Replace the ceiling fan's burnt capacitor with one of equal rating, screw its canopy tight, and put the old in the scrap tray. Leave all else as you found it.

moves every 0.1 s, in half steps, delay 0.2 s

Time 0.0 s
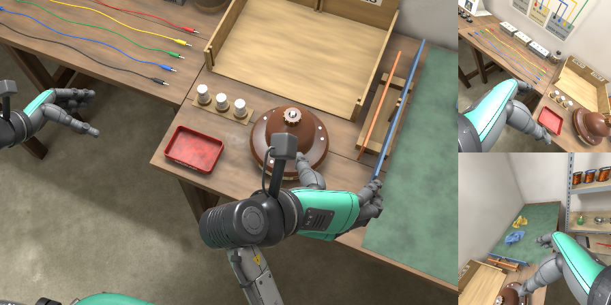C566 R529655309523565572591512461096t515488623i521606624m504606625r487607622l472604602e516660213 L419697363582557507528471409096t515512623i521394624m504394625r487393622l472396602e319714323

hold
B502499499
B509495497
B518489495
R507504506 B526484493
B532480491
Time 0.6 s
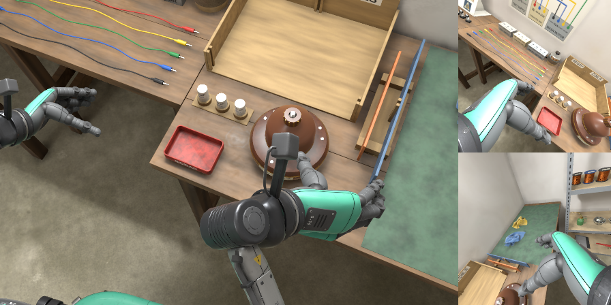C566 R532654310524565572591511460096t515488623i521606624m504606625r487607622l472604602e519660215 L422697365582557507527471408096t515512623i521394624m504394625r487393622l472396602e323714326

B536478489
B537477489
B535478489
B532480490
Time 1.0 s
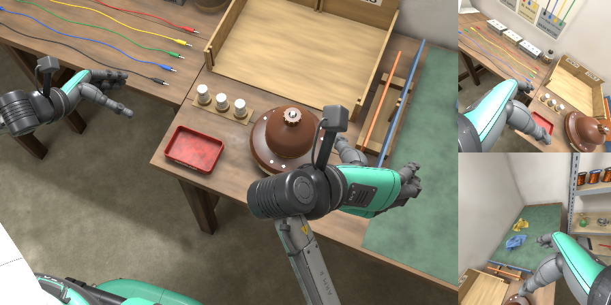C566 R548655318525565571590512457096t515488623i521606624m504606625r487607622l472604602e531660222 L439697376582557504525471408096t515512623i521394624m504394625r487393622l472396602e339714339

B527484492
B520489495
B510494497
hold
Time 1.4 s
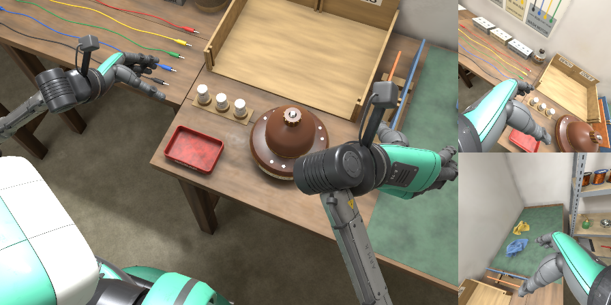C566 R560655324527566571589512455096t515488623i521606624m504606625r487607622l472604602e541660228 L453698384582557502523471407096t515512623i521394624m504394625r487393622l472396602e351714349

hold
hold
hold
hold
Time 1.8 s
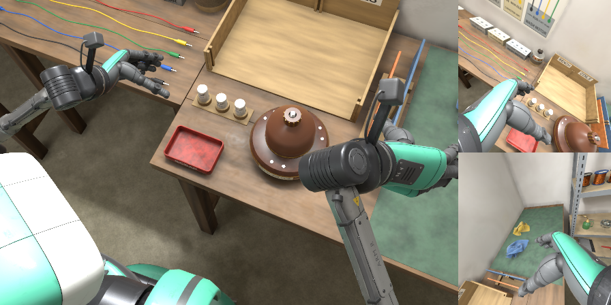C566 R560654323527565571589512455096t515488623i521606624m504606625r487607622l472604602e541660228 L453697383582557502522471407096t515512623i521394624m504394625r487393622l472396602e352714350

hold
hold
hold
hold
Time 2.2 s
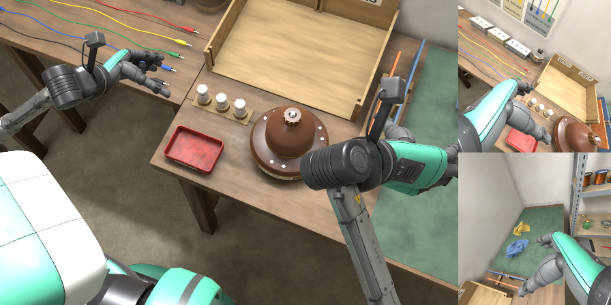C566 R560655324527565571589512455096t515488623i521606624m504606625r487607622l472604602e541660228 L453697384582557502522471407096t515512623i521394624m504394625r487393622l472396602e352714350

Ri501500500r500489501l500498501
Ri502500500m501500500r500458494l502476507
Rm502500500r502436467l506446496
Ri502500500r503448447l507438468
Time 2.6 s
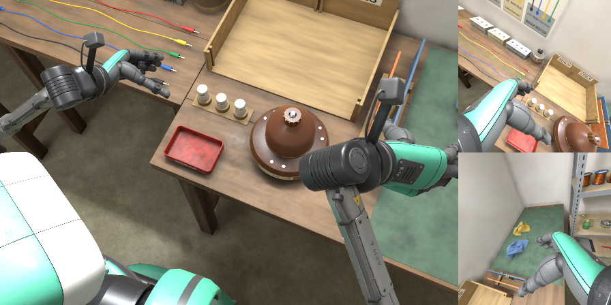C566 R560655323527565571589512455096t515488623i522605624m504606625r487592623l472599605e541660228 L453697384582557502522471407096t515512623i521394624m504394625r487393622l472396602e352714350

Rr502476454l504461454
Rr501496475l502487462
Rr500500493l500501484
Rl501500495
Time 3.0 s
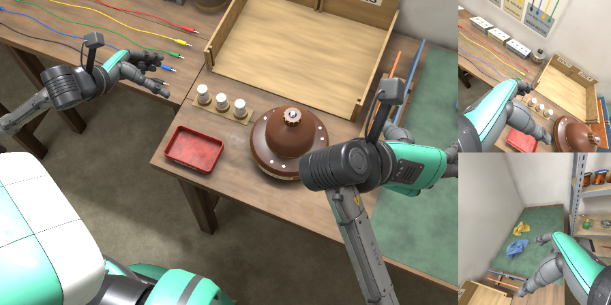C566 R560654323527565571589512455096t515488623i524605624m506606625r490540570l478539566e541660228 L453697384582557502522471407096t515512623i521394624m504394625r487393622l472396602e352714350

Rr500500498
Rl501500498 Li501500500r500511501l500502501
Li502500500m501500500r500542494l502524507
Rl500500499 Lm502500500r502564467l506554496
Li502500500r503553448l507562468
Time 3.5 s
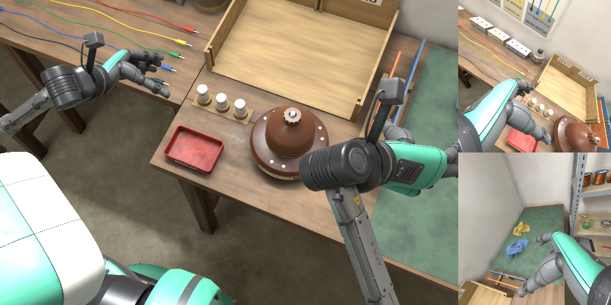C566 R560654323527565571589512455096t515488623i524605624m506606625r490540566l479539560e541660228 L453697384582557502522471407096t515512623i522395624m504394625r487408622l472401605e352714350

Lr502525453l504539454
Lr501504475l501512464
Ll500500483
Lr500499497
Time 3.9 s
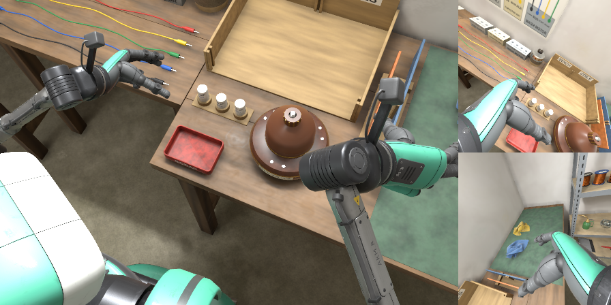C566 R560654323527565571589512455096t515488623i524605624m506606625r490540566l479539560e541660228 L453697384582557502523471407096t515512623i524395624m506394625r490460569l478461566e352714350

R500500500 Ll501500497
R499504502499498502500 Lr500500499
R501510504497496503500
R502516507496494505500e503510505
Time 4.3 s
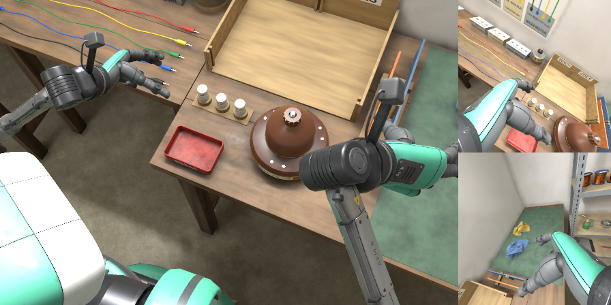C566 R560655324526566571589512456096t515488623i524605624m506606625r490540566l479539560e541661228 L453697384582557502522471407096t515512623i524395624m506394625r490460566l479461560e352714350

R504524509496492507500e503514503
R502532515495490509500e505520504
R498536520493486509500e507524510
R495544526491482510500e510530515
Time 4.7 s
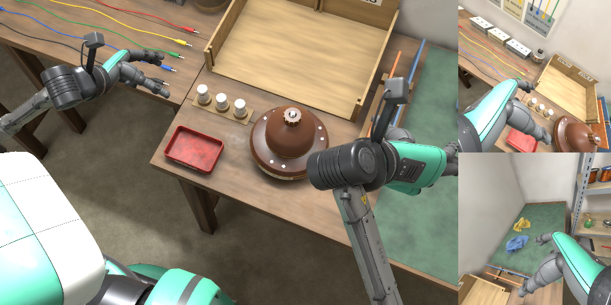C566 R561660326519569570590515460096t515488623i524605624m506606625r490540566l479539560e542664229 L453697384582557502522471407096t515512623i524395624m506394625r490460566l479461560e352714350

R491546533491478510500e511528520
R483550539490474512500
R474550547489472511500
R467550553489468509500e510528538 Le500500500
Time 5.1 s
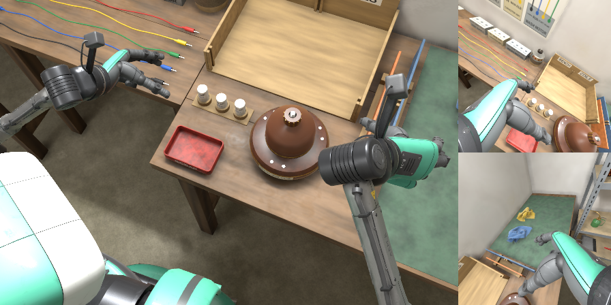C566 R558670332503574567594520474096t515488623i524605624m506606625r490540566l479539560e544669233 L453697384582557502522471407096t515512623i524395624m506394625r490460566l479461560e352714350

R459550559490464507500e509516536
R450546561489460503500e508510538
R439546562487458503500e509510550
R435538563488458499500e506502552
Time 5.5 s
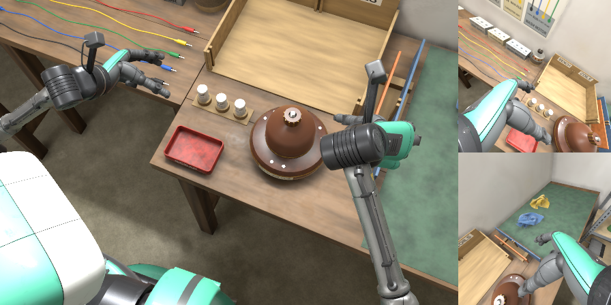C566 R549681344483580558597524497096t515488623i524605624m506606625r490540566l479539560e546675242 L453697384582557502522471407096t515512623i524395624m506394625r490460566l479461560e352714350

R433536562487456494500e504494553
R429532559486456492500e503488555
R432530551487456488500e499480554
R437526547485458486500e498476551
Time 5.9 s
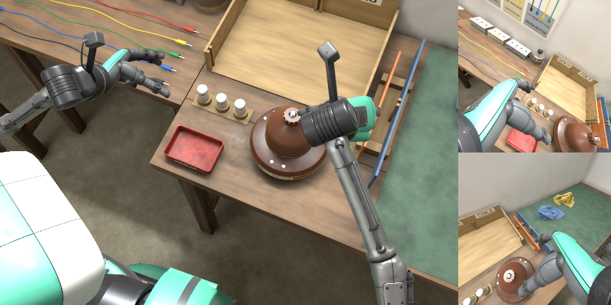C566 R534689357469586542594522525096t515488623i524605624m506606625r490540566l479539560e547674254 L453697384582557502523471407096t515512623i524395624m506394625r490460566l479461560e352714350

R443522540486460482500e495466546
R452526532485464479500e493462542
R463518527487468480500e490458537 Le499496498
R471514521488470478500e489454530 Le498498499
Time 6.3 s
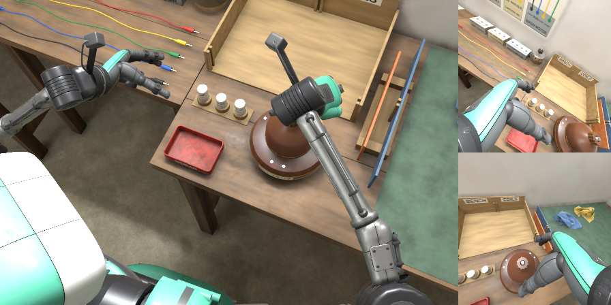C566 R522695365472593523586514550096t515488623i524605624m506606625r490540566l479539560e546668264 L453698384582557502523470407096t515512623i524395624m506394625r490460566l479461560e352715350

R482520514486474477500e489462526
R492508512488478478500e488458521 Le501500502
R500508508489482480500e488460513
R505508504491486481500e489468511
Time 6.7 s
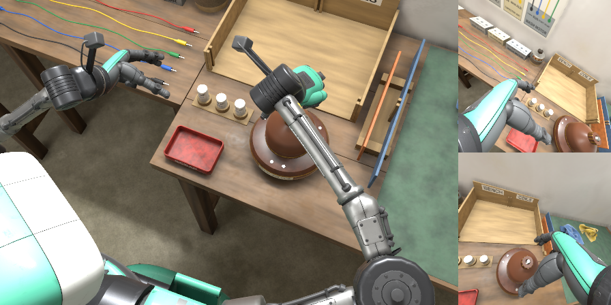C566 R518697368484598509576506565096t515488623i524605624m506606625r490540566l479539560e543658270 L453697384582557502522471407096t515512623i524395624m506394625r490460566l479461560e351714350

R507500504492488483500e488464507
R508502500492490485500e488468507
R511500499495494488500e491476502
R508498500496496493500
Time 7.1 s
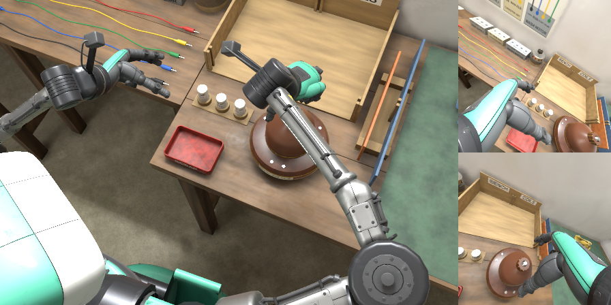C566 R520699368496600502570502571096t515488623i524605624m506606625r490540566l479539560e541651272 L453698384582557502523471407096t515512623i524395624m506394625r490460566l479461560e352715350

R504500499497498495500
hold
hold
hold
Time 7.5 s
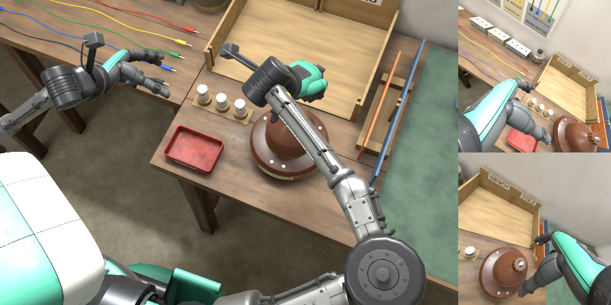C566 R521699368500600500569500573096t515488623i524605624m506606625r490540566l479539560e540649272 L453697384582557502522471407096t515512623i524395624m506394625r490460566l479461560e352714350

R500500500500506500500t500501500m500499500 L502500499503506503500
R500502500500514500500t500503501i500497501m500497500 L507502498504514507500t500499500i500501500m500501500
R501506502500524500500t500504501i500495501m500498500 L512504495507522512500
R501510502500532500500t500514503i499489502m500492500r500501498l500501498 L514506494510528515500t500498501i500501501m500502500
R502510501501536498500t500503501i500498500m500497500r500501500l501500500e484486529 L516506494510532517500
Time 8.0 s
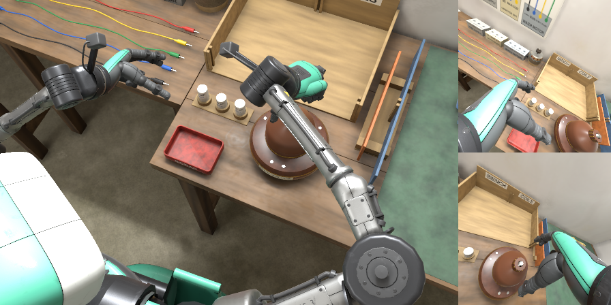C566 R521699368500600500574500568096t515489623i524604625m506604625r490540566l479539560e539649275 L454698383580560498517473405096t515512623i524395624m506394625r490460566l479461560e352713351

R502510501501538498500t500509502i500497501m500496501r500500499l500500499 L516506494510534517500t500498501i500502501m500502500
R502508501500538500500t500498499i500501499m500498500r500500501l500500501 L517506492512534518500
R502510501500538500500t500505501i500497501m500495500 L517504492512534518500t500498501m500502500
R502510501500538500500t500516501i500491501m500490499r500500498l500500498 L519506491512532518500i500501500
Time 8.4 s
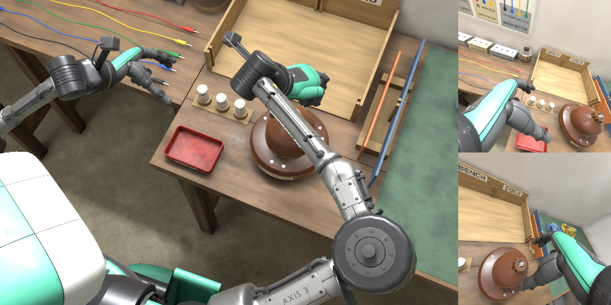C566 R522702369500600500589500546086t515498626i524598626m506600626r490540565l479539559e536647281 L457700382570570485497482402096t515510624i524397625m506396625r490460566l479461560e353710353

R502512501500538500500t500500499i500498500m500497500r500500501l501500500 L519506491510532517500t500498500i500502500m500502500
R501510502500536500500i500500499m500498500r500500501e481494530 L517506492510534515500t500494501m500503500r500500499l500500499
R501510502501536498500t500492498i500502499m500499500 L517506492513534512500t500499500i500501500
R500508500499538498500t500499499i500499499l500500501 L517506492514534510500i500501500
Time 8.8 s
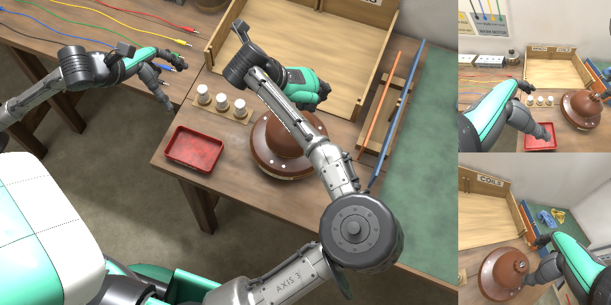C566 R522704369500600500598500520072t515505626i524592627m506593625r490540565l479539558e532647287 L461702380555580476476488404094t515507624i524399625m506398625r490460566l479461560e357707356

R500508500498538499500t500503500i500497500m500496500 L517508490514536510500t500501500
R502508501500538500500t500504500i500497500 L517506490514536510500t500495501i500502500m500502500
R502510501500536500500t500504500i500496500m501495500 L520508489514536510500t500498500r500500501
R502510501500536500500i500496500 L520506489512536510500t500495501i500502501m500503501r500499500
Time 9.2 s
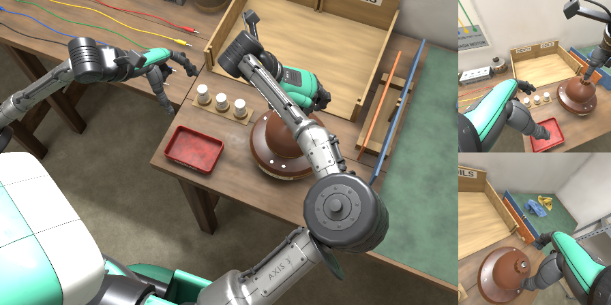C566 R522706369500600500600500492075t515502625i524592626m506590625r490540566l479539560e528647294 L464703378541587472452495412091t515506625i524401626m506400625r490460565l478461559e360705357

R502512501500538500500t500504500i500496500m500495500e480504526 L517508490512534510500t500488501i500506501m500507500r500499498l500500498
R500514500500538500500t500504500i500496500 L517508490514534508500t499500500i500501500m500501500r500499500l501500500
R500512500501536498500i500496500m500496500 L517508490515536506500t500493501i500504501m500504500r500500499l501500499
R500510500500536500500t500503500i500496500m500497500 L518508488513536504500t500506499i500497499m501498500r500501502l500500501
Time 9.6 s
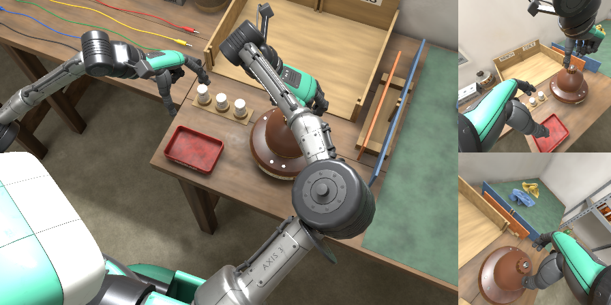C566 R523709370500600500594500465065t515506625i523587626m506585625r490540566l479539560e525649300 L467705375527592472432498427077t515497626i524405626m506406626r490459565l478461558e364703359

R501508498500534500500t500504500i500496500m500497500 L518506488514536502500t500499500i500500499m500503500r500501500
R501508498500526500500i500496500 L516506488516536502500t500488500i500506500m500509499r500500498l500500499
R500506500500518500500t500504500e487496511 L516508488516536502500t500501499i500501500m500501500r500500501l500500501
R500502500500510500500t500508499i500496499m500495499r500500499l500500499 L516508488515534500500t500499500i500503500m500501500r500499500l501500500
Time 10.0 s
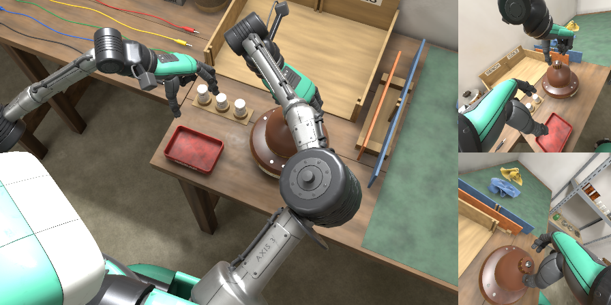C566 R523711369500600500582500443057t515510625i523582626m506581625r490540566l479539560e522652304 L471707374517596476415502448078t515499626i524405626m506407625r490460566l478461559e368702359

Rt500501500i500499500m500499500r500500499l500499500 L516508488515536500500t500499499i500503500m500501500r500499498l500499498
Rt499500500r499500500l501500500 L516508488514536502500t500504499i500500499m500498500r500500501l500500501
Rt500498500r500500501 L518508488515536500500i500500499m500499500
Rm500501500 L518508488515536498500t500505499r500500502l500500501
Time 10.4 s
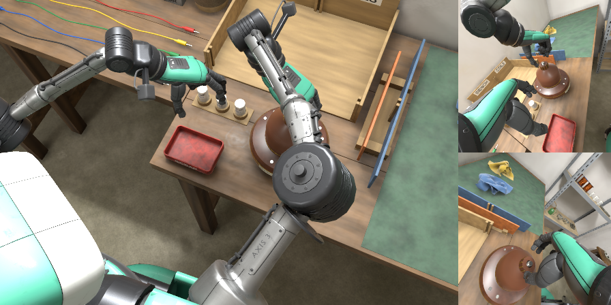C566 R523711370500600500578500438049t515515624i523579625m506579625r490540566l479539559e521651304 L474709371511598483404506472069t515493625i524410626m506411625r490459564l479460558e372701359

L516508486518534497500l501500500
L514508487518534497500t500495501i500503501m500503500r500500499
L514510485516534494500t500498500i500502500m500502500r500501500
L514510485515536492500t500494501i500504501m500503500r500500499
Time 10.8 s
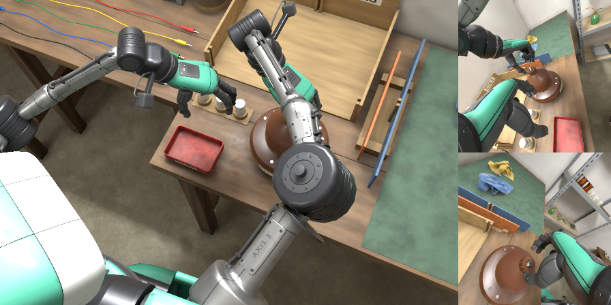C566 R523711370500600500578500438051t515514624i523580626m506580625r490540566l479539560e521651304 L478711369509599493400509498075t515498624i524409625m506409625r490459566l479461559e375701359

L514510487517536492500t500501500i500501500m500501500r500500501
L516508488516534494500t500497500i500502500m500503500r499500500
L516508488516534494500t500490500i500506500m500506500r500500498l500500498
L514510487517534492500t500499499i500501500m500501500r499500500l500500501
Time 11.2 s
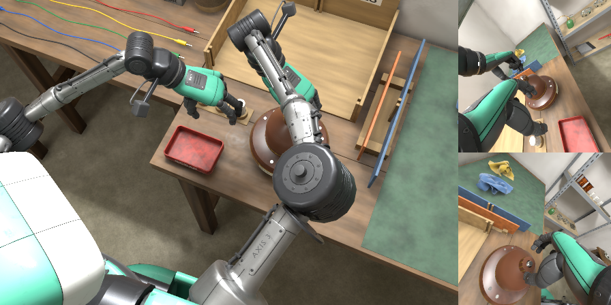C566 R523711370500600500579500438051t515514624i523580626m506580625r490540566l479539560e521651304 L481713367513599503404512525068t515494625i524412626m506411625r490460566l479461559e378702359

L514510487517534490500t500494500i500505500m500505500r500500499l500500499e506500500
L514510487515534490500t500504500i500498500m500498500r500500501l500500501
L513508489516532488500t500502500i500499500m501500500
L512512487518532486500i500498500m500499500r500500501
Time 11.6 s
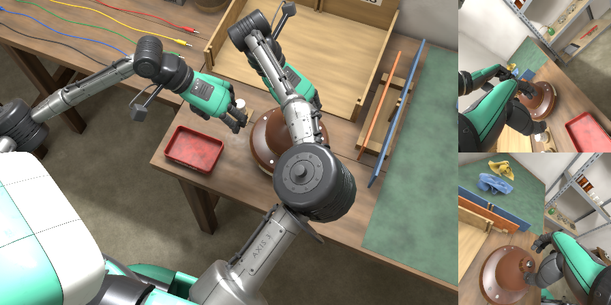C566 R523711370500600500579500438051t515514624i523580626m506580625r490540566l479539560e521651304 L484715365520597511414512550058t515489625i524416626m506416625r490460565l479461559e380702358

L512510487518532486500t500502500
L513512489516532486500t500494500i500503500m500504500r500500499
L513514491516532486500t500499500i500501500m500502500r500499500
L513516491516532486500t500495500i500502500m500503500
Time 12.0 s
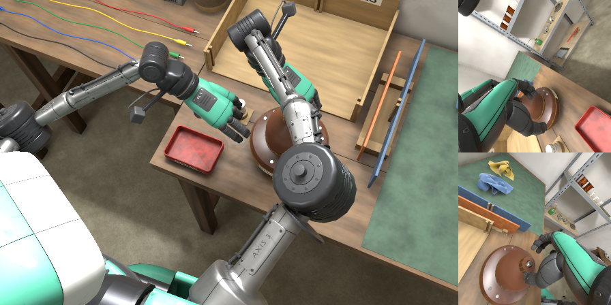C566 R523711370500600500579500438051t515514624i523580626m506580625r490540566l479539560e521651304 L488717362533593517429512570062t515492625i524415626m506415625r490460566l479461559e381704357

L514518494519532485500t501485498i499508499m500509498r500500498l500500498
L519530497519530485500t500499500i500501500m500501500r500501500l501500500
L525542499517530482500t500493499i500505500m500504500r500500499l500500499
L528550504517530482500t500507500i501498500m500496501r500500502l500500501
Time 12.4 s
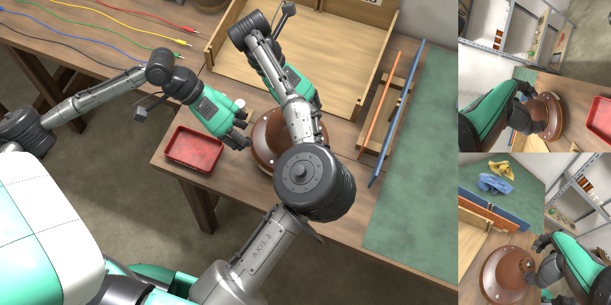C566 R523711370500600500579500438051t515514624i523580626m506580625r490540566l479539560e521651304 L491721361547586520449508585046t515482624i523420625m506422625r490460565l478461558e383707355

L525552507517526482500t500504500m500499500l500500501
L521542506514522485500i500499500m500498500r500500501
L513532504509516490500
L508514502
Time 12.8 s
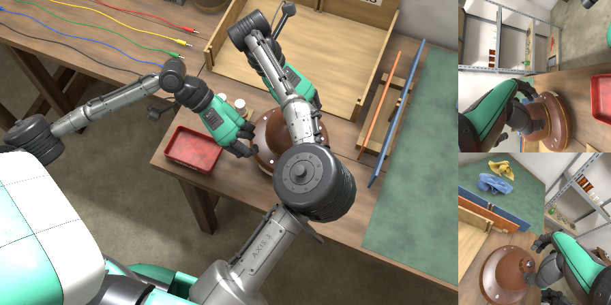C566 R523711370500600500579500438051t515514624i523580626m506580625r490540566l479539560e521651304 L497731362561577520467502594051t515486624i524419625m506420625r490460566l478461559e386712352

L502504501502502499500
hold
hold
hold
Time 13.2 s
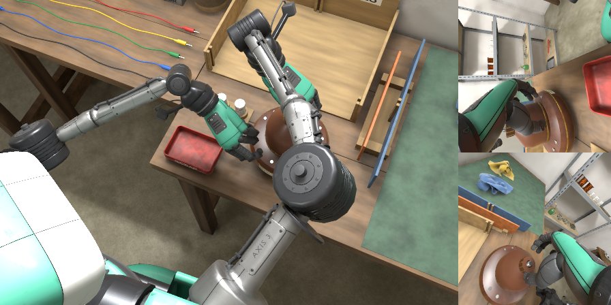C566 R523711370500600500579500438051t515514624i523580626m506580625r490540566l479539560e521651304 L499734362564574519473500596052t515487624i524420625m506420625r490460566l479461560e387712352

R499512498t500503500i500499500m500499500r500500499 L508516500
R495524496t500510499i500495499m500496499r500500498l500500499 L518530503
R495530495t500502500i500499500m500499500r500500499l499500500 L522538504
R495526496t501512498i500493499m500493499r500500498l500500498 L518536501
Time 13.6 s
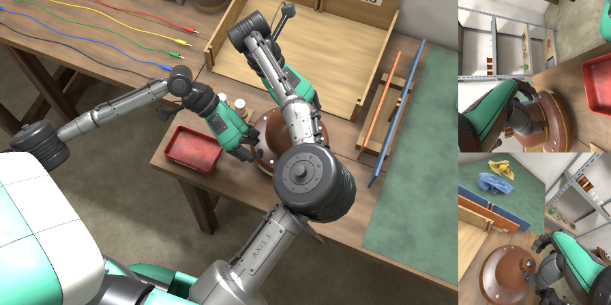C566 R522714369500600500579500438047t515517624i523579625m506579625r490540566l479539560e521652304 L501737363564574519472500596052t515487624i524420625m506420625r490460566l479461560e389713351

R497516497t500498501i500499501m500499501r500500501l500500501 L510530501
R498504499500498500500i500495500m500496500 L504518499
Rt499496501i500496501m500496501l500500501 L501514502
R502502501500500500500i500494500m500495500
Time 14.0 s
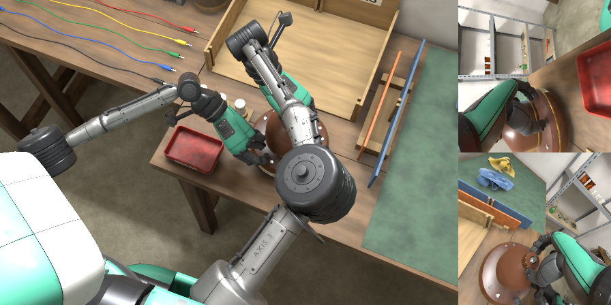C566 R521717369500600500579500438041t515519624i523575626m506575625r490540566l479539560e522653305 L503742363565574518473500596052t515487624i523420625m506420625r490460566l479461560e392714349

R504502501500502500500i500499500m500495500 Li502499500
Rm500495500
Rm500495500
Rt500505499i500496499m500498499 Li502499501
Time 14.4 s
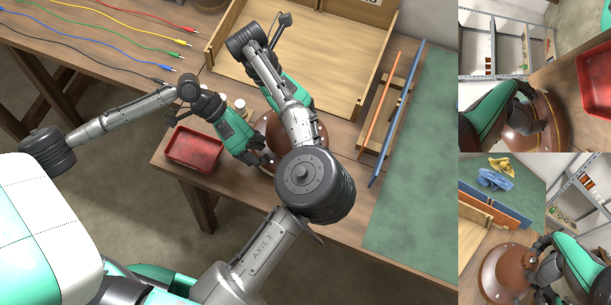C566 R522717369500600500578500438038t515517625i524572626m506569626r490540566l479539560e522654305 L503742363565574518473501596052t515487624i523420625m506420625r490460566l479461560e392714349

Rt501520496i499489498m500492497r500500498l500500498 L503512503
Rt503534489i498482495m499485493r500500497l501500497 Li502499501
R501500502500498500500t503528492i498485496m500487495 Li503498501
Rt502528492i498484496m500486495r500500497l501501497
R502500501500490500500r500500497
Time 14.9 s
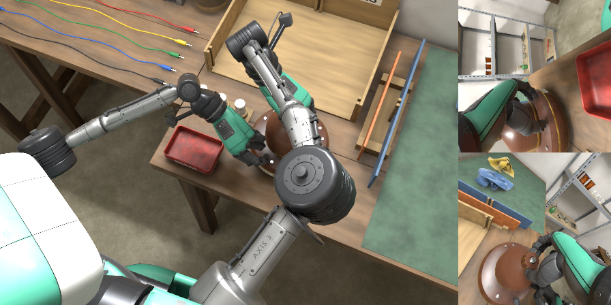C566 R522717369500600500578500438031t515522624i524570625m506567625r490540564l479539558e522654305 L503742363565574517473501596052t515487624i523420625m506420625r490460566l479461560e392714349

R501500502500478500500t502529491i498482495m499485494l500500498 L503512503
R501500502499460502500t502533488i498481494m499484493r500500497l500500498
R501500502499440502500t501537486i498479493m500482492l500500498e522478467
R503500503499418502500t499538485i497478492r500501497l500501498
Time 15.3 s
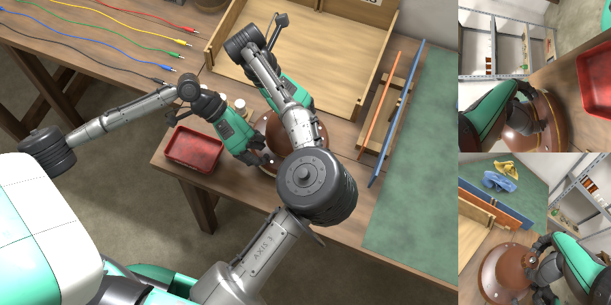C566 R522717368500600500585500447031t518522624i524570626m505566625r490540561l479540555e524652302 L503742363565574517473501596052t515487624i524420625m506420625r490460566l479461560e392714349

R503500505500398500500t495538485i497477492l500501498
R501500504500386500500t492538485r500501498l500501498
R498500506499382502500e555502407 Li499501500
R493500504499406502500t491534486i499474491m499486493r499501499l500501499 Li498501499
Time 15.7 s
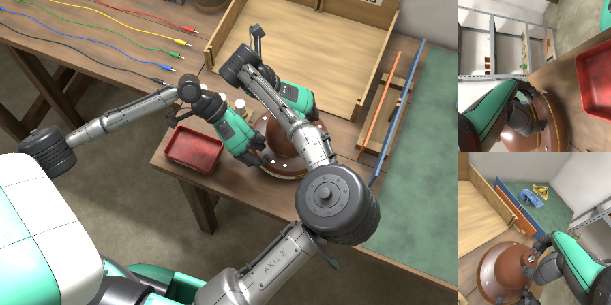C566 R522717368500600500600500505028t523525624i522571625m506564624r490541558l478541552e533650290 L504743363564574518473500596052t514486624i526418626m506420625r490460566l479461560e392714349

R489500503499450502500t488533486i500472491 Lt502502500
R489500503499482502500
Rt493531487m501483492r500502499 Lt502503500
Rt502529488m501481491 Lt503504501
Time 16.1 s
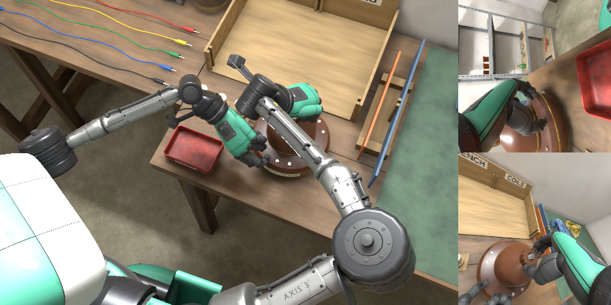C566 R523717369501600500584499554028t515527623i524573626m505567625r490542557l478542551e538651280 L504743363564574520472499596050t514484624i524420625m506420625r490460566l479461560e392714349

Lt503505501
R490500497499498502500t510529489i494475492m500480491 Lt504504501
Rt508524492i494480494m500484493 Lt504504501i499500501
Rt503509498i497492498m500493498 Lt504504501
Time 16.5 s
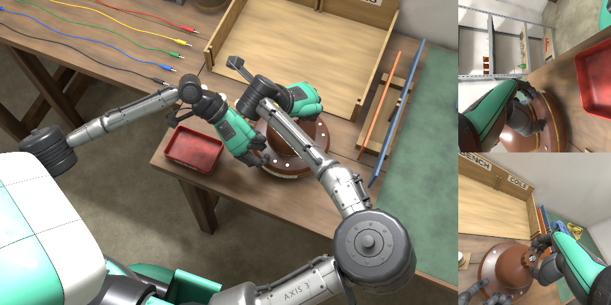C566 R523717369501600500584499555025t506529622i528570625m506567625r490543556l478542551e538651280 L504743363564574519472499596051t514486624i524419625m506420625r490460566l479461560e392714349

R492500500499502504500t499500500i499500500m499500500
Rt499499500i501501500m500501500 Lt505504501i500501500
R492500500498498501500t500498500i501500500m500501500 Lt505504501
R494490500t500497500i500500499m501500500 Lt505505500
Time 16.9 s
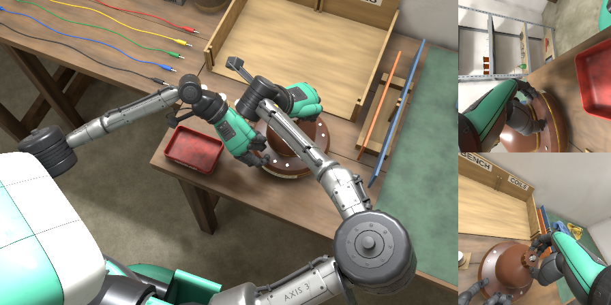C566 R523717369501600501584499554028t506528622i527573626m505570625r490543556l478542551e538651280 L504743363564574519473499596052t514486625i524419626m506420625r490460566l479461560e392714349

R496478501t501493500i499502499m501502499r500499501l500500501
R498470501t504488501i497507499m501508499r500498503l501498503 Lt506504500
R498470501500506500500t506494502i496502500m501503499r500496504l500499503 Lt506504500
R502482501500542500500t506492501i497505500m501507499r500498506l501498505e476478533
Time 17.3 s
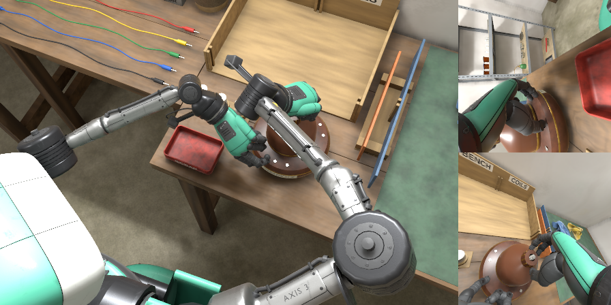C566 R522714369500600500583500555037t507524622i528576625m505575626r490543556l478542551e538650279 L504743363564574519473499596053t514488624i524420625m506420625r490460566l479461560e392714349

R503494503500586500500t505495501i498501500m500502500l500499503e458480569
R501500504500610500500i499501500m500502500r500500503 Lt506501500
R499502504500616500500r500500502l500500502e442502590
R500500500499616498500i500499500r500500502
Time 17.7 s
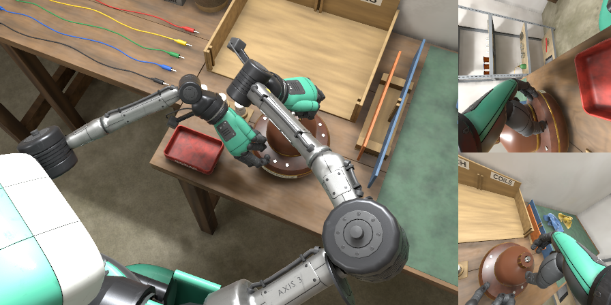C566 R522711369500600500598500518052t514514624i524581625m506581625r490540562l478540556e531647290 L504743363564574519473499596054t515489624i524420626m506420625r490460566l479461560e392714349

R501500498499610498500r500500502 Lt505500501i500501500
R500502500498574499500r500500502l500500502
R502502501498530499500
R502500501l501500501
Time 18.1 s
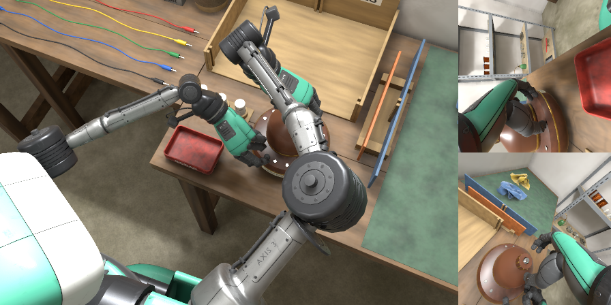C566 R522711369500600500582500443053t514513624i524581625m506581625r490540565l478540558e522651304 L504743363565574519473499596054t515488624i524419626m506420625r490460566l479461560e392714349

R500500500500500500500 Lt505500500
hold
R502502501
Lt506499500
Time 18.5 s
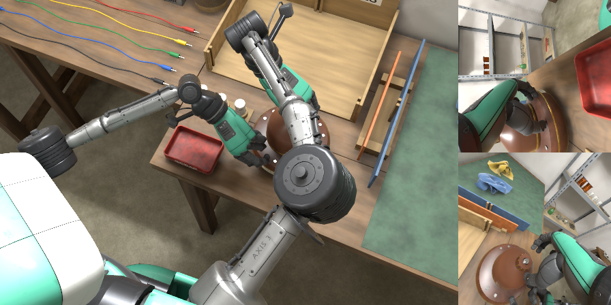C566 R521711369500600500578500438053t514513624i524580625m506581625r490540566l479540559e521651304 L504743363564574519472499596054t515488625i524419626m506420625r490460566l479461560e392714349

hold
Li499502499
Lt506498500
R501500502
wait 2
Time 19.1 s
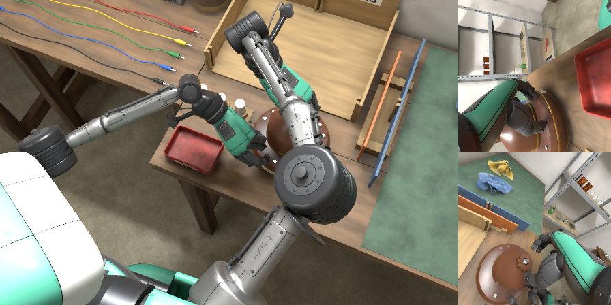C566 R522711369500600500579500438053t514513624i524580625m506581625r490540566l479540559e521651304 L504743363564574519473499596053t515488624i523419625m506420625r490460566l479461560e392714349

Li500502500
Li500502501
Lt506497500
R501506502t501503500i500499500m500499500 L496500501
R503518503t501511499i499495500m500495499r500501499l500500499 L485486500
R505528504t500504500i500496500m500496500r500501500l500499500 L484478500
R503530503t501510499i499494500m500495500r500500499e496506505 L491482502t498500500i500499500
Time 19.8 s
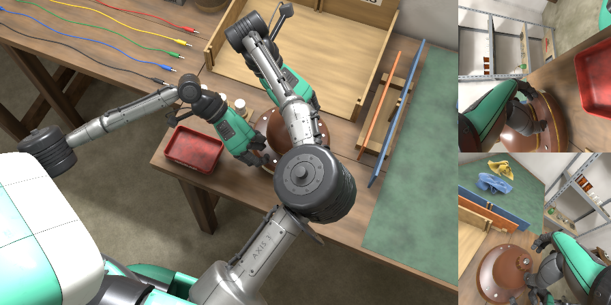C566 R522712369500600500579500438051t515514624i524580625m506580625r490540566l479540559e521652304 L503743363564574519473499596051t518487624i523421626m506420625r490460566l479461560e391714349

R501522502t500499501i500499501m500500501r500500501 L503496503t495501500
R501510502500498500500t500498500i500496500m500496500 L513512504
R502504501i500495500m500496500 L515520504
R500502500500500500500t500498500i500494500m500495500 L510520501t499501500
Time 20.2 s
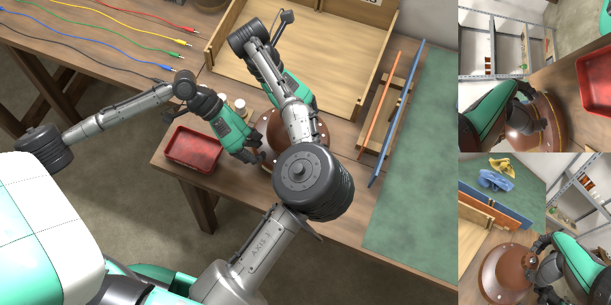C566 R522717370500600500579500438041t515520624i523575626m506576625r490540566l479539559e521653305 L502740364564574519472500596051t517486624i523420626m506420625r490460566l479461560e391714350

Ri500495500m500495500 L502514501
R500500500i500495500m500495500 L501514502500498500500
Ri500499499m500495500 L503512503i501498500
Rt501512498i499493498m500495498r500500499 Li502498500
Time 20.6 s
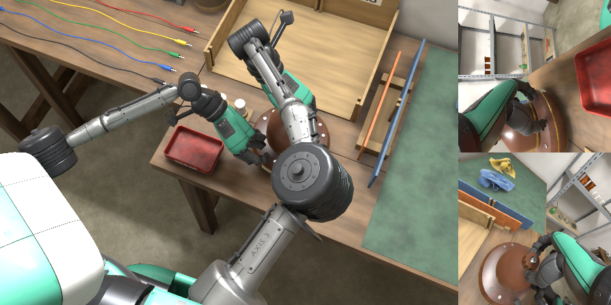C566 R522717370500600500579500438038t515517624i524570626m506570625r490540566l479539559e521653306 L503743364565574518473500596051t516486624i522421625m506420625r490460566l479461560e392714349

Rt502527493i498487496m500489495r500500497l500501498
Rt504539486i498480493m499483492l501500497
Rt502531490i498483495m499486494r500500497 L503512503
R502498501500498500500t502525493i498485496m499488495r500500497l501501497 L503514503
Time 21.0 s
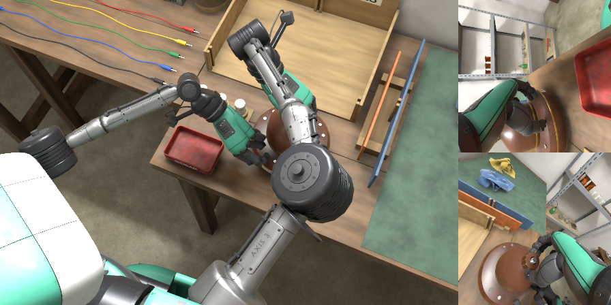C566 R523718370500600500579500438032t515521624i524569625m506568625r490540564l479539558e521653306 L503743364565574518472501596052t515486624i524419625m506420625r490460566l479461560e392714349

R502498501500490500500r500500497l501500498 L503516503t500501500
R502500501500478500500r500500497l500500498
R501500502500460500500t501529491i498483495m500486495r500500497l500500498
R501500502499440502500t500528491i498484495m500487495l500500498 Li502500501
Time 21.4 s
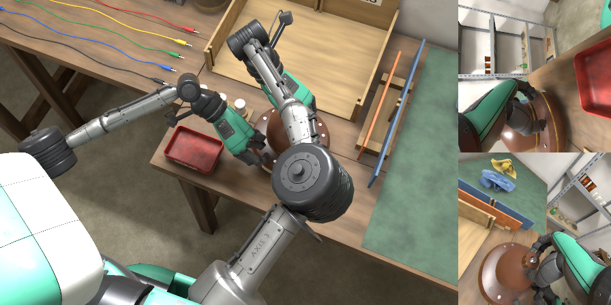C566 R523718370500600500582500442032t517522624i524568625m505568624r490540561l479539555e522653304 L503743364565574519472500596052t515486624i523419625m506420625r490460566l479461560e392714349

R501500502499420502500t500529491i498483495r500501497l500501498e535478450
R501500502499402502500t501533489i497481494m500485494 Le501496502
R499500502499390502500t502536487i497479493m500483493l500501499
R500500500499384502500r499501499l500501499 Li500501500
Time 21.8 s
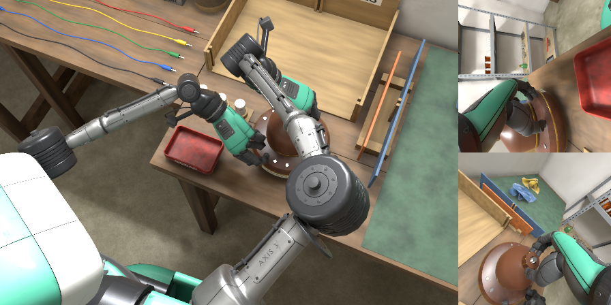C566 R523718370500600500599500486031t516522624i524569625m506568625r491541558l479540552e529649295 L503743364565574519472500596053t514487624i525419626m506420625r490460566l479461560e391714349

R498500499499408502500 Lt502501501
R498500499500452500500t501535487r499501499l500501499e520502460 Lt503501501i499502500
hold
Li498502500
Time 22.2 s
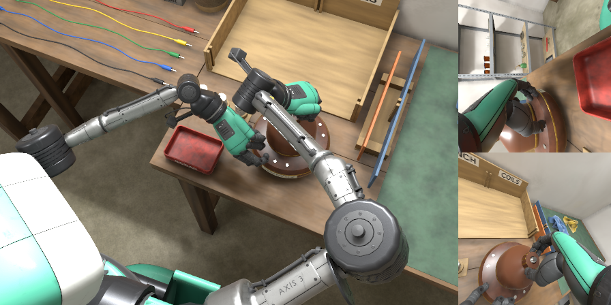C566 R523717370501600500585500553031t516523624i524569625m506568625r490542557l478541551e537650281 L503743363564574519472500596053t514487624i525418626m506420625r490460566l479461560e391714349

Lt504501501
R498500499499476504500t501532489i498480494m499483493r500501500e514516479 Li498503499
R498500499499432504500t501529490i498481494m499484494
R498502499499402504500t501527491i498482494m500485494 Lt505502501i498504499
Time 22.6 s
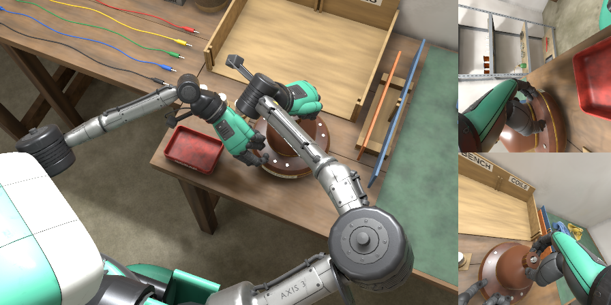C566 R523717370501600500583499557031t516523624i524569625m506569625r490542556l478542551e538651279 L503743363564574520472499596053t513486624i525418626m506420625r490460566l479461560e391714349

R499502498499394502500
R499502498499398502500t501525493i497483495m500486495
R499502498499406502500t501524493 Lt505501500i499504500
R499502498499410504500t502523493
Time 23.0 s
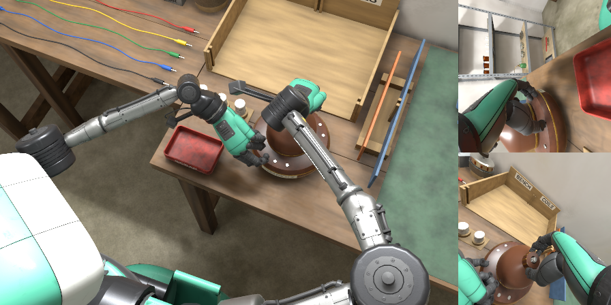C566 R523717370501600500529500596031t514523624i525569625m506570625r490543556l478542551e544658266 L503743363564574520472499596053t514487625i524419625m506420625r490460566l479461560e391714349

R499502498497412503500
R501502498497412503500e502544521 Li499505500e507504496
R501504498497408503500i498484495e499554541 Lt506501500
R501504496497398503500
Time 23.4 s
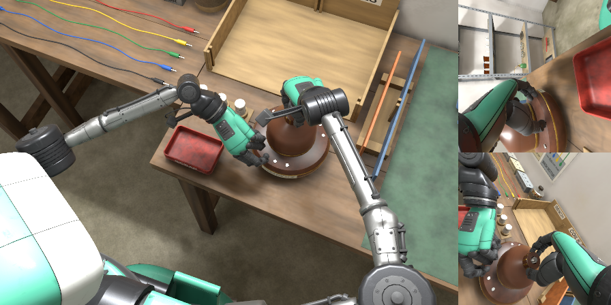C566 R523717370501600500466500594031t513523624i523569625m505570625r490543556l478542551e545665267 L503743363564574519472499596053t514487624i524419625m506420625r490460566l479461560e391714349

R501504496497390503500
R501504498497386503500
R501504498497400503500t503516496i499490497m501491497e459504594 Lt507500501
R502504499498442501500t501504500i500498500m500498500
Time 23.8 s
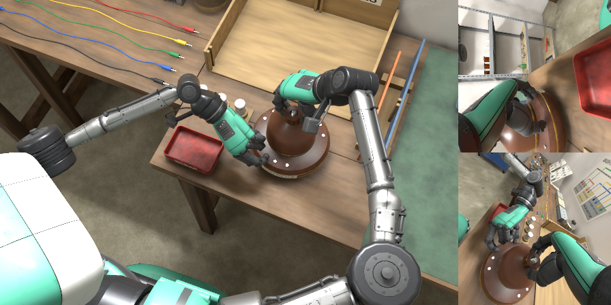C566 R523717370501600501411500546031t513522624i523568625m505569625r490543556l478542551e541671282 L503743363565574519472500596053t514487624i523419625m506420625r490460566l479461560e391714349

R502502499498494499500t500501500i500502500m500502500 Li500505501
R503504497498552499500t499500500i500503500m499503500
R504504499498594499500t500500499i500503500m500503500
R504502499500612500500t501499499i500503500m500502500e535490404 Lt507500500i499505500
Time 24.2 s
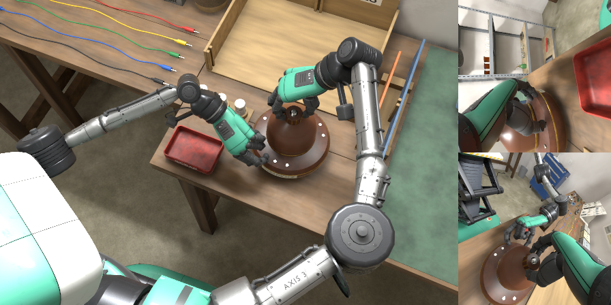C566 R522717370500600501402500519035t512520624i523569625m505570625r490543556l478542551e540671285 L503743363565574519472499596053t514487625i524420626m506420625r490460566l479461560e392714349

R504502501502614501500t501495500i500506500m500505500r500499502l500499501 Lt507499500
R501500502502606501500t502496501i500506500m501505500r500499504l501497503 Li499504499
R501500502502596501500t502498501i500504500m501504500l501498505e508480450 Lt507498500
R501500504502592501500m501501500r500499507 Li499503499
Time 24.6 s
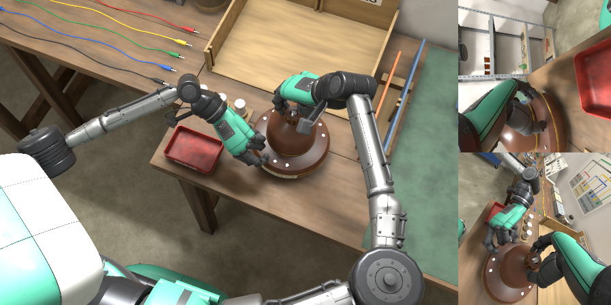C566 R523717369501600499443501582042t513518624i523574625m505576625r490542557l478541551e545669268 L503743363565574518473500596053t514488624i524421626m506420625r490460566l479461560e392714349

R501500504502592501500m500499500r500499505l500500502 Lt508498500
R501504502502594501500r500499505l500501503
R503500505502600499500m500499500r500500502e494484529 Lt508498500
R503502505501606498500l500500503 Lt508497500
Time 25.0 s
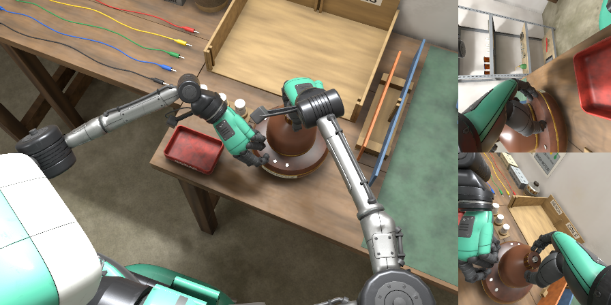C566 R522717369500600499506501600045t515517624i523577625m506577625r490541564l479539556e546665265 L503743363565574519473499596053t515488624i524420625m506420625r490460566l479461560e392713349

R503500505501610498500r500500501e477474575
R503500505501612498500
R503502503501614498500e459478596
R501504502499614498500 Lt508497501
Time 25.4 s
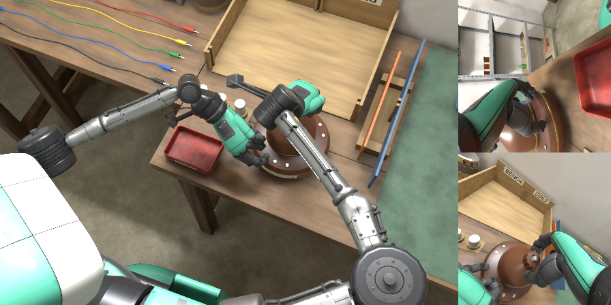C566 R523717370499600500573500568045t515517624i523577625m506577625r490540566l478539559e541661278 L503743363565574519473499596053t515487624i524419625m506420625r490460566l479461560e392713349

R501500502498614499500
R501504502498614499500e440492587
R502506501498614499500e430468580
R501500502499604498500t500503500i500498500m500497500e432468566 Li499505500
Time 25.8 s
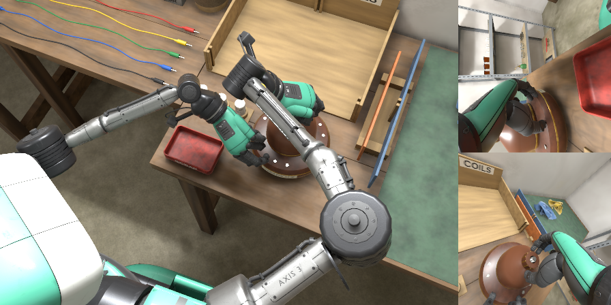C566 R522717370499600501600501493045t515517624i523577625m506577625r490540566l478539559e531659296 L503743363565574519472499596053t515487625i524419625m506420625r490460566l479461560e392714349

R501498502498564499500t500509500i500492500m500491500
R503502503498512501500t500512500i500489500m500488500
R506504502499452502500t500510500i500489500m500490500 Lt509497500
R504502501499408502500t501506499i500500499m500500499r500500499e540474445
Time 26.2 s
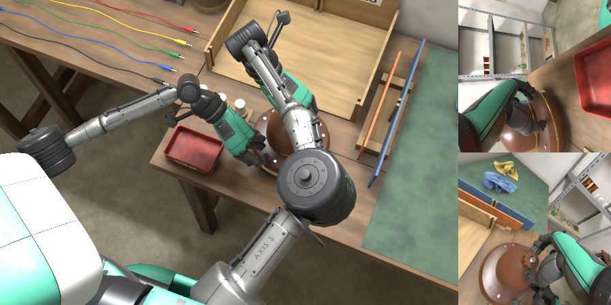C566 R522717370500600500579500439036t515521624i523573625m506572625r490540566l478539559e522656305 L503743363565574519472499596052t515487625i524419625m506420625r490460566l479461560e392714349

R501502502499388502500t502517495i499496498m500496497r500500497l501500498
R501504502500384500500t502527491i498491497m500491495 Li499506500
R503502503500384500500t501526491i499488497r500500497l501501497e553498413
R503500503499384502500t501527491i499484496m500486495r500500497 Lt509496499
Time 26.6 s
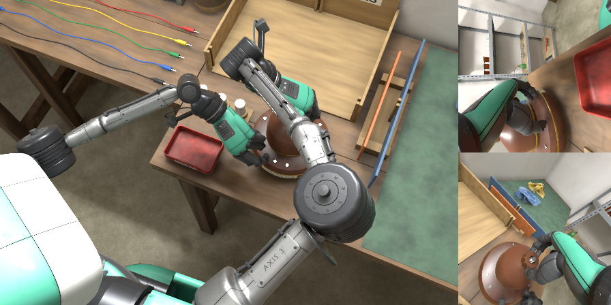C566 R522717369500600500600500499032t516524624i523572625m506570625r490540565l479539558e532652291 L503743363565574519473499596053t515487625i524419625m506420625r490460566l479461560e392714349

R501500502499386502500t501526492r500500497l501500498e545516405
R499502502499386502500r500500497l500500498
R499502504499392502500i498485497r500500497l500500498
R498502501499398502500
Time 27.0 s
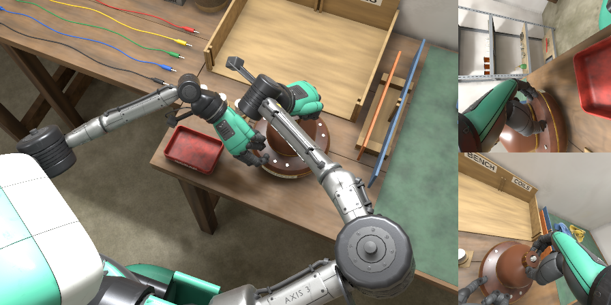C566 R523717369501600500568500574031t515525624i524572625m506570625r490540561l479540555e542655272 L503743363565574519473500596053t515488624i524420626m506420625r490460566l479461560e392714349

R498502501499404504500r500501497l500501498
R498504501499408504500e506520485 Lt508495500
R496504501499410504500
R496504501497410503500r500501498l500501498e500538521 Lt508495500
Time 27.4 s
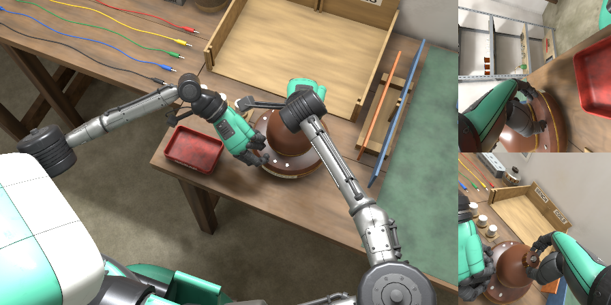C566 R523717370501600500501500600031t514525624i524571625m506570625r490541558l478541553e545661264 L503743363565574518473500596053t515488624i524420626m506420625r490460566l479461560e392713349

R496504501497408503500e499552539
R496506499495400503500 Lt509494500
R497506497495392503500t504524493i499487497m500488496r499501500 Lt509494501
R495504496497418503500t501511498i499494499m500494499 Li498506499
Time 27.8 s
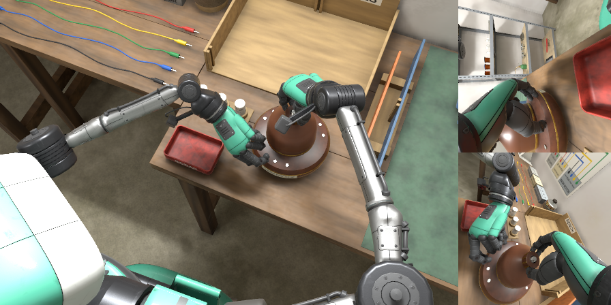C566 R523716370501600501440500580031t514525624i524571625m506570625r490542556l478542551e545669271 L503743363565574518473500596053t515487624i524419626m506420625r490460566l479461560e392714349

Rt500499500i500501500m500500501r500500501
Rm500501500r501499500
Rt501499500i500503500m500502500
Rt501499500i500503500m500502499
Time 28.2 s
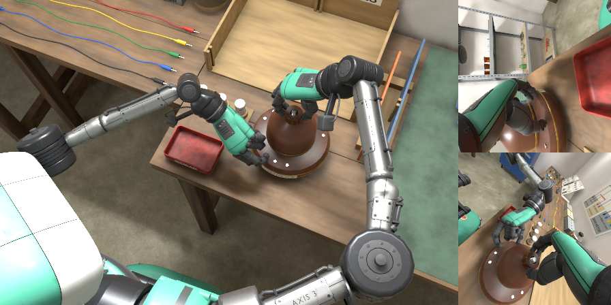C566 R523716370501600502411500546034t512522625i523571625m506570626r490542556l478542551e542670279 L503743364565574519473499596052t515486625i524419625m506420625r490460566l479461560e391714349

Rt502497500i500504500m500503499
Rt502494500i500504500m501506500r500499502l500499501
Rt503494500i500502500r499499506l500498505 Lt509495499
R503504503t501497500m500502501l500498504
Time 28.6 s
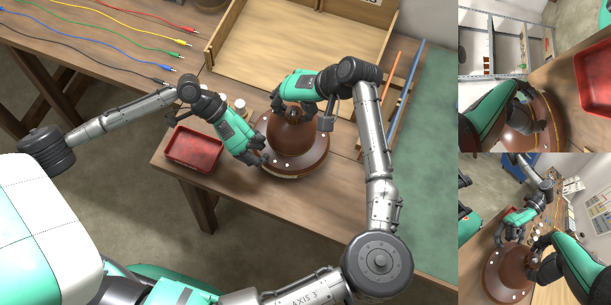C566 R522717370501600501411500546040t513520624i523575625m506574625r491541556l478542551e542671279 L503743363565574519472499596052t515487625i523419625m506420625r490460566l479461560e392714349

Rt501500500l501499506 Li499506500
Rm500499500r500500502l501499504
R501502502r500500502l501499504
Rr500500502l500500502 Li499507500
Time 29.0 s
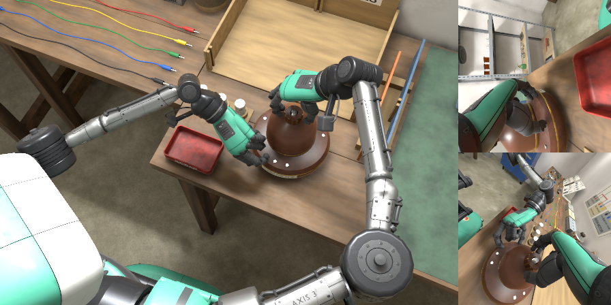C566 R523717370500600500411500546046t515516624i523577625m506577626r490540562l478540556e542671279 L503743363565574519473499596053t515487624i524419625m506420625r490460566l479461560e392714349

Rr500500502
R503502503500512500500r500500502l500500501
R503502503500554500500 Lt509494500
R504502501500592500500
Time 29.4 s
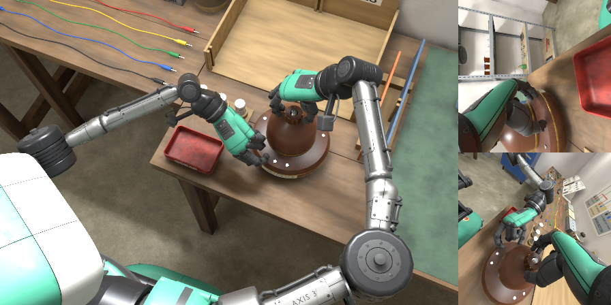C566 R522717370500600500412500548045t515516624i523577625m506577625r490540565l478539559e543671279 L503743363565574518473500596053t515487624i524420626m506420625r490460566l479461560e392714349

R502500499502602501500e516482434
R500500500502596501500
R499500504502592501500
R501500504501592498500 Li499506499
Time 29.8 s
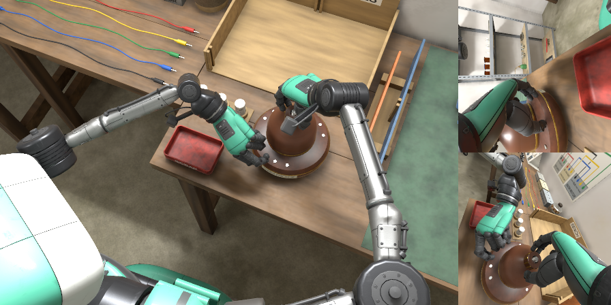C566 R523717369500600500462500592045t515516624i523577625m506577625r490540566l479539560e546668266 L503743363565574519473500596053t515488624i524420626m506420625r490460566l479461560e392714350

R501500502501594498500
R501500502501598498500e493478525
R503502503501604498500 Lt509493500
R503502505501608498500
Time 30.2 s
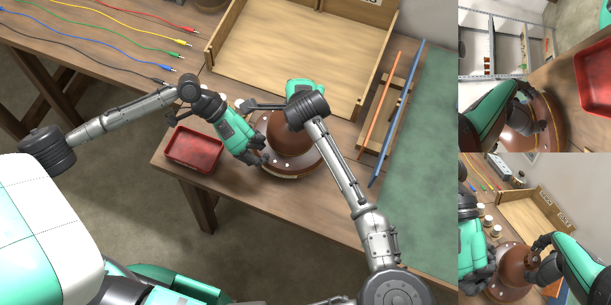C566 R522717369499600500529500596045t515516624i523577625m506577625r490540566l479539560e545665266 L503743363565574519473499596053t515487624i524420625m506420625r490460566l479461560e392714349

R503504505501612498500e469474589
R503502505499616498500
R503500503499616498500
R502504501498616499500e446496597
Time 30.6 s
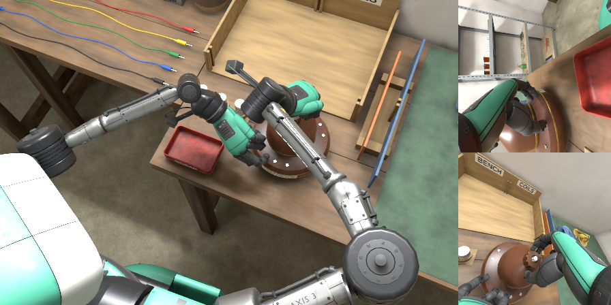C566 R523717370499600501589500546045t515516624i523577625m506577625r490540566l479539560e540660282 L503743363565574519473499596053t515487624i524419625m506420625r490460566l479461560e392713349

R502504501496616499500e440492589
R502504501496616499500e431478584
R502504501496608499500t500503500i500497500m500497500e428468571
R501498504498568499500t500509500i500492500m500491500
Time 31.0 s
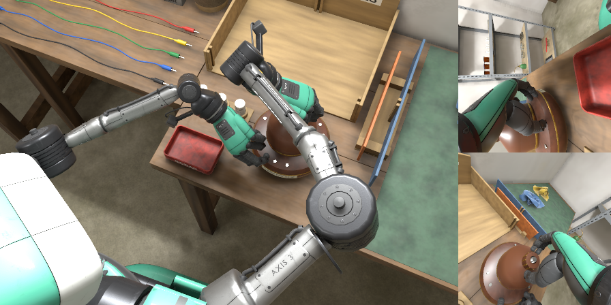C566 R523717370500600501594501465045t515516624i523577625m506577625r490540566l479539560e528658300 L503743363565574519473499596053t515487624i524420625m506420625r490460566l479461560e392713349

R500496508498518499500t500512500i500488500m500488500 Li499507500
R503504503498458501500t500502500i500499500m500499500e512484480
R501502502499410502500t501509498i499497499m500496498r500500499l500500498
R501502502499388502500t501520494i499492497m500492496r500500497l501500497 Li498508500
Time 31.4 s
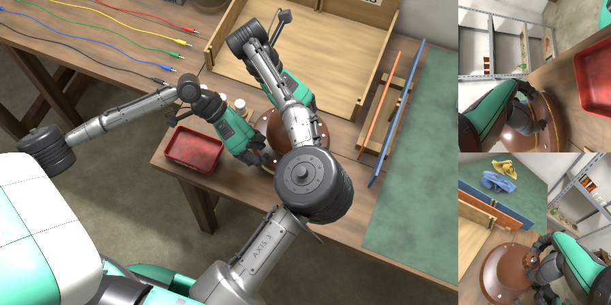C566 R522717370500600500586500449034t516522625i524571626m506571626r490540566l479539560e523654304 L503743363565574519473499596052t515487625i524419625m506420625r490460566l479461560e392713349

R501504502498384501500t501527491i499487497m499487495e553484421 Lt508494499
R501502502499384502500r500500497l501501497
R501502502499384502500t500527491i499486496m500485495r500500497 Lt508493499
R502502501499386502500l501501498e550518404
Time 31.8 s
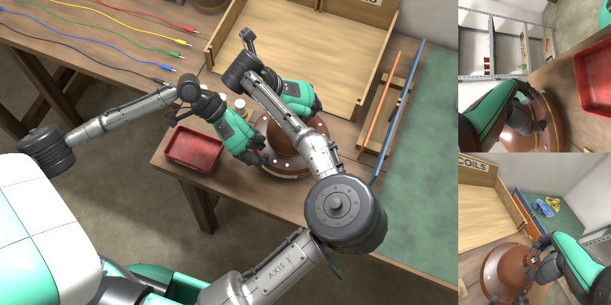C566 R522717370500600500596500529031t517524624i524571625m506571625r490540563l479539557e534651288 L503743363565574519473499596053t515487624i523420626m506420625r490460566l479461560e392714349

R502502501499386502500r500500497l500500498 Li499507499
R501502502499392502500i498487497l500500498
R501504502499398502500
R501504502499404502500r500501498l500501498e514522458 Li499507499
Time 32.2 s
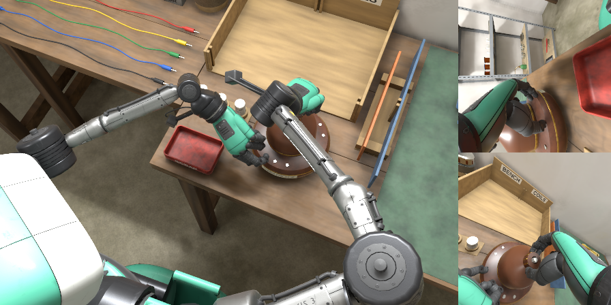C566 R522717370501600499545500589031t515524624i524569625m507571625r490540559l479540554e543656270 L503743363565574518473500596053t515487624i523420625m506420625r490460566l479461560e392714349

R503504503499410502500 Lt508492500
R503504503499412502500
R503504503499412502500t503528491r500501498l500501499e504544514 Li500507500e503502497
R503504503499410502500e502554532
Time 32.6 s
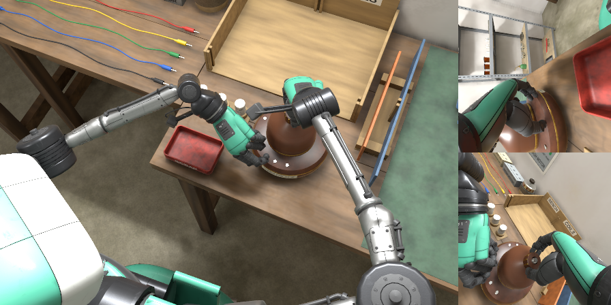C566 R522717370501600500480500598031t515523624i524569625m507570625r490541558l479541552e545661265 L503743363565574519473499596053t515487624i523420625m506420625r490460566l479461560e392714349

R503506503498402501500
R501506502498392501500m499487496r499502499 Lt507492500
R501506504499412504500t500515497i499494499m500494498r500501500
R501506504499454502500t499500500i500499500m501500500r500499500
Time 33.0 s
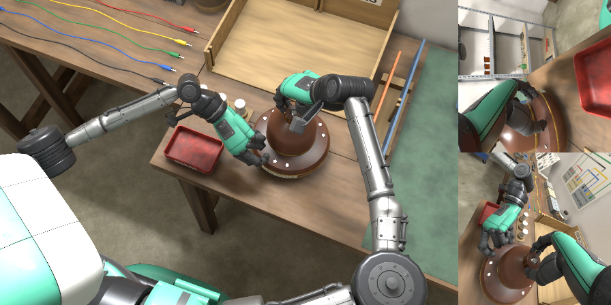C566 R523716370501600500421500562031t516523624i524569625m506569625r490542556l478542551e544669275 L503743363565574519473500596052t515487624i524420626m506420625r490460566l479461560e392713349

R501506504498512499500t499499500i500501500m500501500r500499500 Li499507499
R501506502497568497500t498499500i500502500m500502500r500499500 Lt506492500
R502504501498598499500t499500500i500503500m500503500e519482431
R502502501502600501500t500499500i500503500m500504500
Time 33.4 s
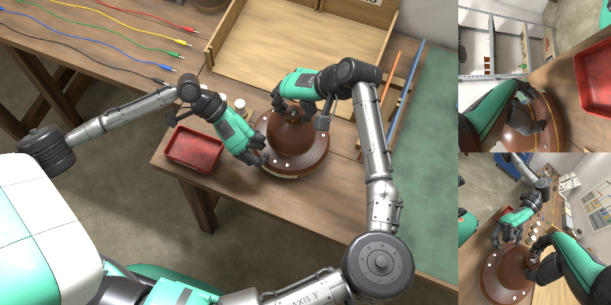C566 R522717371501600500423501564036t516520625i524570625m507570625r490541556l478542551e544670275 L503743363565574519472500596052t515487625i524420625m506420625r490460566l479461560e392714349

R501500502502594501500t500495499i500506500m500506500r500499502l501498502
R501500502500592500500i500504500m500504500r500499506l501498503
R501500502501592498500t500498499i500503500r500500505l500498506 Li498507499
R501502502501596498500t500501500i500501500r500500504
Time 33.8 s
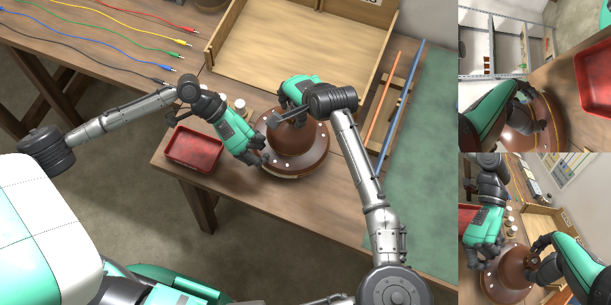C566 R522717370499600500482500598045t515516624i524575625m507576625r490540558l479540553e546666265 L503743363565574519472499596052t515486625i524420625m506420625r490460566l479461560e391714349

R503502503501600498500r500500502l500500502e492474535 Lt506493499i498508500
R505502505499606498500r500500502l501500502 Lt506493499
R505500505499612496500r500500502 Li499508500
R503500505499616496500r500500502l500500502e466476592
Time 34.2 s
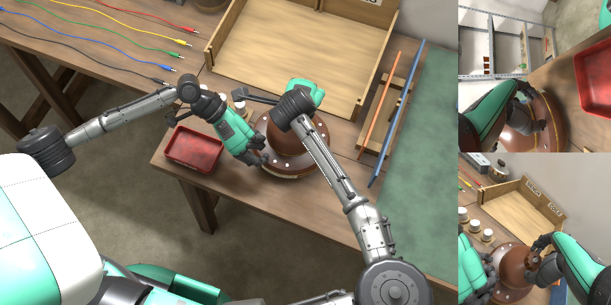C566 R522717370499600500551501586045t516517624i524576625m507577625r490540563l479539557e544662270 L503743363565574519472499596052t515486624i523420625m506420625r490460566l479461560e391714349

R505500504499616496500r500500502
R505500504499616498500r500500502l500500501e447486599
R504502501499616498500
R502502501497616497500e436490588
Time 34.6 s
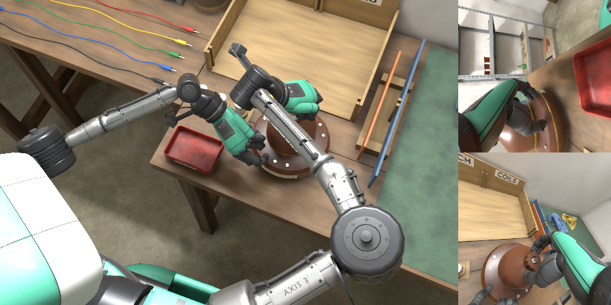C566 R522717370499600501598501521044t516517624i524576625m507577625r490540565l478539559e536659289 L503743363565574519473500596052t515487624i523420626m506420625r490460566l479461560e392714349

R502502501497616497500e427478581
R504498501499598498500t499504500i500496500m500496500e434474565
R503498503499554498500t499510500i500490500m500490500 Lt506493500i500508499
R504500501498500499500t500511500i500489500m500489500 Li500508499
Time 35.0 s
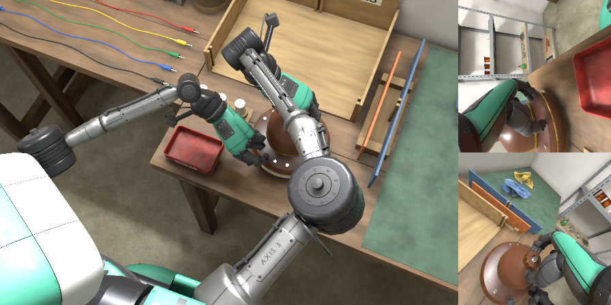C566 R522717370500600501583500445043t515518624i524576625m507576625r490540566l479539559e523655304 L503743363565574519473500596052t515486624i523419626m506420625r490460566l479461560e392714349

R504502501498442501500t500501500i500499500m499500500
R501502502499400502500t501507498i499498499m499498498r500500499l500500499e543472442
R501502502499386502500t500519495i498493498m499494497r500500497l500500497
R502502501498384501500t501526492i498488497m500488496l501500497
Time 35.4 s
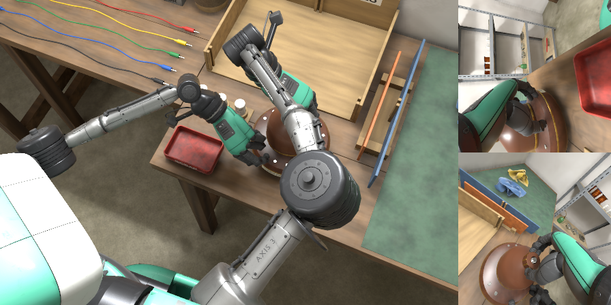C566 R522717371500600500596500472035t516522624i524571625m506572625r490540566l479539559e526652300 L503743363565574519472500596052t515487624i524420625m506420625r490460566l479461560e392714349

R502500501499384502500t499524493r500500497e557500408
R502500501499384502500t499526492i499485497m500486496r500500497l501501498 Li499507499
R502500501499384502500l501500498 Lt505493500
R502502501499386502500r500500497l500500498e540528409
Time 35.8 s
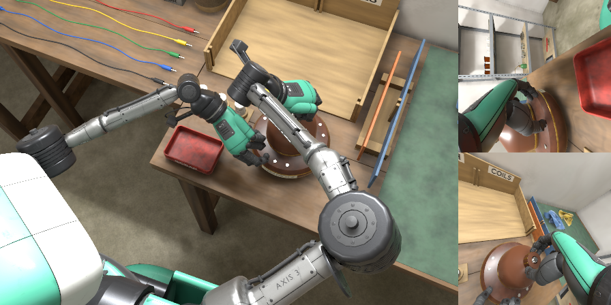C566 R522717370500600499585501553031t516525624i523570625m506571625r491540562l479539556e537652282 L503743363565574519472500596052t515487624i524420625m506420625r490460566l479461560e392714349

R504502501501392502500i498487496r499500497l500500498
R504502501501400502500
R504504501499406502500r500501497l500501498
R503504503499412502500 Li499507500
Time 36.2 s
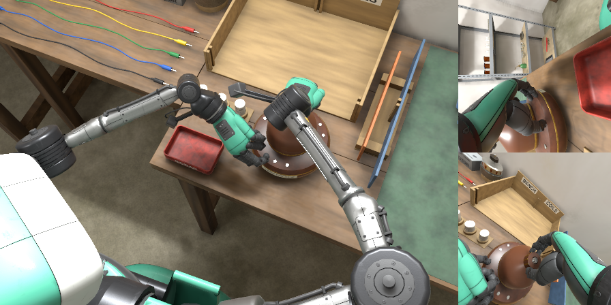C566 R522717370500600500523500597031t514524624i523569625m506571625r490540559l479540554e544658267 L503743363565574519472499596052t515487624i524420625m506420625r490460566l479461560e391714349

R505504504499414502500
R505504504499412502500t502527491i499488497r499501499l500501499e503544519 Le507502498
R505504505499408502500e499554539
R505504505499400504500
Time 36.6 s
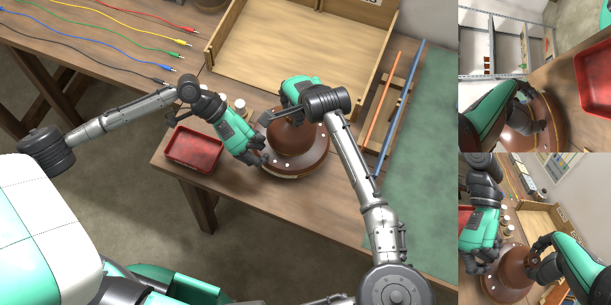C566 R522716370501600500460501592031t515524624i523569625m506570625r490541557l479541552e545664267 L503743363565574519472499596052t515487624i523420625m506420625r490460566l479461560e392714349

R503504505497394503500t500524493i499490498m500490497r500501499
R501504504499424504500t499510498i499496499m500496499
R501504504499466502500t499500500i499500500m500501500r500499500
R501504504t499499500i500502500m500502500r500499501
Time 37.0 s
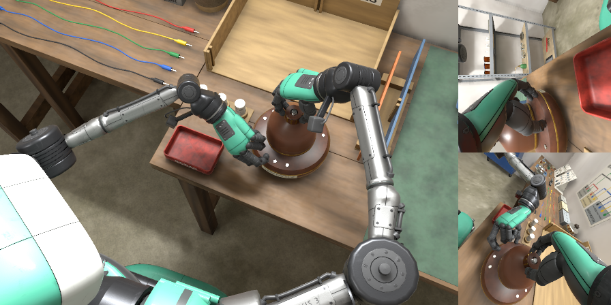C566 R522716370500600501412500548032t516523624i524568625m506570625r490542556l478541551e542671279 L503743363565574519472500596052t515487624i523420625m506420625r490460566l479461560e392714349

Rt499499500i500502500m500503500
Rt499499500i500503500m500503500
Rt499497499i500505500m500505500l500500501
Rt499496499i500505500r500499504l500500503
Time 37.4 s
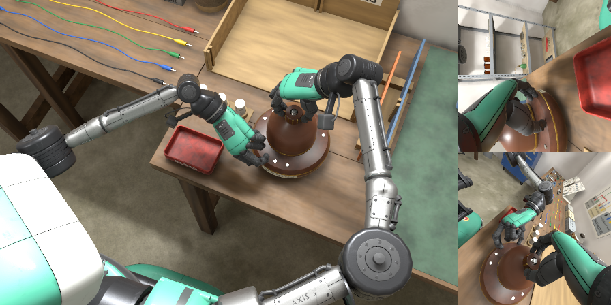C566 R522716370500600501411500545038t516519625i524571625m506573625r490541557l478541551e542671280 L503743363565574519472500596052t515486624i523420625m506420625r490460566l479461560e392714349

Rl500499503
R503502503498512499500t499499500i500502500l501497504 Li500506499
R504502501498552499500r500500505l501498503e514488458
R504502501500590500500l501499503
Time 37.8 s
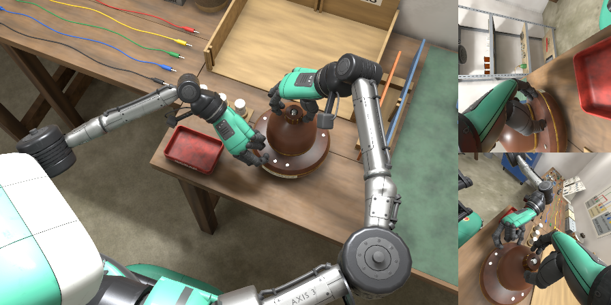C566 R522716371500600500412500548046t515516624i524576625m506576625r490540561l478540555e542671280 L503743363565574519472500596052t515486624i524420625m506420625r490460566l479461560e391714349

R502500501502602501500t500501500
R502500501502596499500r500500502l500500502 Lt505495499
R501500502502592499500e505478466 Li499507500
R501500504502592499500l500500502
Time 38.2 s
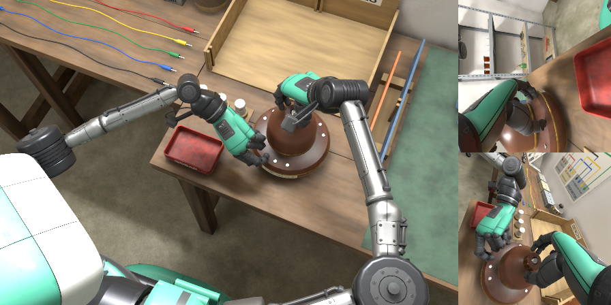C566 R522717370500600499460501592045t515516624i524576625m506577625r490540565l479539558e546668267 L503743363565574519472499596052t515486624i524420625m506420625r490460566l479461560e391714349

R501500504502594499500 Lt505494500
R503500503502598499500
R503500503501602498500
R503500503500608500500e479472567
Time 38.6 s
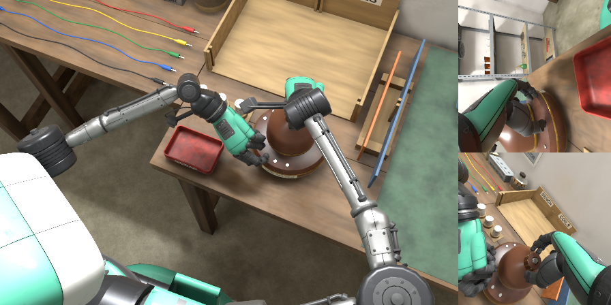C566 R522717370500600500527500596045t515517624i524576625m506577625r490540566l479539560e545664267 L503743363565574519473500596052t515486624i524420625m506420625r490460566l479461560e392714350

R503502505501614498500 Li500506500
R503500503499616498500
R503504503499616498500e451486601
R503502503499616498500
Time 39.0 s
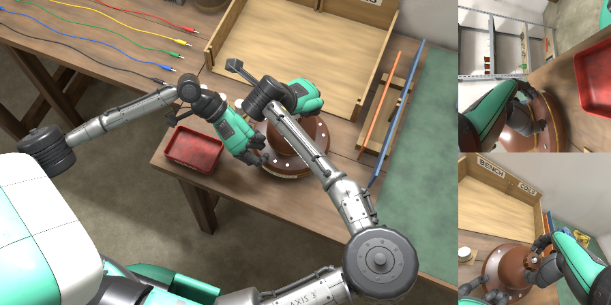C566 R522716370499600501588500548045t515517624i524576625m506577625r490540566l479539560e540660282 L503743363565574519473500596052t515487624i524420626m506420625r490460566l479461560e392714349

R503502503496616499500e440494589
R502504501496616501500e431480583
R502502501498610499500t500502500i500498500m501498500e428472573
R502500501499572498500t500507500i500493500m501493500
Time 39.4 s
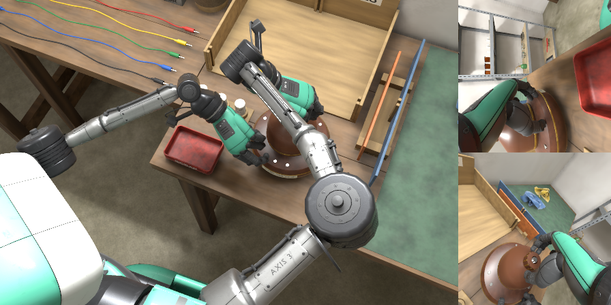C566 R522717370499600501594501467045t515517624i524576625m506577625r490540566l479539560e527657300 L503743363565574519473500596052t515486624i524420626m506420625r490460566l479461560e392714349

R501498502498524499500t500512500i500489500m500489500 Li499505499
R502504499498462501500i500490500m500489500e511486484 Lt505495500
R501502502499414502500t500499500i499500500m500500499
R501502502499388502500t500510498i499497499m500497498r500500498l500500498
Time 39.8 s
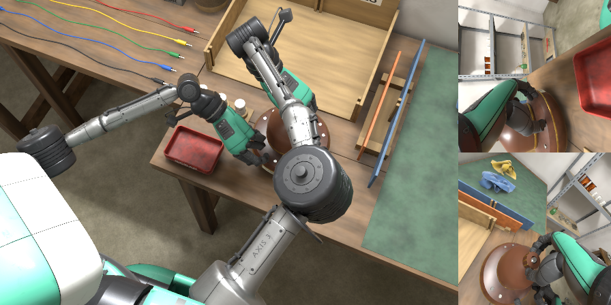C566 R523716370500600500585500447033t516523625i524570626m506571626r490540566l479539560e522654304 L503743363565574519472500596052t515486624i524420625m506420625r490460566l479461560e392714349

R499504502499384502500t501521494i499492497m500492496r500500497l501500497e556484418 Lt505495501
R501502502498384501500t501526492i499487497m499488496
R501502502498384501500i499488497r500500497l501501497
R501502502499384502500t500526491i498485496m500485495r500500497e552520402 Lt506496500i500505500
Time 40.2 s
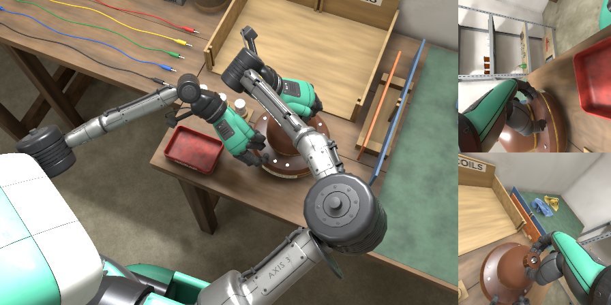C566 R522717370500600500597500526031t516524624i524570625m506571625r490540563l479539557e533651289 L503743363565574519472499596051t514486625i523420625m506420625r490460566l479461560e391714349

R502502501501386502500l501500498
R502502501499390502500r500500497l500500498e533530420
R501502502499396502500l500500498
R501504502499404502500
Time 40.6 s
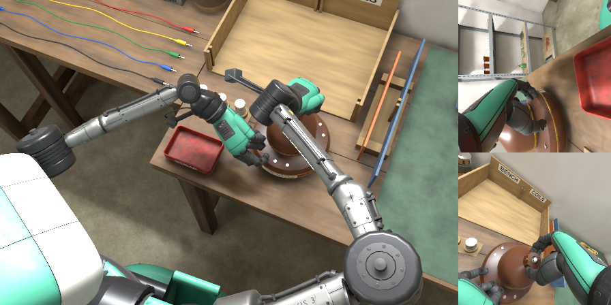C566 R522716370501600499546500589031t516524624i523570625m506571625r490540560l479539555e543656270 L503743363565574519472499596051t515486625i524420625m506420625r490460566l479461560e391714349

R503504503499410504500m499486496r500501498l500501498 Lt505496500
R503504503499412502500
R503504503499412502500 Li499504500
R503504503499410502500t502528491i499488497r500501499l500501499e500546531 Lt505497499
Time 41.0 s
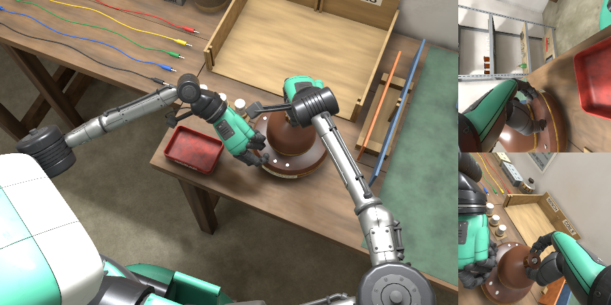C566 R522716370500600500481500598031t515523624i523568625m506570625r490541558l479540552e545661265 L503743363565574519472499596051t515486625i524420625m506420625r490460566l479461560e391714349

R503504503498404501500
R503506503498394501500
R501504504499408502500t500516496i499493498m500493498
R501504504499450502500t499501500i500499500m500499500 Lt505496500
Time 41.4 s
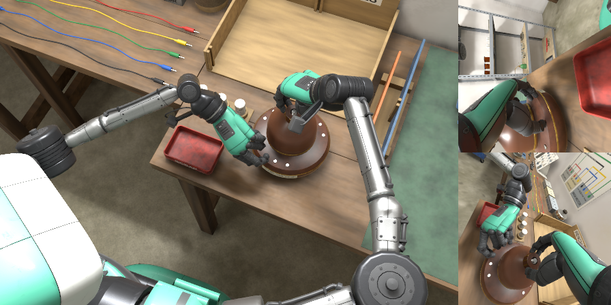C566 R522716370501600500423500564031t516523624i524568625m506569625r490541557l478541551e544669275 L503743363565574519473500596052t514487624i523421625m506420625r490460566l479461560e392713349

R501506504498506499500t499499500i500501500m500501500
R503506503496562499500t498499500i500502500m500502500 Li500503501
R504504501498596499500t499500500i500503500m500503500
R502502501500600500500t500499500i499503500m500503500 Lt506496501
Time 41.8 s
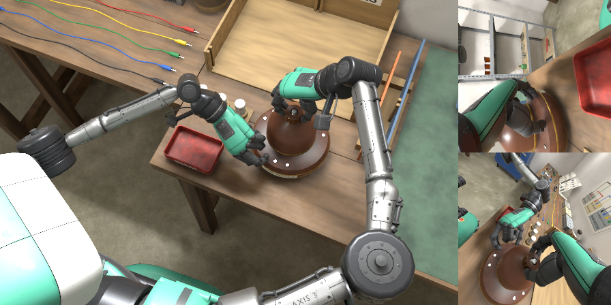C566 R522716371500600500422500562035t516520624i524569625m506570625r490541557l478541551e543670276 L503743363565574518473500596052t514487624i523420625m506420625r490460566l479461560e392713349

R502500501502596499500t500496500i499506500m500506500r500499502l501498502e509482455 Li500503500
R501500502502592499500i500505500m500505500r500499506l500499503
R501500502501592498500t500498500l501497504
R501502502501594498500l500499505e497476510 Lt505497500i500502499
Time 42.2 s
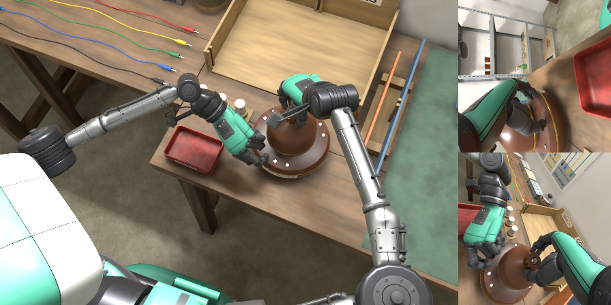C566 R522716370500600500481500598044t515517624i523575625m506576625r491540559l479540553e546667265 L503743363565574518473500596051t515486624i524421626m506420625r490460566l479461560e392714349

R503502503501600498500m501500500r500500502
R505500504501604498500r500500502l500500503
R505500505499610498500 Li500502500
R503502505499614498500i500501500r500500502l500500502e466474592 Lt505498500
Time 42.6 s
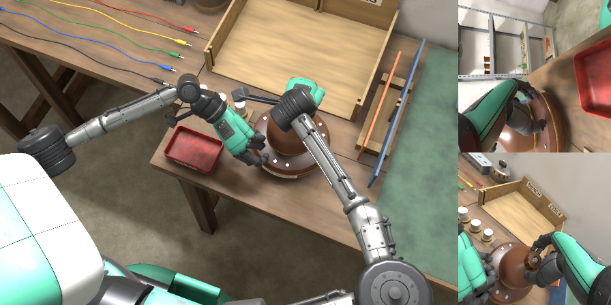C566 R522716370499600500549500587045t515516624i524576625m506577625r491540564l479539558e544663270 L503743363565574519472499596051t515486624i524420625m506420625r490460566l479461560e391714350

R503500505499616496500
R503500503499616496500
R504502501497616497500e444498595
R504502501496616499500e436486588
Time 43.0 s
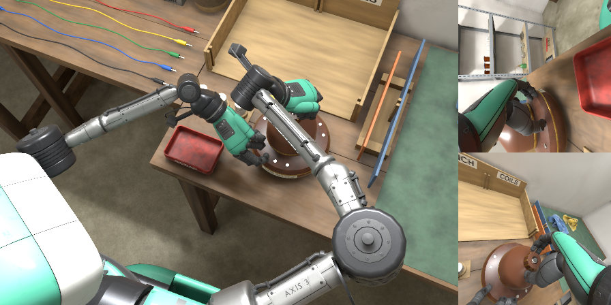C566 R522716371499600501597500523045t515516624i524577625m507577625r491540565l478539560e536659288 L503743363565574519472500596051t515486624i524420625m506420625r490460566l479461560e392714349

R502502501496616499500e428472580 Lt505499500
R502500501497602497500t500504500i500497500m500497500e432474564
R504498501499560498500t500510500i500491500m500491500
R504498501498506499500t500512500i500489500m500489500 Lt505499501
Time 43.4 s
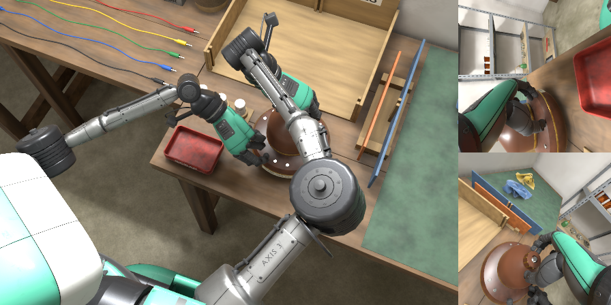C566 R522717370500600500584501446045t515517624i524576625m507576625r491540565l478539560e523655304 L503743363565574519472500596051t515486624i524420625m506420625r490460566l479461560e392714349

R504502501498446501500t500505500i500495500m500498500 Lt505499501i499502500
R501502502499404502500t500506498i499499499m499498498l501500499e540472445
R501502502499386502500t500518495i499494498m499494497r499500497l501500497
R501502502499384502500t501526491i499489497m499488495
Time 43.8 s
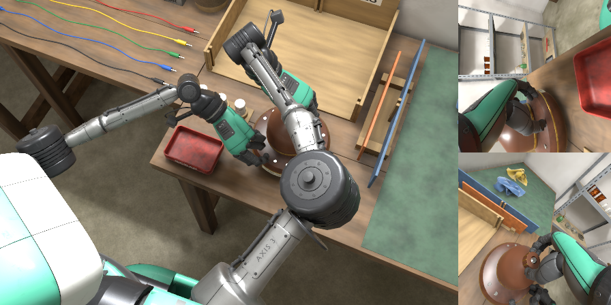C566 R522716370500600500595500470034t516523625i524571625m506572625r491540565l479539560e526652300 L503743363565574519472499596051t515486625i524420625m506420625r490460566l479461560e391714349

R501502502500384500500t500524492m500488496e556500410
R504500501500386500500t500526492i499486497m500485496r500500497l501500497
R503500503499386502500t500525492 Li500501501
R503502503499386502500r500500497e539528411
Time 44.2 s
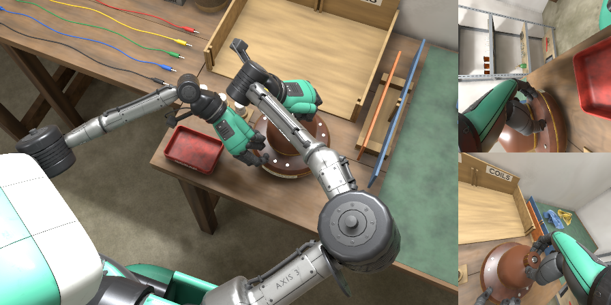C566 R522716370500600500586500551031t516525624i524571625m506572625r490540562l479539557e537652282 L503743363565574519472499596051t514486625i523420625m506420625r490460566l479461560e391714349

R501502502499392502500t501526491r500501497l500500498 Lt505499500
R501502502499398502500
R503504503499404504500
R503504503499408502500r500501498l500501498 Lt505499500
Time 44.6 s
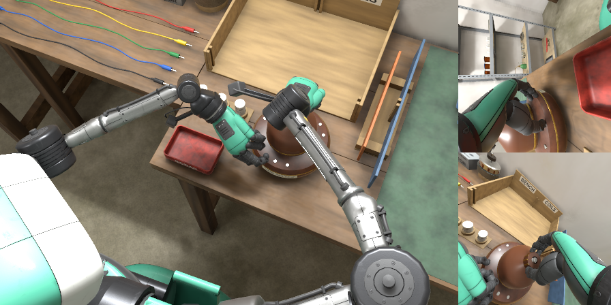C566 R522716370501600499524501597031t515524624i524569625m506571625r490541559l479539554e544658267 L503743363565574519473500596051t515486625i524421626m506420625r490460566l479461560e392714349

R503504503499410502500
R503504503499410502500e500538521 Li500500499
R503504505499408502500t501528491i498489497m500488496r500501499l500501499e499548535
R503504503499400502500
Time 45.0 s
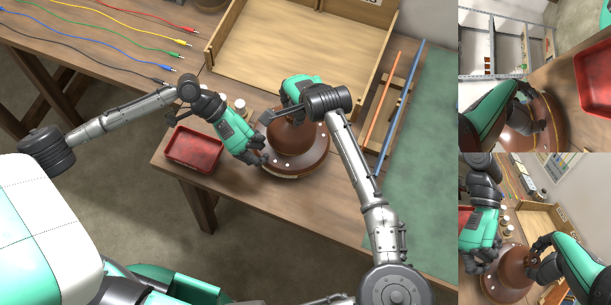C566 R522716370501600500460500592031t516523624i524568625m506570625r490541557l478540552e545664267 L503743363565574519473500596051t515486624i524420626m506420625r490460566l479461560e392714349

R501504502498394501500t500524493i499491498m500490497 Lt505500500
R501504504498422501500t500510498i500496499m500496499
Rt500499500i501500500m500501500r500499500l500499500
Ri500501500 Li500500501
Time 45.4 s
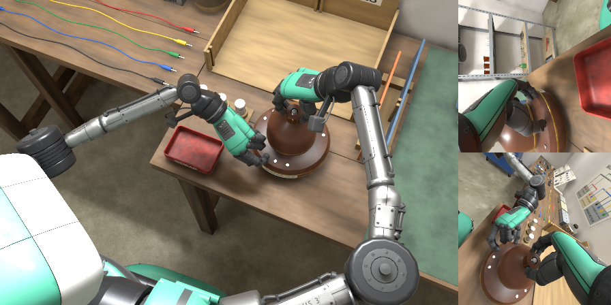C566 R523716370500600501412500548031t517523624i524569625m506569625r490542556l478541551e542670279 L503743363565574519472499596052t515486624i524420625m506420625r490460566l479461560e392714349

Rt499499500i500502500m500502500
Rt499499500i500503500m500503500
Rt499496500i500505500m500505500r500500501l501500501 Lt505499501
R501504502t498496499i500505500m500505500r500500503
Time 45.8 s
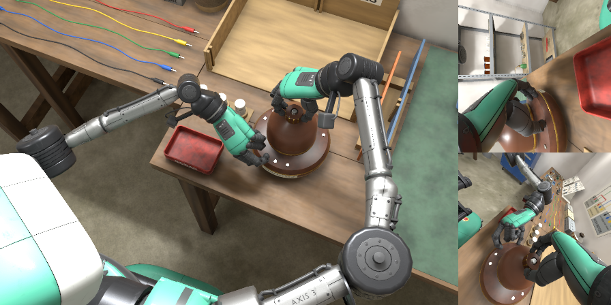C566 R522716370500600500411500545037t517520625i524571625m506571625r490541556l478540551e542670280 L503743363565574519472500596052t515487624i524420626m506420625r490460566l479461560e392714349

Rr500499503l501499505
R502502501500508500500t498499500i500502500m501502500r500499507
R504502501500546500500
R504502501500586500500l500500502
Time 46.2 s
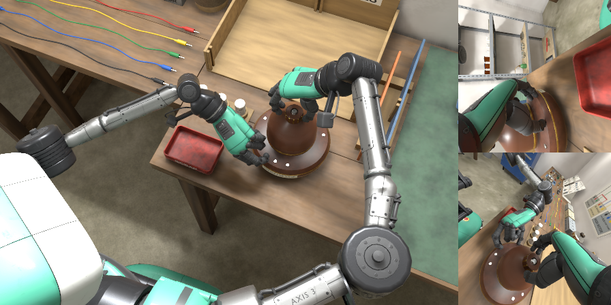C566 R522716371500600500412500547045t515516624i524576625m506576625r491540560l479539555e542670280 L503743364565574519472500596051t515486624i524420626m506420625r490460566l479461560e392714349

R504500501502600501500t500501500r500500502l500500502e518482428
R502500501502598499500i500501500r500500502
R501500502502594499500l500500502 Lt505500500i500500499
R501500504502592501500
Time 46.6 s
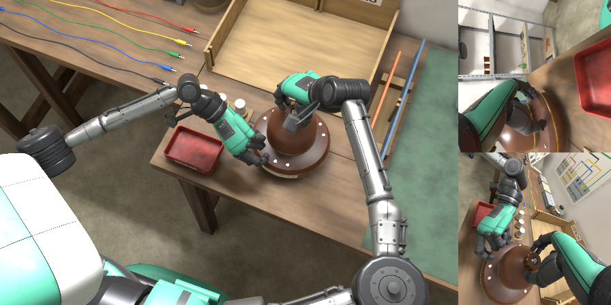C566 R523716370500600500458501591045t515516624i524576625m507577625r491540565l479539558e545667267 L503743363565574519472499596051t515486625i524420626m506420625r490460566l479461560e392713349

R501500504502592501500 Lt505501500
R501500502501598498500e494478523
R501500502501602498500
R503500505501608498500 Li500500501
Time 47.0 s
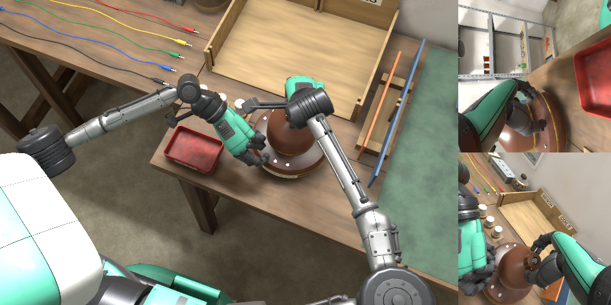C566 R522716370499600500525500597045t515517624i524577625m507577625r491540566l478539559e545665267 L503743363565574520472499596052t515486624i524419625m506420625r490460566l479461560e391713349

R503502503499612498500e473476582
R503502503499616498500
R505500504499616498500e451482601
R503500503499616498500 Li500501500
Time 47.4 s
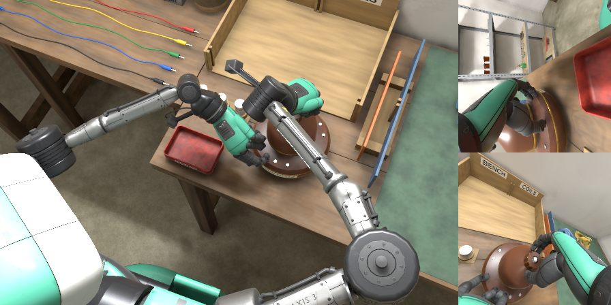C566 R522716370499600501587500550045t515517624i524577625m507577625r491540566l478539559e540660282 L503743363565574519472499596052t514486624i524419625m506420625r490460566l479461560e391714349

R502502501497616497500e439492593
R500506500496616499500e431478583
R501502502496612499500t500502500i500499500m500499500e426468573 Lt506500501
R503498503498576499500t500507500i500493500m500493500e445472549
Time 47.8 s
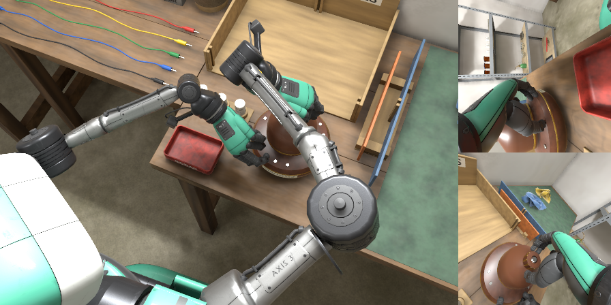C566 R522717370500600501595501469045t515517624i524577625m507577625r491540566l478539559e528658300 L503743363565574519472499596052t514487624i524420625m506420625r490460566l479461560e391714349

R503498503t500512500i500489500m500488500 Li499501500
R504498501500468500500t500511500i500489500m500489500
R504500501499418502500t500502499i499500500m500499499
R501502502498390501500t501513496i498497498m499496497r500501498l501501498e550476431
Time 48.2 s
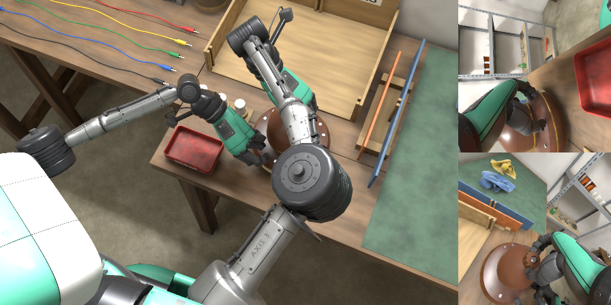C566 R523716370500600500584500446033t515523625i525570626m507571626r491540566l478539559e522653304 L503743363565574520472499596052t515486625i524419625m506420625r490460566l479461560e391714349

R501502502498384501500t502524492i498492497m499491495r500500497
R499502502499384502500t501526492i499489497m500489496l501501497e556492412
R502500501499384502500t500526492i499486497m500486496r499500497 Li500502500
R502500501499384502500r500500497l500500498 Lt506501500
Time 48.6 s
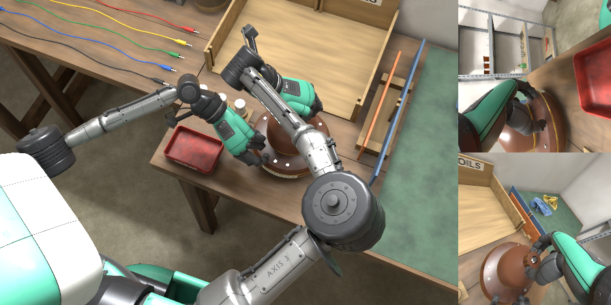C566 R522716370500600499597500524031t517525624i523571625m506571625r491540563l479540557e533650289 L503743363565574520472499596052t514486625i524419625m506420625r490460566l479461560e391714349

R501500502499386502500t499525492r500500497l500500498e544528410
R501502502501390502500r500500497l500500498
R501502502501396502500
R504502501501402502500t501526491r500501497l500501498e514524456 Li499502500
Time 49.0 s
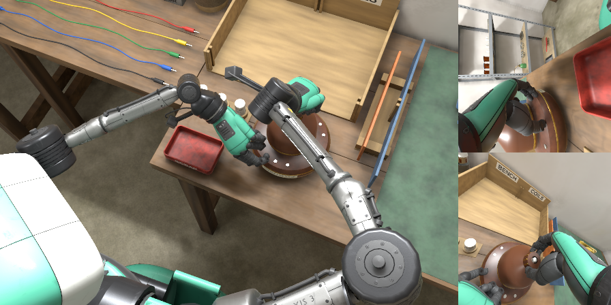C566 R522716370500600499548501588031t515525624i524570625m506571625r490540560l479540554e542655271 L503743363565574519472499596052t515487624i524420625m506420625r490460566l479461560e391714349

R503502503499406502500
R503502503499410502500
R503504505499410502500t501527491i499489497r499501498l500501498e506544514 Le505502495
R503504505499408502500e502558530
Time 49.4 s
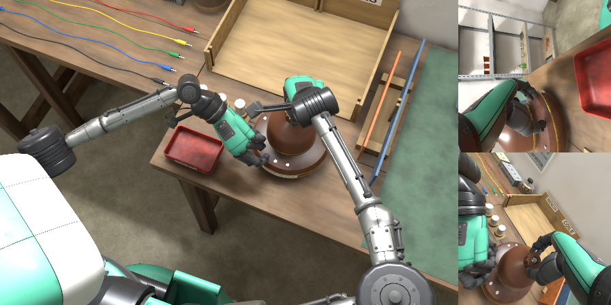C566 R522716370500600500482500598031t515524624i524569625m506570625r491541558l479541552e545660265 L503743363565574519472499596052t514487624i524420625m506420625r490460566l479461560e391714350

R503504503498404501500
R501504502498394501500m500488496r500502499
R501504504499408502500t500516496i499494499m500493498r500501500
R501504504499450502500t500501500i500499500m500499500r500500501
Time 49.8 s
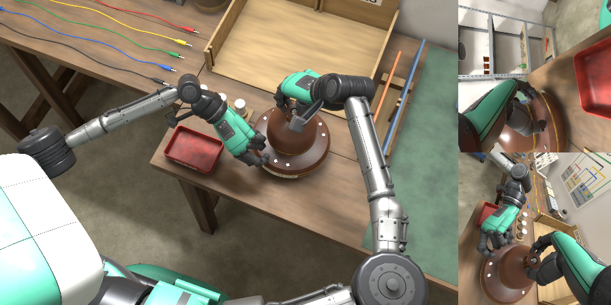C566 R523716370501600500423500564031t515524624i524569625m506570625r490542556l478542551e544669275 L503743363565574519472499596052t514487624i523420625m506420625r490460566l479461560e392714349

R499504504498506501500t500499500i500501500m500501500r500499501 Li500501500
R499504502496562499500t499499500i500502500m500502500r500499500
R501504502499596498500t499500500i500503500m500503500e519484431
R502502501501600498500t500499500i500503500m500503500
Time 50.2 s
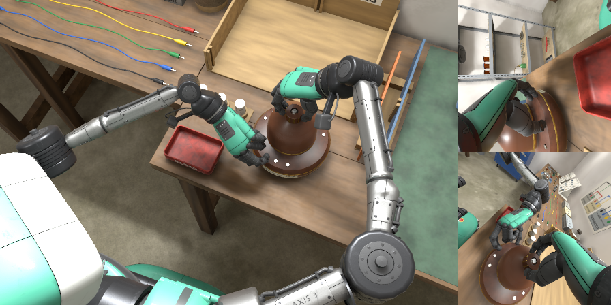C566 R523716371500600500422500562035t515520624i524570625m506571625r490542556l478542551e543670276 L503743363565574519472499596052t514487624i524420625m506420625r490460566l479461560e392714349

R500500500502596501500t500495500i500506500m500505500r500499502l500500502
R499502502502592501500i500505500r500499506l500499503
R501502504501592498500t500497500r500499505l501498506e501476490 Lt506499501
R503502503501594498500t501500500l500499504
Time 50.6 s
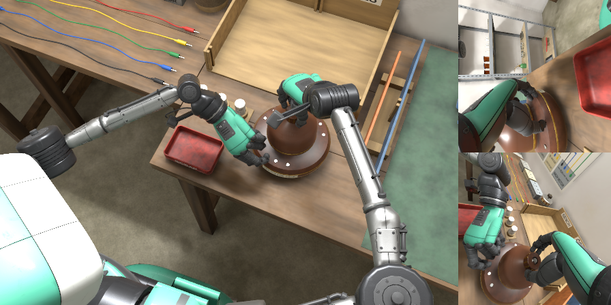C566 R522716370500600500481500598044t514517624i524575625m506576625r490541558l478541552e546667265 L503743363565574519472499596052t514487624i524420625m506420625r490460566l479461560e392714349

R503500503501600498500r500500502
R503500505501604498500r500500502l500500502 Li500502500
R503500505499610498500r500500502e475472574
R503502503499614498500r500500502
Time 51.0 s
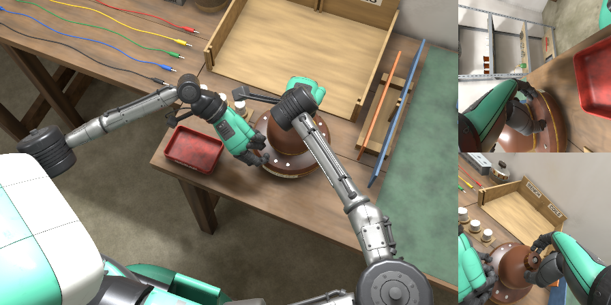C566 R522716370499600500549500587045t515516624i524576625m506577625r490540562l478540557e544662270 L503743363565574520472499596052t514486625i524419625m506420625r490460566l479461560e392714349

R503500503499616496500r500500502l500500501e456478598
R503502503499616498500r500500502l500500501
R503502503497616497500r500500502e444498595
R502504501496616499500e435488590 Lt506500500
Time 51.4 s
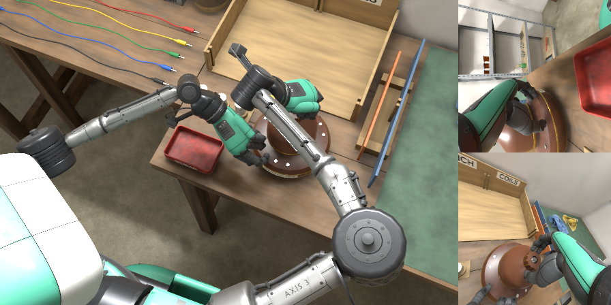C566 R522716371499600502597500523045t515517624i524576625m506577625r490540565l478540558e536658288 L503743363565574520472499596052t514486625i524419625m506420625r490460566l479461560e392714349

R502504501496616499500l501499501e425470581 Le505500497
R502500501497602497500t500504500i500497500m500496500e432474566
R501498502499558498500t500510500i500491500m500491500
R503498503498504499500t500512500i500489500m500488500
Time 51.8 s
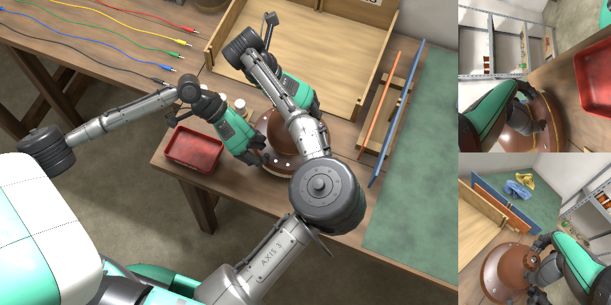C566 R522716370500600501584500445044t515517624i524576625m506576625r490540566l479539559e523654304 L503743363565574520472499596052t514487624i524420625m506420625r490460566l479461560e392714349

R504500501499446502500t500505500i499498500m500498500
R502500501499404502500t500507498i499499499m500497498r500500499l500500499e540472447 Li500503500
R499502502498386501500t500518494i498495498m500493496r500500497l500500497
R501502502498384501500t500526491i499489497m500488495l501500497
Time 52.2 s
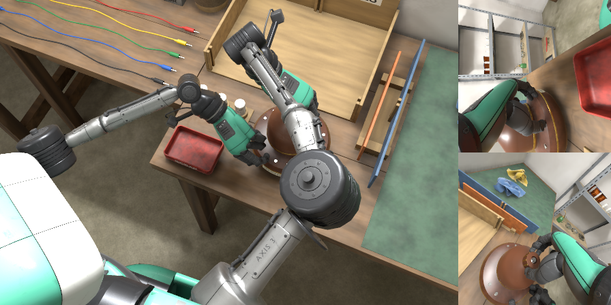C566 R523716371500600501596500470034t517523625i524572625m506572626r490540566l479539559e526652300 L503743363565574519472499596052t514487624i524419625m506420625r490460566l479461560e392714349

R502500501499384502500t500524492r500500497e556500412
R502500501499384502500t500525492i499486497m500485496r500500497l501501498
R502500501499384502500l500500498e547518405
R501500502501386502500t499525492r500500497l500500498
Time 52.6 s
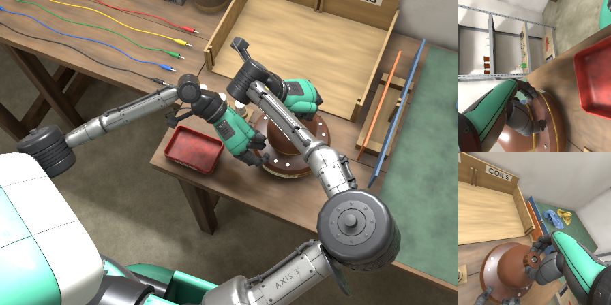C566 R522716370500600499586500551031t517525624i524571625m506571625r490540563l479539556e537651282 L503743363565574519472499596052t515487624i524420625m506420625r490460566l479461560e392714349

R501502502501392502500r500500497l500500498 Li499502500
R502502501499398502500
R504502501499404502500t501526491i498488497m500486495r500501497l500501498
R506502502499408502500
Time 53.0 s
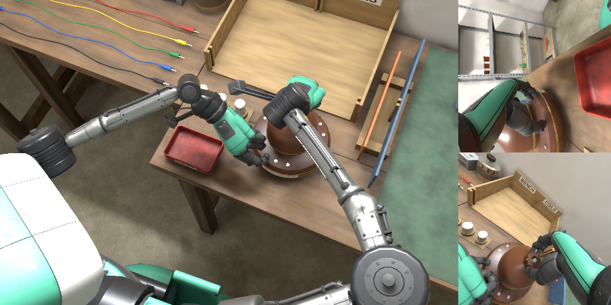C566 R522716370501600499525501597031t515525624i524570625m506571625r490540559l479540553e544658267 L503743363565574519472499596052t514487624i524420625m506420625r490460566l479461560e392714349

R505502504499410502500
R503500503499408504500r499501499l500501499e503542519 Le503504497
R503500503499404504500e499552541
R504502501499396504500
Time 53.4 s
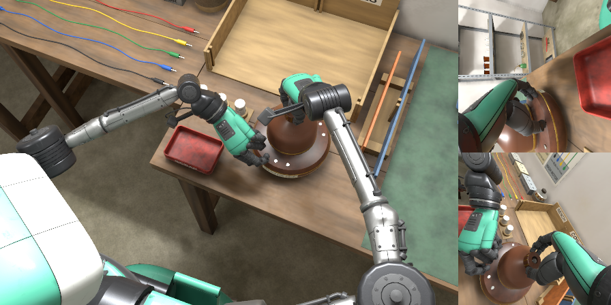C566 R522715370501600500460501591031t515525624i524570625m506571625r490541557l479541552e545664267 L503743363565574519472499596052t514487624i524420626m506420625r490460566l479461560e392714349

R501500502499394504500i499489497r500501499l500501499
R499498504499428504500
R499500504499470504500 Lt506499500
hold
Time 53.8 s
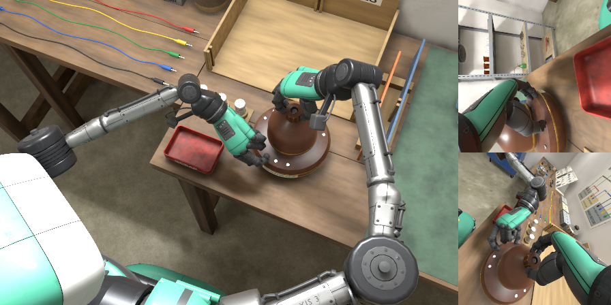C566 R523715370501600501412500547031t515524624i524569625m506571625r490542556l478542551e542670279 L503743363565574519472499596052t514487624i523420626m506420625r490460566l479461560e392714349

hold
R499498504498484499500 Lt506498501
R499496504498468499500
R499496504498462501500 Li500502499
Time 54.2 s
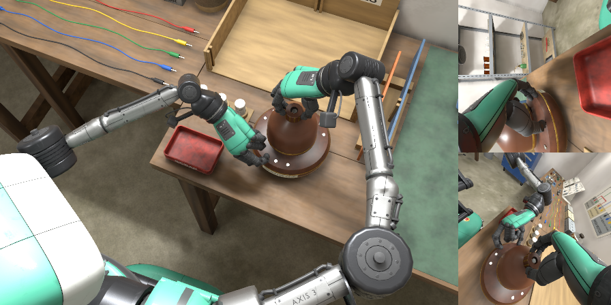C566 R523715370500600501409500541031t515524624i524569625m506571625r490542556l478542551e541670281 L503743363565574519472499596053t514487624i523420625m506420625r490460566l479461560e392714349

R499496504499464502500e482494536
R499496504499476502500
Li500502500
Lt506499500
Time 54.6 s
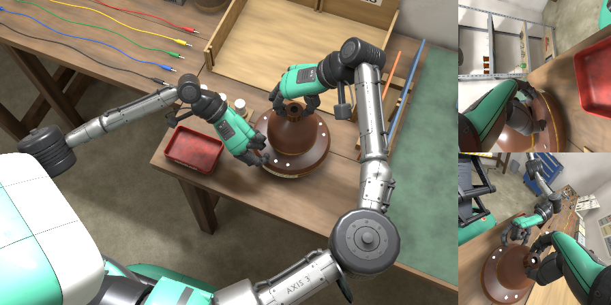C566 R523714370500600501402500518031t515524624i524569625m506571625r490542556l478542551e538670288 L503743364564574520472499596052t515486625i524420625m506420625r490460566l479461560e391714349

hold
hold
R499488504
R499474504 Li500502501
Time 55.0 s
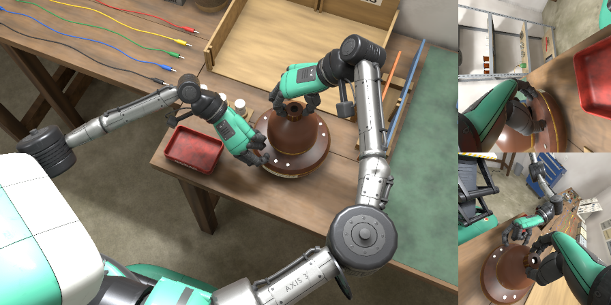C566 R523714370500600501402500518031t515524624i524569625m506571625r490542556l478542551e538670288 L503743364565574520472499596052t514487624i524420625m506420625r490460566l479461560e392714349

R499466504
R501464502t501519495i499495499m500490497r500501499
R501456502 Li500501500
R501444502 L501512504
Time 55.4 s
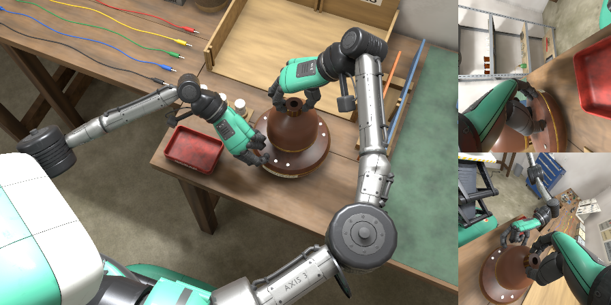C566 R522707371500600501402500518030t515525624i524568624m506571625r490542556l478542551e538668289 L503743364565574519472500596052t514487624i524420626m506420625r490460566l479461560e392714349

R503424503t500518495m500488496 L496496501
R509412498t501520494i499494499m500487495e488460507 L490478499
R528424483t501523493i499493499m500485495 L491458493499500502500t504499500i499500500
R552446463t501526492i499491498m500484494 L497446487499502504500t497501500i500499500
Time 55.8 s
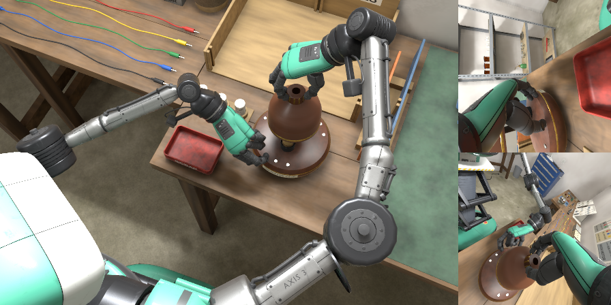C566 R523693371499600500402499517030t515525624i524568624m506572626r490543555l478542551e536662290 L503741364564574519472500596051t520486625i524421625m506420625r490460566l479461560e390714350

R573476448 L507446481498506508500t495501500
R583498442 L517448482497508510500
R583510442498500499500i498492498 L528454487497506512500
R575508448e512502470 L535460493497506512500
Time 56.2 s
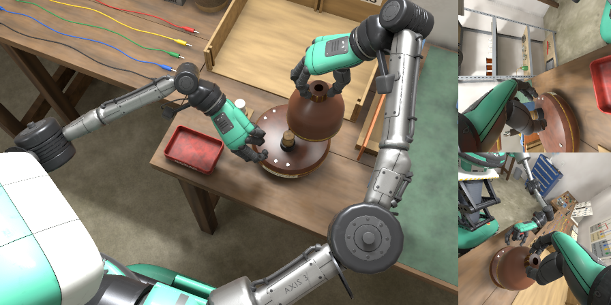C566 R537686361500600501402500518029t515526624i524567625m506572625r490543555l478542551e538660285 L503730360561577516475499597052t516486625i524420625m506420625r490460566l479461560e394708352

R559504460e507496481 L539474501498506508500e556444499
R539502471 L539488509498504506500e551446496
R519502485 L525498509e532466497
hold
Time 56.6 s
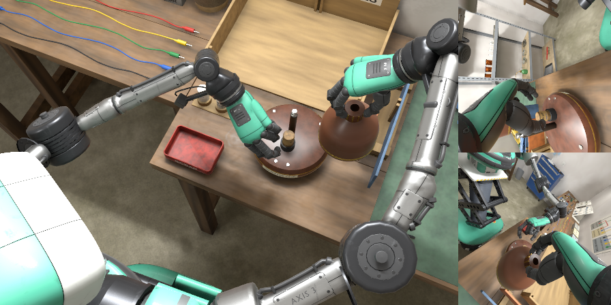C566 R550687352500600501402500518029t515526624i524567625m506572625r490543555l478542551e541661280 L511725360557582512479500598052t515486625i524420625m506420625r490460566l479461560e405697351

R500500500
hold
hold
hold
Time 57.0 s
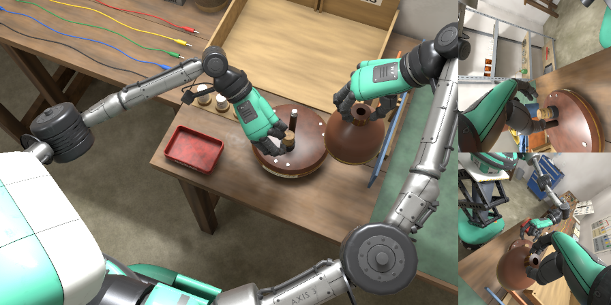C566 R551688352500600500402500518029t515526624i524568625m506572625r490543555l478542551e541661280 L512725360556582512479500598052t515486625i524420625m506420625r490460566l479461560e407696351

hold
hold
R498496499
R497496497
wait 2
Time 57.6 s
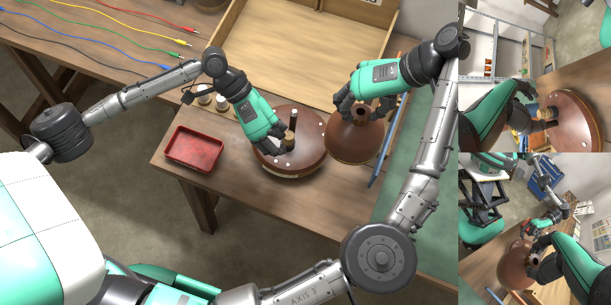C566 R550687352500600500402500518029t515526624i524568625m506572625r490543555l478542551e541661280 L512725360556582512479500598052t515486625i524420625m506420625r490460566l479461560e407696351

hold
L502502501500494500500
L504504499500486500500t500499500e488502507
L509508496502476501500i500501500m500501500e480498513
L511512497502470501500m500501500e477496514
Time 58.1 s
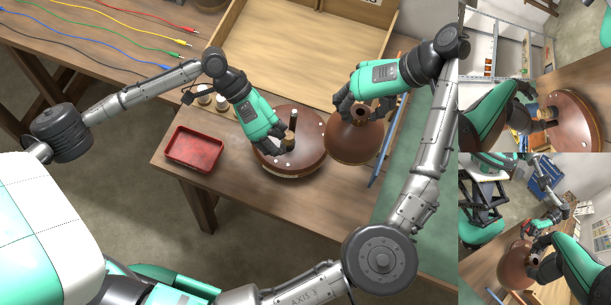C566 R550687351500600500402500518029t515526624i524567625m506572625r490543555l478542551e541661280 L513726361556582513476500597052t515486625i524420625m506420625r490460566l479461560e406696351

L513514497500466500500t500495500i500503500m500502500r500500499e478502511
L513514497501464498500t500499500i500501500r499500500e481506507
L514514496501464498500t500495500i500503500m500503500r500500499e486506506
L512512495501466498500t499500500i500501500m500501500r500500501e490502506
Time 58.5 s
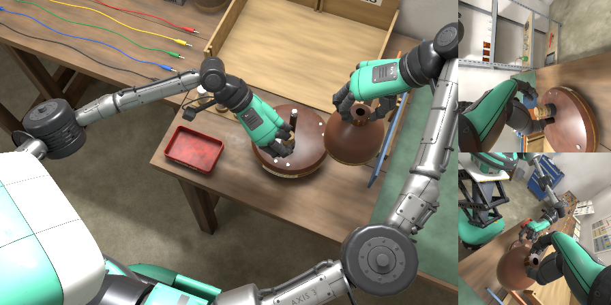C566 R550687351500600500402500518029t515526624i524567625m506572625r490543555l478542551e541661280 L515728361551582526455499590048t515484625i524422625m506421625r490460566l479461560e401696354

L511510497500472500500
L511508499500478500500t500498500i500503500m500502500
L512516503501484498500t500496499i500502500r500500499
L511520505501488498500t501486498i499506499m500506499r500500497l500500498
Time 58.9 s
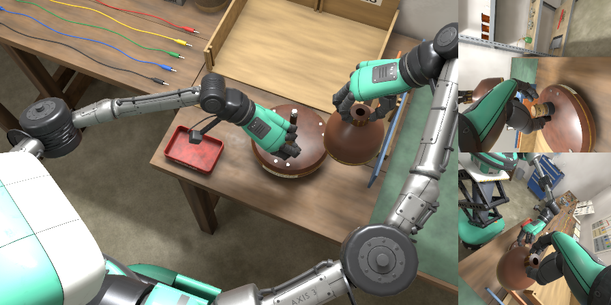C566 R550687351500600500402500518029t515526624i524567625m506572625r490543555l478542551e541661280 L518731361544582537436500577045t515483625i524423625m506423625r490460566l479461560e401696354

L507514506t500496500i500504500m500504500r500500499l501500500
L501504502502500501500t500497500i500505500m500505500r500500501
Rt502525491i499493498m499483493 Lt499499501i501504501m500504501l500500501
L500498500500498500500t500497500i500505500m500504500
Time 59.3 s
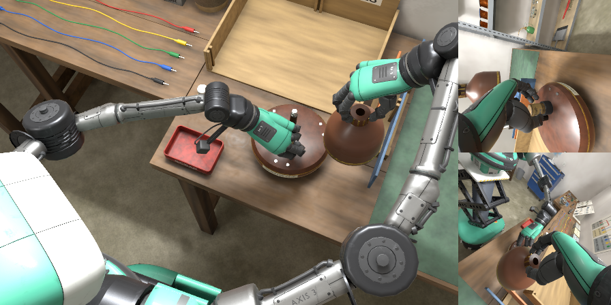C566 R550687351500600500402500518029t515526624i524567625m506572625r490543555l478542551e541661280 L519734362542582540431500572031t515474624i523429625m506428625r490460565l479461559e402697353

L500498500498498499500i500505500m500505500
L500500500498498499500t500496500i500506500m500505500
Lt500496500i500505500m500505500
L498500499500500500500i500506500m500500499
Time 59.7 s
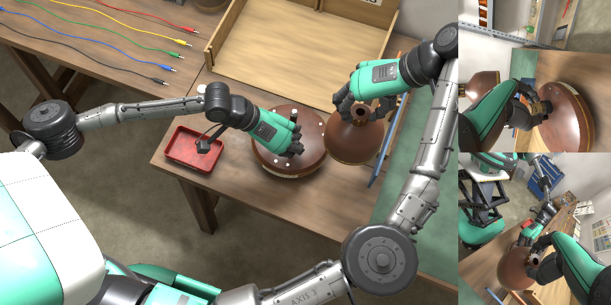C566 R550687351500600500402500518029t516526624i524568625m506572625r490543555l478542551e541661280 L519734362541582540431500572024t515472624i524434626m506433625r490460566l478461560e402697353

Lt500495499i499504499m500503499
Lt502483494i499509496m500509496r500500498l501500498
Lt503472489i498514494m499515494r500500497
Lt502477492i498512496m499512496l501499497
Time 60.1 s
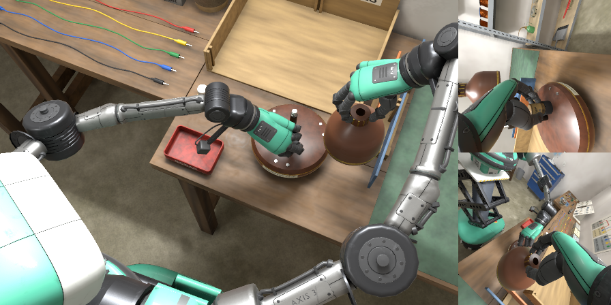C566 R550687351500600500402500518029t516526624i524568625m506572625r490543555l478542551e541661280 L519734361541582540431500572020t515471625i524438626m506434625r490460566l478461559e401697353

Lm499513495r500500497
L500496500r500500497l501500498
L500494500m500512495r500500497l500500498
L500492500r500500497l500500498
L500490500t503475490i498513495m500514494r500500497l500500498
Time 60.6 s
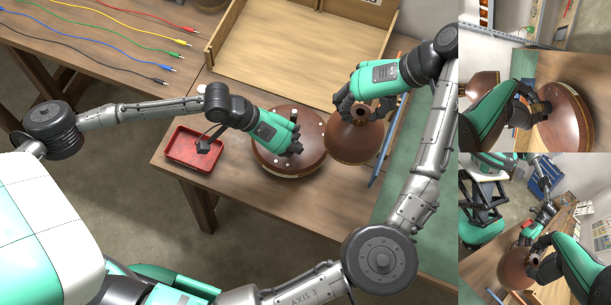C566 R550687351500600500402500518029t516526624i524568625m506572625r490543555l478542551e541661280 L519734361541582540431500572018t515469624i524438625m506435625r490460562l479460556e402697353

L500488500t503472488i498515494m499515493l500499498
L498486499t503469487i497516494m499517493r500499497l500499498
Rt500525492i500492498 L498484499l500499498
L499482498l500499498
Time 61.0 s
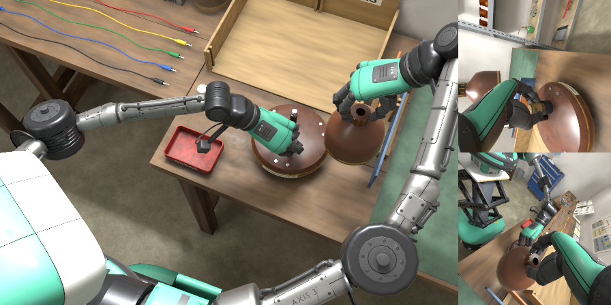C566 R551687352500600500402500518029t516526624i524568625m506572625r490543555l478542551e541661280 L520734362541582539431500572017t516469624i524439625m506435625r490460559l479460553e402697353

L499480498t502469486r500499499
L499480498
L498482499
L500474500r499498499
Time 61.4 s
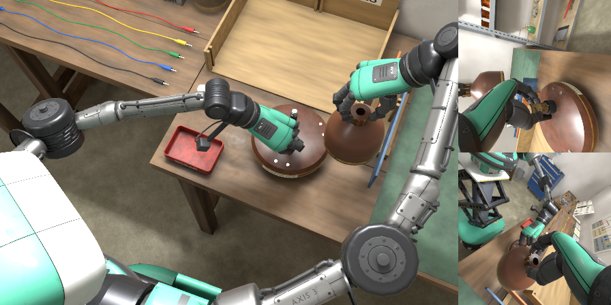C566 R550687351500600500402500518029t515526624i525567625m506572625r490543555l478542551e541661280 L519730362542582540431500572017t516469624i523439625m506436626r490459557l478458551e402696354

L498472499
L498476499
L498486499
hold
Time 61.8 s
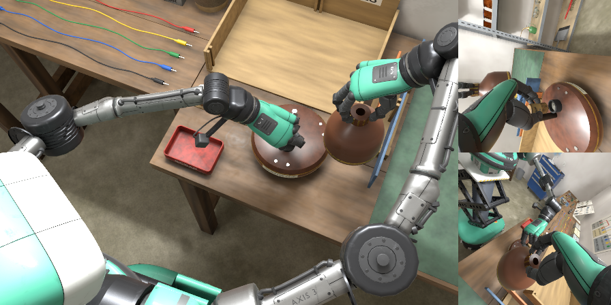C566 R550687352500600500402500518029t515526624i525567625m506572625r490543555l478542551e541661280 L519725362541582540431500572017t516469624i523439625m506436626r490457556l478458551e402693355

hold
R500498500 L500500500t501470487i498516494m500517492
hold
hold
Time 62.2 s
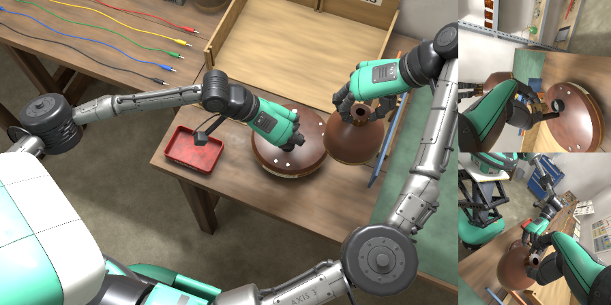C566 R550687351500600500402500518029t515526624i525567625m506572625r490543555l478542551e541661280 L519724362541582540431500572017t516469624i523439625m506436626r490457556l478458551e402693355

hold
L491498502496496501500t502471487i498514494m499516492
L481500503489490503500t502472488i498513495
L467500505482484503500
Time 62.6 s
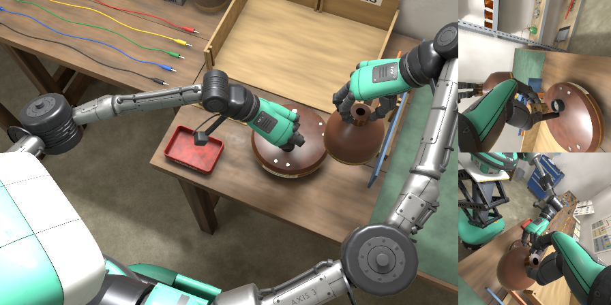C566 R550687351500600500402500518029t515526624i525567625m506572625r490543555l478542551e541661280 L519724362541582539430500572017t514469624i524439625m507435626r490457556l478458551e401693355

L460500503476480504500t504472489i497511496m498515493e465502515
L455500506474476505500
L454500508471474506500
L452502507471474506500t504473490
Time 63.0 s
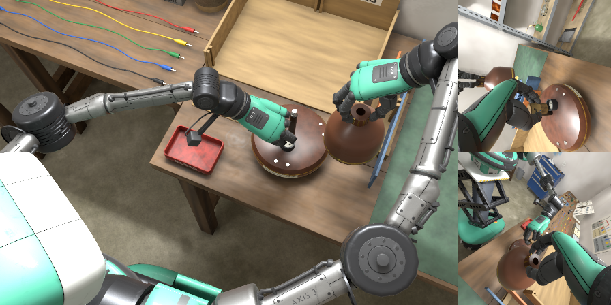C566 R550687351500600500402500518029t515526624i525567625m506572625r490543555l478542551e541661280 L512725362535588532422508562017t513469624i524440625m506435625r490457556l478458551e394694357

L452502507471474506500m500515494
L454502508471476506500
L454502508472476505500
L454504508474474505500
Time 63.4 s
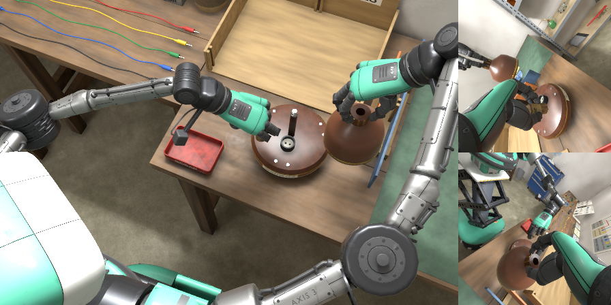C566 R550687351500600500402500518029t515526624i525567625m506572625r490543555l478542551e541661280 L502725363526595519411516544017t514469624i523439625m506435625r490457556l478458551e386696359

Rt502525492i498494499 L454504508473474507500
L456506508471476506500
L459506507471476506500
L460508508471474506500
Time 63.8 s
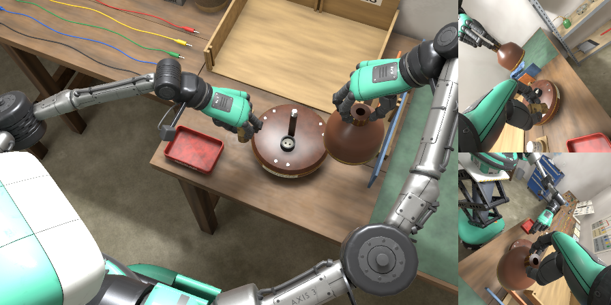C566 R550687351500600500402500518029t515526624i525567625m506572625r490543555l478542551e541661280 L492726365520598503405519523017t514469624i523439625m506435625r490457556l478458551e377699360

Ri499492498 L459508507471474506500e460504501
L452514507471476506500e452506499
L445520510474476505500
L443524509474476505500
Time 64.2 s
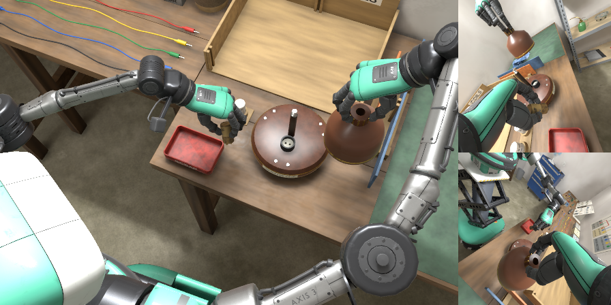C566 R550687351500600500402500518029t516526624i524567625m506572625r490543555l478542551e541661280 L483728366517597486402518501017t514469624i523439625m506435625r490457556l478458551e368700360

L443528509471474506500
L446530508471474506500
L448534506471476506500
L452534507473476507500t505473489i499511496
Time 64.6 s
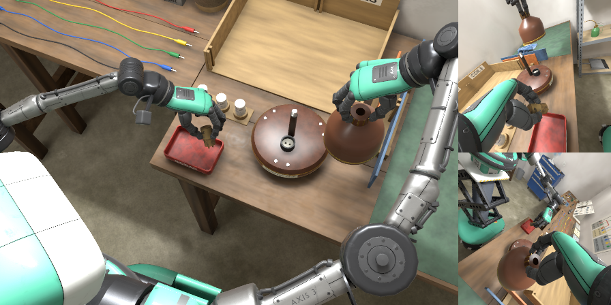C566 R550687351500600500402500518029t516526624i524567625m506572625r490543555l478542551e541661280 L471734367518593469403512480017t514469624i523439625m506435625r490457556l478458551e357704357

L455532506476478506500
L463526506480482505500
L474518505485488502500
L487508501491494502500
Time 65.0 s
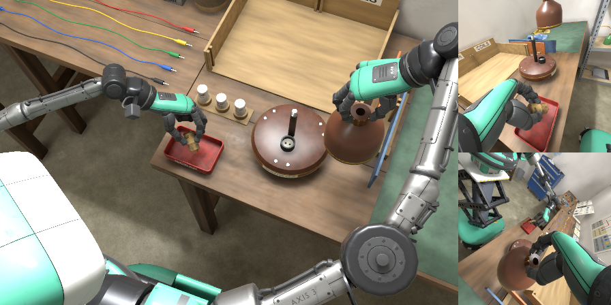C566 R550687351500600500402500518029t516526624i524567625m506572625r490543555l478542551e541661280 L462740368521587455407503463017t515469624i524440625m506435625r490457556l478458551e348706354

Lt502481493i498507497m499512495
L500500500t502482494i498507498m499511495
hold
Lt501482494
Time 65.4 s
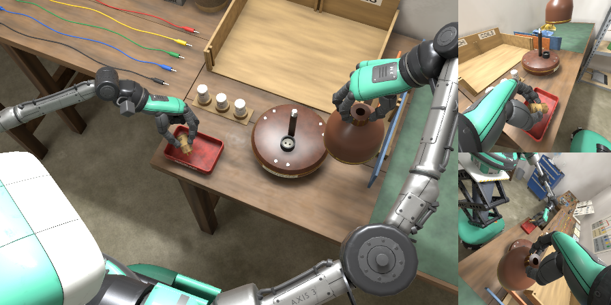C566 R550687351500600500402500518029t516526624i524567625m506572625r490543555l478542551e541661280 L459742368522585451409500459017t516469624i524439625m506435625r490457556l478458551e347707353

hold
hold
L501516498
L503532497500502500500
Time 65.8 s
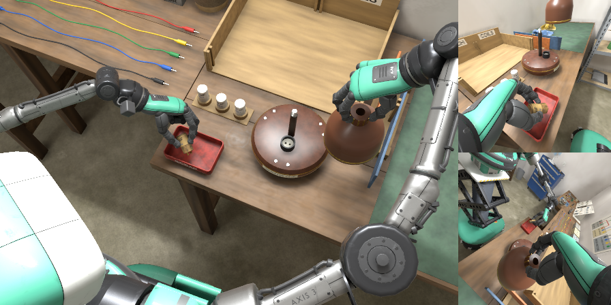C566 R550687351500600500402500518029t516526624i524567625m506572625r490543555l478542551e541661280 L459742368522585452409500459017t516469624i524439625m505435625r490457556l478458551e347707353

L504538495500504500500
L502532494
L501526498e502504499
L501520498t499486496i499506498m500508497
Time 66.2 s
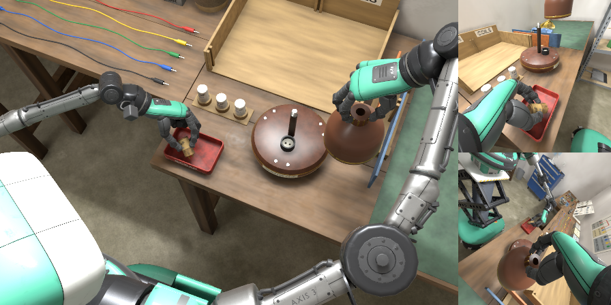C566 R550687351500600500402500518029t516526624i524567625m506572625r490543555l478542551e541661280 L460748367521585451408500460017t516469624i524439625m505435625r490457556l478458551e348709352

L500512500501502498500t500495499i500502499m500503499
Lt500501500i500499500m500499500
Rt500525492 Li500498500m500499500
Lt500501500i500498501m500498500
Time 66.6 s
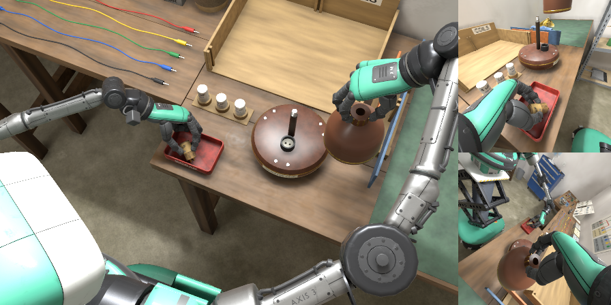C566 R550687351500600500402500518029t516526624i524567625m506572625r490543555l478542551e541661280 L460751368521585451408501461018t516470624i524439625m505435625r490457556l478458551e348710352

L501500498499498502500t500502500i500497500m500498500
L501498498t500506500i500493500m500494500r500501501l500501501
Li500492500r500501502
Lt499505500m501497500r500502506l501502505
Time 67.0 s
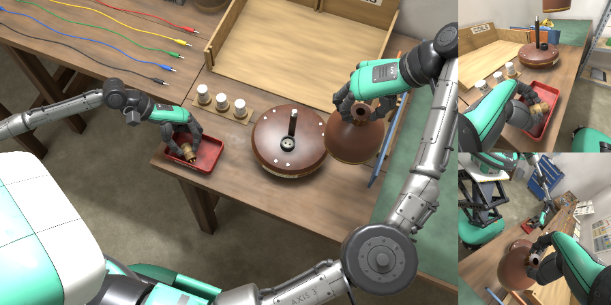C566 R550687352500600500402500518029t515526624i524567625m506572625r490543555l478542551e541661280 L460752367521585451408500461023t516472624i524436625m505432625r490457556l478458551e348710352

Lr500501504l501501504
L498492499l501502504
L498472499r500502503l501502503
L502454501504500501500r500502503l501501503
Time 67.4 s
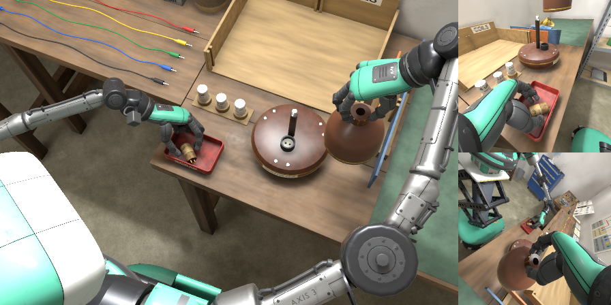C566 R550687351500600500402500518029t515526624i524567625m506572625r490543555l478542551e541661280 L460752367521585451408500461034t515478624i524429626m506428626r490459561l478460555e348710352

L509448505508502502500r500501503
L516456509515504504500t500501500i500499500m500499500r500500502
L524468511525506507500l500499501
L527480514533506509500t500502500i500498500m500498500r500499502
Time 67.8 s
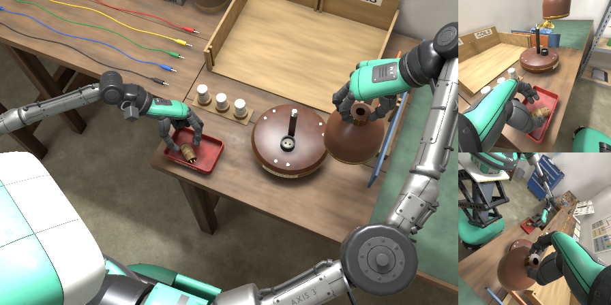C566 R550687351500600500402500518029t515526624i524567625m506572625r490543555l478542551e541661280 L461743368519587454408500461035t515478624i524429626m506428626r490461564l479462558e350706354

L529484514535506510500
L531484515537506510500t500502500l500500501
L531486515537508510500
L531486515535508510500i500499500m500499500e536474514
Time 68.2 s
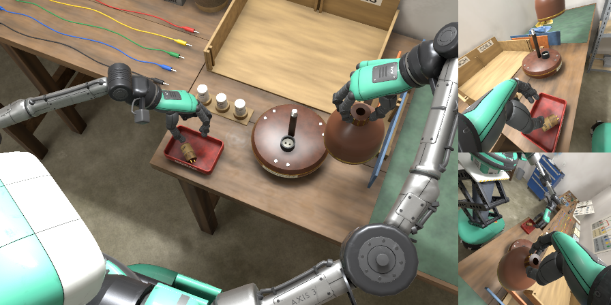C566 R550687351500600500402500518029t515526624i524567625m506572625r490543555l478542551e541661280 L466739372512596475406502466038t515480624i524427626m506427626r490460566l479461559e356702358

L529488514535506510500t500501500
L527488514537506508500t500502500i500498500m500498500
L526492511537508508500
L526492511535508510500
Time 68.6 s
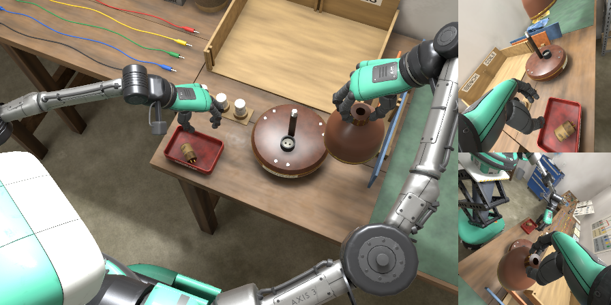C566 R550687351500600500402500518029t515526624i524567625m506572625r490543555l478542551e541661280 L473737376503600500404503471040t515481624i524426626m506426626r490460566l479461560e364697361

L528492512535506510500
L531494515537506510500
L534496518537508510500
L534500518535508510500
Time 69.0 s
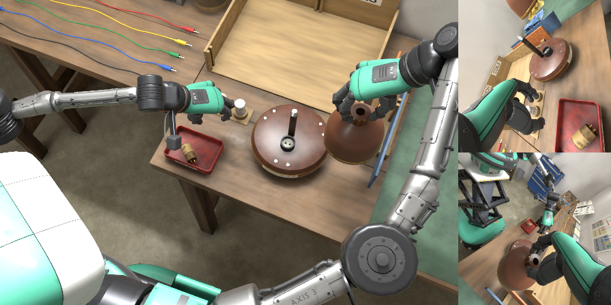C566 R550687352500600500402500518029t515526624i524567625m506572625r490543555l478542551e541661280 L478735380497597525403503477043t515482624i524424626m506424626r490460566l479461560e372694362

L531502515533506507500
L525506513531506507500
L520504510525504507500
L512502508515502504500
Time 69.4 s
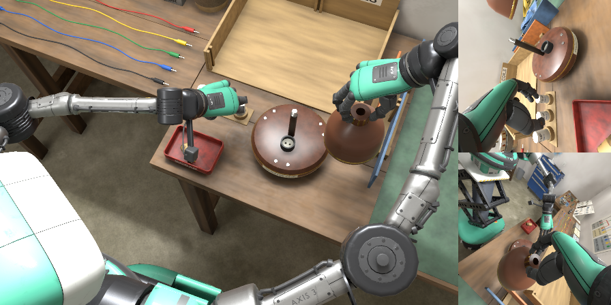C566 R550687351500600500402500518029t515526624i524567625m506572625r490543555l478542551e541661280 L485736384492587548402501482043t515482624i524424626m506424626r490460566l479461560e380693361

L506500502508502502500
hold
Rt502525492
hold
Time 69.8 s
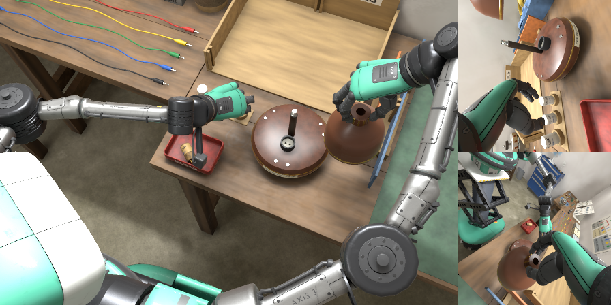C566 R550687351500600500402500518029t515526624i524567625m506572625r490543555l478542551e541661280 L487736386491582557401500484043t515482624i524424626m506424626r490460566l479461560e383693361

hold
L503500503500492500500
L509500507500482500500
L514502508501474498500e540496492
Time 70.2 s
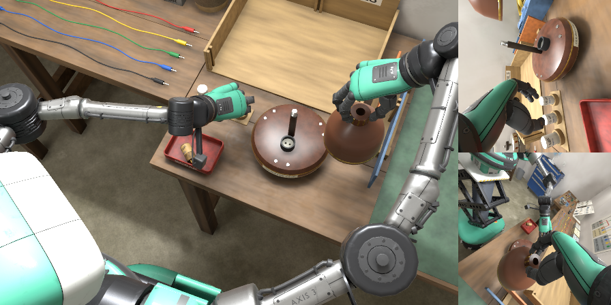C566 R550687351500600500402500518029t515526624i524567625m506572625r490543555l478542551e541661280 L487736386490582557401500484043t515482624i524424626m506424626r490460566l479461560e384693361

L518502511501466498500
L519500514500462500500
L521500514500462500500
L519502514502462501500
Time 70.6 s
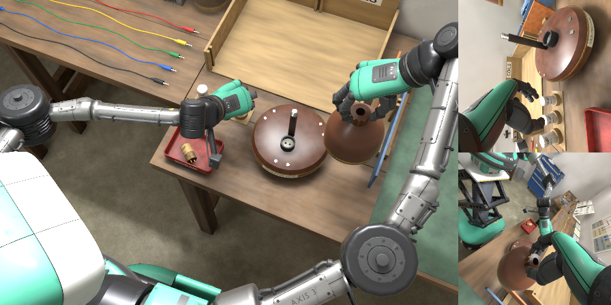C566 R550687351500600500402500518029t515526624i524567625m506572625r490543555l478542551e541661280 L490737388479582553407500464043t515482624i524424626m506424626r490460566l479461560e394693358

L517506513502462501500t500499500i500501500m500501500
L514514510502470501500
L510524507502482499500
L505536504501492498500
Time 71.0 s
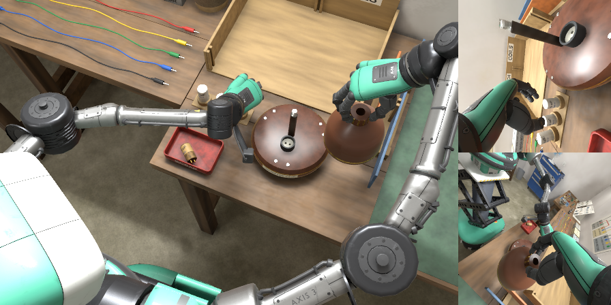C566 R550687351500600500402500518029t515526624i524567625m506572625r490543555l478542551e541661280 L493738391465582545420500439042t515482624i524425626m506425626r490460566l479461560e406693352

L501544502t500497500i500503500m500503500
L500542500m500502499
L500530500t501489498i499507499m500506498r500500498l500500498
L501516498t500497500i500505500m500505500r500501500l501500500
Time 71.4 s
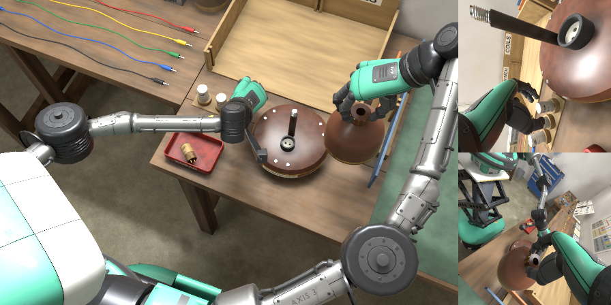C566 R550687351500600500402500518029t515526624i524567625m506572625r490543555l478542551e541661280 L494746392463582543424500435039t515480624i524427626m506426626r490460566l479461560e408697350

L498506499499502502500t500497501i500506500r500500501
L500498500500500500500t499499501i500504500m500503501r500500501l500500501
L500498500t500497500i500506500m500505500
Lt500495500i500505500m500505500
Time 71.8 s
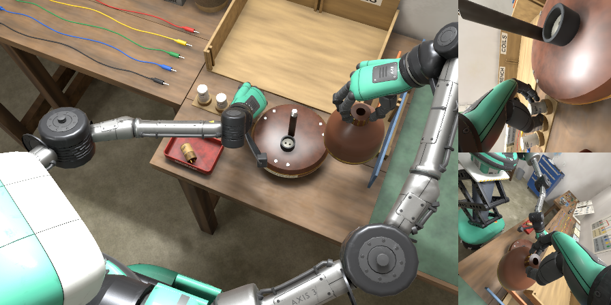C566 R550687351500600500402500518029t515526624i524567625m506572625r490543555l478542551e541661280 L494749392463582544424499435028t515475624i524433626m506432625r490460566l479461560e409698349

L498500499502498501500t500495500i500505500m500505500
Lt500499500i500502500m500501500
L498500499500500500500t501489497i499506498m500506498r500500498l501500499
Lt502479493i498511496m499510495r500500497l501500497
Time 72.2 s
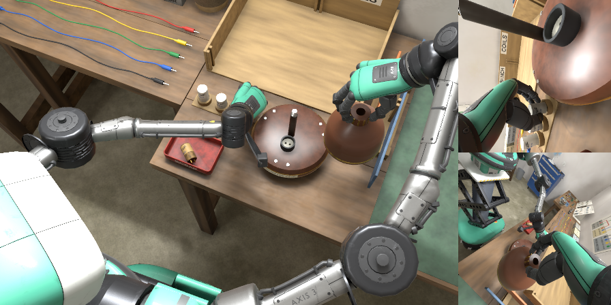C566 R550687351500600500402500518029t515526624i524567625m506572625r490543555l478542551e541661280 L494749392462582544425500434021t515472625i524437626m506435626r490460566l478461560e409698349

Lt503473489i497515494m499514493
Lr500500497l501500497
Lt502473490i498515495m500514494r500500497l501500497
L498496499
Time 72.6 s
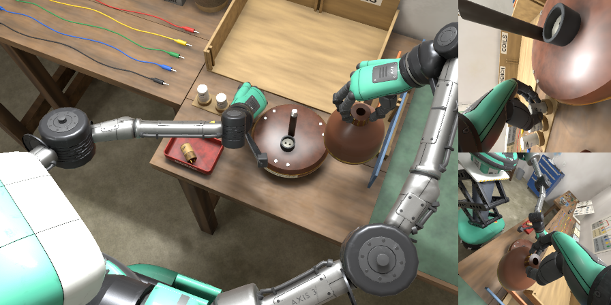C566 R550687351500600500402500518029t515526624i524567625m506572625r490543555l478542551e541661280 L494749392463582544424500435018t516470624i524438625m506436625r490460563l479461557e409698349

L498488499r500500497l500500498
L500476500l500500498e498484508
L500470500
L499466498r500499498l500499498
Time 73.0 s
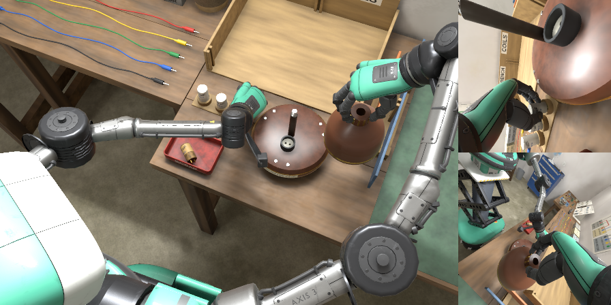C566 R550687352500600500402500518029t515526624i524567625m506572625r490543555l478542551e541661280 L494748392463582544424500435018t516470624i525438625m506436625r490460560l479461554e409696350

L501452498
L500442500
L500446500r500499498l500499499
L498458499
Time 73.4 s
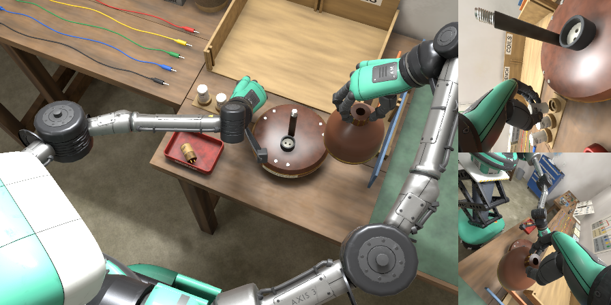C566 R550687352500600500402500518029t515526624i524567625m506572625r490543555l478542551e541661280 L494739391463582544424500435018t515470624i525439625m506436625r490460558l479460552e408692351

L500476500
L500490500r499499499l500499499
hold
hold
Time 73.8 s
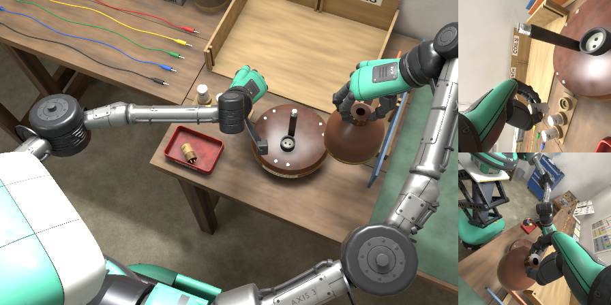C566 R550687351500600500402500518029t515526624i524567625m506572625r490543555l478542551e541661280 L494732391463582544424500435018t515470624i525439625m506436625r490459556l478459551e408690352

hold
L502498492500508500500
L504496485500518500500e485494510
L507494475500526500500e477488516
L509492469500532500500e472488517
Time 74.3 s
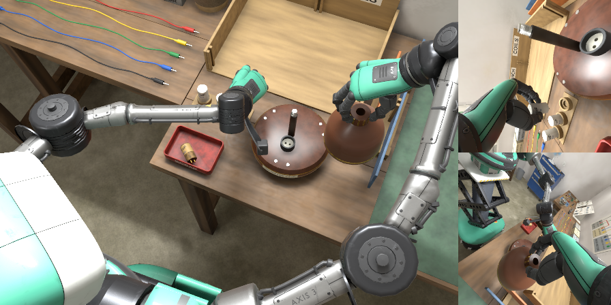C566 R550687351500600500402500518029t515526624i524567625m506572625r490543555l478542551e541661280 L495732391464582545422500438018t515470624i525439625m506436625r490458556l478458551e406690353

L510492465500536500500e470496517
L510492465500538500500e468498516
L510494463500540500500
L510492463500540500500
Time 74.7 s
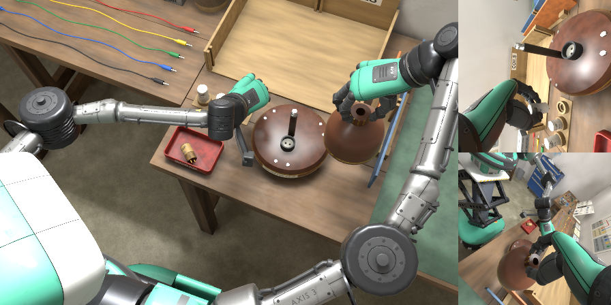C566 R550687351500600500402500518029t515526624i524567625m506572625r490543555l478542551e541661280 L497730384476581553409501458018t515470624i525439625m506436625r490458556l478458551e400688356

L510490465498538499500
L510492465498538499500
L512492466500538500500
L512492466500538500500
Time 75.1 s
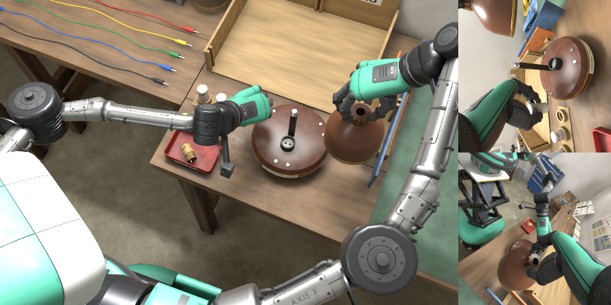C566 R550687351500600500402500518029t515526624i524567625m506572625r490543555l478542551e541661280 L500728377492581558401501485017t515470624i525439625m506436625r490458556l478458551e395689359

L509492467500538500500
L510492465500540500500e481490507
L511492468500540500500t504473490r500499500e486488506
L512492470498538499500e488490505
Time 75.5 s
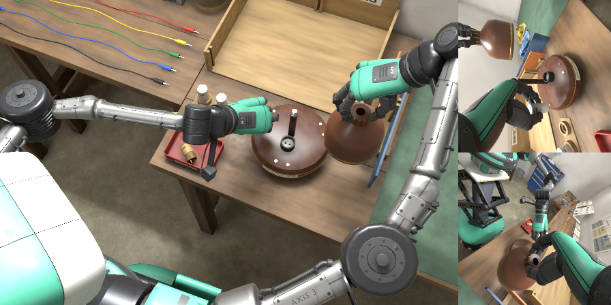C566 R550687351500600500402500518029t515526624i524567625m506572625r490543555l478542551e541661280 L503727370509581558401501514017t515470624i525439625m506436625r490458556l478458551e391688360

L511494474498538499500e491492504
L514494479500538500500
L524496482500538500500
L536498481500538500500
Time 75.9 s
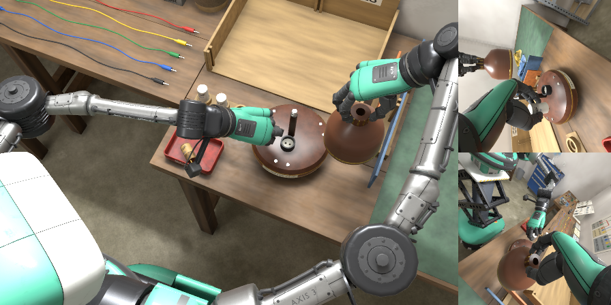C566 R550687351500600500402500518029t515526624i524567625m506572625r490543555l478542551e541661280 L506725364525581554409501541017t516470624i525439625m506436625r490457556l478458551e390685361

L548502491500538500500
L553508502501534498500
L540514507501522498500
L520516503500512500500
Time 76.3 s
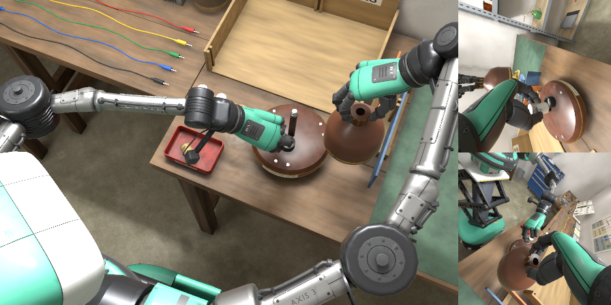C566 R550687351500600500402500518029t515526624i524567625m506572625r490543555l478542551e541661280 L515726361538581545423500564017t516470624i525439625m506436625r490457556l478458551e397686358

L506510502
hold
L500500500501500498500
hold
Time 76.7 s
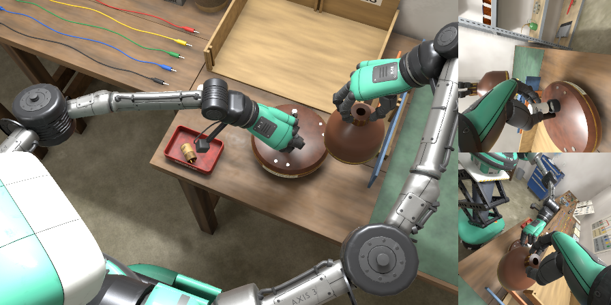C566 R550687351500600500402500518029t515526624i524567625m506572625r490543555l478542551e541661280 L520728362542580542428501570017t516470624i525439625m506436625r490457556l478458551e400688357

hold
hold
L502504499498500506500
L507508498497500512500
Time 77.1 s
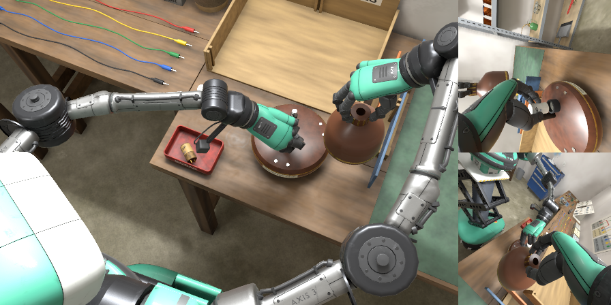C566 R550687351500600500402500518029t515526624i524567625m506572625r490543555l478542551e541661280 L520728362542580542428501570017t516470624i525439625m506436625r490457556l478458551e400688357

L505510497
L502510499
L498508499
L498502499
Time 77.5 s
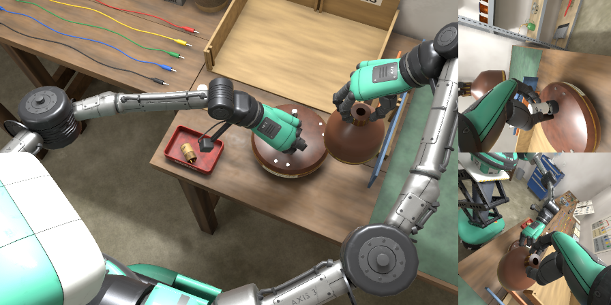C566 R551687351500600500402500518029t515526624i524567625m506572625r490543555l478542551e541661280 L521731361538583541428498570017t516470624i525439625m506436625r490457556l478458551e403688355

hold
Li496515494
hold
hold
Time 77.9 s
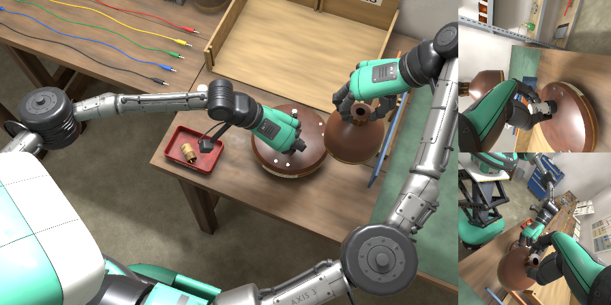C566 R550687351500600500402500518029t515526624i524567625m506572625r490543555l478542551e541661280 L520731361538583541428499570017t516470624i524439625m506436625r490457556l478458551e403688355

L500500500499500502500
L500502500499500504500
L501502498
L501506498
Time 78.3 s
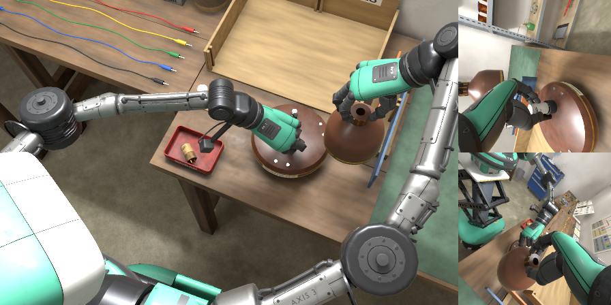C566 R550687351500600500402500518029t515526624i524567625m506572625r490543555l478542551e541661280 L520731362537583541429498570018t516470624i523439625m506437625r490457556l478458551e404688355

L500508500
L500510500
L500510500
Lt502472489i498514495m500512495
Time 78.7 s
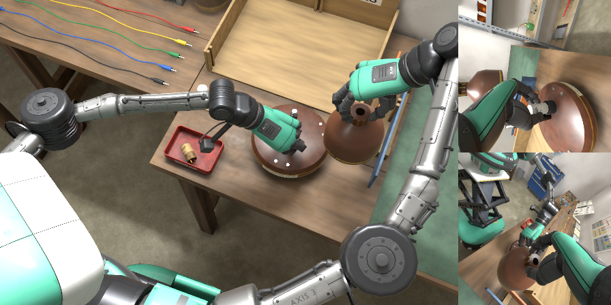C566 R550687351500600500402500518029t515526624i524567625m506572625r490543555l478542551e541661280 L520732361537583541429498570017t516471624i523439625m506437624r490457556l478458551e404689355

L502510501
Rt501524492i498492497
hold
L500502500
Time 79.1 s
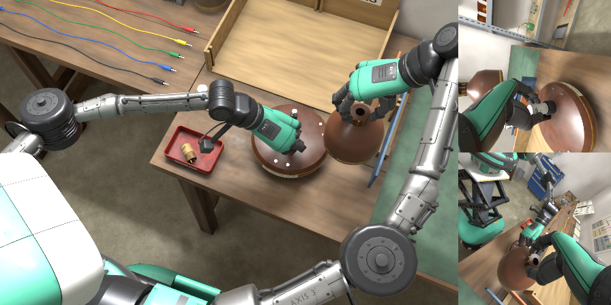C566 R550687351500600500402500518029t515525624i524567625m505572625r490543555l478542551e541661280 L520732361537583541428498570018t515471624i523440625m507437624r490457556l478458551e404689355

L500496500
L502496501
hold
hold
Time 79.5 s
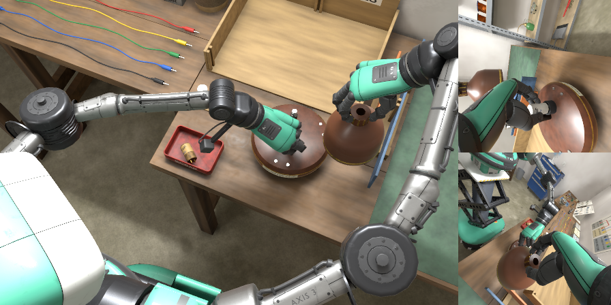C566 R551687352500600500402500518029t515525624i524567624m505571625r490543555l478542551e541661280 L521731361537584541429498570018t515471624i523439625m507437625r490457556l478458551e404688355

hold
hold
L498498499501500504500
L496498499500500508500
L497500497
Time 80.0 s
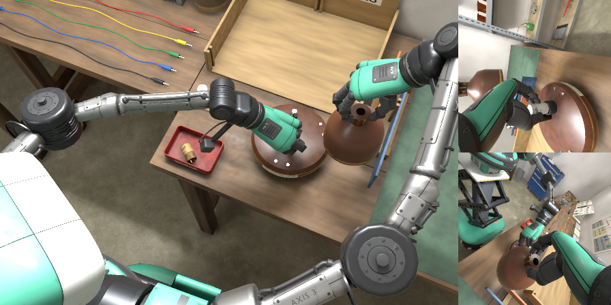C566 R550687351500600500402500518029t515525624i524567624m505571625r490543555l478542551e541661280 L521731361537584541429497570018t515471624i523439625m507437625r490457556l478458551e404688355

L499504498
L500508500
L500508500
hold
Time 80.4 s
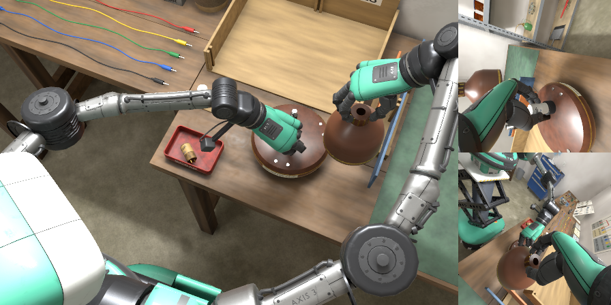C566 R550687351500600500402500518029t515525624i524567624m505571625r490543555l478542551e541661280 L520732361534585540429495570018t515471624i523439625m507437625r490457556l478458551e405688354

L500502500499500502500
L500502500
hold
hold
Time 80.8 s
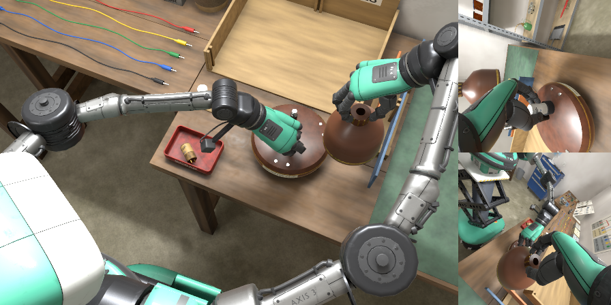C566 R550687351500600500402500518029t515525624i524567624m505571625r490543555l478542551e541661280 L520733361533585540429495570018t515471624i523439625m507437625r490457556l478458551e405688354

L498508499
L500514500
L499516502
L499520502
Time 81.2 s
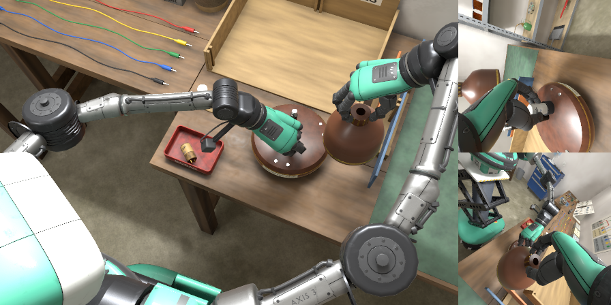C566 R550687351500600500402500518029t515525624i524567624m505571625r490543555l478542551e541661280 L520733361533585540429495570018t515470624i523439625m507437625r490457556l478458551e405688354

L499522502
L499522502
L499518502e500500500
Li499513495
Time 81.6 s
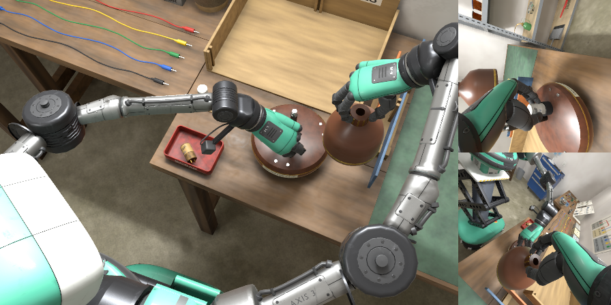C566 R550687351500600500402500518029t515525624i524567624m505571625r490543555l478542551e541661280 L520734361534585541429495570017t514471624i523440625m507437625r490457556l478458551e405689354

hold
hold
L499508502
Rt500525492i499493498 L499500502t505471489i497511496m499512496
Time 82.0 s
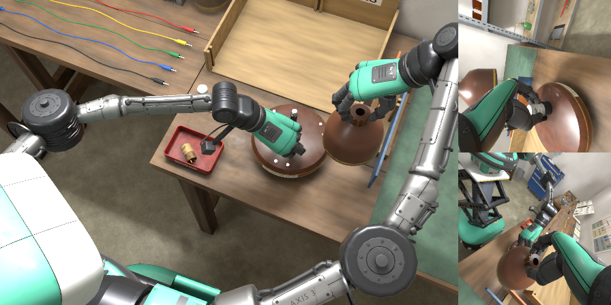C566 R550687351500600500402500518029t515525624i524567624m505571625r490543555l478542551e541661280 L520734361534585541428495570017t514471624i524441625m507437624r490457556l478458551e405688354

L499496502
L500494500
L500494500
hold
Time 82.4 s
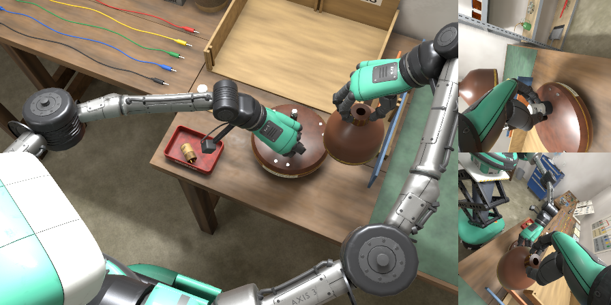C566 R550687352500600500402500518029t514525624i524567624m505572625r490543555l478542551e541661280 L520734361533585540429495570017t515470624i524439625m506436625r490457556l478458551e405688354

Li498514495m499514494
hold
Lt502479493i498510497m499511496
L499498498t500493498i499503499m500504499
L499498498502502501500t500501500i499499500m500499500
Lt500501500i500499500m501499500
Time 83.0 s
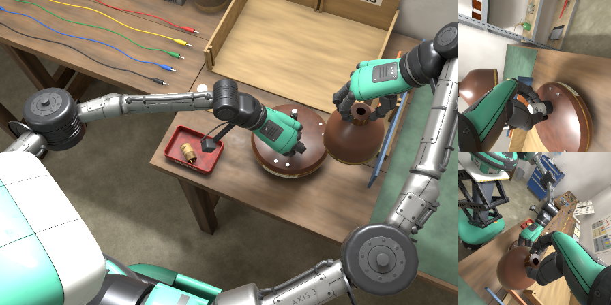C566 R550687352500600500402500518029t514525624i524567624m505572625r490543555l478542551e541661280 L520734361533585540429495570018t516470624i524439626m506436626r490457556l478458551e405688354

L499496498500498500500t500501500i500498500m500498500
L492484492t500501500i500498500m500498500
R496498501 L483470487501500498500t500502500i500497500m500498500
R480498511 L472474490501510496500t500507500i500491500m500493500r500502502l500501501
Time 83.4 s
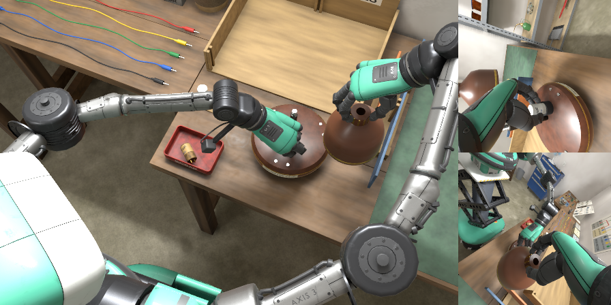C566 R550687351500600500402500518029t514525624i524567624m505572625r490543555l478542551e541661280 L520733360533585540429494570023t516473624i524437626m506434626r490457556l478458551e405687354

R462496523502500501500 L461490499500522492500t499502500i500497500m500498500r500502506l501502506
R439494539504500499500 L454508508501530490500t499506500i500493500m500494499r500500505l500501504
R421492551506500500500 L451516513503534488500t500501500i500498500m500499499r500501503l500501503
R410492556506500500500e490496520 L451518513503536488500t500507500i500492500m500493500r500500502l501502503
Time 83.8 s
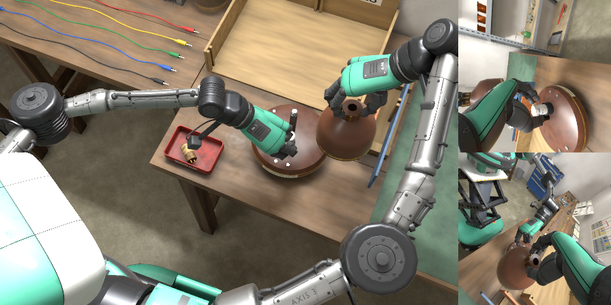C566 R543687356500600501402500518029t514525624i524567624m505572625r490543555l478542551e540661281 L513729360543583537438497579032t515477624i524431626m506429626r490459561l478460555e396689358

R412496554508500500500e489492518 L454520514501536488500t500501500i500498500m500499500r500500502l501502503
R428520542 L467528514501534488500t500506500i500494500m500494500r500500502
R451550528504502501500 L482536512503528490500t500506500i500495500m500495500r500500502
R477572514 L498540508502522492500r500500502l500499501
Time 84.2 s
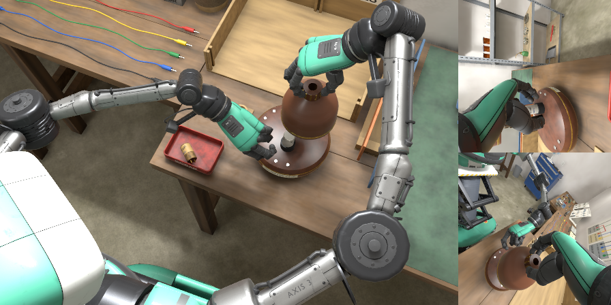C566 R526687367501600506402500517029t514525624i524567624m505572625r490543555l478542551e538660285 L504734362558577526460500592041t515481624i524425626m506425625r490459563l479462558e387698359

R495578505 L509540505502518494500t500503500r500500502
R501568498 L510534503l500499501
R501552498502498501500 L504522501500504500500r500501501
R499538498e504510493
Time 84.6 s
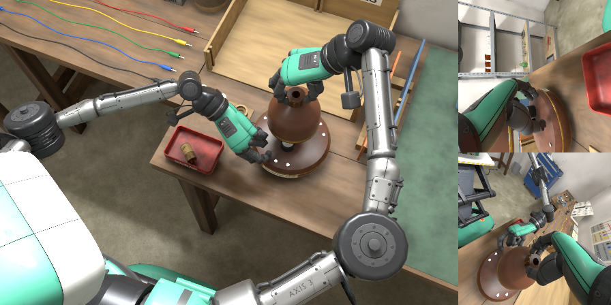C566 R523702369500600506402499518029t514525624i524567624m505572625r490543555l478542551e540667284 L505742363564574519472500596052t515487624i524420626m506420625r490459565l478461559e390703356

R500532500e502506492
R502520501 L501506502
hold
hold
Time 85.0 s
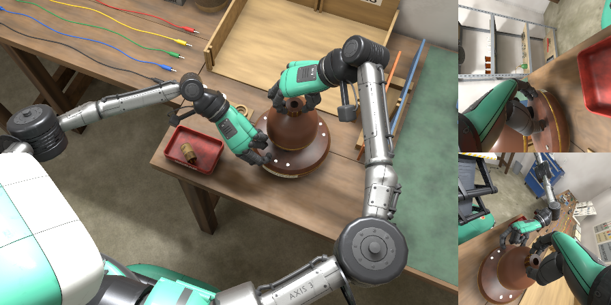C566 R522709369500600507402499518029t514525624i524567624m505572625r490543555l478542551e540668283 L505742363565574518473501596052t515487624i524419626m506420625r490460566l478461559e390703355

hold
Li500501500
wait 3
Rt502525492m500483493
R504500501 Li501501500
hold
hold
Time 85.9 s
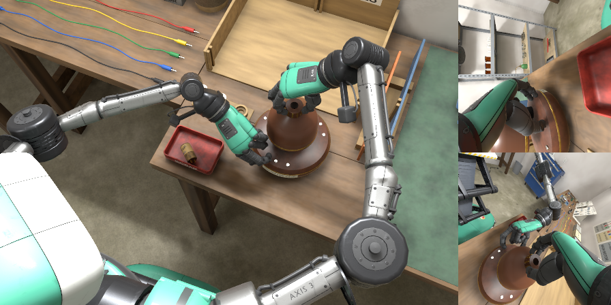C566 R523709369500600507402499518029t515525624i524567624m505572625r490543555l478542551e540668283 L505742363565574518473501596052t515487624i523419625m506420625r490460566l478461559e390703355

hold
R500506500
R502512501502500501500
R502516501
R502514501
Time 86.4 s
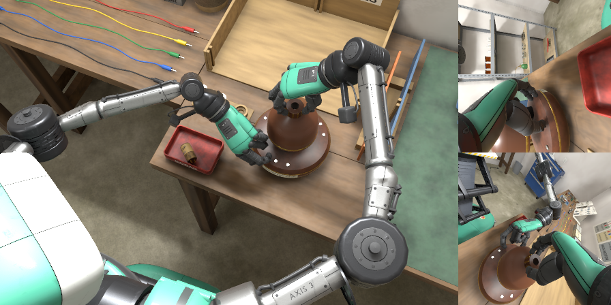C566 R523710369500600507402499518029t515525624i524567624m505572625r490543555l478542551e540669283 L505742363565574518473501596052t515487624i524419625m506420625r490460566l478461559e390703355

R501510502
R501506504
hold
R498504499 Li501502500
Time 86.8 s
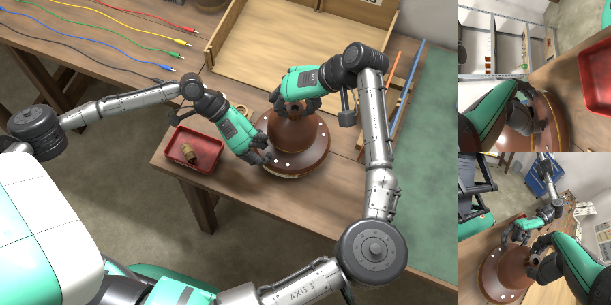C566 R523712369500600508402498518029t515525624i524567624m505571625r490543555l478542551e540670283 L505742363565574518473501596052t515487624i524419625m506420625r490460566l478461559e390703355

R497504497
R499504496
R503504497
R505504497
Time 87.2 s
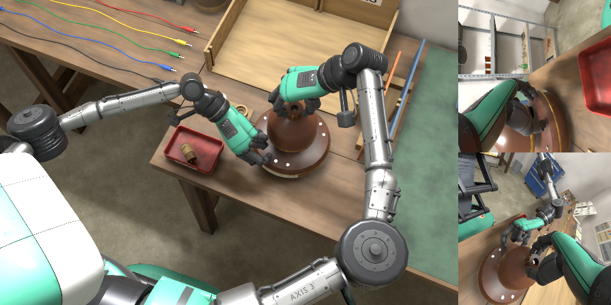C566 R523713369500600508402498518029t515525624i524567624m505571625r490543555l478542551e541670283 L505742363565574518473501596052t515487624i524420625m506420625r490460566l478461559e390703355

R506504500
R505506504
hold
R500502506
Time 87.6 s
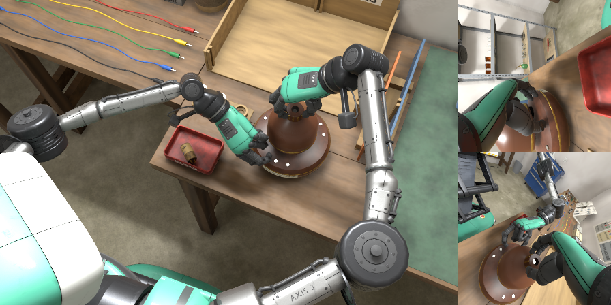C566 R523713369500600508402498517029t515525624i524567624m505572625r490543555l478542551e541670283 L505742363565574518473501596052t515487624i524420625m506420625r490460566l478461559e390703355

R499500502
hold
R500502500
R500504500t499518495i500497500m500487495
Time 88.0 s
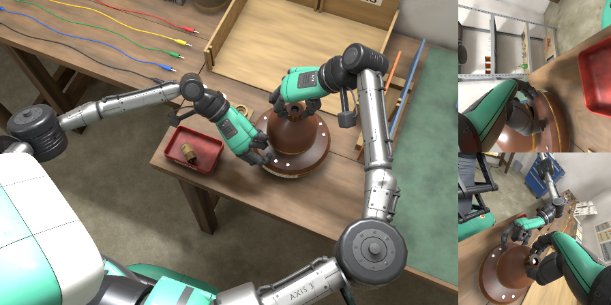C566 R523713369500600508402498518029t515525624i524567624m506571625r490543555l478542551e541670283 L505742363565574518473501596052t515487624i524420625m506420625r490460566l478461559e390703355

Rt499517496i500498500m500487496 Li500502500
hold
hold
hold
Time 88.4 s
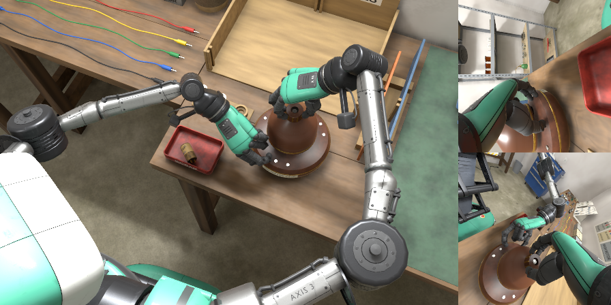C566 R523714369500600508402499518030t515525624i524567625m506572625r490543555l478542551e541671283 L505742363565574518473501596052t515487624i524420625m506420625r490460566l478461559e390703355

hold
R500502500
R498506499
R498506499 Li500502501
R500506500
hold
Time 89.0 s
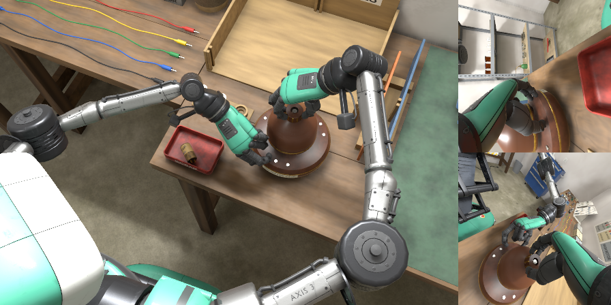C566 R523715369500600508402499518030t515525624i524567625m506571625r490543555l478542551e541671283 L505742363565574518473501596052t515487624i524420625m506420625r490460566l478461559e390703355

R499506502t501520494i499497499
R499506502500500500500t501523493i499495499m500485494
Rt501525492i499494499m500484494
Rt501526491
Li501501499
hold
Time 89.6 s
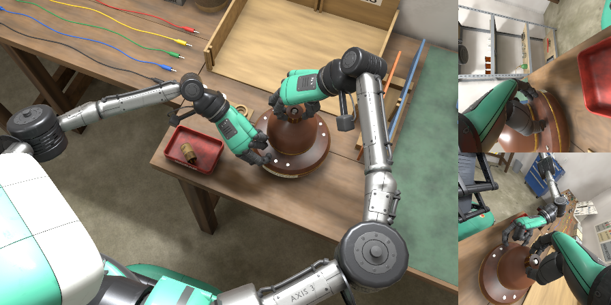C566 R523715369500600508402499518029t515525624i524567625m506571625r490543555l478542551e541671282 L505742363565574518473501596052t515487624i524420625m506420625r490460566l478461559e390703355

hold
R499502502500502500500
R499500502500510500500
R498500501499546502500e516492457 Li500501500
R498502501498586506500
R498502501500604506500
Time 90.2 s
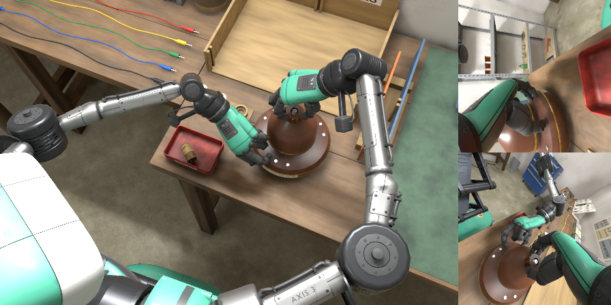C566 R523715369501600508405498531029t515525624i524567625m506571625r490543555l478542551e542670279 L505742363565574518473501596052t515487624i524420625m506420625r490460566l478461559e390703355

R499500504500606506500
R499500504500600506500e509484444
R499500504500594506500t503524492i499493498m500482493 Le499494504
R501500504501590504500 Li500502501
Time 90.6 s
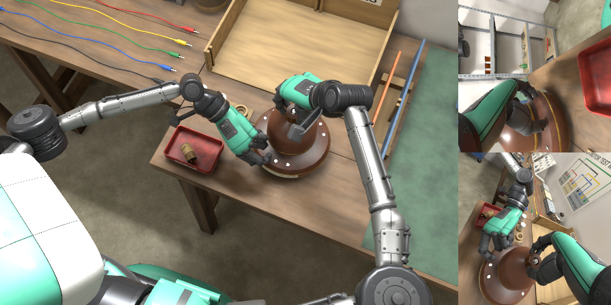C566 R522715369501600506451495587029t514526624i524567625m506573625r490543555l478542551e546669264 L505742363565574518473501596052t515487624i524419625m506420625r490460566l478461559e390704355

R501500504499590504500
R503500503499590504500
R503500503499598504500
R503500503499606504500e485476562
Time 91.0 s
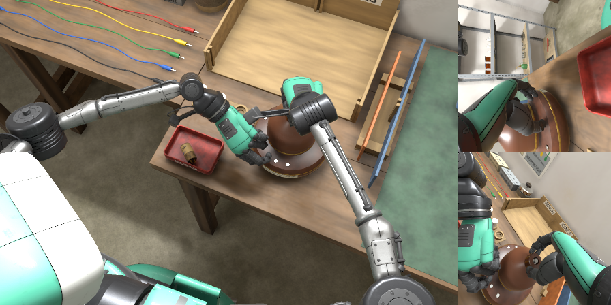C566 R521715370500600505513495599029t514526624i525567625m507573625r490543555l478542551e546666263 L505742363565574518473501596052t515487624i524419626m506420625r490460566l478461559e390703356

R505500504497612503500
R506498502497614503500
R506500500498614501500e460482599
R507500498496614501500 Li501503499
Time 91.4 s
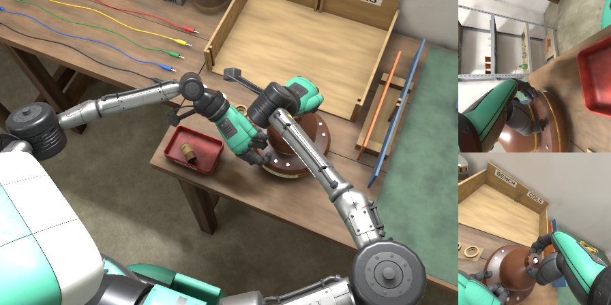C566 R522715371499600504579498561029t515526624i525568625m507573625r490543555l478542551e542662278 L505742363565574517473501596052t515487624i523419626m506420625r490460566l478461559e390702356

R507498498495614503500e447492593
R505500495495612503500e440486587
R504500493494612500500e430466578
R504500493494608500500t500520494i498494498m499486496e426462571
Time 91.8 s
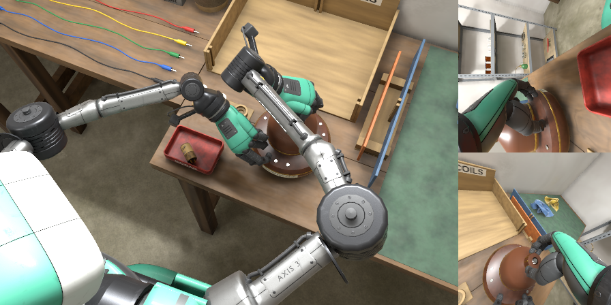C566 R523715372500600503599501485029t517526624i525568625m507572624r490543555l478542551e531659296 L505742363565574518473501596052t515487624i524419625m506420625r490460566l478461559e390703356

R500502494496572501500t499508498i499498499m499495499e450476544
R496504493t499500500i500501500m500501500
Rt499499500i500501500m501502500 Li500504500
Rt498499500i500502500m501503500
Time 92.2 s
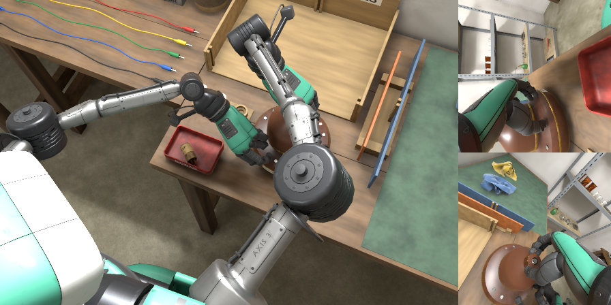C566 R523715371501600501578500438031t519524624i525569625m506572624r490543555l478542551e521654305 L505742363565574518473501596053t515487624i524419625m506420625r490460566l478461559e390703356

Rt498499500i500502500m500503500
Rt497495499i500506500m500505500r500500501l500500501 Li500503501
R501500498498500501500t497494500i499507501r500499504l500498504 Lt501499500
Rt497495500i499505501m499502501r500497505l500499503 Li499503501
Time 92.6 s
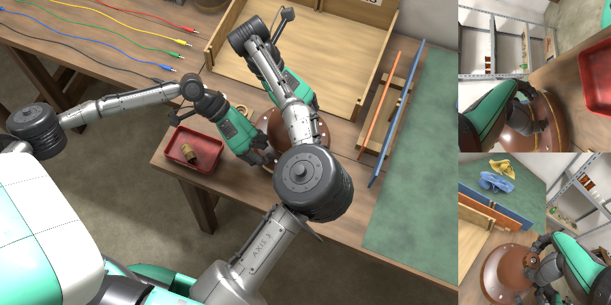C566 R523716371500600501578500438038t518521624i525572625m507576624r490543556l478542551e521654305 L505742363565574518473501596053t515487624i524420625m506420625r490460566l478461559e390703356

R500500500500486500500m499499501r500498506l500499504
R499502502499444502500t499500501r500499503 L501508504
R501500502499406502500m500499500r500500502l501498504e541472443 L503510503
R502500501499388502500t500501500r500500502 L503510503i500503499
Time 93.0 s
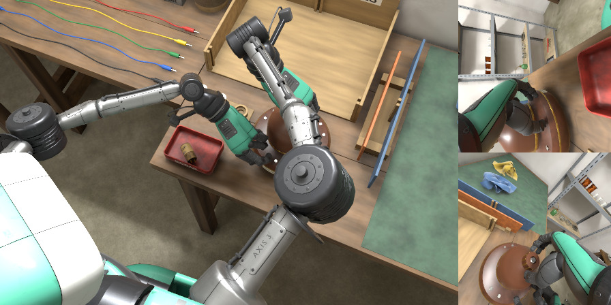C566 R523716371500600500588500452046t515516624i524577626m506577625r490540562l478541555e523653303 L505742363565574517473501596052t515486624i523420626m506420625r490460566l478461559e390703356

R500500500499386502500l501499503
R500502500499386502500r500500502e556500412 Li501502499
R500502500500386500500r500500502
R502500501500384500500r500500502l500500501e550522402
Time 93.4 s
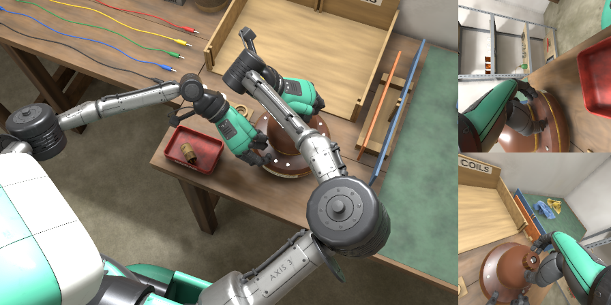C566 R523716370500600499595500531045t515517624i524577626m506577625r490540564l479539559e534650287 L505742363565574518473500596052t515487624i523420625m506420625r490460566l478461559e390703356

R502500501499386502500
R502502501499392502500e532534424
R504502501501398504500
R504502501501406504500
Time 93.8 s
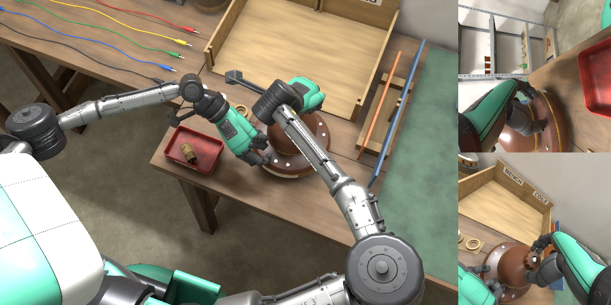C566 R522716370501600499542501591045t515517624i524577626m506577625r490540566l478539560e543656270 L505742363565574518472500596052t515487624i524420625m506420625r490460566l478461559e390703356

R506502502501410502500 Li501502501
R503502503501412502500
R503502503499410504500e503542519 Le504502499
R503502503499408504500e499552539
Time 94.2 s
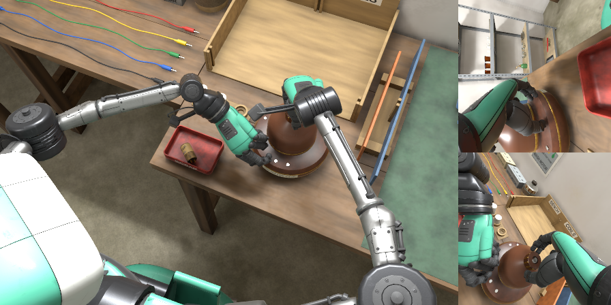C566 R522716370501600500476500597045t515517624i524577626m506577625r490540566l478539560e545661265 L505742363565574518473501596052t515487624i524420625m506420625r490460566l478461559e390703356

R504504501497402503500
R501502502499396504500t500501500i500497500m500499500
R499500504499424504500t500507500i500492500m500493500
R501500504499470504500t500512500i500487500m500488500
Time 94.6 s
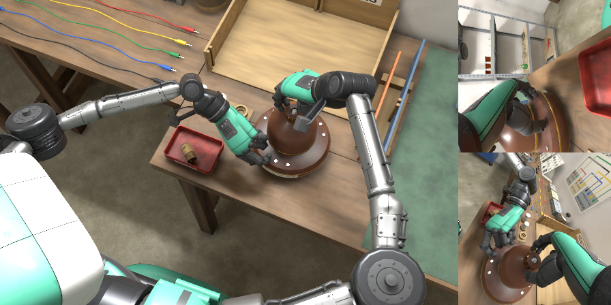C566 R523716370501600500419501558044t515517624i524576626m506577625r490540566l478539560e543669276 L505742363565574518473501596052t515487624i524420626m506420625r490460566l478461559e390703356

R504500501498532499500t500508500i500494500m500489500
R502500501501582498500t500498500i500496500m500498500e520486437 Li500502500
R502502501501602498500t501510498i499495498m500497498r500500499l500500499
R502502501502600501500t503521495i498489497m499491496r500500497l501500497
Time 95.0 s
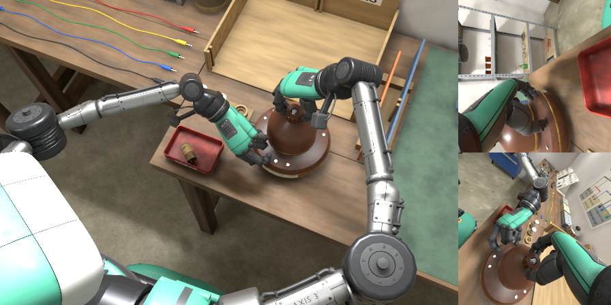C566 R523716371501600500427501568034t514520625i525569626m507570626r490540566l478539560e544669274 L505742363565574518473501596052t515487624i524420626m506420625r490460566l478461559e390703356

R504500501502594501500t503530491i497485495m499486494e506480462 Li501501499
R503500503502592501500t503527491m499485494r500500497
R503500503502594499500t503527491i498484495m499484494r500500497l501501497
R504498501501598498500i498484495
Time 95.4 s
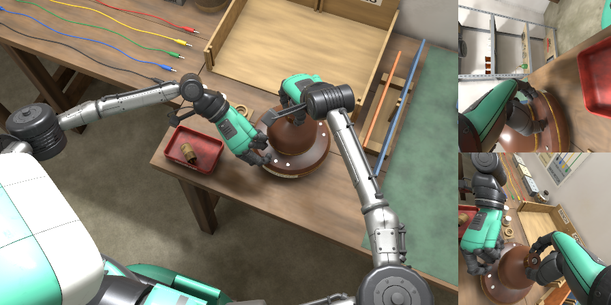C566 R522716370500600499488501599030t515524624i524567625m506570625r490540563l479539557e546665265 L505743363565574518473501596052t514486624i524420625m506420625r490460566l478461559e390703356

R504498501501602498500r500500497
R504498501500608500500t502527492r500500497l500500498e481472561
R502498501501612498500 Li500502501
R502498499501614498500r500501498l500500498 Lt502501500
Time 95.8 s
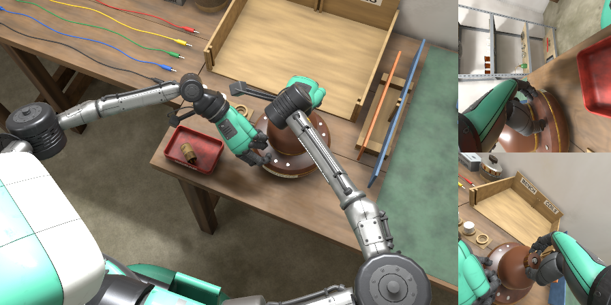C566 R522716371499600500557500582030t515524624i525567625m506570625r490540559l479540554e544661272 L505743363565574518472500596052t515486624i524419625m506420625r490460566l478461559e390703356

R502498499501616498500e455482595 Li499503501
R502498499498616499500
R501498498498616499500r499501499l500501499e441494592 Lt502501500
R499500496498616499500e433482583 Le502502501
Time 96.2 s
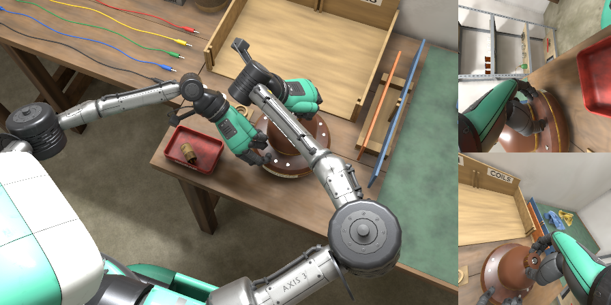C566 R523716371500600501599500513030t515524624i525567625m506570625r491541558l479540552e535658291 L505742363565574518473501596052t515486624i524420626m506420625r490460566l478461559e390702356

R499500496498616499500t501526492i497485496e427474577
R499498498498586499500t500513497i499493498m500492498e443480555 Lt502501501
R497498497498538499500t499500500i500500499m500501500r501500501l500499500
R497498497498480501500t500499500i500501500 Li499502500
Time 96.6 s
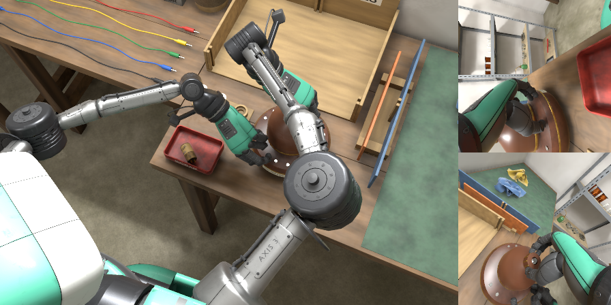C566 R523716371500600501581500441030t515524624i524567626m506570626r490541557l478541552e522654305 L505742363565574517473501596052t515487624i524420626m506420625r490460566l478461559e390702356

R499500498499426502500t499498500i500501500m500501500
R500500500499394502500t499498500i500501500m500502500e547472436
R500502500499384502500t499498500i500502500m500504500
R499502502498384501500t499495500i499507500m500507500r500499503l501499503 Lt503501500
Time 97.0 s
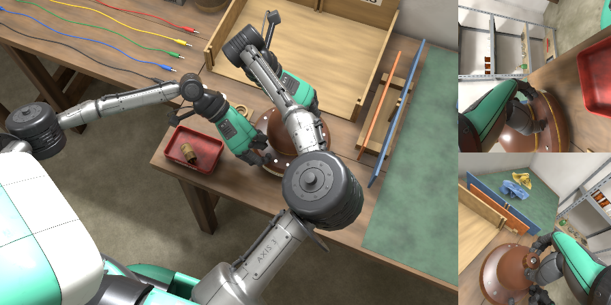C566 R523716370501600500597500477036t516520625i525571626m506572626r491541558l478540552e527651298 L505742363565574518473500596052t514487625i524420626m506420625r490460566l478461559e390702356

R500502500498384501500t500496500i499507500m500504500r500498503e554502409
R500502500499384504500i499504500r499499506l500501505
R500502500499384504500l500500505 Li500501500
R502502501499388502500l500500503e538534415
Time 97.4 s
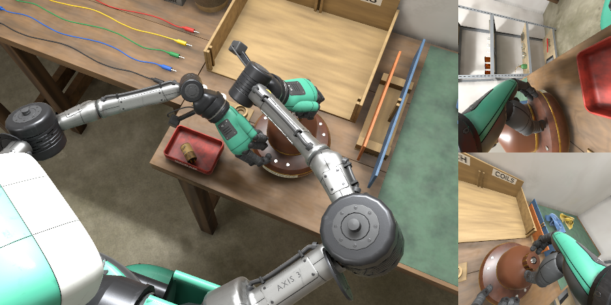C566 R523716371500600499582500557046t515517625i524577626m506578626r491540561l479539555e538651280 L505742363565574518473500596052t514487625i524420626m506420625r490460566l478461559e390702356

R502502501501394502500r500500502l500499503 Lt503500500
R502502501501398502500t500501500r500500502
R504502501501404502500
R503502503501410504500
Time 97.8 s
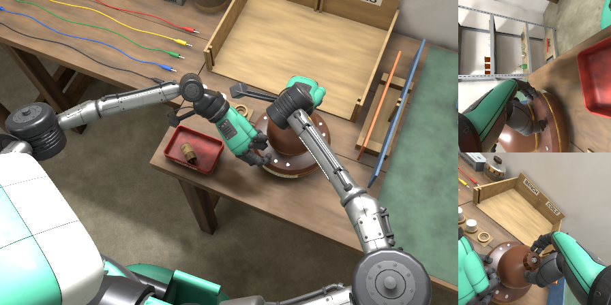C566 R522716370501600499519501598046t515516625i524577626m506578626r490540565l478539559e544658266 L505742363565574518473500596052t515487625i524420625m506420625r490460566l478461559e390702356

R501502502501410504500e504534509 Le504502499
R503502503501408504500e502548523 Li499500500
R503502503499406504500 Lt503500500
R503502503499398504500
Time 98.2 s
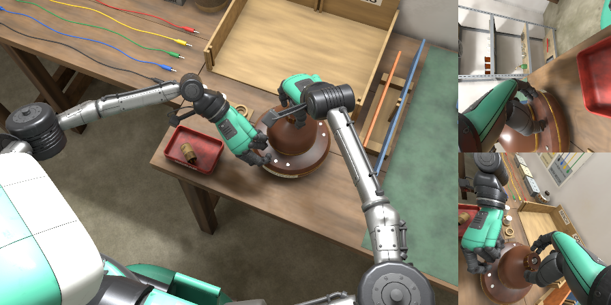C566 R523716370501600500455501589045t515517625i524577626m506577626r490540566l478539560e545665268 L505742363565574518473500596052t515487624i524420625m506420625r490460566l478461559e390702356

R501500502501402504500t500504500i500495500m501495500
R499502502501442504500t500510500i500489500m501490500 Lt504500500
R499502502499494502500t500512500i500488500m500487500
R502502501498554499500t500504499i499499499m500499499
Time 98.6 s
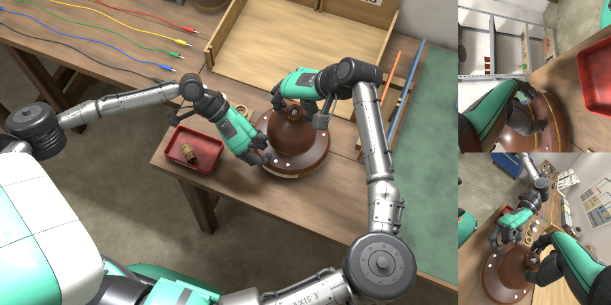C566 R523716371500600501412500547038t516519625i524572626m507573626r490540566l478539560e542670279 L505743363565574518473500596052t515486624i524419625m506420625r490460566l478461559e390702356

R502502501501594498500t501514496i499498498m499498497r500500498l501501498 Li499501500
R502500501502602499500t503524493i498493497m499493495r500500497
R501498502502596501500t503526492i499488497m499488495l501501497e509482453 L503508503
R501498504502592501500t504526492i498485496m500485495r500500497
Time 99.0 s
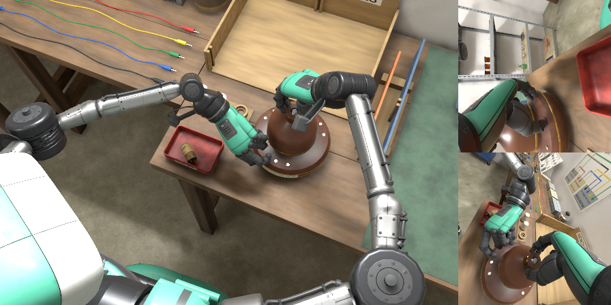C566 R523716370501600499447501585032t514524624i524570625m506572625r490540564l479540558e545668269 L505743363565574518473500596052t515487624i524420625m506420625r490460566l478461559e390702356

R501496504502592501500r500500497l500500498 Li500501500
R501496502502594501500l500500498e496478505
R501496502501600498500r500500497l500500498
R501496502501604498500 Lt504500500
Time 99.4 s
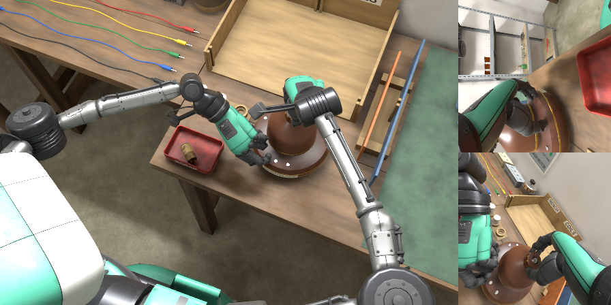C566 R523717370499600500511500599031t515524624i524569625m506571625r490540561l479540556e546665265 L505743363565574518473500596052t515487624i524419625m506420625r490460566l478461559e390702356

R501496502501610498500r500501497l500501498e481476569 Lt504500500
R501496502501614498500
R502496501499616498500e459476596
R502496501499618498500r500501498l500501498
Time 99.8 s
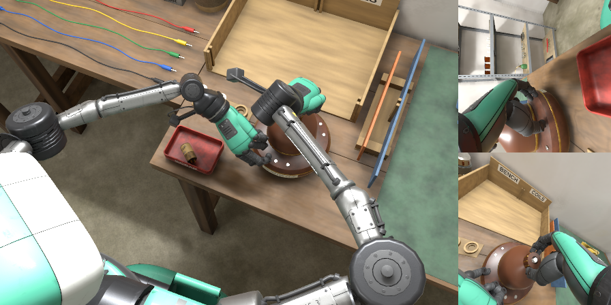C566 R523717371499600501578500563031t515524624i524569625m506571625r490541558l478541553e541660278 L505742363565574518473500596052t515487624i524419625m506420625r490460566l478461559e390702356

R502496501499618498500e444492596
R500498500499616498500e438488587 Lt504500501
R501498498496616499500r499501499e429476582
R501498498496608499500t502520495i499490498m499489497e428474571 Li499502501
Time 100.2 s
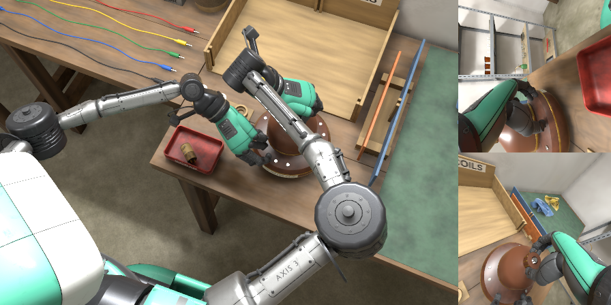C566 R523717371500600501599500484031t515524624i524569625m506571625r490542556l478542551e531658297 L505743363565574518473500596052t515487624i524419625m506420625r490460566l478461559e390702356

R498496499499568498500t500507499i500496499m500496499r500501500
Rt499500500i500501500m500501500r501499500
R501498498t499498500
R501498498499500502500t500498500i499501500m500501500 Li499502500
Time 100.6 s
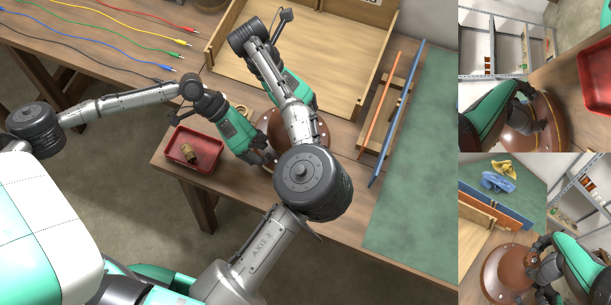C566 R523717371501600500578500438033t516523624i524570625m506572626r490542556l478542551e521655306 L505742363565574518473500596052t515486625i524419626m506420625r490460566l478461559e390702356

Rt500498500i499502500m500502500 Lt504500500
Rt500495500i499505500m500505500r500500502l500499501
Ri500506500r500499502
Rm500502500r499499506l501498505
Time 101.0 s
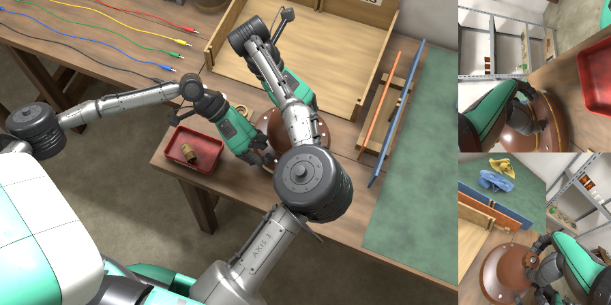C566 R523716370500600500578500438039t515520624i523573625m506574625r491541557l478542551e521655306 L505742363565574518473500596052t515487625i524420626m506420625r490460566l478461559e390702356

Rt500499500i500501500r499499504l501499504 Li499502499
R503504503
Ri500499500r500500502l500500502 Lt504500500
Rr500500502 Li500502500
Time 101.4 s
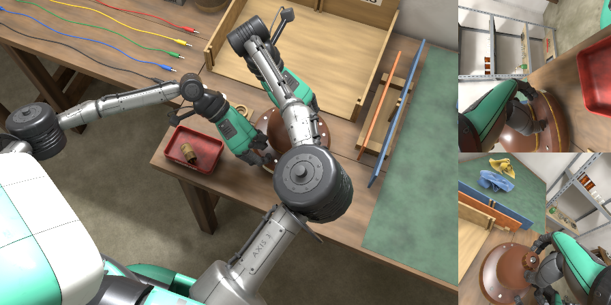C566 R523716370500600500578500438045t515517624i523577625m506577625r490540562l479540556e521655306 L505742363565574518473500596052t515487625i523420625m506420625r490460566l478461559e390702356

R502500501l500500502
Rr500500502l500500502 Lt504499500
R502500501500476500500r500500502
R501500502500430500500r500500502e527476464
R502500501499398502500l501500501
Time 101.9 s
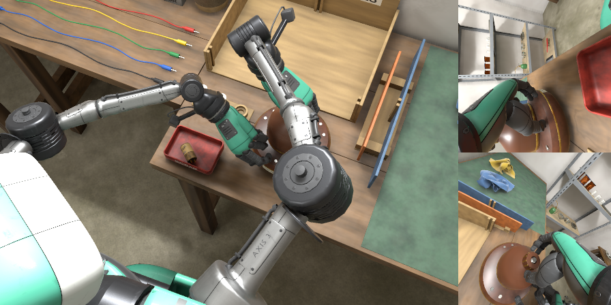C566 R523716371500600500579500439045t515517624i524577625m506576625r490540564l478540558e522655305 L505742363565574518473500596052t515487624i523419625m506420625r490460566l478461559e390702356

R501500498499386502500
R500500500499386502500e555486414
R500500500500386500500l500499500
R500500500499386502500
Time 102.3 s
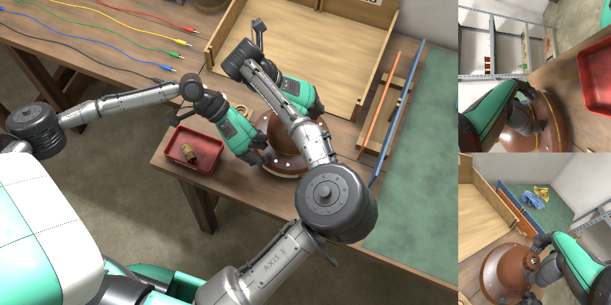C566 R523716370500600500600500507045t515517624i524577625m506576625r490540566l479540559e532650290 L505742363565574518473500596052t515487624i523419625m506420625r490460566l478461559e390703356

R500502500499386502500e547526407
R502502501501388502500
R502502501501394502500 Lt503499500
R504502501499400502500 Li500503501
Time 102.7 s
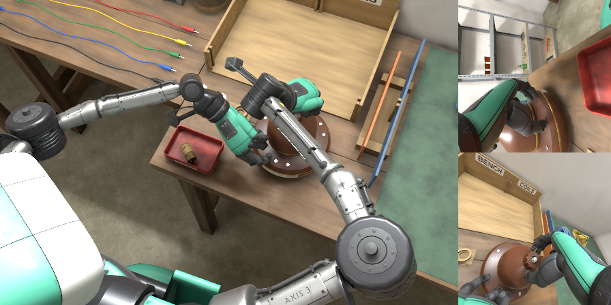C566 R522716370500600499562500578045t515517624i524577625m506576625r490540566l479539559e542655272 L505742363565574518473500596052t515487624i524420625m506420625r490460566l478461559e390703356

R504502501499408502500e509520474
R505502504501414504500
R505500504501414504500e505536504 Le501502498
R503502503499412504500e504552522 Le501504498
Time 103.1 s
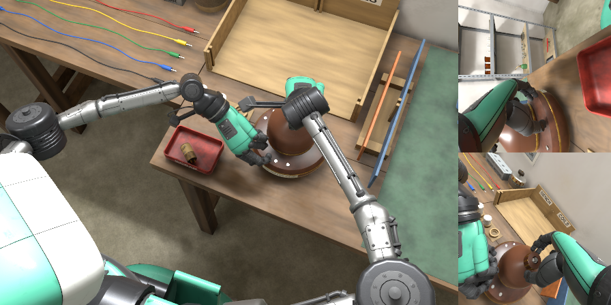C566 R522716370501600499496501600045t515517624i524577625m506576625r490540566l479539559e545660265 L505742363565574518473500596052t516487624i523420626m506420625r490460566l478461559e390702356

R504504501499408504500
R504504501499400504500
R501502502499398504500t500503500i500497500m500497500 Li500502499
R499500502499432502500t500508500i500492500m500491500 Lt502498500
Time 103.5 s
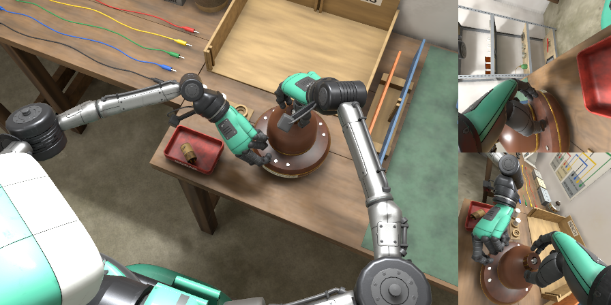C566 R523716370501600500436501577045t515517624i524577625m506576625r490540566l479539559e544668273 L505742363565574518473501596052t516487624i524420626m506420625r490460566l478461559e390703356

R501502502499482502500t500512500i500488500m500488500
R504502501498544499500t500502500i500498500m500499500
R502502501498588499500t500507498i500500499m500499498r500501499
R502502501501602498500t502518495i499496498m499494496r500500497l501501498
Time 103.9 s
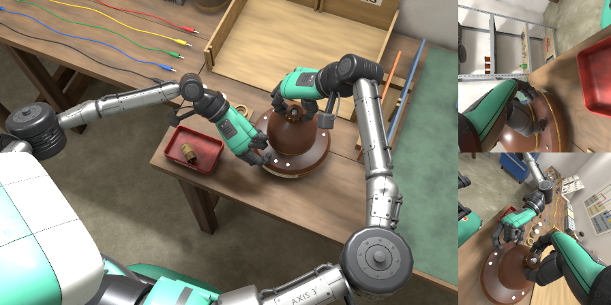C566 R523716371500600500414500551034t515521625i524569626m507570626r490540566l479539559e543669277 L505742363565574518473500596052t516487624i524419625m506420625r490460566l478461559e390703356

R501500502502598499500t503526492i498489497m499487495 Lt501499501i501502500
R501498502502594499500r500500497l501500497e505480466
R501498504502592501500t503526492i498486497m500484495r500500497l500500498
R501498504502592501500l500500498 Lt501499500
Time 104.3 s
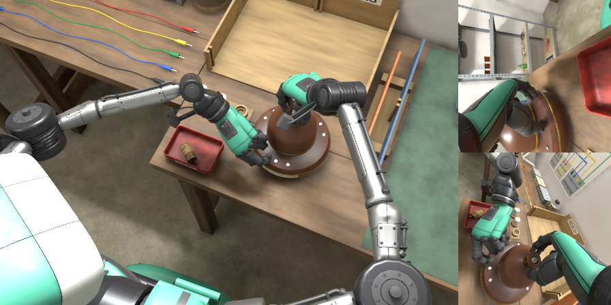C566 R523717370501600499467501594032t515524624i524570625m506571625r490540563l479540557e546667266 L505742363565574519472500596052t516487624i524420625m506420625r490460566l478461559e390703356

R501498502502598501500r500500497l500500498
R501498502501604498500t504526492m499485495l501501498e488474544
R501498502501610498500 Li499502501
R501498502501614498500r500501497l500501498e470472585
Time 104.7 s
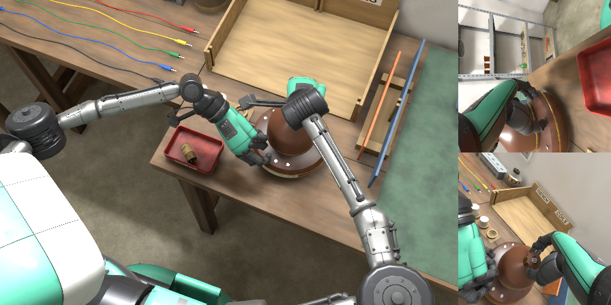C566 R523717370499600500534500594031t514524624i524569625m507571625r490540560l479539555e545663269 L505742363564574519472500596052t515486625i524420625m506420625r490460566l478461559e390703356

R501498502499616498500
R503498503499616498500e452482599
R501498502499616498500t504527492r500501499l500501498
R502498501498616499500e441498592
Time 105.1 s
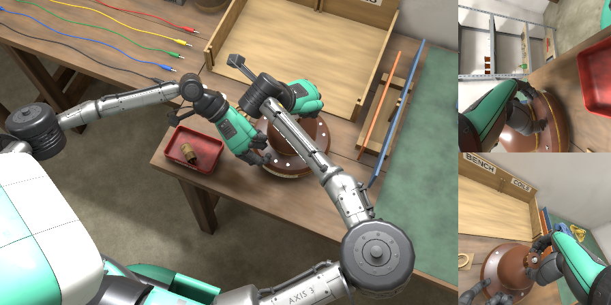C566 R523717371499600501592500539031t515524624i524569625m506570625r490541557l479541552e537659287 L504742363565574518473500596052t515486625i524420626m506420625r490460566l478461559e390703356

R502500501498616499500e431480584
R502500501498614499500t504523493i498489497m500488495r499501499e425470577 Li499502500
R500498500498578499500t502510498i499496499m500495498r500501500
R500498500498530499500t500499500i500501500m500501500r500499500 Lt501500500i499502499
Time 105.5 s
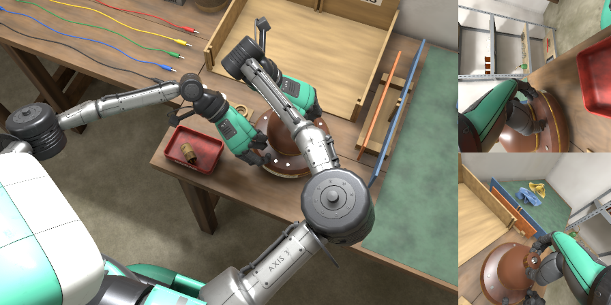C566 R523717371500600501591500459031t515523624i524569625m505570625r490542557l478542551e524655303 L504742363565574518473500596052t515486625i524420626m506420625r490460566l478461559e390702356

R502498501498470501500i500501500r500499501l500500501 Li500502499
R502498501498420501500t500498500i500501500m500501500e533476455
R500500500498392501500t500498500i500502500m500502500
R500502500498384501500t499496500i500504500m500504500e554478419
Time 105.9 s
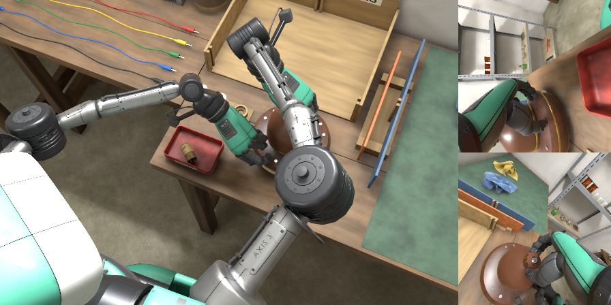C566 R523717371500600501588500453035t515522624i524571625m505572625r490541557l478542551e525653301 L504743363564574518473500596052t515486624i524420625m506420625r490460566l478461559e390702356

R500502500499384502500t499495500i500505500m500505500r500499504l500500502 Lt502500500
R500502500499384502500t500497500m501503500l501498505
R501502498499384502500l500499503e552518402
R501502498499386502500r500501504l500499502
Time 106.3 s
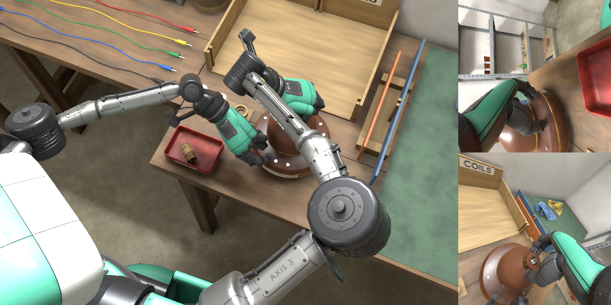C566 R523717371500600500594500533044t514517624i524575625m505576626r490540559l478541553e536652284 L505743363564574519472500596052t515487624i524420625m506420625r490460566l478461559e390703356

R502502501499390502500r500500504l501498503
R504504501499396502500r500500504e524530436
R504502501499402502500l501499503 Li499502501
R504502501501410502500
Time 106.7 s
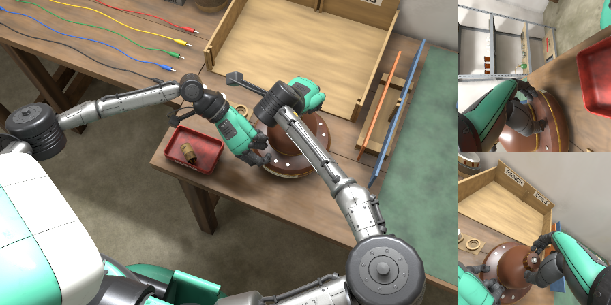C566 R523717371501600499541500591045t515517624i524576625m506577626r490540564l479539557e543657268 L505743363565574518473500596052t515487624i524420625m506420625r490460566l478461559e390703356

R504502501499414504500r500500501
R503502503499412504500
R503502503499410504500e501550527
R503504503499406504500 Li500501500
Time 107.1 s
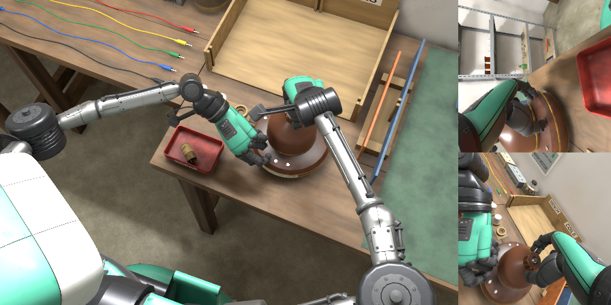C566 R523716370501600499476501597045t515517624i524576625m506577626r490540566l479539559e545662266 L504743363565574518473500596052t515487624i523420626m506420625r490460566l478461559e390703356

R504506501499396504500l500500501
R501500502499406504500t500505500i500495500m500495500
R499502502499446504500t500510500i500490500m500490500
R500502500499500502500t500512500i500488500m500488500
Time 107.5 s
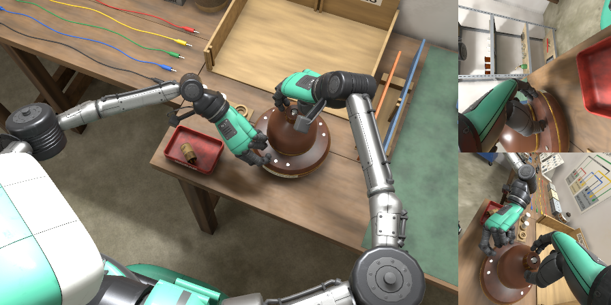C566 R523717371501600500419500558045t515517624i524576625m506577626r490540566l479539559e543669278 L504743363565574518473500596052t515487624i524420626m506420625r490460566l478461559e390703356

R502502499500560500500t500501500i499500500m500500499
R502502499500596500500t502510498i499499499m500498498r500500498l500501498
R502502501500602500500t504521494i498494497m499493496r500500497l501500497
R501500502502596501500t504526492i499488496m499487495e509482455
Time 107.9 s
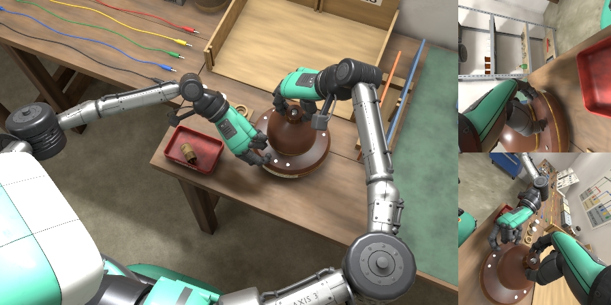C566 R523717371501600500427501569035t514521625i524570626m507571626r490540566l479539560e545669272 L504743363565574518473500596052t515487624i524420626m506420625r490460566l478461559e390703356

R501498502502592499500r500500497l501501497 Li500501500
R501498502502592499500t503526492i498486497m500484495r500500497l501500497 Lt502499501
R501498504500594500500
R501498504500600500500r500500497l500500498e491476531
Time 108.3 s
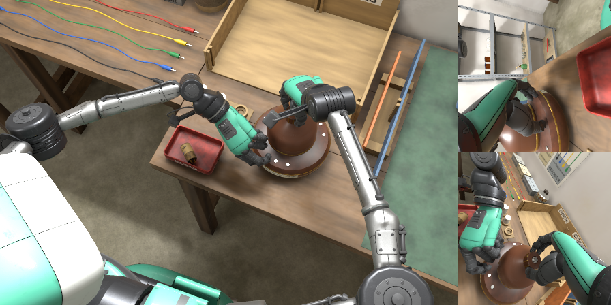C566 R523717370500600500488500599031t515524624i524570625m506571625r490540563l479539556e546666265 L504743363565574518473500596052t515487624i524420626m506420625r490460566l478461559e390703356

R501498502501606498500m499485495l500500498 Lt502499500i500501499
R501498502501610498500
R501498502501614498500r500501497l500501498e469474587
R503498503501616498500 Lt502500500
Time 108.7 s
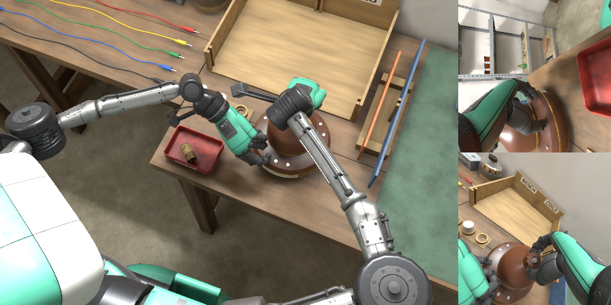C566 R523717371500600500557500582031t515524624i523569625m506571625r490540559l479539553e543662274 L505742363564574519472500596052t515486625i524419625m506420625r490460566l478461559e390702356

R503498503499616498500 Li499502500
R502498501498618499500e444496596
R502498501498618499500t503527491i499487496r499501499l500501499e435486592 Li499502501
R500500500496616499500e427474581
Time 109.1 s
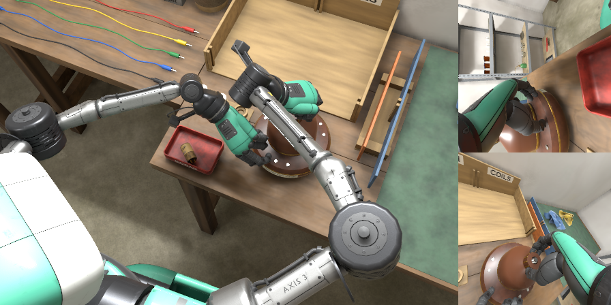C566 R523717371500600501599500514031t515523624i523569625m506570625r491541557l479540552e534659293 L505743363564574519472499596052t515486624i524419625m506420625r490460566l478461559e390703356

R500498500496604499500t502520495i499491498m500490497e431478568
R500498500498564499500t501506499i499498499m500497499r501500500l500499501 Lt502500500
Rt500499500i499501500m500500499r501499501
Rt500498500i499501500m500501500
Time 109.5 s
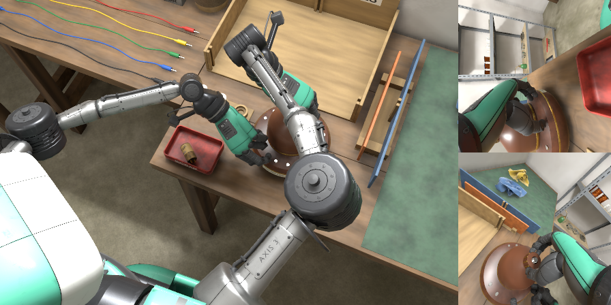C566 R523717371500600500581500441031t515524624i524569625m506571626r490542556l478541551e522656306 L504742363565574518473500596052t515486624i524419625m506420625r490460566l478461559e390702356

Rt500498500i500501500m500501500
Rt500498500i500502500m500502500
Rt500494500i500506500m500505500r500500502l501500501
Rt500496500i500506500l500500502
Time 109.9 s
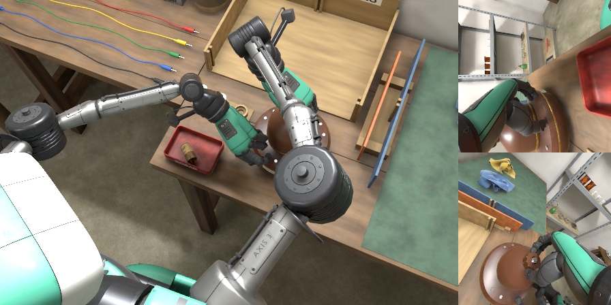C566 R523717371500600500578500438037t515521624i524572625m506573626r491541557l478540552e521656306 L504743363565574518473500596052t515487624i524420626m506420625r490460566l478461559e390703356

Ri500504500m500502500r499501505l500499505
R504500501500498500500i500501500r499500504l500499503
R504500501500462500500e516484482
R503502503499418502500i500499500r500500502l501500502
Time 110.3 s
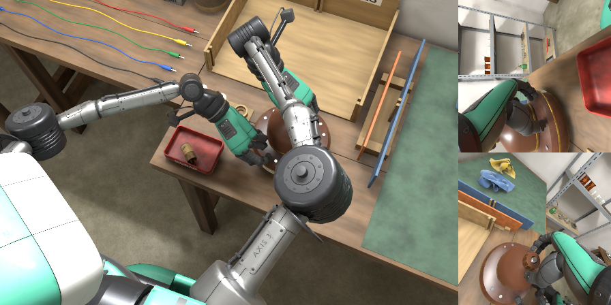C566 R523717371500600500579500438045t515517624i524577625m506577626r490541562l478539556e521656306 L504743363565574518473500596052t515487624i523420626m506420625r490460566l478461559e390703356

R500500500499392502500r500500502e547472434 Li500502500
R501502498499386502500r500500502
R502502501499386502500r500500502l500500502
R502500501499386502500e555506407
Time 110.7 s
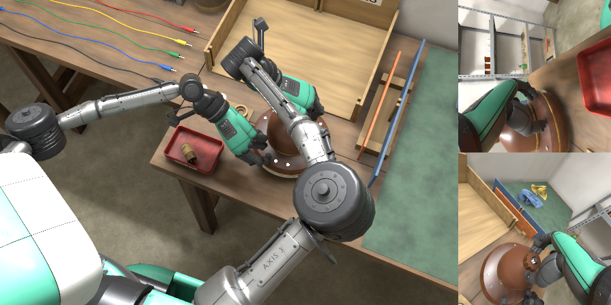C566 R523717371500600500600500503045t515517624i524577625m506577626r490541564l479539558e530651294 L504743363565574518473500596052t515487624i523420625m506420625r490460566l478461559e390703356

R500500500499386502500r500500502
R500500500501386502500e543522406
R502504499501390502500
R504502501501396502500 Li500501500
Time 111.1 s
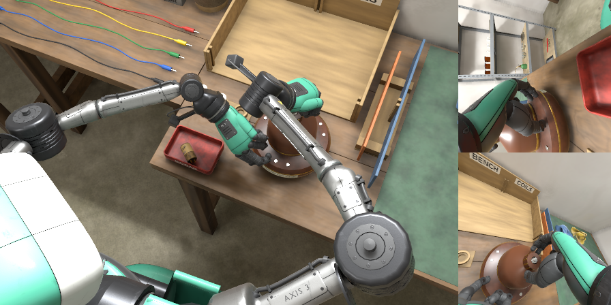C566 R523717371500600499565501576045t515517624i524577625m506577626r490541566l479539559e541654275 L505742363565574518473500596052t515487624i524420625m506420625r490460566l478461559e390703356

R504502501499404502500
R506502502501410502500
R506502502501414502500
R505502504499414504500
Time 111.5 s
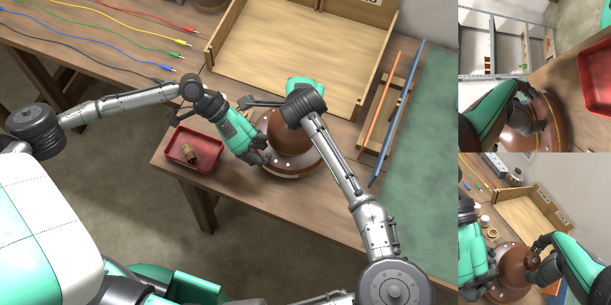C566 R522717370501600499499501600045t515517624i524577625m506577626r490541566l479539559e545660265 L505742363565574518473500596052t515487624i524420625m506420625r490460566l478461559e390703356

R503502503499410504500e500544531
R501502502499406504500 Li500501500
R504504501497396503500
R501500502499406504500t500505500i500495500m500495500
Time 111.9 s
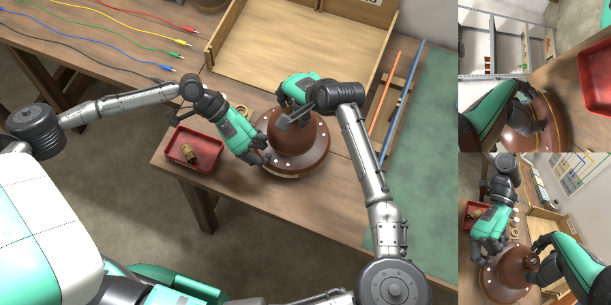C566 R523717371501600500439501579045t515517624i524577625m506577626r490541566l479539559e545668270 L505742363565574518473500596052t515487624i524420625m506420625r490460566l478461559e390703356

R499500502499446504500t500510500i500490500m500489500
R500500500500502500500t500512500i500488500m500488500
R502500501501560498500t500501500i500500499m500500499 Lt502499501
R502502501500594500500t502511498i499499499m500498498r500500498l500500499
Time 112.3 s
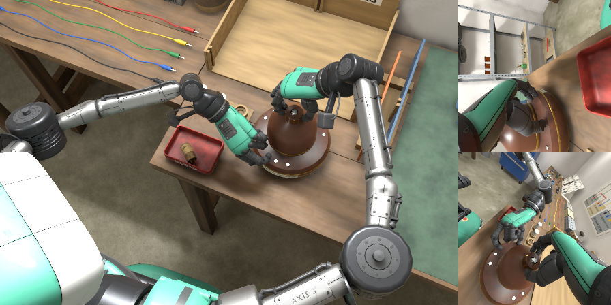C566 R523717371500600500413500550034t514520625i524569626m506569626r490541566l479539559e542670279 L505742363565574518473500596052t515487624i524419625m506420625r490460566l478461559e390703356

R502502501500600500500t504522494i499494498m499493496r500500497l501500497
R501500502502596501500t504527492i498488497m499487495 Lt502499500i499501500
R501500502502594501500t504525492r500500497e504482470
R501498502502592501500t504527491i498485496m500484494r500500497l501500498
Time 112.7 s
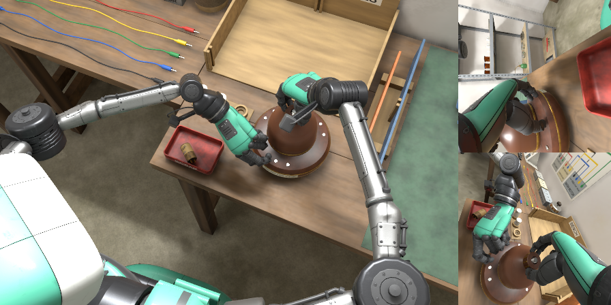C566 R523717370500600499464501593032t514523624i524570625m506571625r490541564l479539557e546668267 L505742363564574519472500596052t515487625i524420625m506420625r490460566l478461559e390703356

R501498502501594498500m500484495l500500498
R501498502501600498500r500500497l500500498
R501498502501604498500r500500497l500500498e485474552
R501498502501610498500 Lt502500500
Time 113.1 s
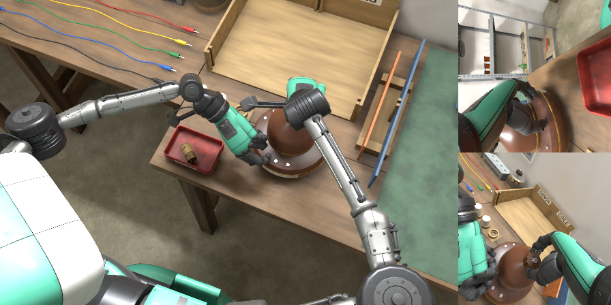C566 R523717370500600500531500595031t514524624i524569625m507571625r490540561l479539555e545665267 L504743363564574519473500596052t515486625i524419625m506420625r490460566l478461559e390703356

R501498502499614498500r500501497l500501498e466472590
R501498502499616498500 Li500502500
R501498502499616498500e449486600
R501498502499618498500
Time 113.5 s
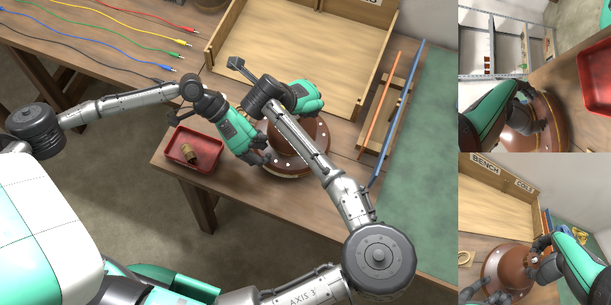C566 R523717371499600501590500544031t515524624i524569625m507570625r490541558l479540552e539660283 L504743363564574518473500596052t515487624i524419625m506420625r490460566l478461559e390703356

R502498501498618499500r499501499l500501499e437492590
R500500500498616499500e430476580
R500498500498604499500t503520495i499491498m499489496r500501499e431472568
R500498500498564499500t501506499i500497499m500497499r501500500l500499500
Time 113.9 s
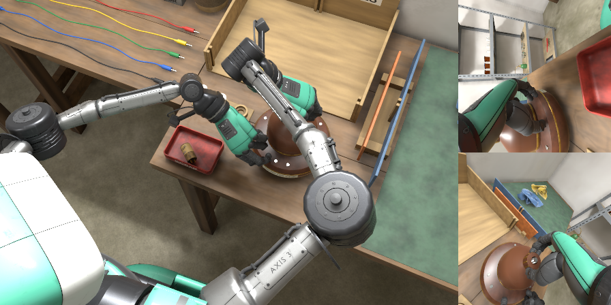C566 R523717371500600501592501462031t515523624i524569625m507570625r490542557l478541551e527657301 L505742363564574518473500596052t515487624i524420625m506420625r490460566l478461559e390703356

R499498502498512499500t500499500i500501500m500501500r501499501l500499501 Lt502500500
R500498500498452499500t500499500i500501500m500501500
R502498501499408502500t500498500i499501500m500501500e539474449
R502500501499388502500t499498500i500502500m500502500
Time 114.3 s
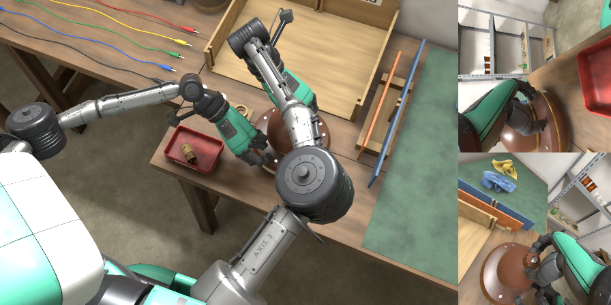C566 R523717371500600500587500450035t515522624i524571625m506572626r491541557l478540552e523655304 L505743363565574518473500596052t515487624i524419625m506420625r490460566l478461559e390703356

R500500500499384502500t499494500i500506500m500506500r500500502l501500501e553484421
R500502500499384502500t499495500r500498503l500500503
R500502500499386502500t500497500i500503500m500503500r499499506l501499503
R502502499499386502500e547518407 Li499502501
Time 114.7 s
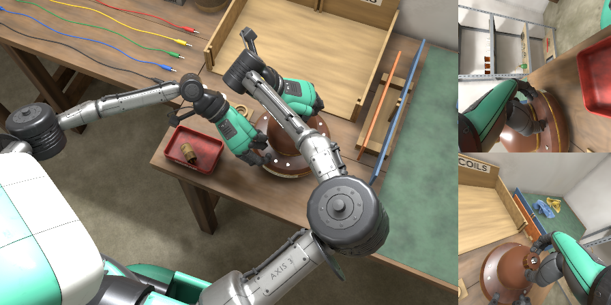C566 R523717371500600500596500530045t514517624i524576625m506577626r491541559l478540553e534652288 L505743363565574518473500596052t515487624i524420625m506420625r490460566l478461559e390703356

R502500501499386502500m500499500l501498503
R502502501499392502500r500500502
R504502501501398502500r500500502l500500502 Lt502499500i500502500
R506502502501404502500l500500501
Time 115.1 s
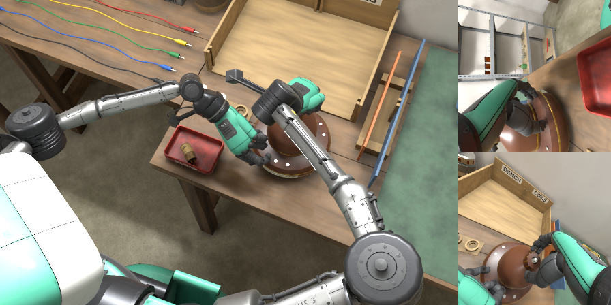C566 R522717371500600499544501590045t515516624i524576625m506577626r490540564l479538557e543657270 L504743363565574518473500596052t515487624i523420626m506420625r490460566l478461559e390703356

R506502502501408502500r500501501l500500501e507522481
R504502501501410502500l500500501
R503502503499410504500e504538516 Li500501500e502502499
R506502502499410504500l500501501e500554535
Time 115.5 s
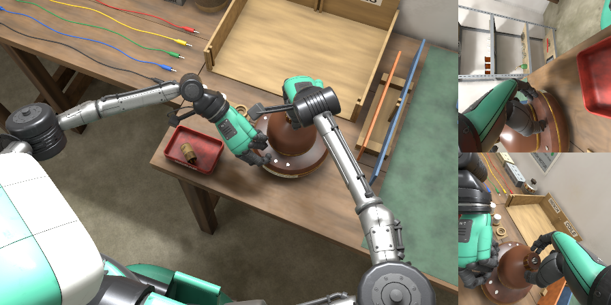C566 R522717371501600500477500597045t515516624i524576625m506577626r490540566l479538558e545662266 L504742363565574518473500596052t515487624i524420626m506420625r490460566l478461559e390703356

R504504501499402504500 Lt502498500
R502504501499394504500t500501500i500499500m500498499
R501500502499420504500t500507500i500493500m500492499
Rt500512500i500488500m500487500
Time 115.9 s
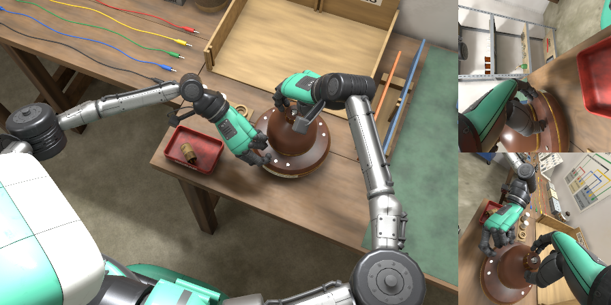C566 R523717371501600501419501559045t515517624i524576625m506577626r490541566l478539559e543670276 L505742363565574518473500596052t515487624i524420626m506420625r490460566l478461559e390703356

R502502501498526499500t500512500i500489500
R502500501500578500500t500503499i499500499m500501499
R502502499500602500500t503515496i499498498m499497497r500500498l501500498e519482424
R502502501502600501500t505525493i498492497m499491495r500500497
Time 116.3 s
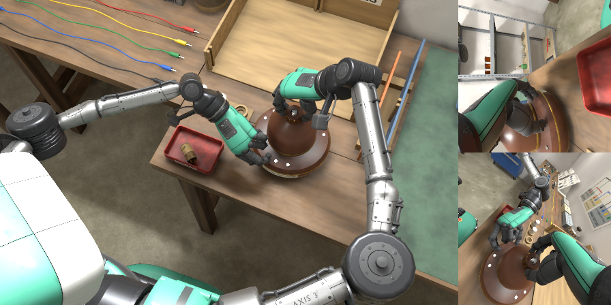C566 R523717371501600500426501567034t513521625i524569626m507570626r490541566l478539559e544670274 L504742363565574518473500596052t515487624i524419626m506420625r490460566l478461559e390703356

R501500502502594501500t505526492i498488497m499487495l501500497 Li500502500
R499498504502592499500t504527492i498486497m500485495r500500497
R499498504501592498500i498485497m500485495r500500497l501500498
R501498502501596498500l501501498e495480517 Li500501500
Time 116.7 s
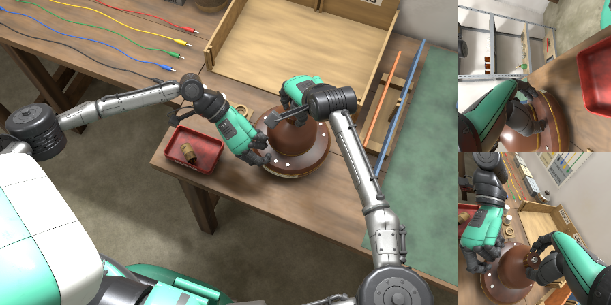C566 R523717370500600500486500599031t515524624i524569625m506570625r490540563l479539556e546667265 L505742363565574518473500596052t515487624i524420626m506420625r490460566l478461559e390702356

R501498502501602498500i498487496r500500497l500500498
R501498502501608498500l500500498 Lt502498501i500502500
R501498502501612498500e474474580 Li500502499
R501498502501614498500r500501497l500501498
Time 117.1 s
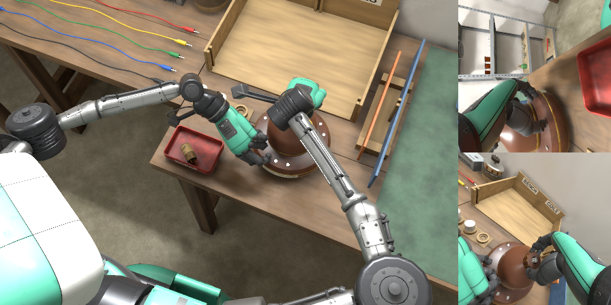C566 R523717371499600500555500583031t514523624i524569625m507570625r490540559l479539554e544663272 L505742363565574518473500596052t515487624i524420625m506420625r490460566l478461559e390703356

R501498502499616498500e454480599
R501498502499618498500
R501498502499616498500e443500594 Lt501499500
R500500500498616499500r499501499l500501499e435484586
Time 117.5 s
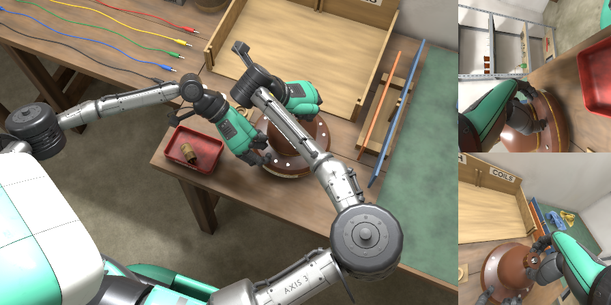C566 R523717371499600501599501515031t514523624i523569625m507570625r490541557l479540552e535660290 L505742363564574519472499596051t515486625i524420625m506420625r490460566l478461559e390702356

R500500500496616499500e424468580 Li499502501
R500498500497590497500t502514497i499493499m500492498r500501500e436470557
R500498500499544498500t499500500i500499500m500499500r501499501l500499501
Rt499499500i500501500m500501500
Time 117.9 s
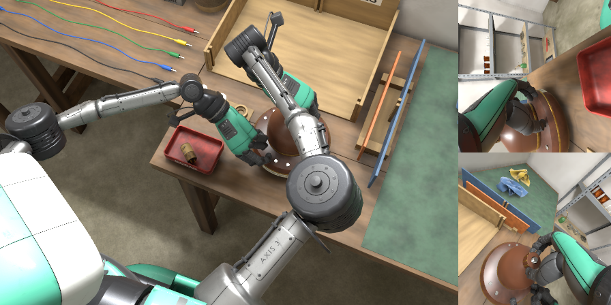C566 R523718371500600500581500442031t515524624i524569625m507570625r490542556l478541551e522656305 L504742363564574519472500596051t515486625i523420625m506420625r490460566l478461559e390703356

R502498501t499498500m500501500r500499500 Lt502500499
Rt500498500i499502500m500502500 Li500501500
Rt500498500i500502500m500502500
Rt500495500i500506500m500505500r500500503l501500502
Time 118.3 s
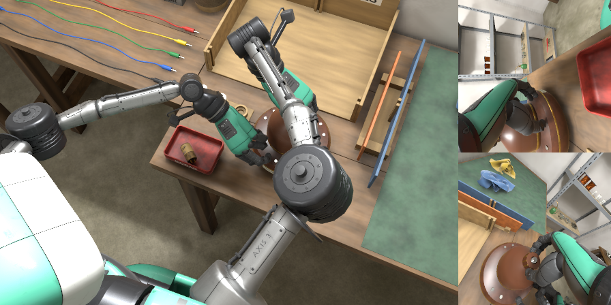C566 R523717371500600500579500438036t514521624i524571625m507573626r491541557l478540552e521655306 L504743363565574518473500596052t515487624i523420625m506420625r490460566l478461559e390703356

Rt501496500r500499504
Ri500503500m500502500l501499505
R502502501499488502500r500500505l500499503 Lt501499501
R502502501499452502500
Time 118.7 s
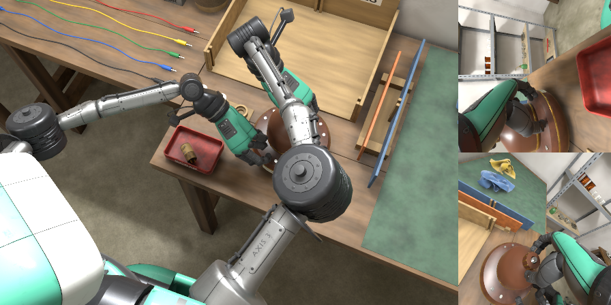C566 R523717371500600500579500438045t515517624i524577625m507577626r491540560l479540554e521655306 L504743363565574518473501596052t515487624i523420625m506420625r490460566l478461559e390703356

R502500501499418502500r499501503l500500502e534472453
R502500501500402500500r500500502
R502500501500400500500r500500502
R502500501499400502500l500500502e551494423 Lt502500500
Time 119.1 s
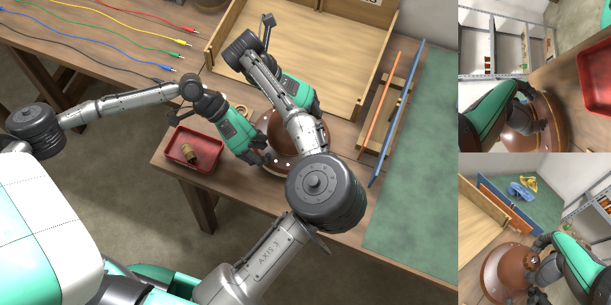C566 R523717371500600500599500483045t515516624i524577625m507577626r490540564l479539558e527651298 L504742363565574518473500596051t515486624i523420625m506420625r490460566l478461559e390703356

R502500501499400502500
R500502500499400502500e545512419 Li500500501
R500502500499400502500
R502502501501400502500e538528417
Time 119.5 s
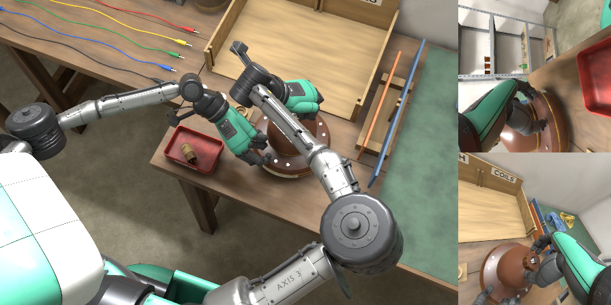C566 R523717371500600499584500554045t515516624i524577625m507577626r490540566l478539559e537652282 L504742363565574518473500596052t515487624i524420625m506420625r490460566l478461559e390703356

R504502499501400502500
R504502499499404502500 Li501499500
R506502502499408502500e513522462
R505502504501410504500
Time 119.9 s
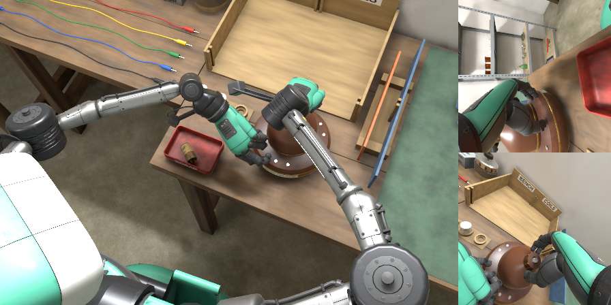C566 R522717370501600499527501596045t515516624i524577625m507577626r490540566l478539560e544658268 L504742363565574518473501596052t515487624i524421626m506420625r490460566l478461559e390703356

R505500504501414504500t500501500i500499500m500498500 Li500499500
R503500503501440502500t500507500i500493500m500492500e505528505
R504502501t500512500i500488500m500487500 Lt501500500
R504504501499520502500t500512500i500489500m500494500 Li500499500
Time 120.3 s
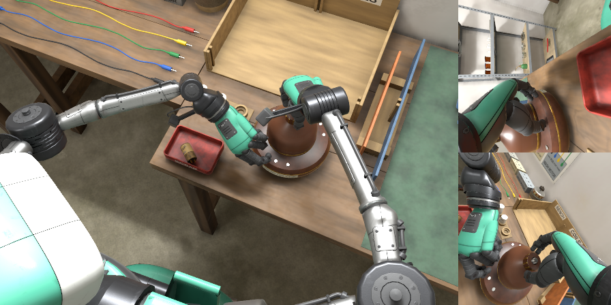C566 R523717371501600501470500596042t515518624i524575625m507574626r490540566l478539560e545662266 L504742363565574518473500596052t515487624i524420626m506420625r490460566l478461559e390703356

R504500501499560502500t500498500i500494500m500499499
R502502501500584500500t501509498i499496499m499493497r500500499l501500499
R502500501500594500500t503520494i498491497m499487495r500500497l501500497 Li500499500
R504500501500598500500t504530490i498486495m499482493
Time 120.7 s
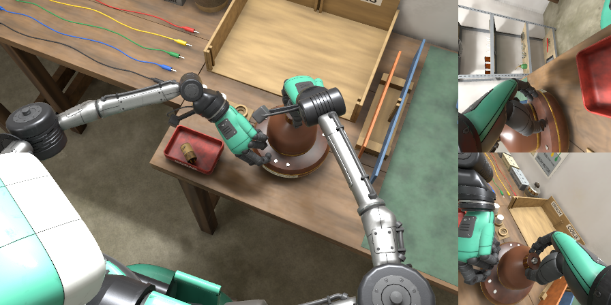C566 R522717371500600500503500600033t514521625i524568626m507571626r490540566l479539559e545661265 L504742363565574518473500596052t515486624i524420625m506420625r490460566l478461559e390703356

R504500501500600500500t504528491r500500497e480470557
R504500501501600498500r500500497l501500498 Lt501501501
R502498501501602498500l501500498e465472582
R502498501501602498500t502527491r500500497l500500498
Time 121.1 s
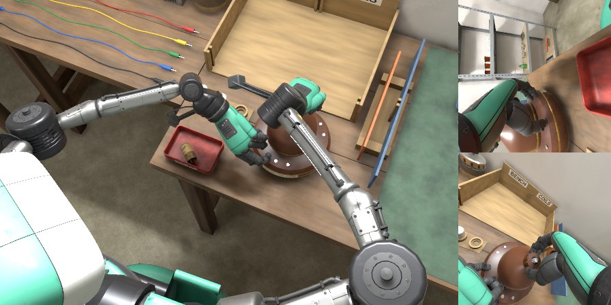C566 R523717371500600500568500574030t516524624i525567625m507570626r490540562l479539556e541656275 L504742363565574518473500596051t516486624i524419625m506420625r490460566l478461559e390703356

R502500501500602500500i497486496r500500497l500500498e453486587 Lt500501500
R502498501500602500500 Li500501500
R502498501499602498500r499501497l500501498e446502581
R502500501499600498500
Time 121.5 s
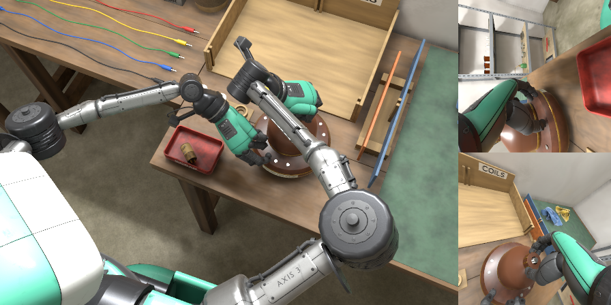C566 R523718371499600501600501508030t516524624i525568625m507570626r491540559l479539554e532653292 L504742363564574519472500596052t515486625i524419625m506420625r490460566l478461559e390702356

R501500498498600499500e449512563
R501500498500584500500t501517496i498491498m499489497e452500551 Li500501500
R500498500501546498500t500503500i500498500m500498500r500500501 Li500502500
Rt501499500i500501500m500501500l500499501
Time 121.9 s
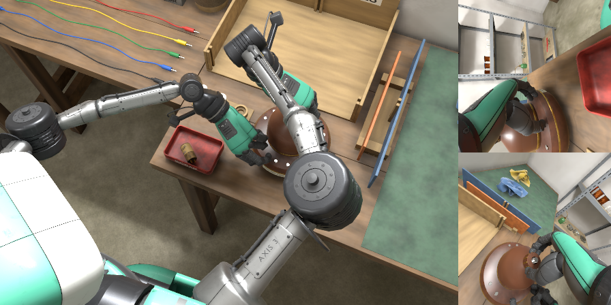C566 R523718371500600500582500443031t515524624i524568625m507571626r490541557l479540552e522655305 L505743363564574518472500596052t515487624i524419625m506420625r490460566l478461559e390702356

Rt502498500i500501500 Lt501501500
Ri499502499m500501499
Rt501498500i499502500m500502500 Li500502500
R502502501t500495500i499507499m500506499r500500502l501500502
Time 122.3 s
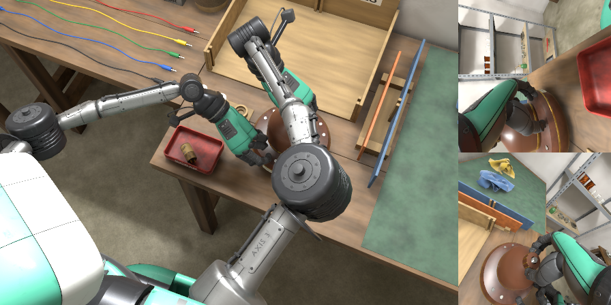C566 R523717371500600500578500438036t516521624i525571626m507573626r490541558l478539553e521655306 L505743363564574518472500596053t515487624i524419625m506420625r490460566l478461559e390703356

Rt499495500i499507500m499505499l501499502
Rt499497500m499502499l501500505
R502502501499496502500i500501500r500500502l500500504
R502502501499462502500i500499500r500500502 Lt501500500
R503500503499418502500m500499500r500500502l500500502 L503510503
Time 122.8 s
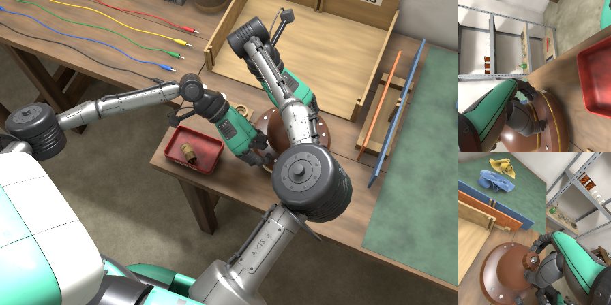C566 R523717371500600500579500438046t516517624i524578625m506578625r490541560l479539556e521655306 L505743363565574518473500596053t515487624i524419625m506420625r490460566l478461559e390703356

R502500501500392500500r500500502e547472434 L503512503i500503501
R500500500500390500500t500502500i500498500m500499500r500500504
R500500500500422500500t500505500i500495500m500495500 Lt502499500
R502502501500466500500i500495500
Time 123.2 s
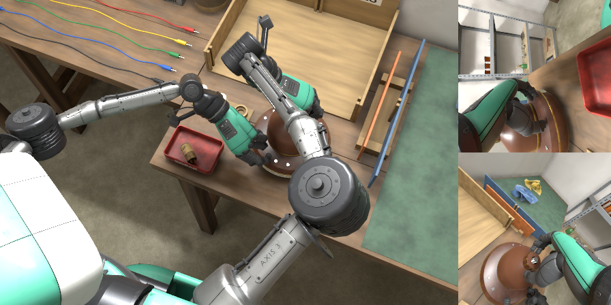C566 R523717371500600500600500492045t515517624i524577625m506577625r490541563l478539559e530650294 L505743363565574518473500596053t514488624i523420625m506420625r490460566l478461559e390703356

Rt500504500i500495500m500495500
R501502504499502502500t499504500i500495500m500495500 Lt502498500i500501500
Ri500495500m500500501
Rt500503500i500498500m500498500 Lt503498501
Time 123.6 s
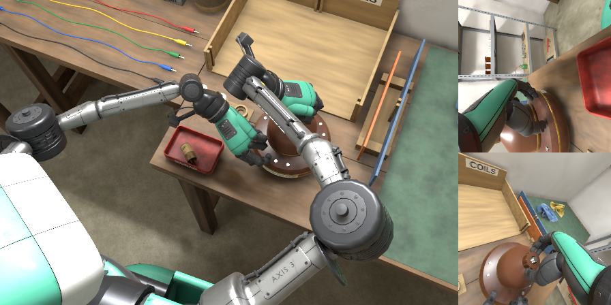C566 R523717371501600500599499517036t515521624i524572625m506572625r490541566l479539559e532651291 L504743363565574517473501596053t514488624i523420626m506420625r490460566l478461559e390703356

R502502501500508500500t502518496i499491498m500491497r500500498l500500499 Lt503497501
R502502501500518500500t503529491i498486496m499485494r500500497l501500497 Li501501500
R501502502500536500500 Lt503497500i501501499
R504502501500554500500t504530489i498484495m499484494r500500497l501501497e472502540
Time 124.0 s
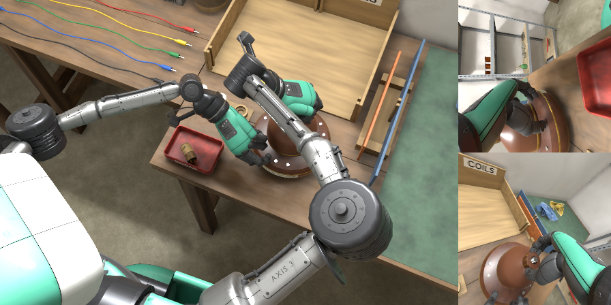C566 R523717371500600500599500513032t515524624i524570626m506571626r490541565l478539559e531651292 L504743363565574518473500596053t514487625i523420626m506420625r490460566l478461559e390703356

R502500501500558500500t507533487i497483495m499481493r500500497l501501497
R502500499498554499500t509537485i497482494m499479492 Lt503498500
R503500497498546499500t511536485m499479491r500500497l500500498 Li500503500
R501500496500538500500t512536485l500500498
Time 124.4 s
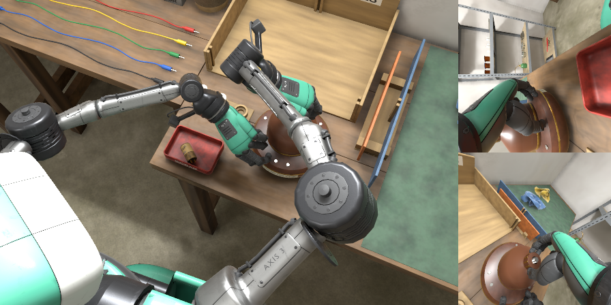C566 R523717371500600501598500478030t510525624i525568625m506572625r490541561l479540555e526652300 L505743363565574519472500596052t515486624i524418625m506420625r490460566l478461559e390702356

R501500496500524500500t514536484r500501497l500500498 Li500503501
Lt504498500i500504501
hold
Rt515536485m498478491r499501498l500501499
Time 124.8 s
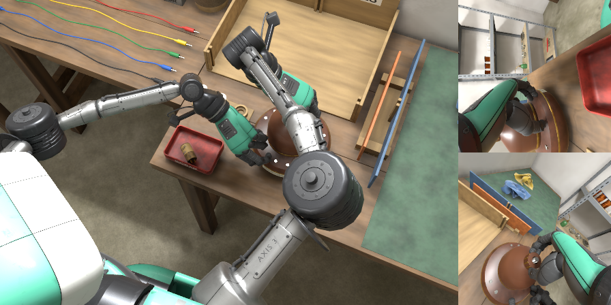C566 R523717371500600500591500458030t509526623i525568625m507572625r490541558l479540553e524654303 L505743363565574518473500596052t514487624i524419625m506420625r490460566l478461559e390703356

hold
Rt516537485
Li499503500
Rt516537484i496482494r500501499l500501499 Lt505497500
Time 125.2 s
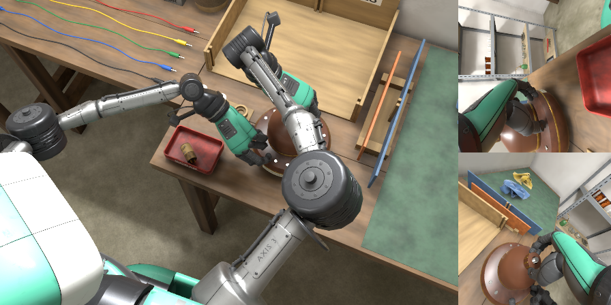C566 R523717371501600500591500458030t510525623i525568625m506572625r490542556l478541551e524654303 L505743363565574517473501596053t514487624i524420625m506420625r490460566l478461559e390703356

Rt514532488i497485495m499481493l500501500
R501500498499504502500t506514497i498493499m500492498
R501500498499506502500t499500500i501500500m500501500r500499500l500499501
Rt500499500i500501500 Lt505496500
R501500498500502500500 L503510503
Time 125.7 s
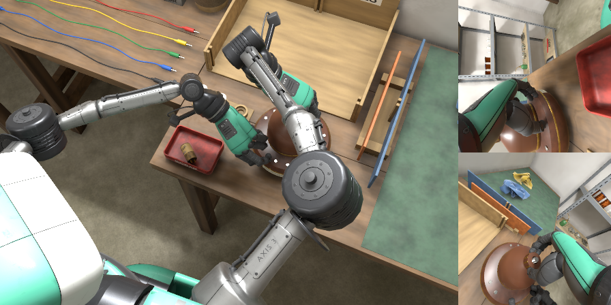C566 R523717371500600500591500458031t511524624i525569625m507572625r490543556l478542551e524654303 L505743363565574518473501596053t514488624i524420625m506420625r490460566l478461559e390703356

R500486500t501500500i499500500m499500500 L496498501t506496500
R502466501t500497500i499502500m500503500e495480496 L484482498
R504448493t502489500i499509500m500510500r500499504l501499503 L473460492i500501500
R506438479t503495500i499505500m500504500r500499503l501499504 L463446490t498501500i500498500
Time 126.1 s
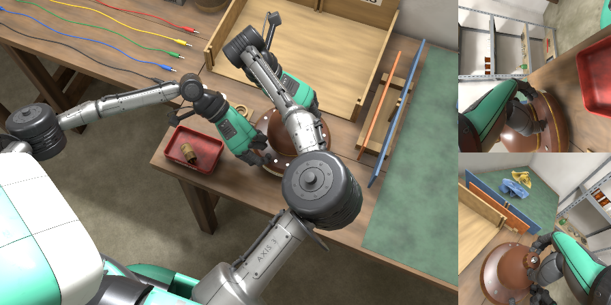C566 R523716371500600500590500457035t511522624i525571625m506574626r490542556l478541551e524652302 L504742363564574518473500596050t517485624i523422625m506420625r490460566l478461559e388702356

R512446458t503493500i499507500m500506500r500499507l501499503 L463446490t496508500i501492500m500494500
R519460441t502499501l501499505 L468452489t496503500i500498500m500499500
R524470430t501493501i500509500m500508500r500499503 L470456489t497507500i500494500m500495500e468480512
R524474428t501499500i500503500m500502500r500500502e533480434 L469458491t499501500i500499500m500499500e468478512
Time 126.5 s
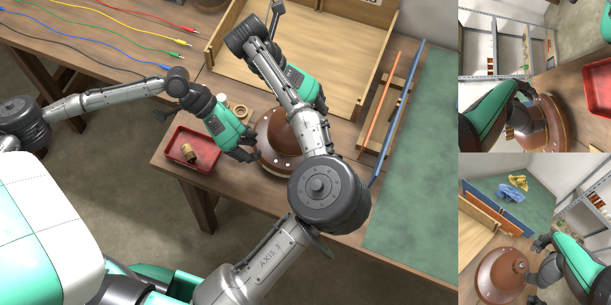C566 R525705365500600500590500457050t514515624i524578625m506581626r490540561l478539555e528647294 L497732361564574519472500596055t517488624i524418626m506417626r490460566l478461559e380699360

R519478439t501494500i500507500m500506500r500500502e523478440 L469458491t499507500i500493500m500493500
R513482452t501490500i500510500m500510500l500500501 L467456491t500501500i500499500m500499500
R508490473t500485500i500515500m500515500r500500502 L471458492t500506500i500494500m500494500
Rt500483499i500516499m500517499 L475466493t500510500i500491500m500491500
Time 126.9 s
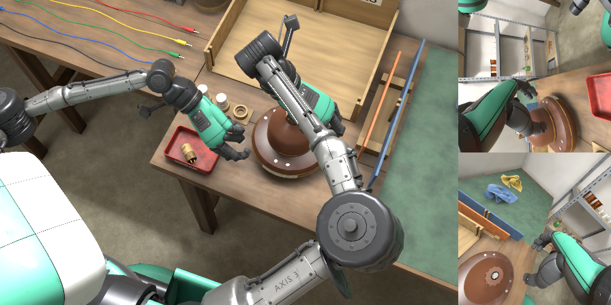C566 R529699351500600501590501457061t515510625i524585626m506587626r490540565l479539559e534644282 L490723359564574519472500596064t515492625i524413626m506413626r490460566l478461559e373695361

Rt500485498i500512498 L485480496t500515500i500485500m500485500
Ri500508499 Lt500516498i500485498m500484499
R500500500m500502500 Lt500510498
R501500498 Lm500495500
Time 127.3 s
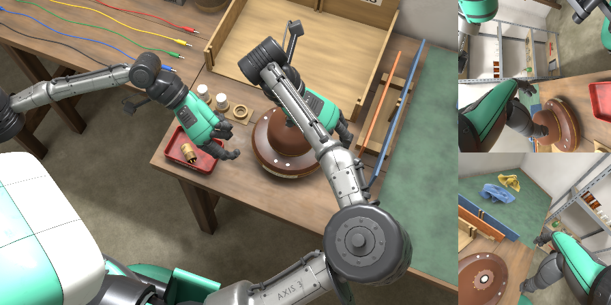C566 R530699349500600500590500457096t515491624i524603624m506606625r490540566l479539559e535644281 L486717358564574519472500596090t515505625i524400626m506401626r490460566l478461559e370693362

hold
hold
hold
hold
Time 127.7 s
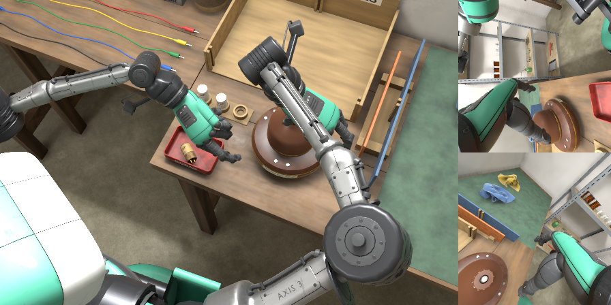C566 R530699349500600500590500457096t515488623i524606624m506607625r490540566l479539559e535644281 L486717358564574519472500596096t515512623i523398626m506394625r490460566l478461559e370693362

R498498499
hold
R498498499
hold
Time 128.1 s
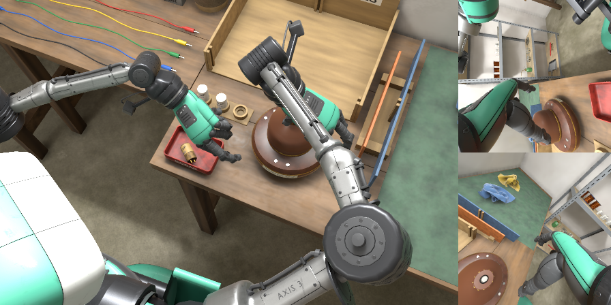C566 R530699349500600500590500457096t515488623i524606624m506607625r490540566l479539559e535644281 L486717358564574519472500596096t515512623i523398626m506394626r490460566l478461559e370693362

hold
hold
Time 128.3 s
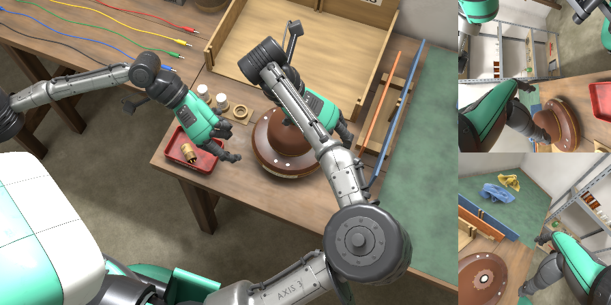C566 R530699349500600500590500457096t515488623i524606624m506607625r490540566l479539559e535644281 L486717358564574519472500596096t515512623i523398626m506394626r490460566l478461559e370693362

hold
hold
hold
hold
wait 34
done
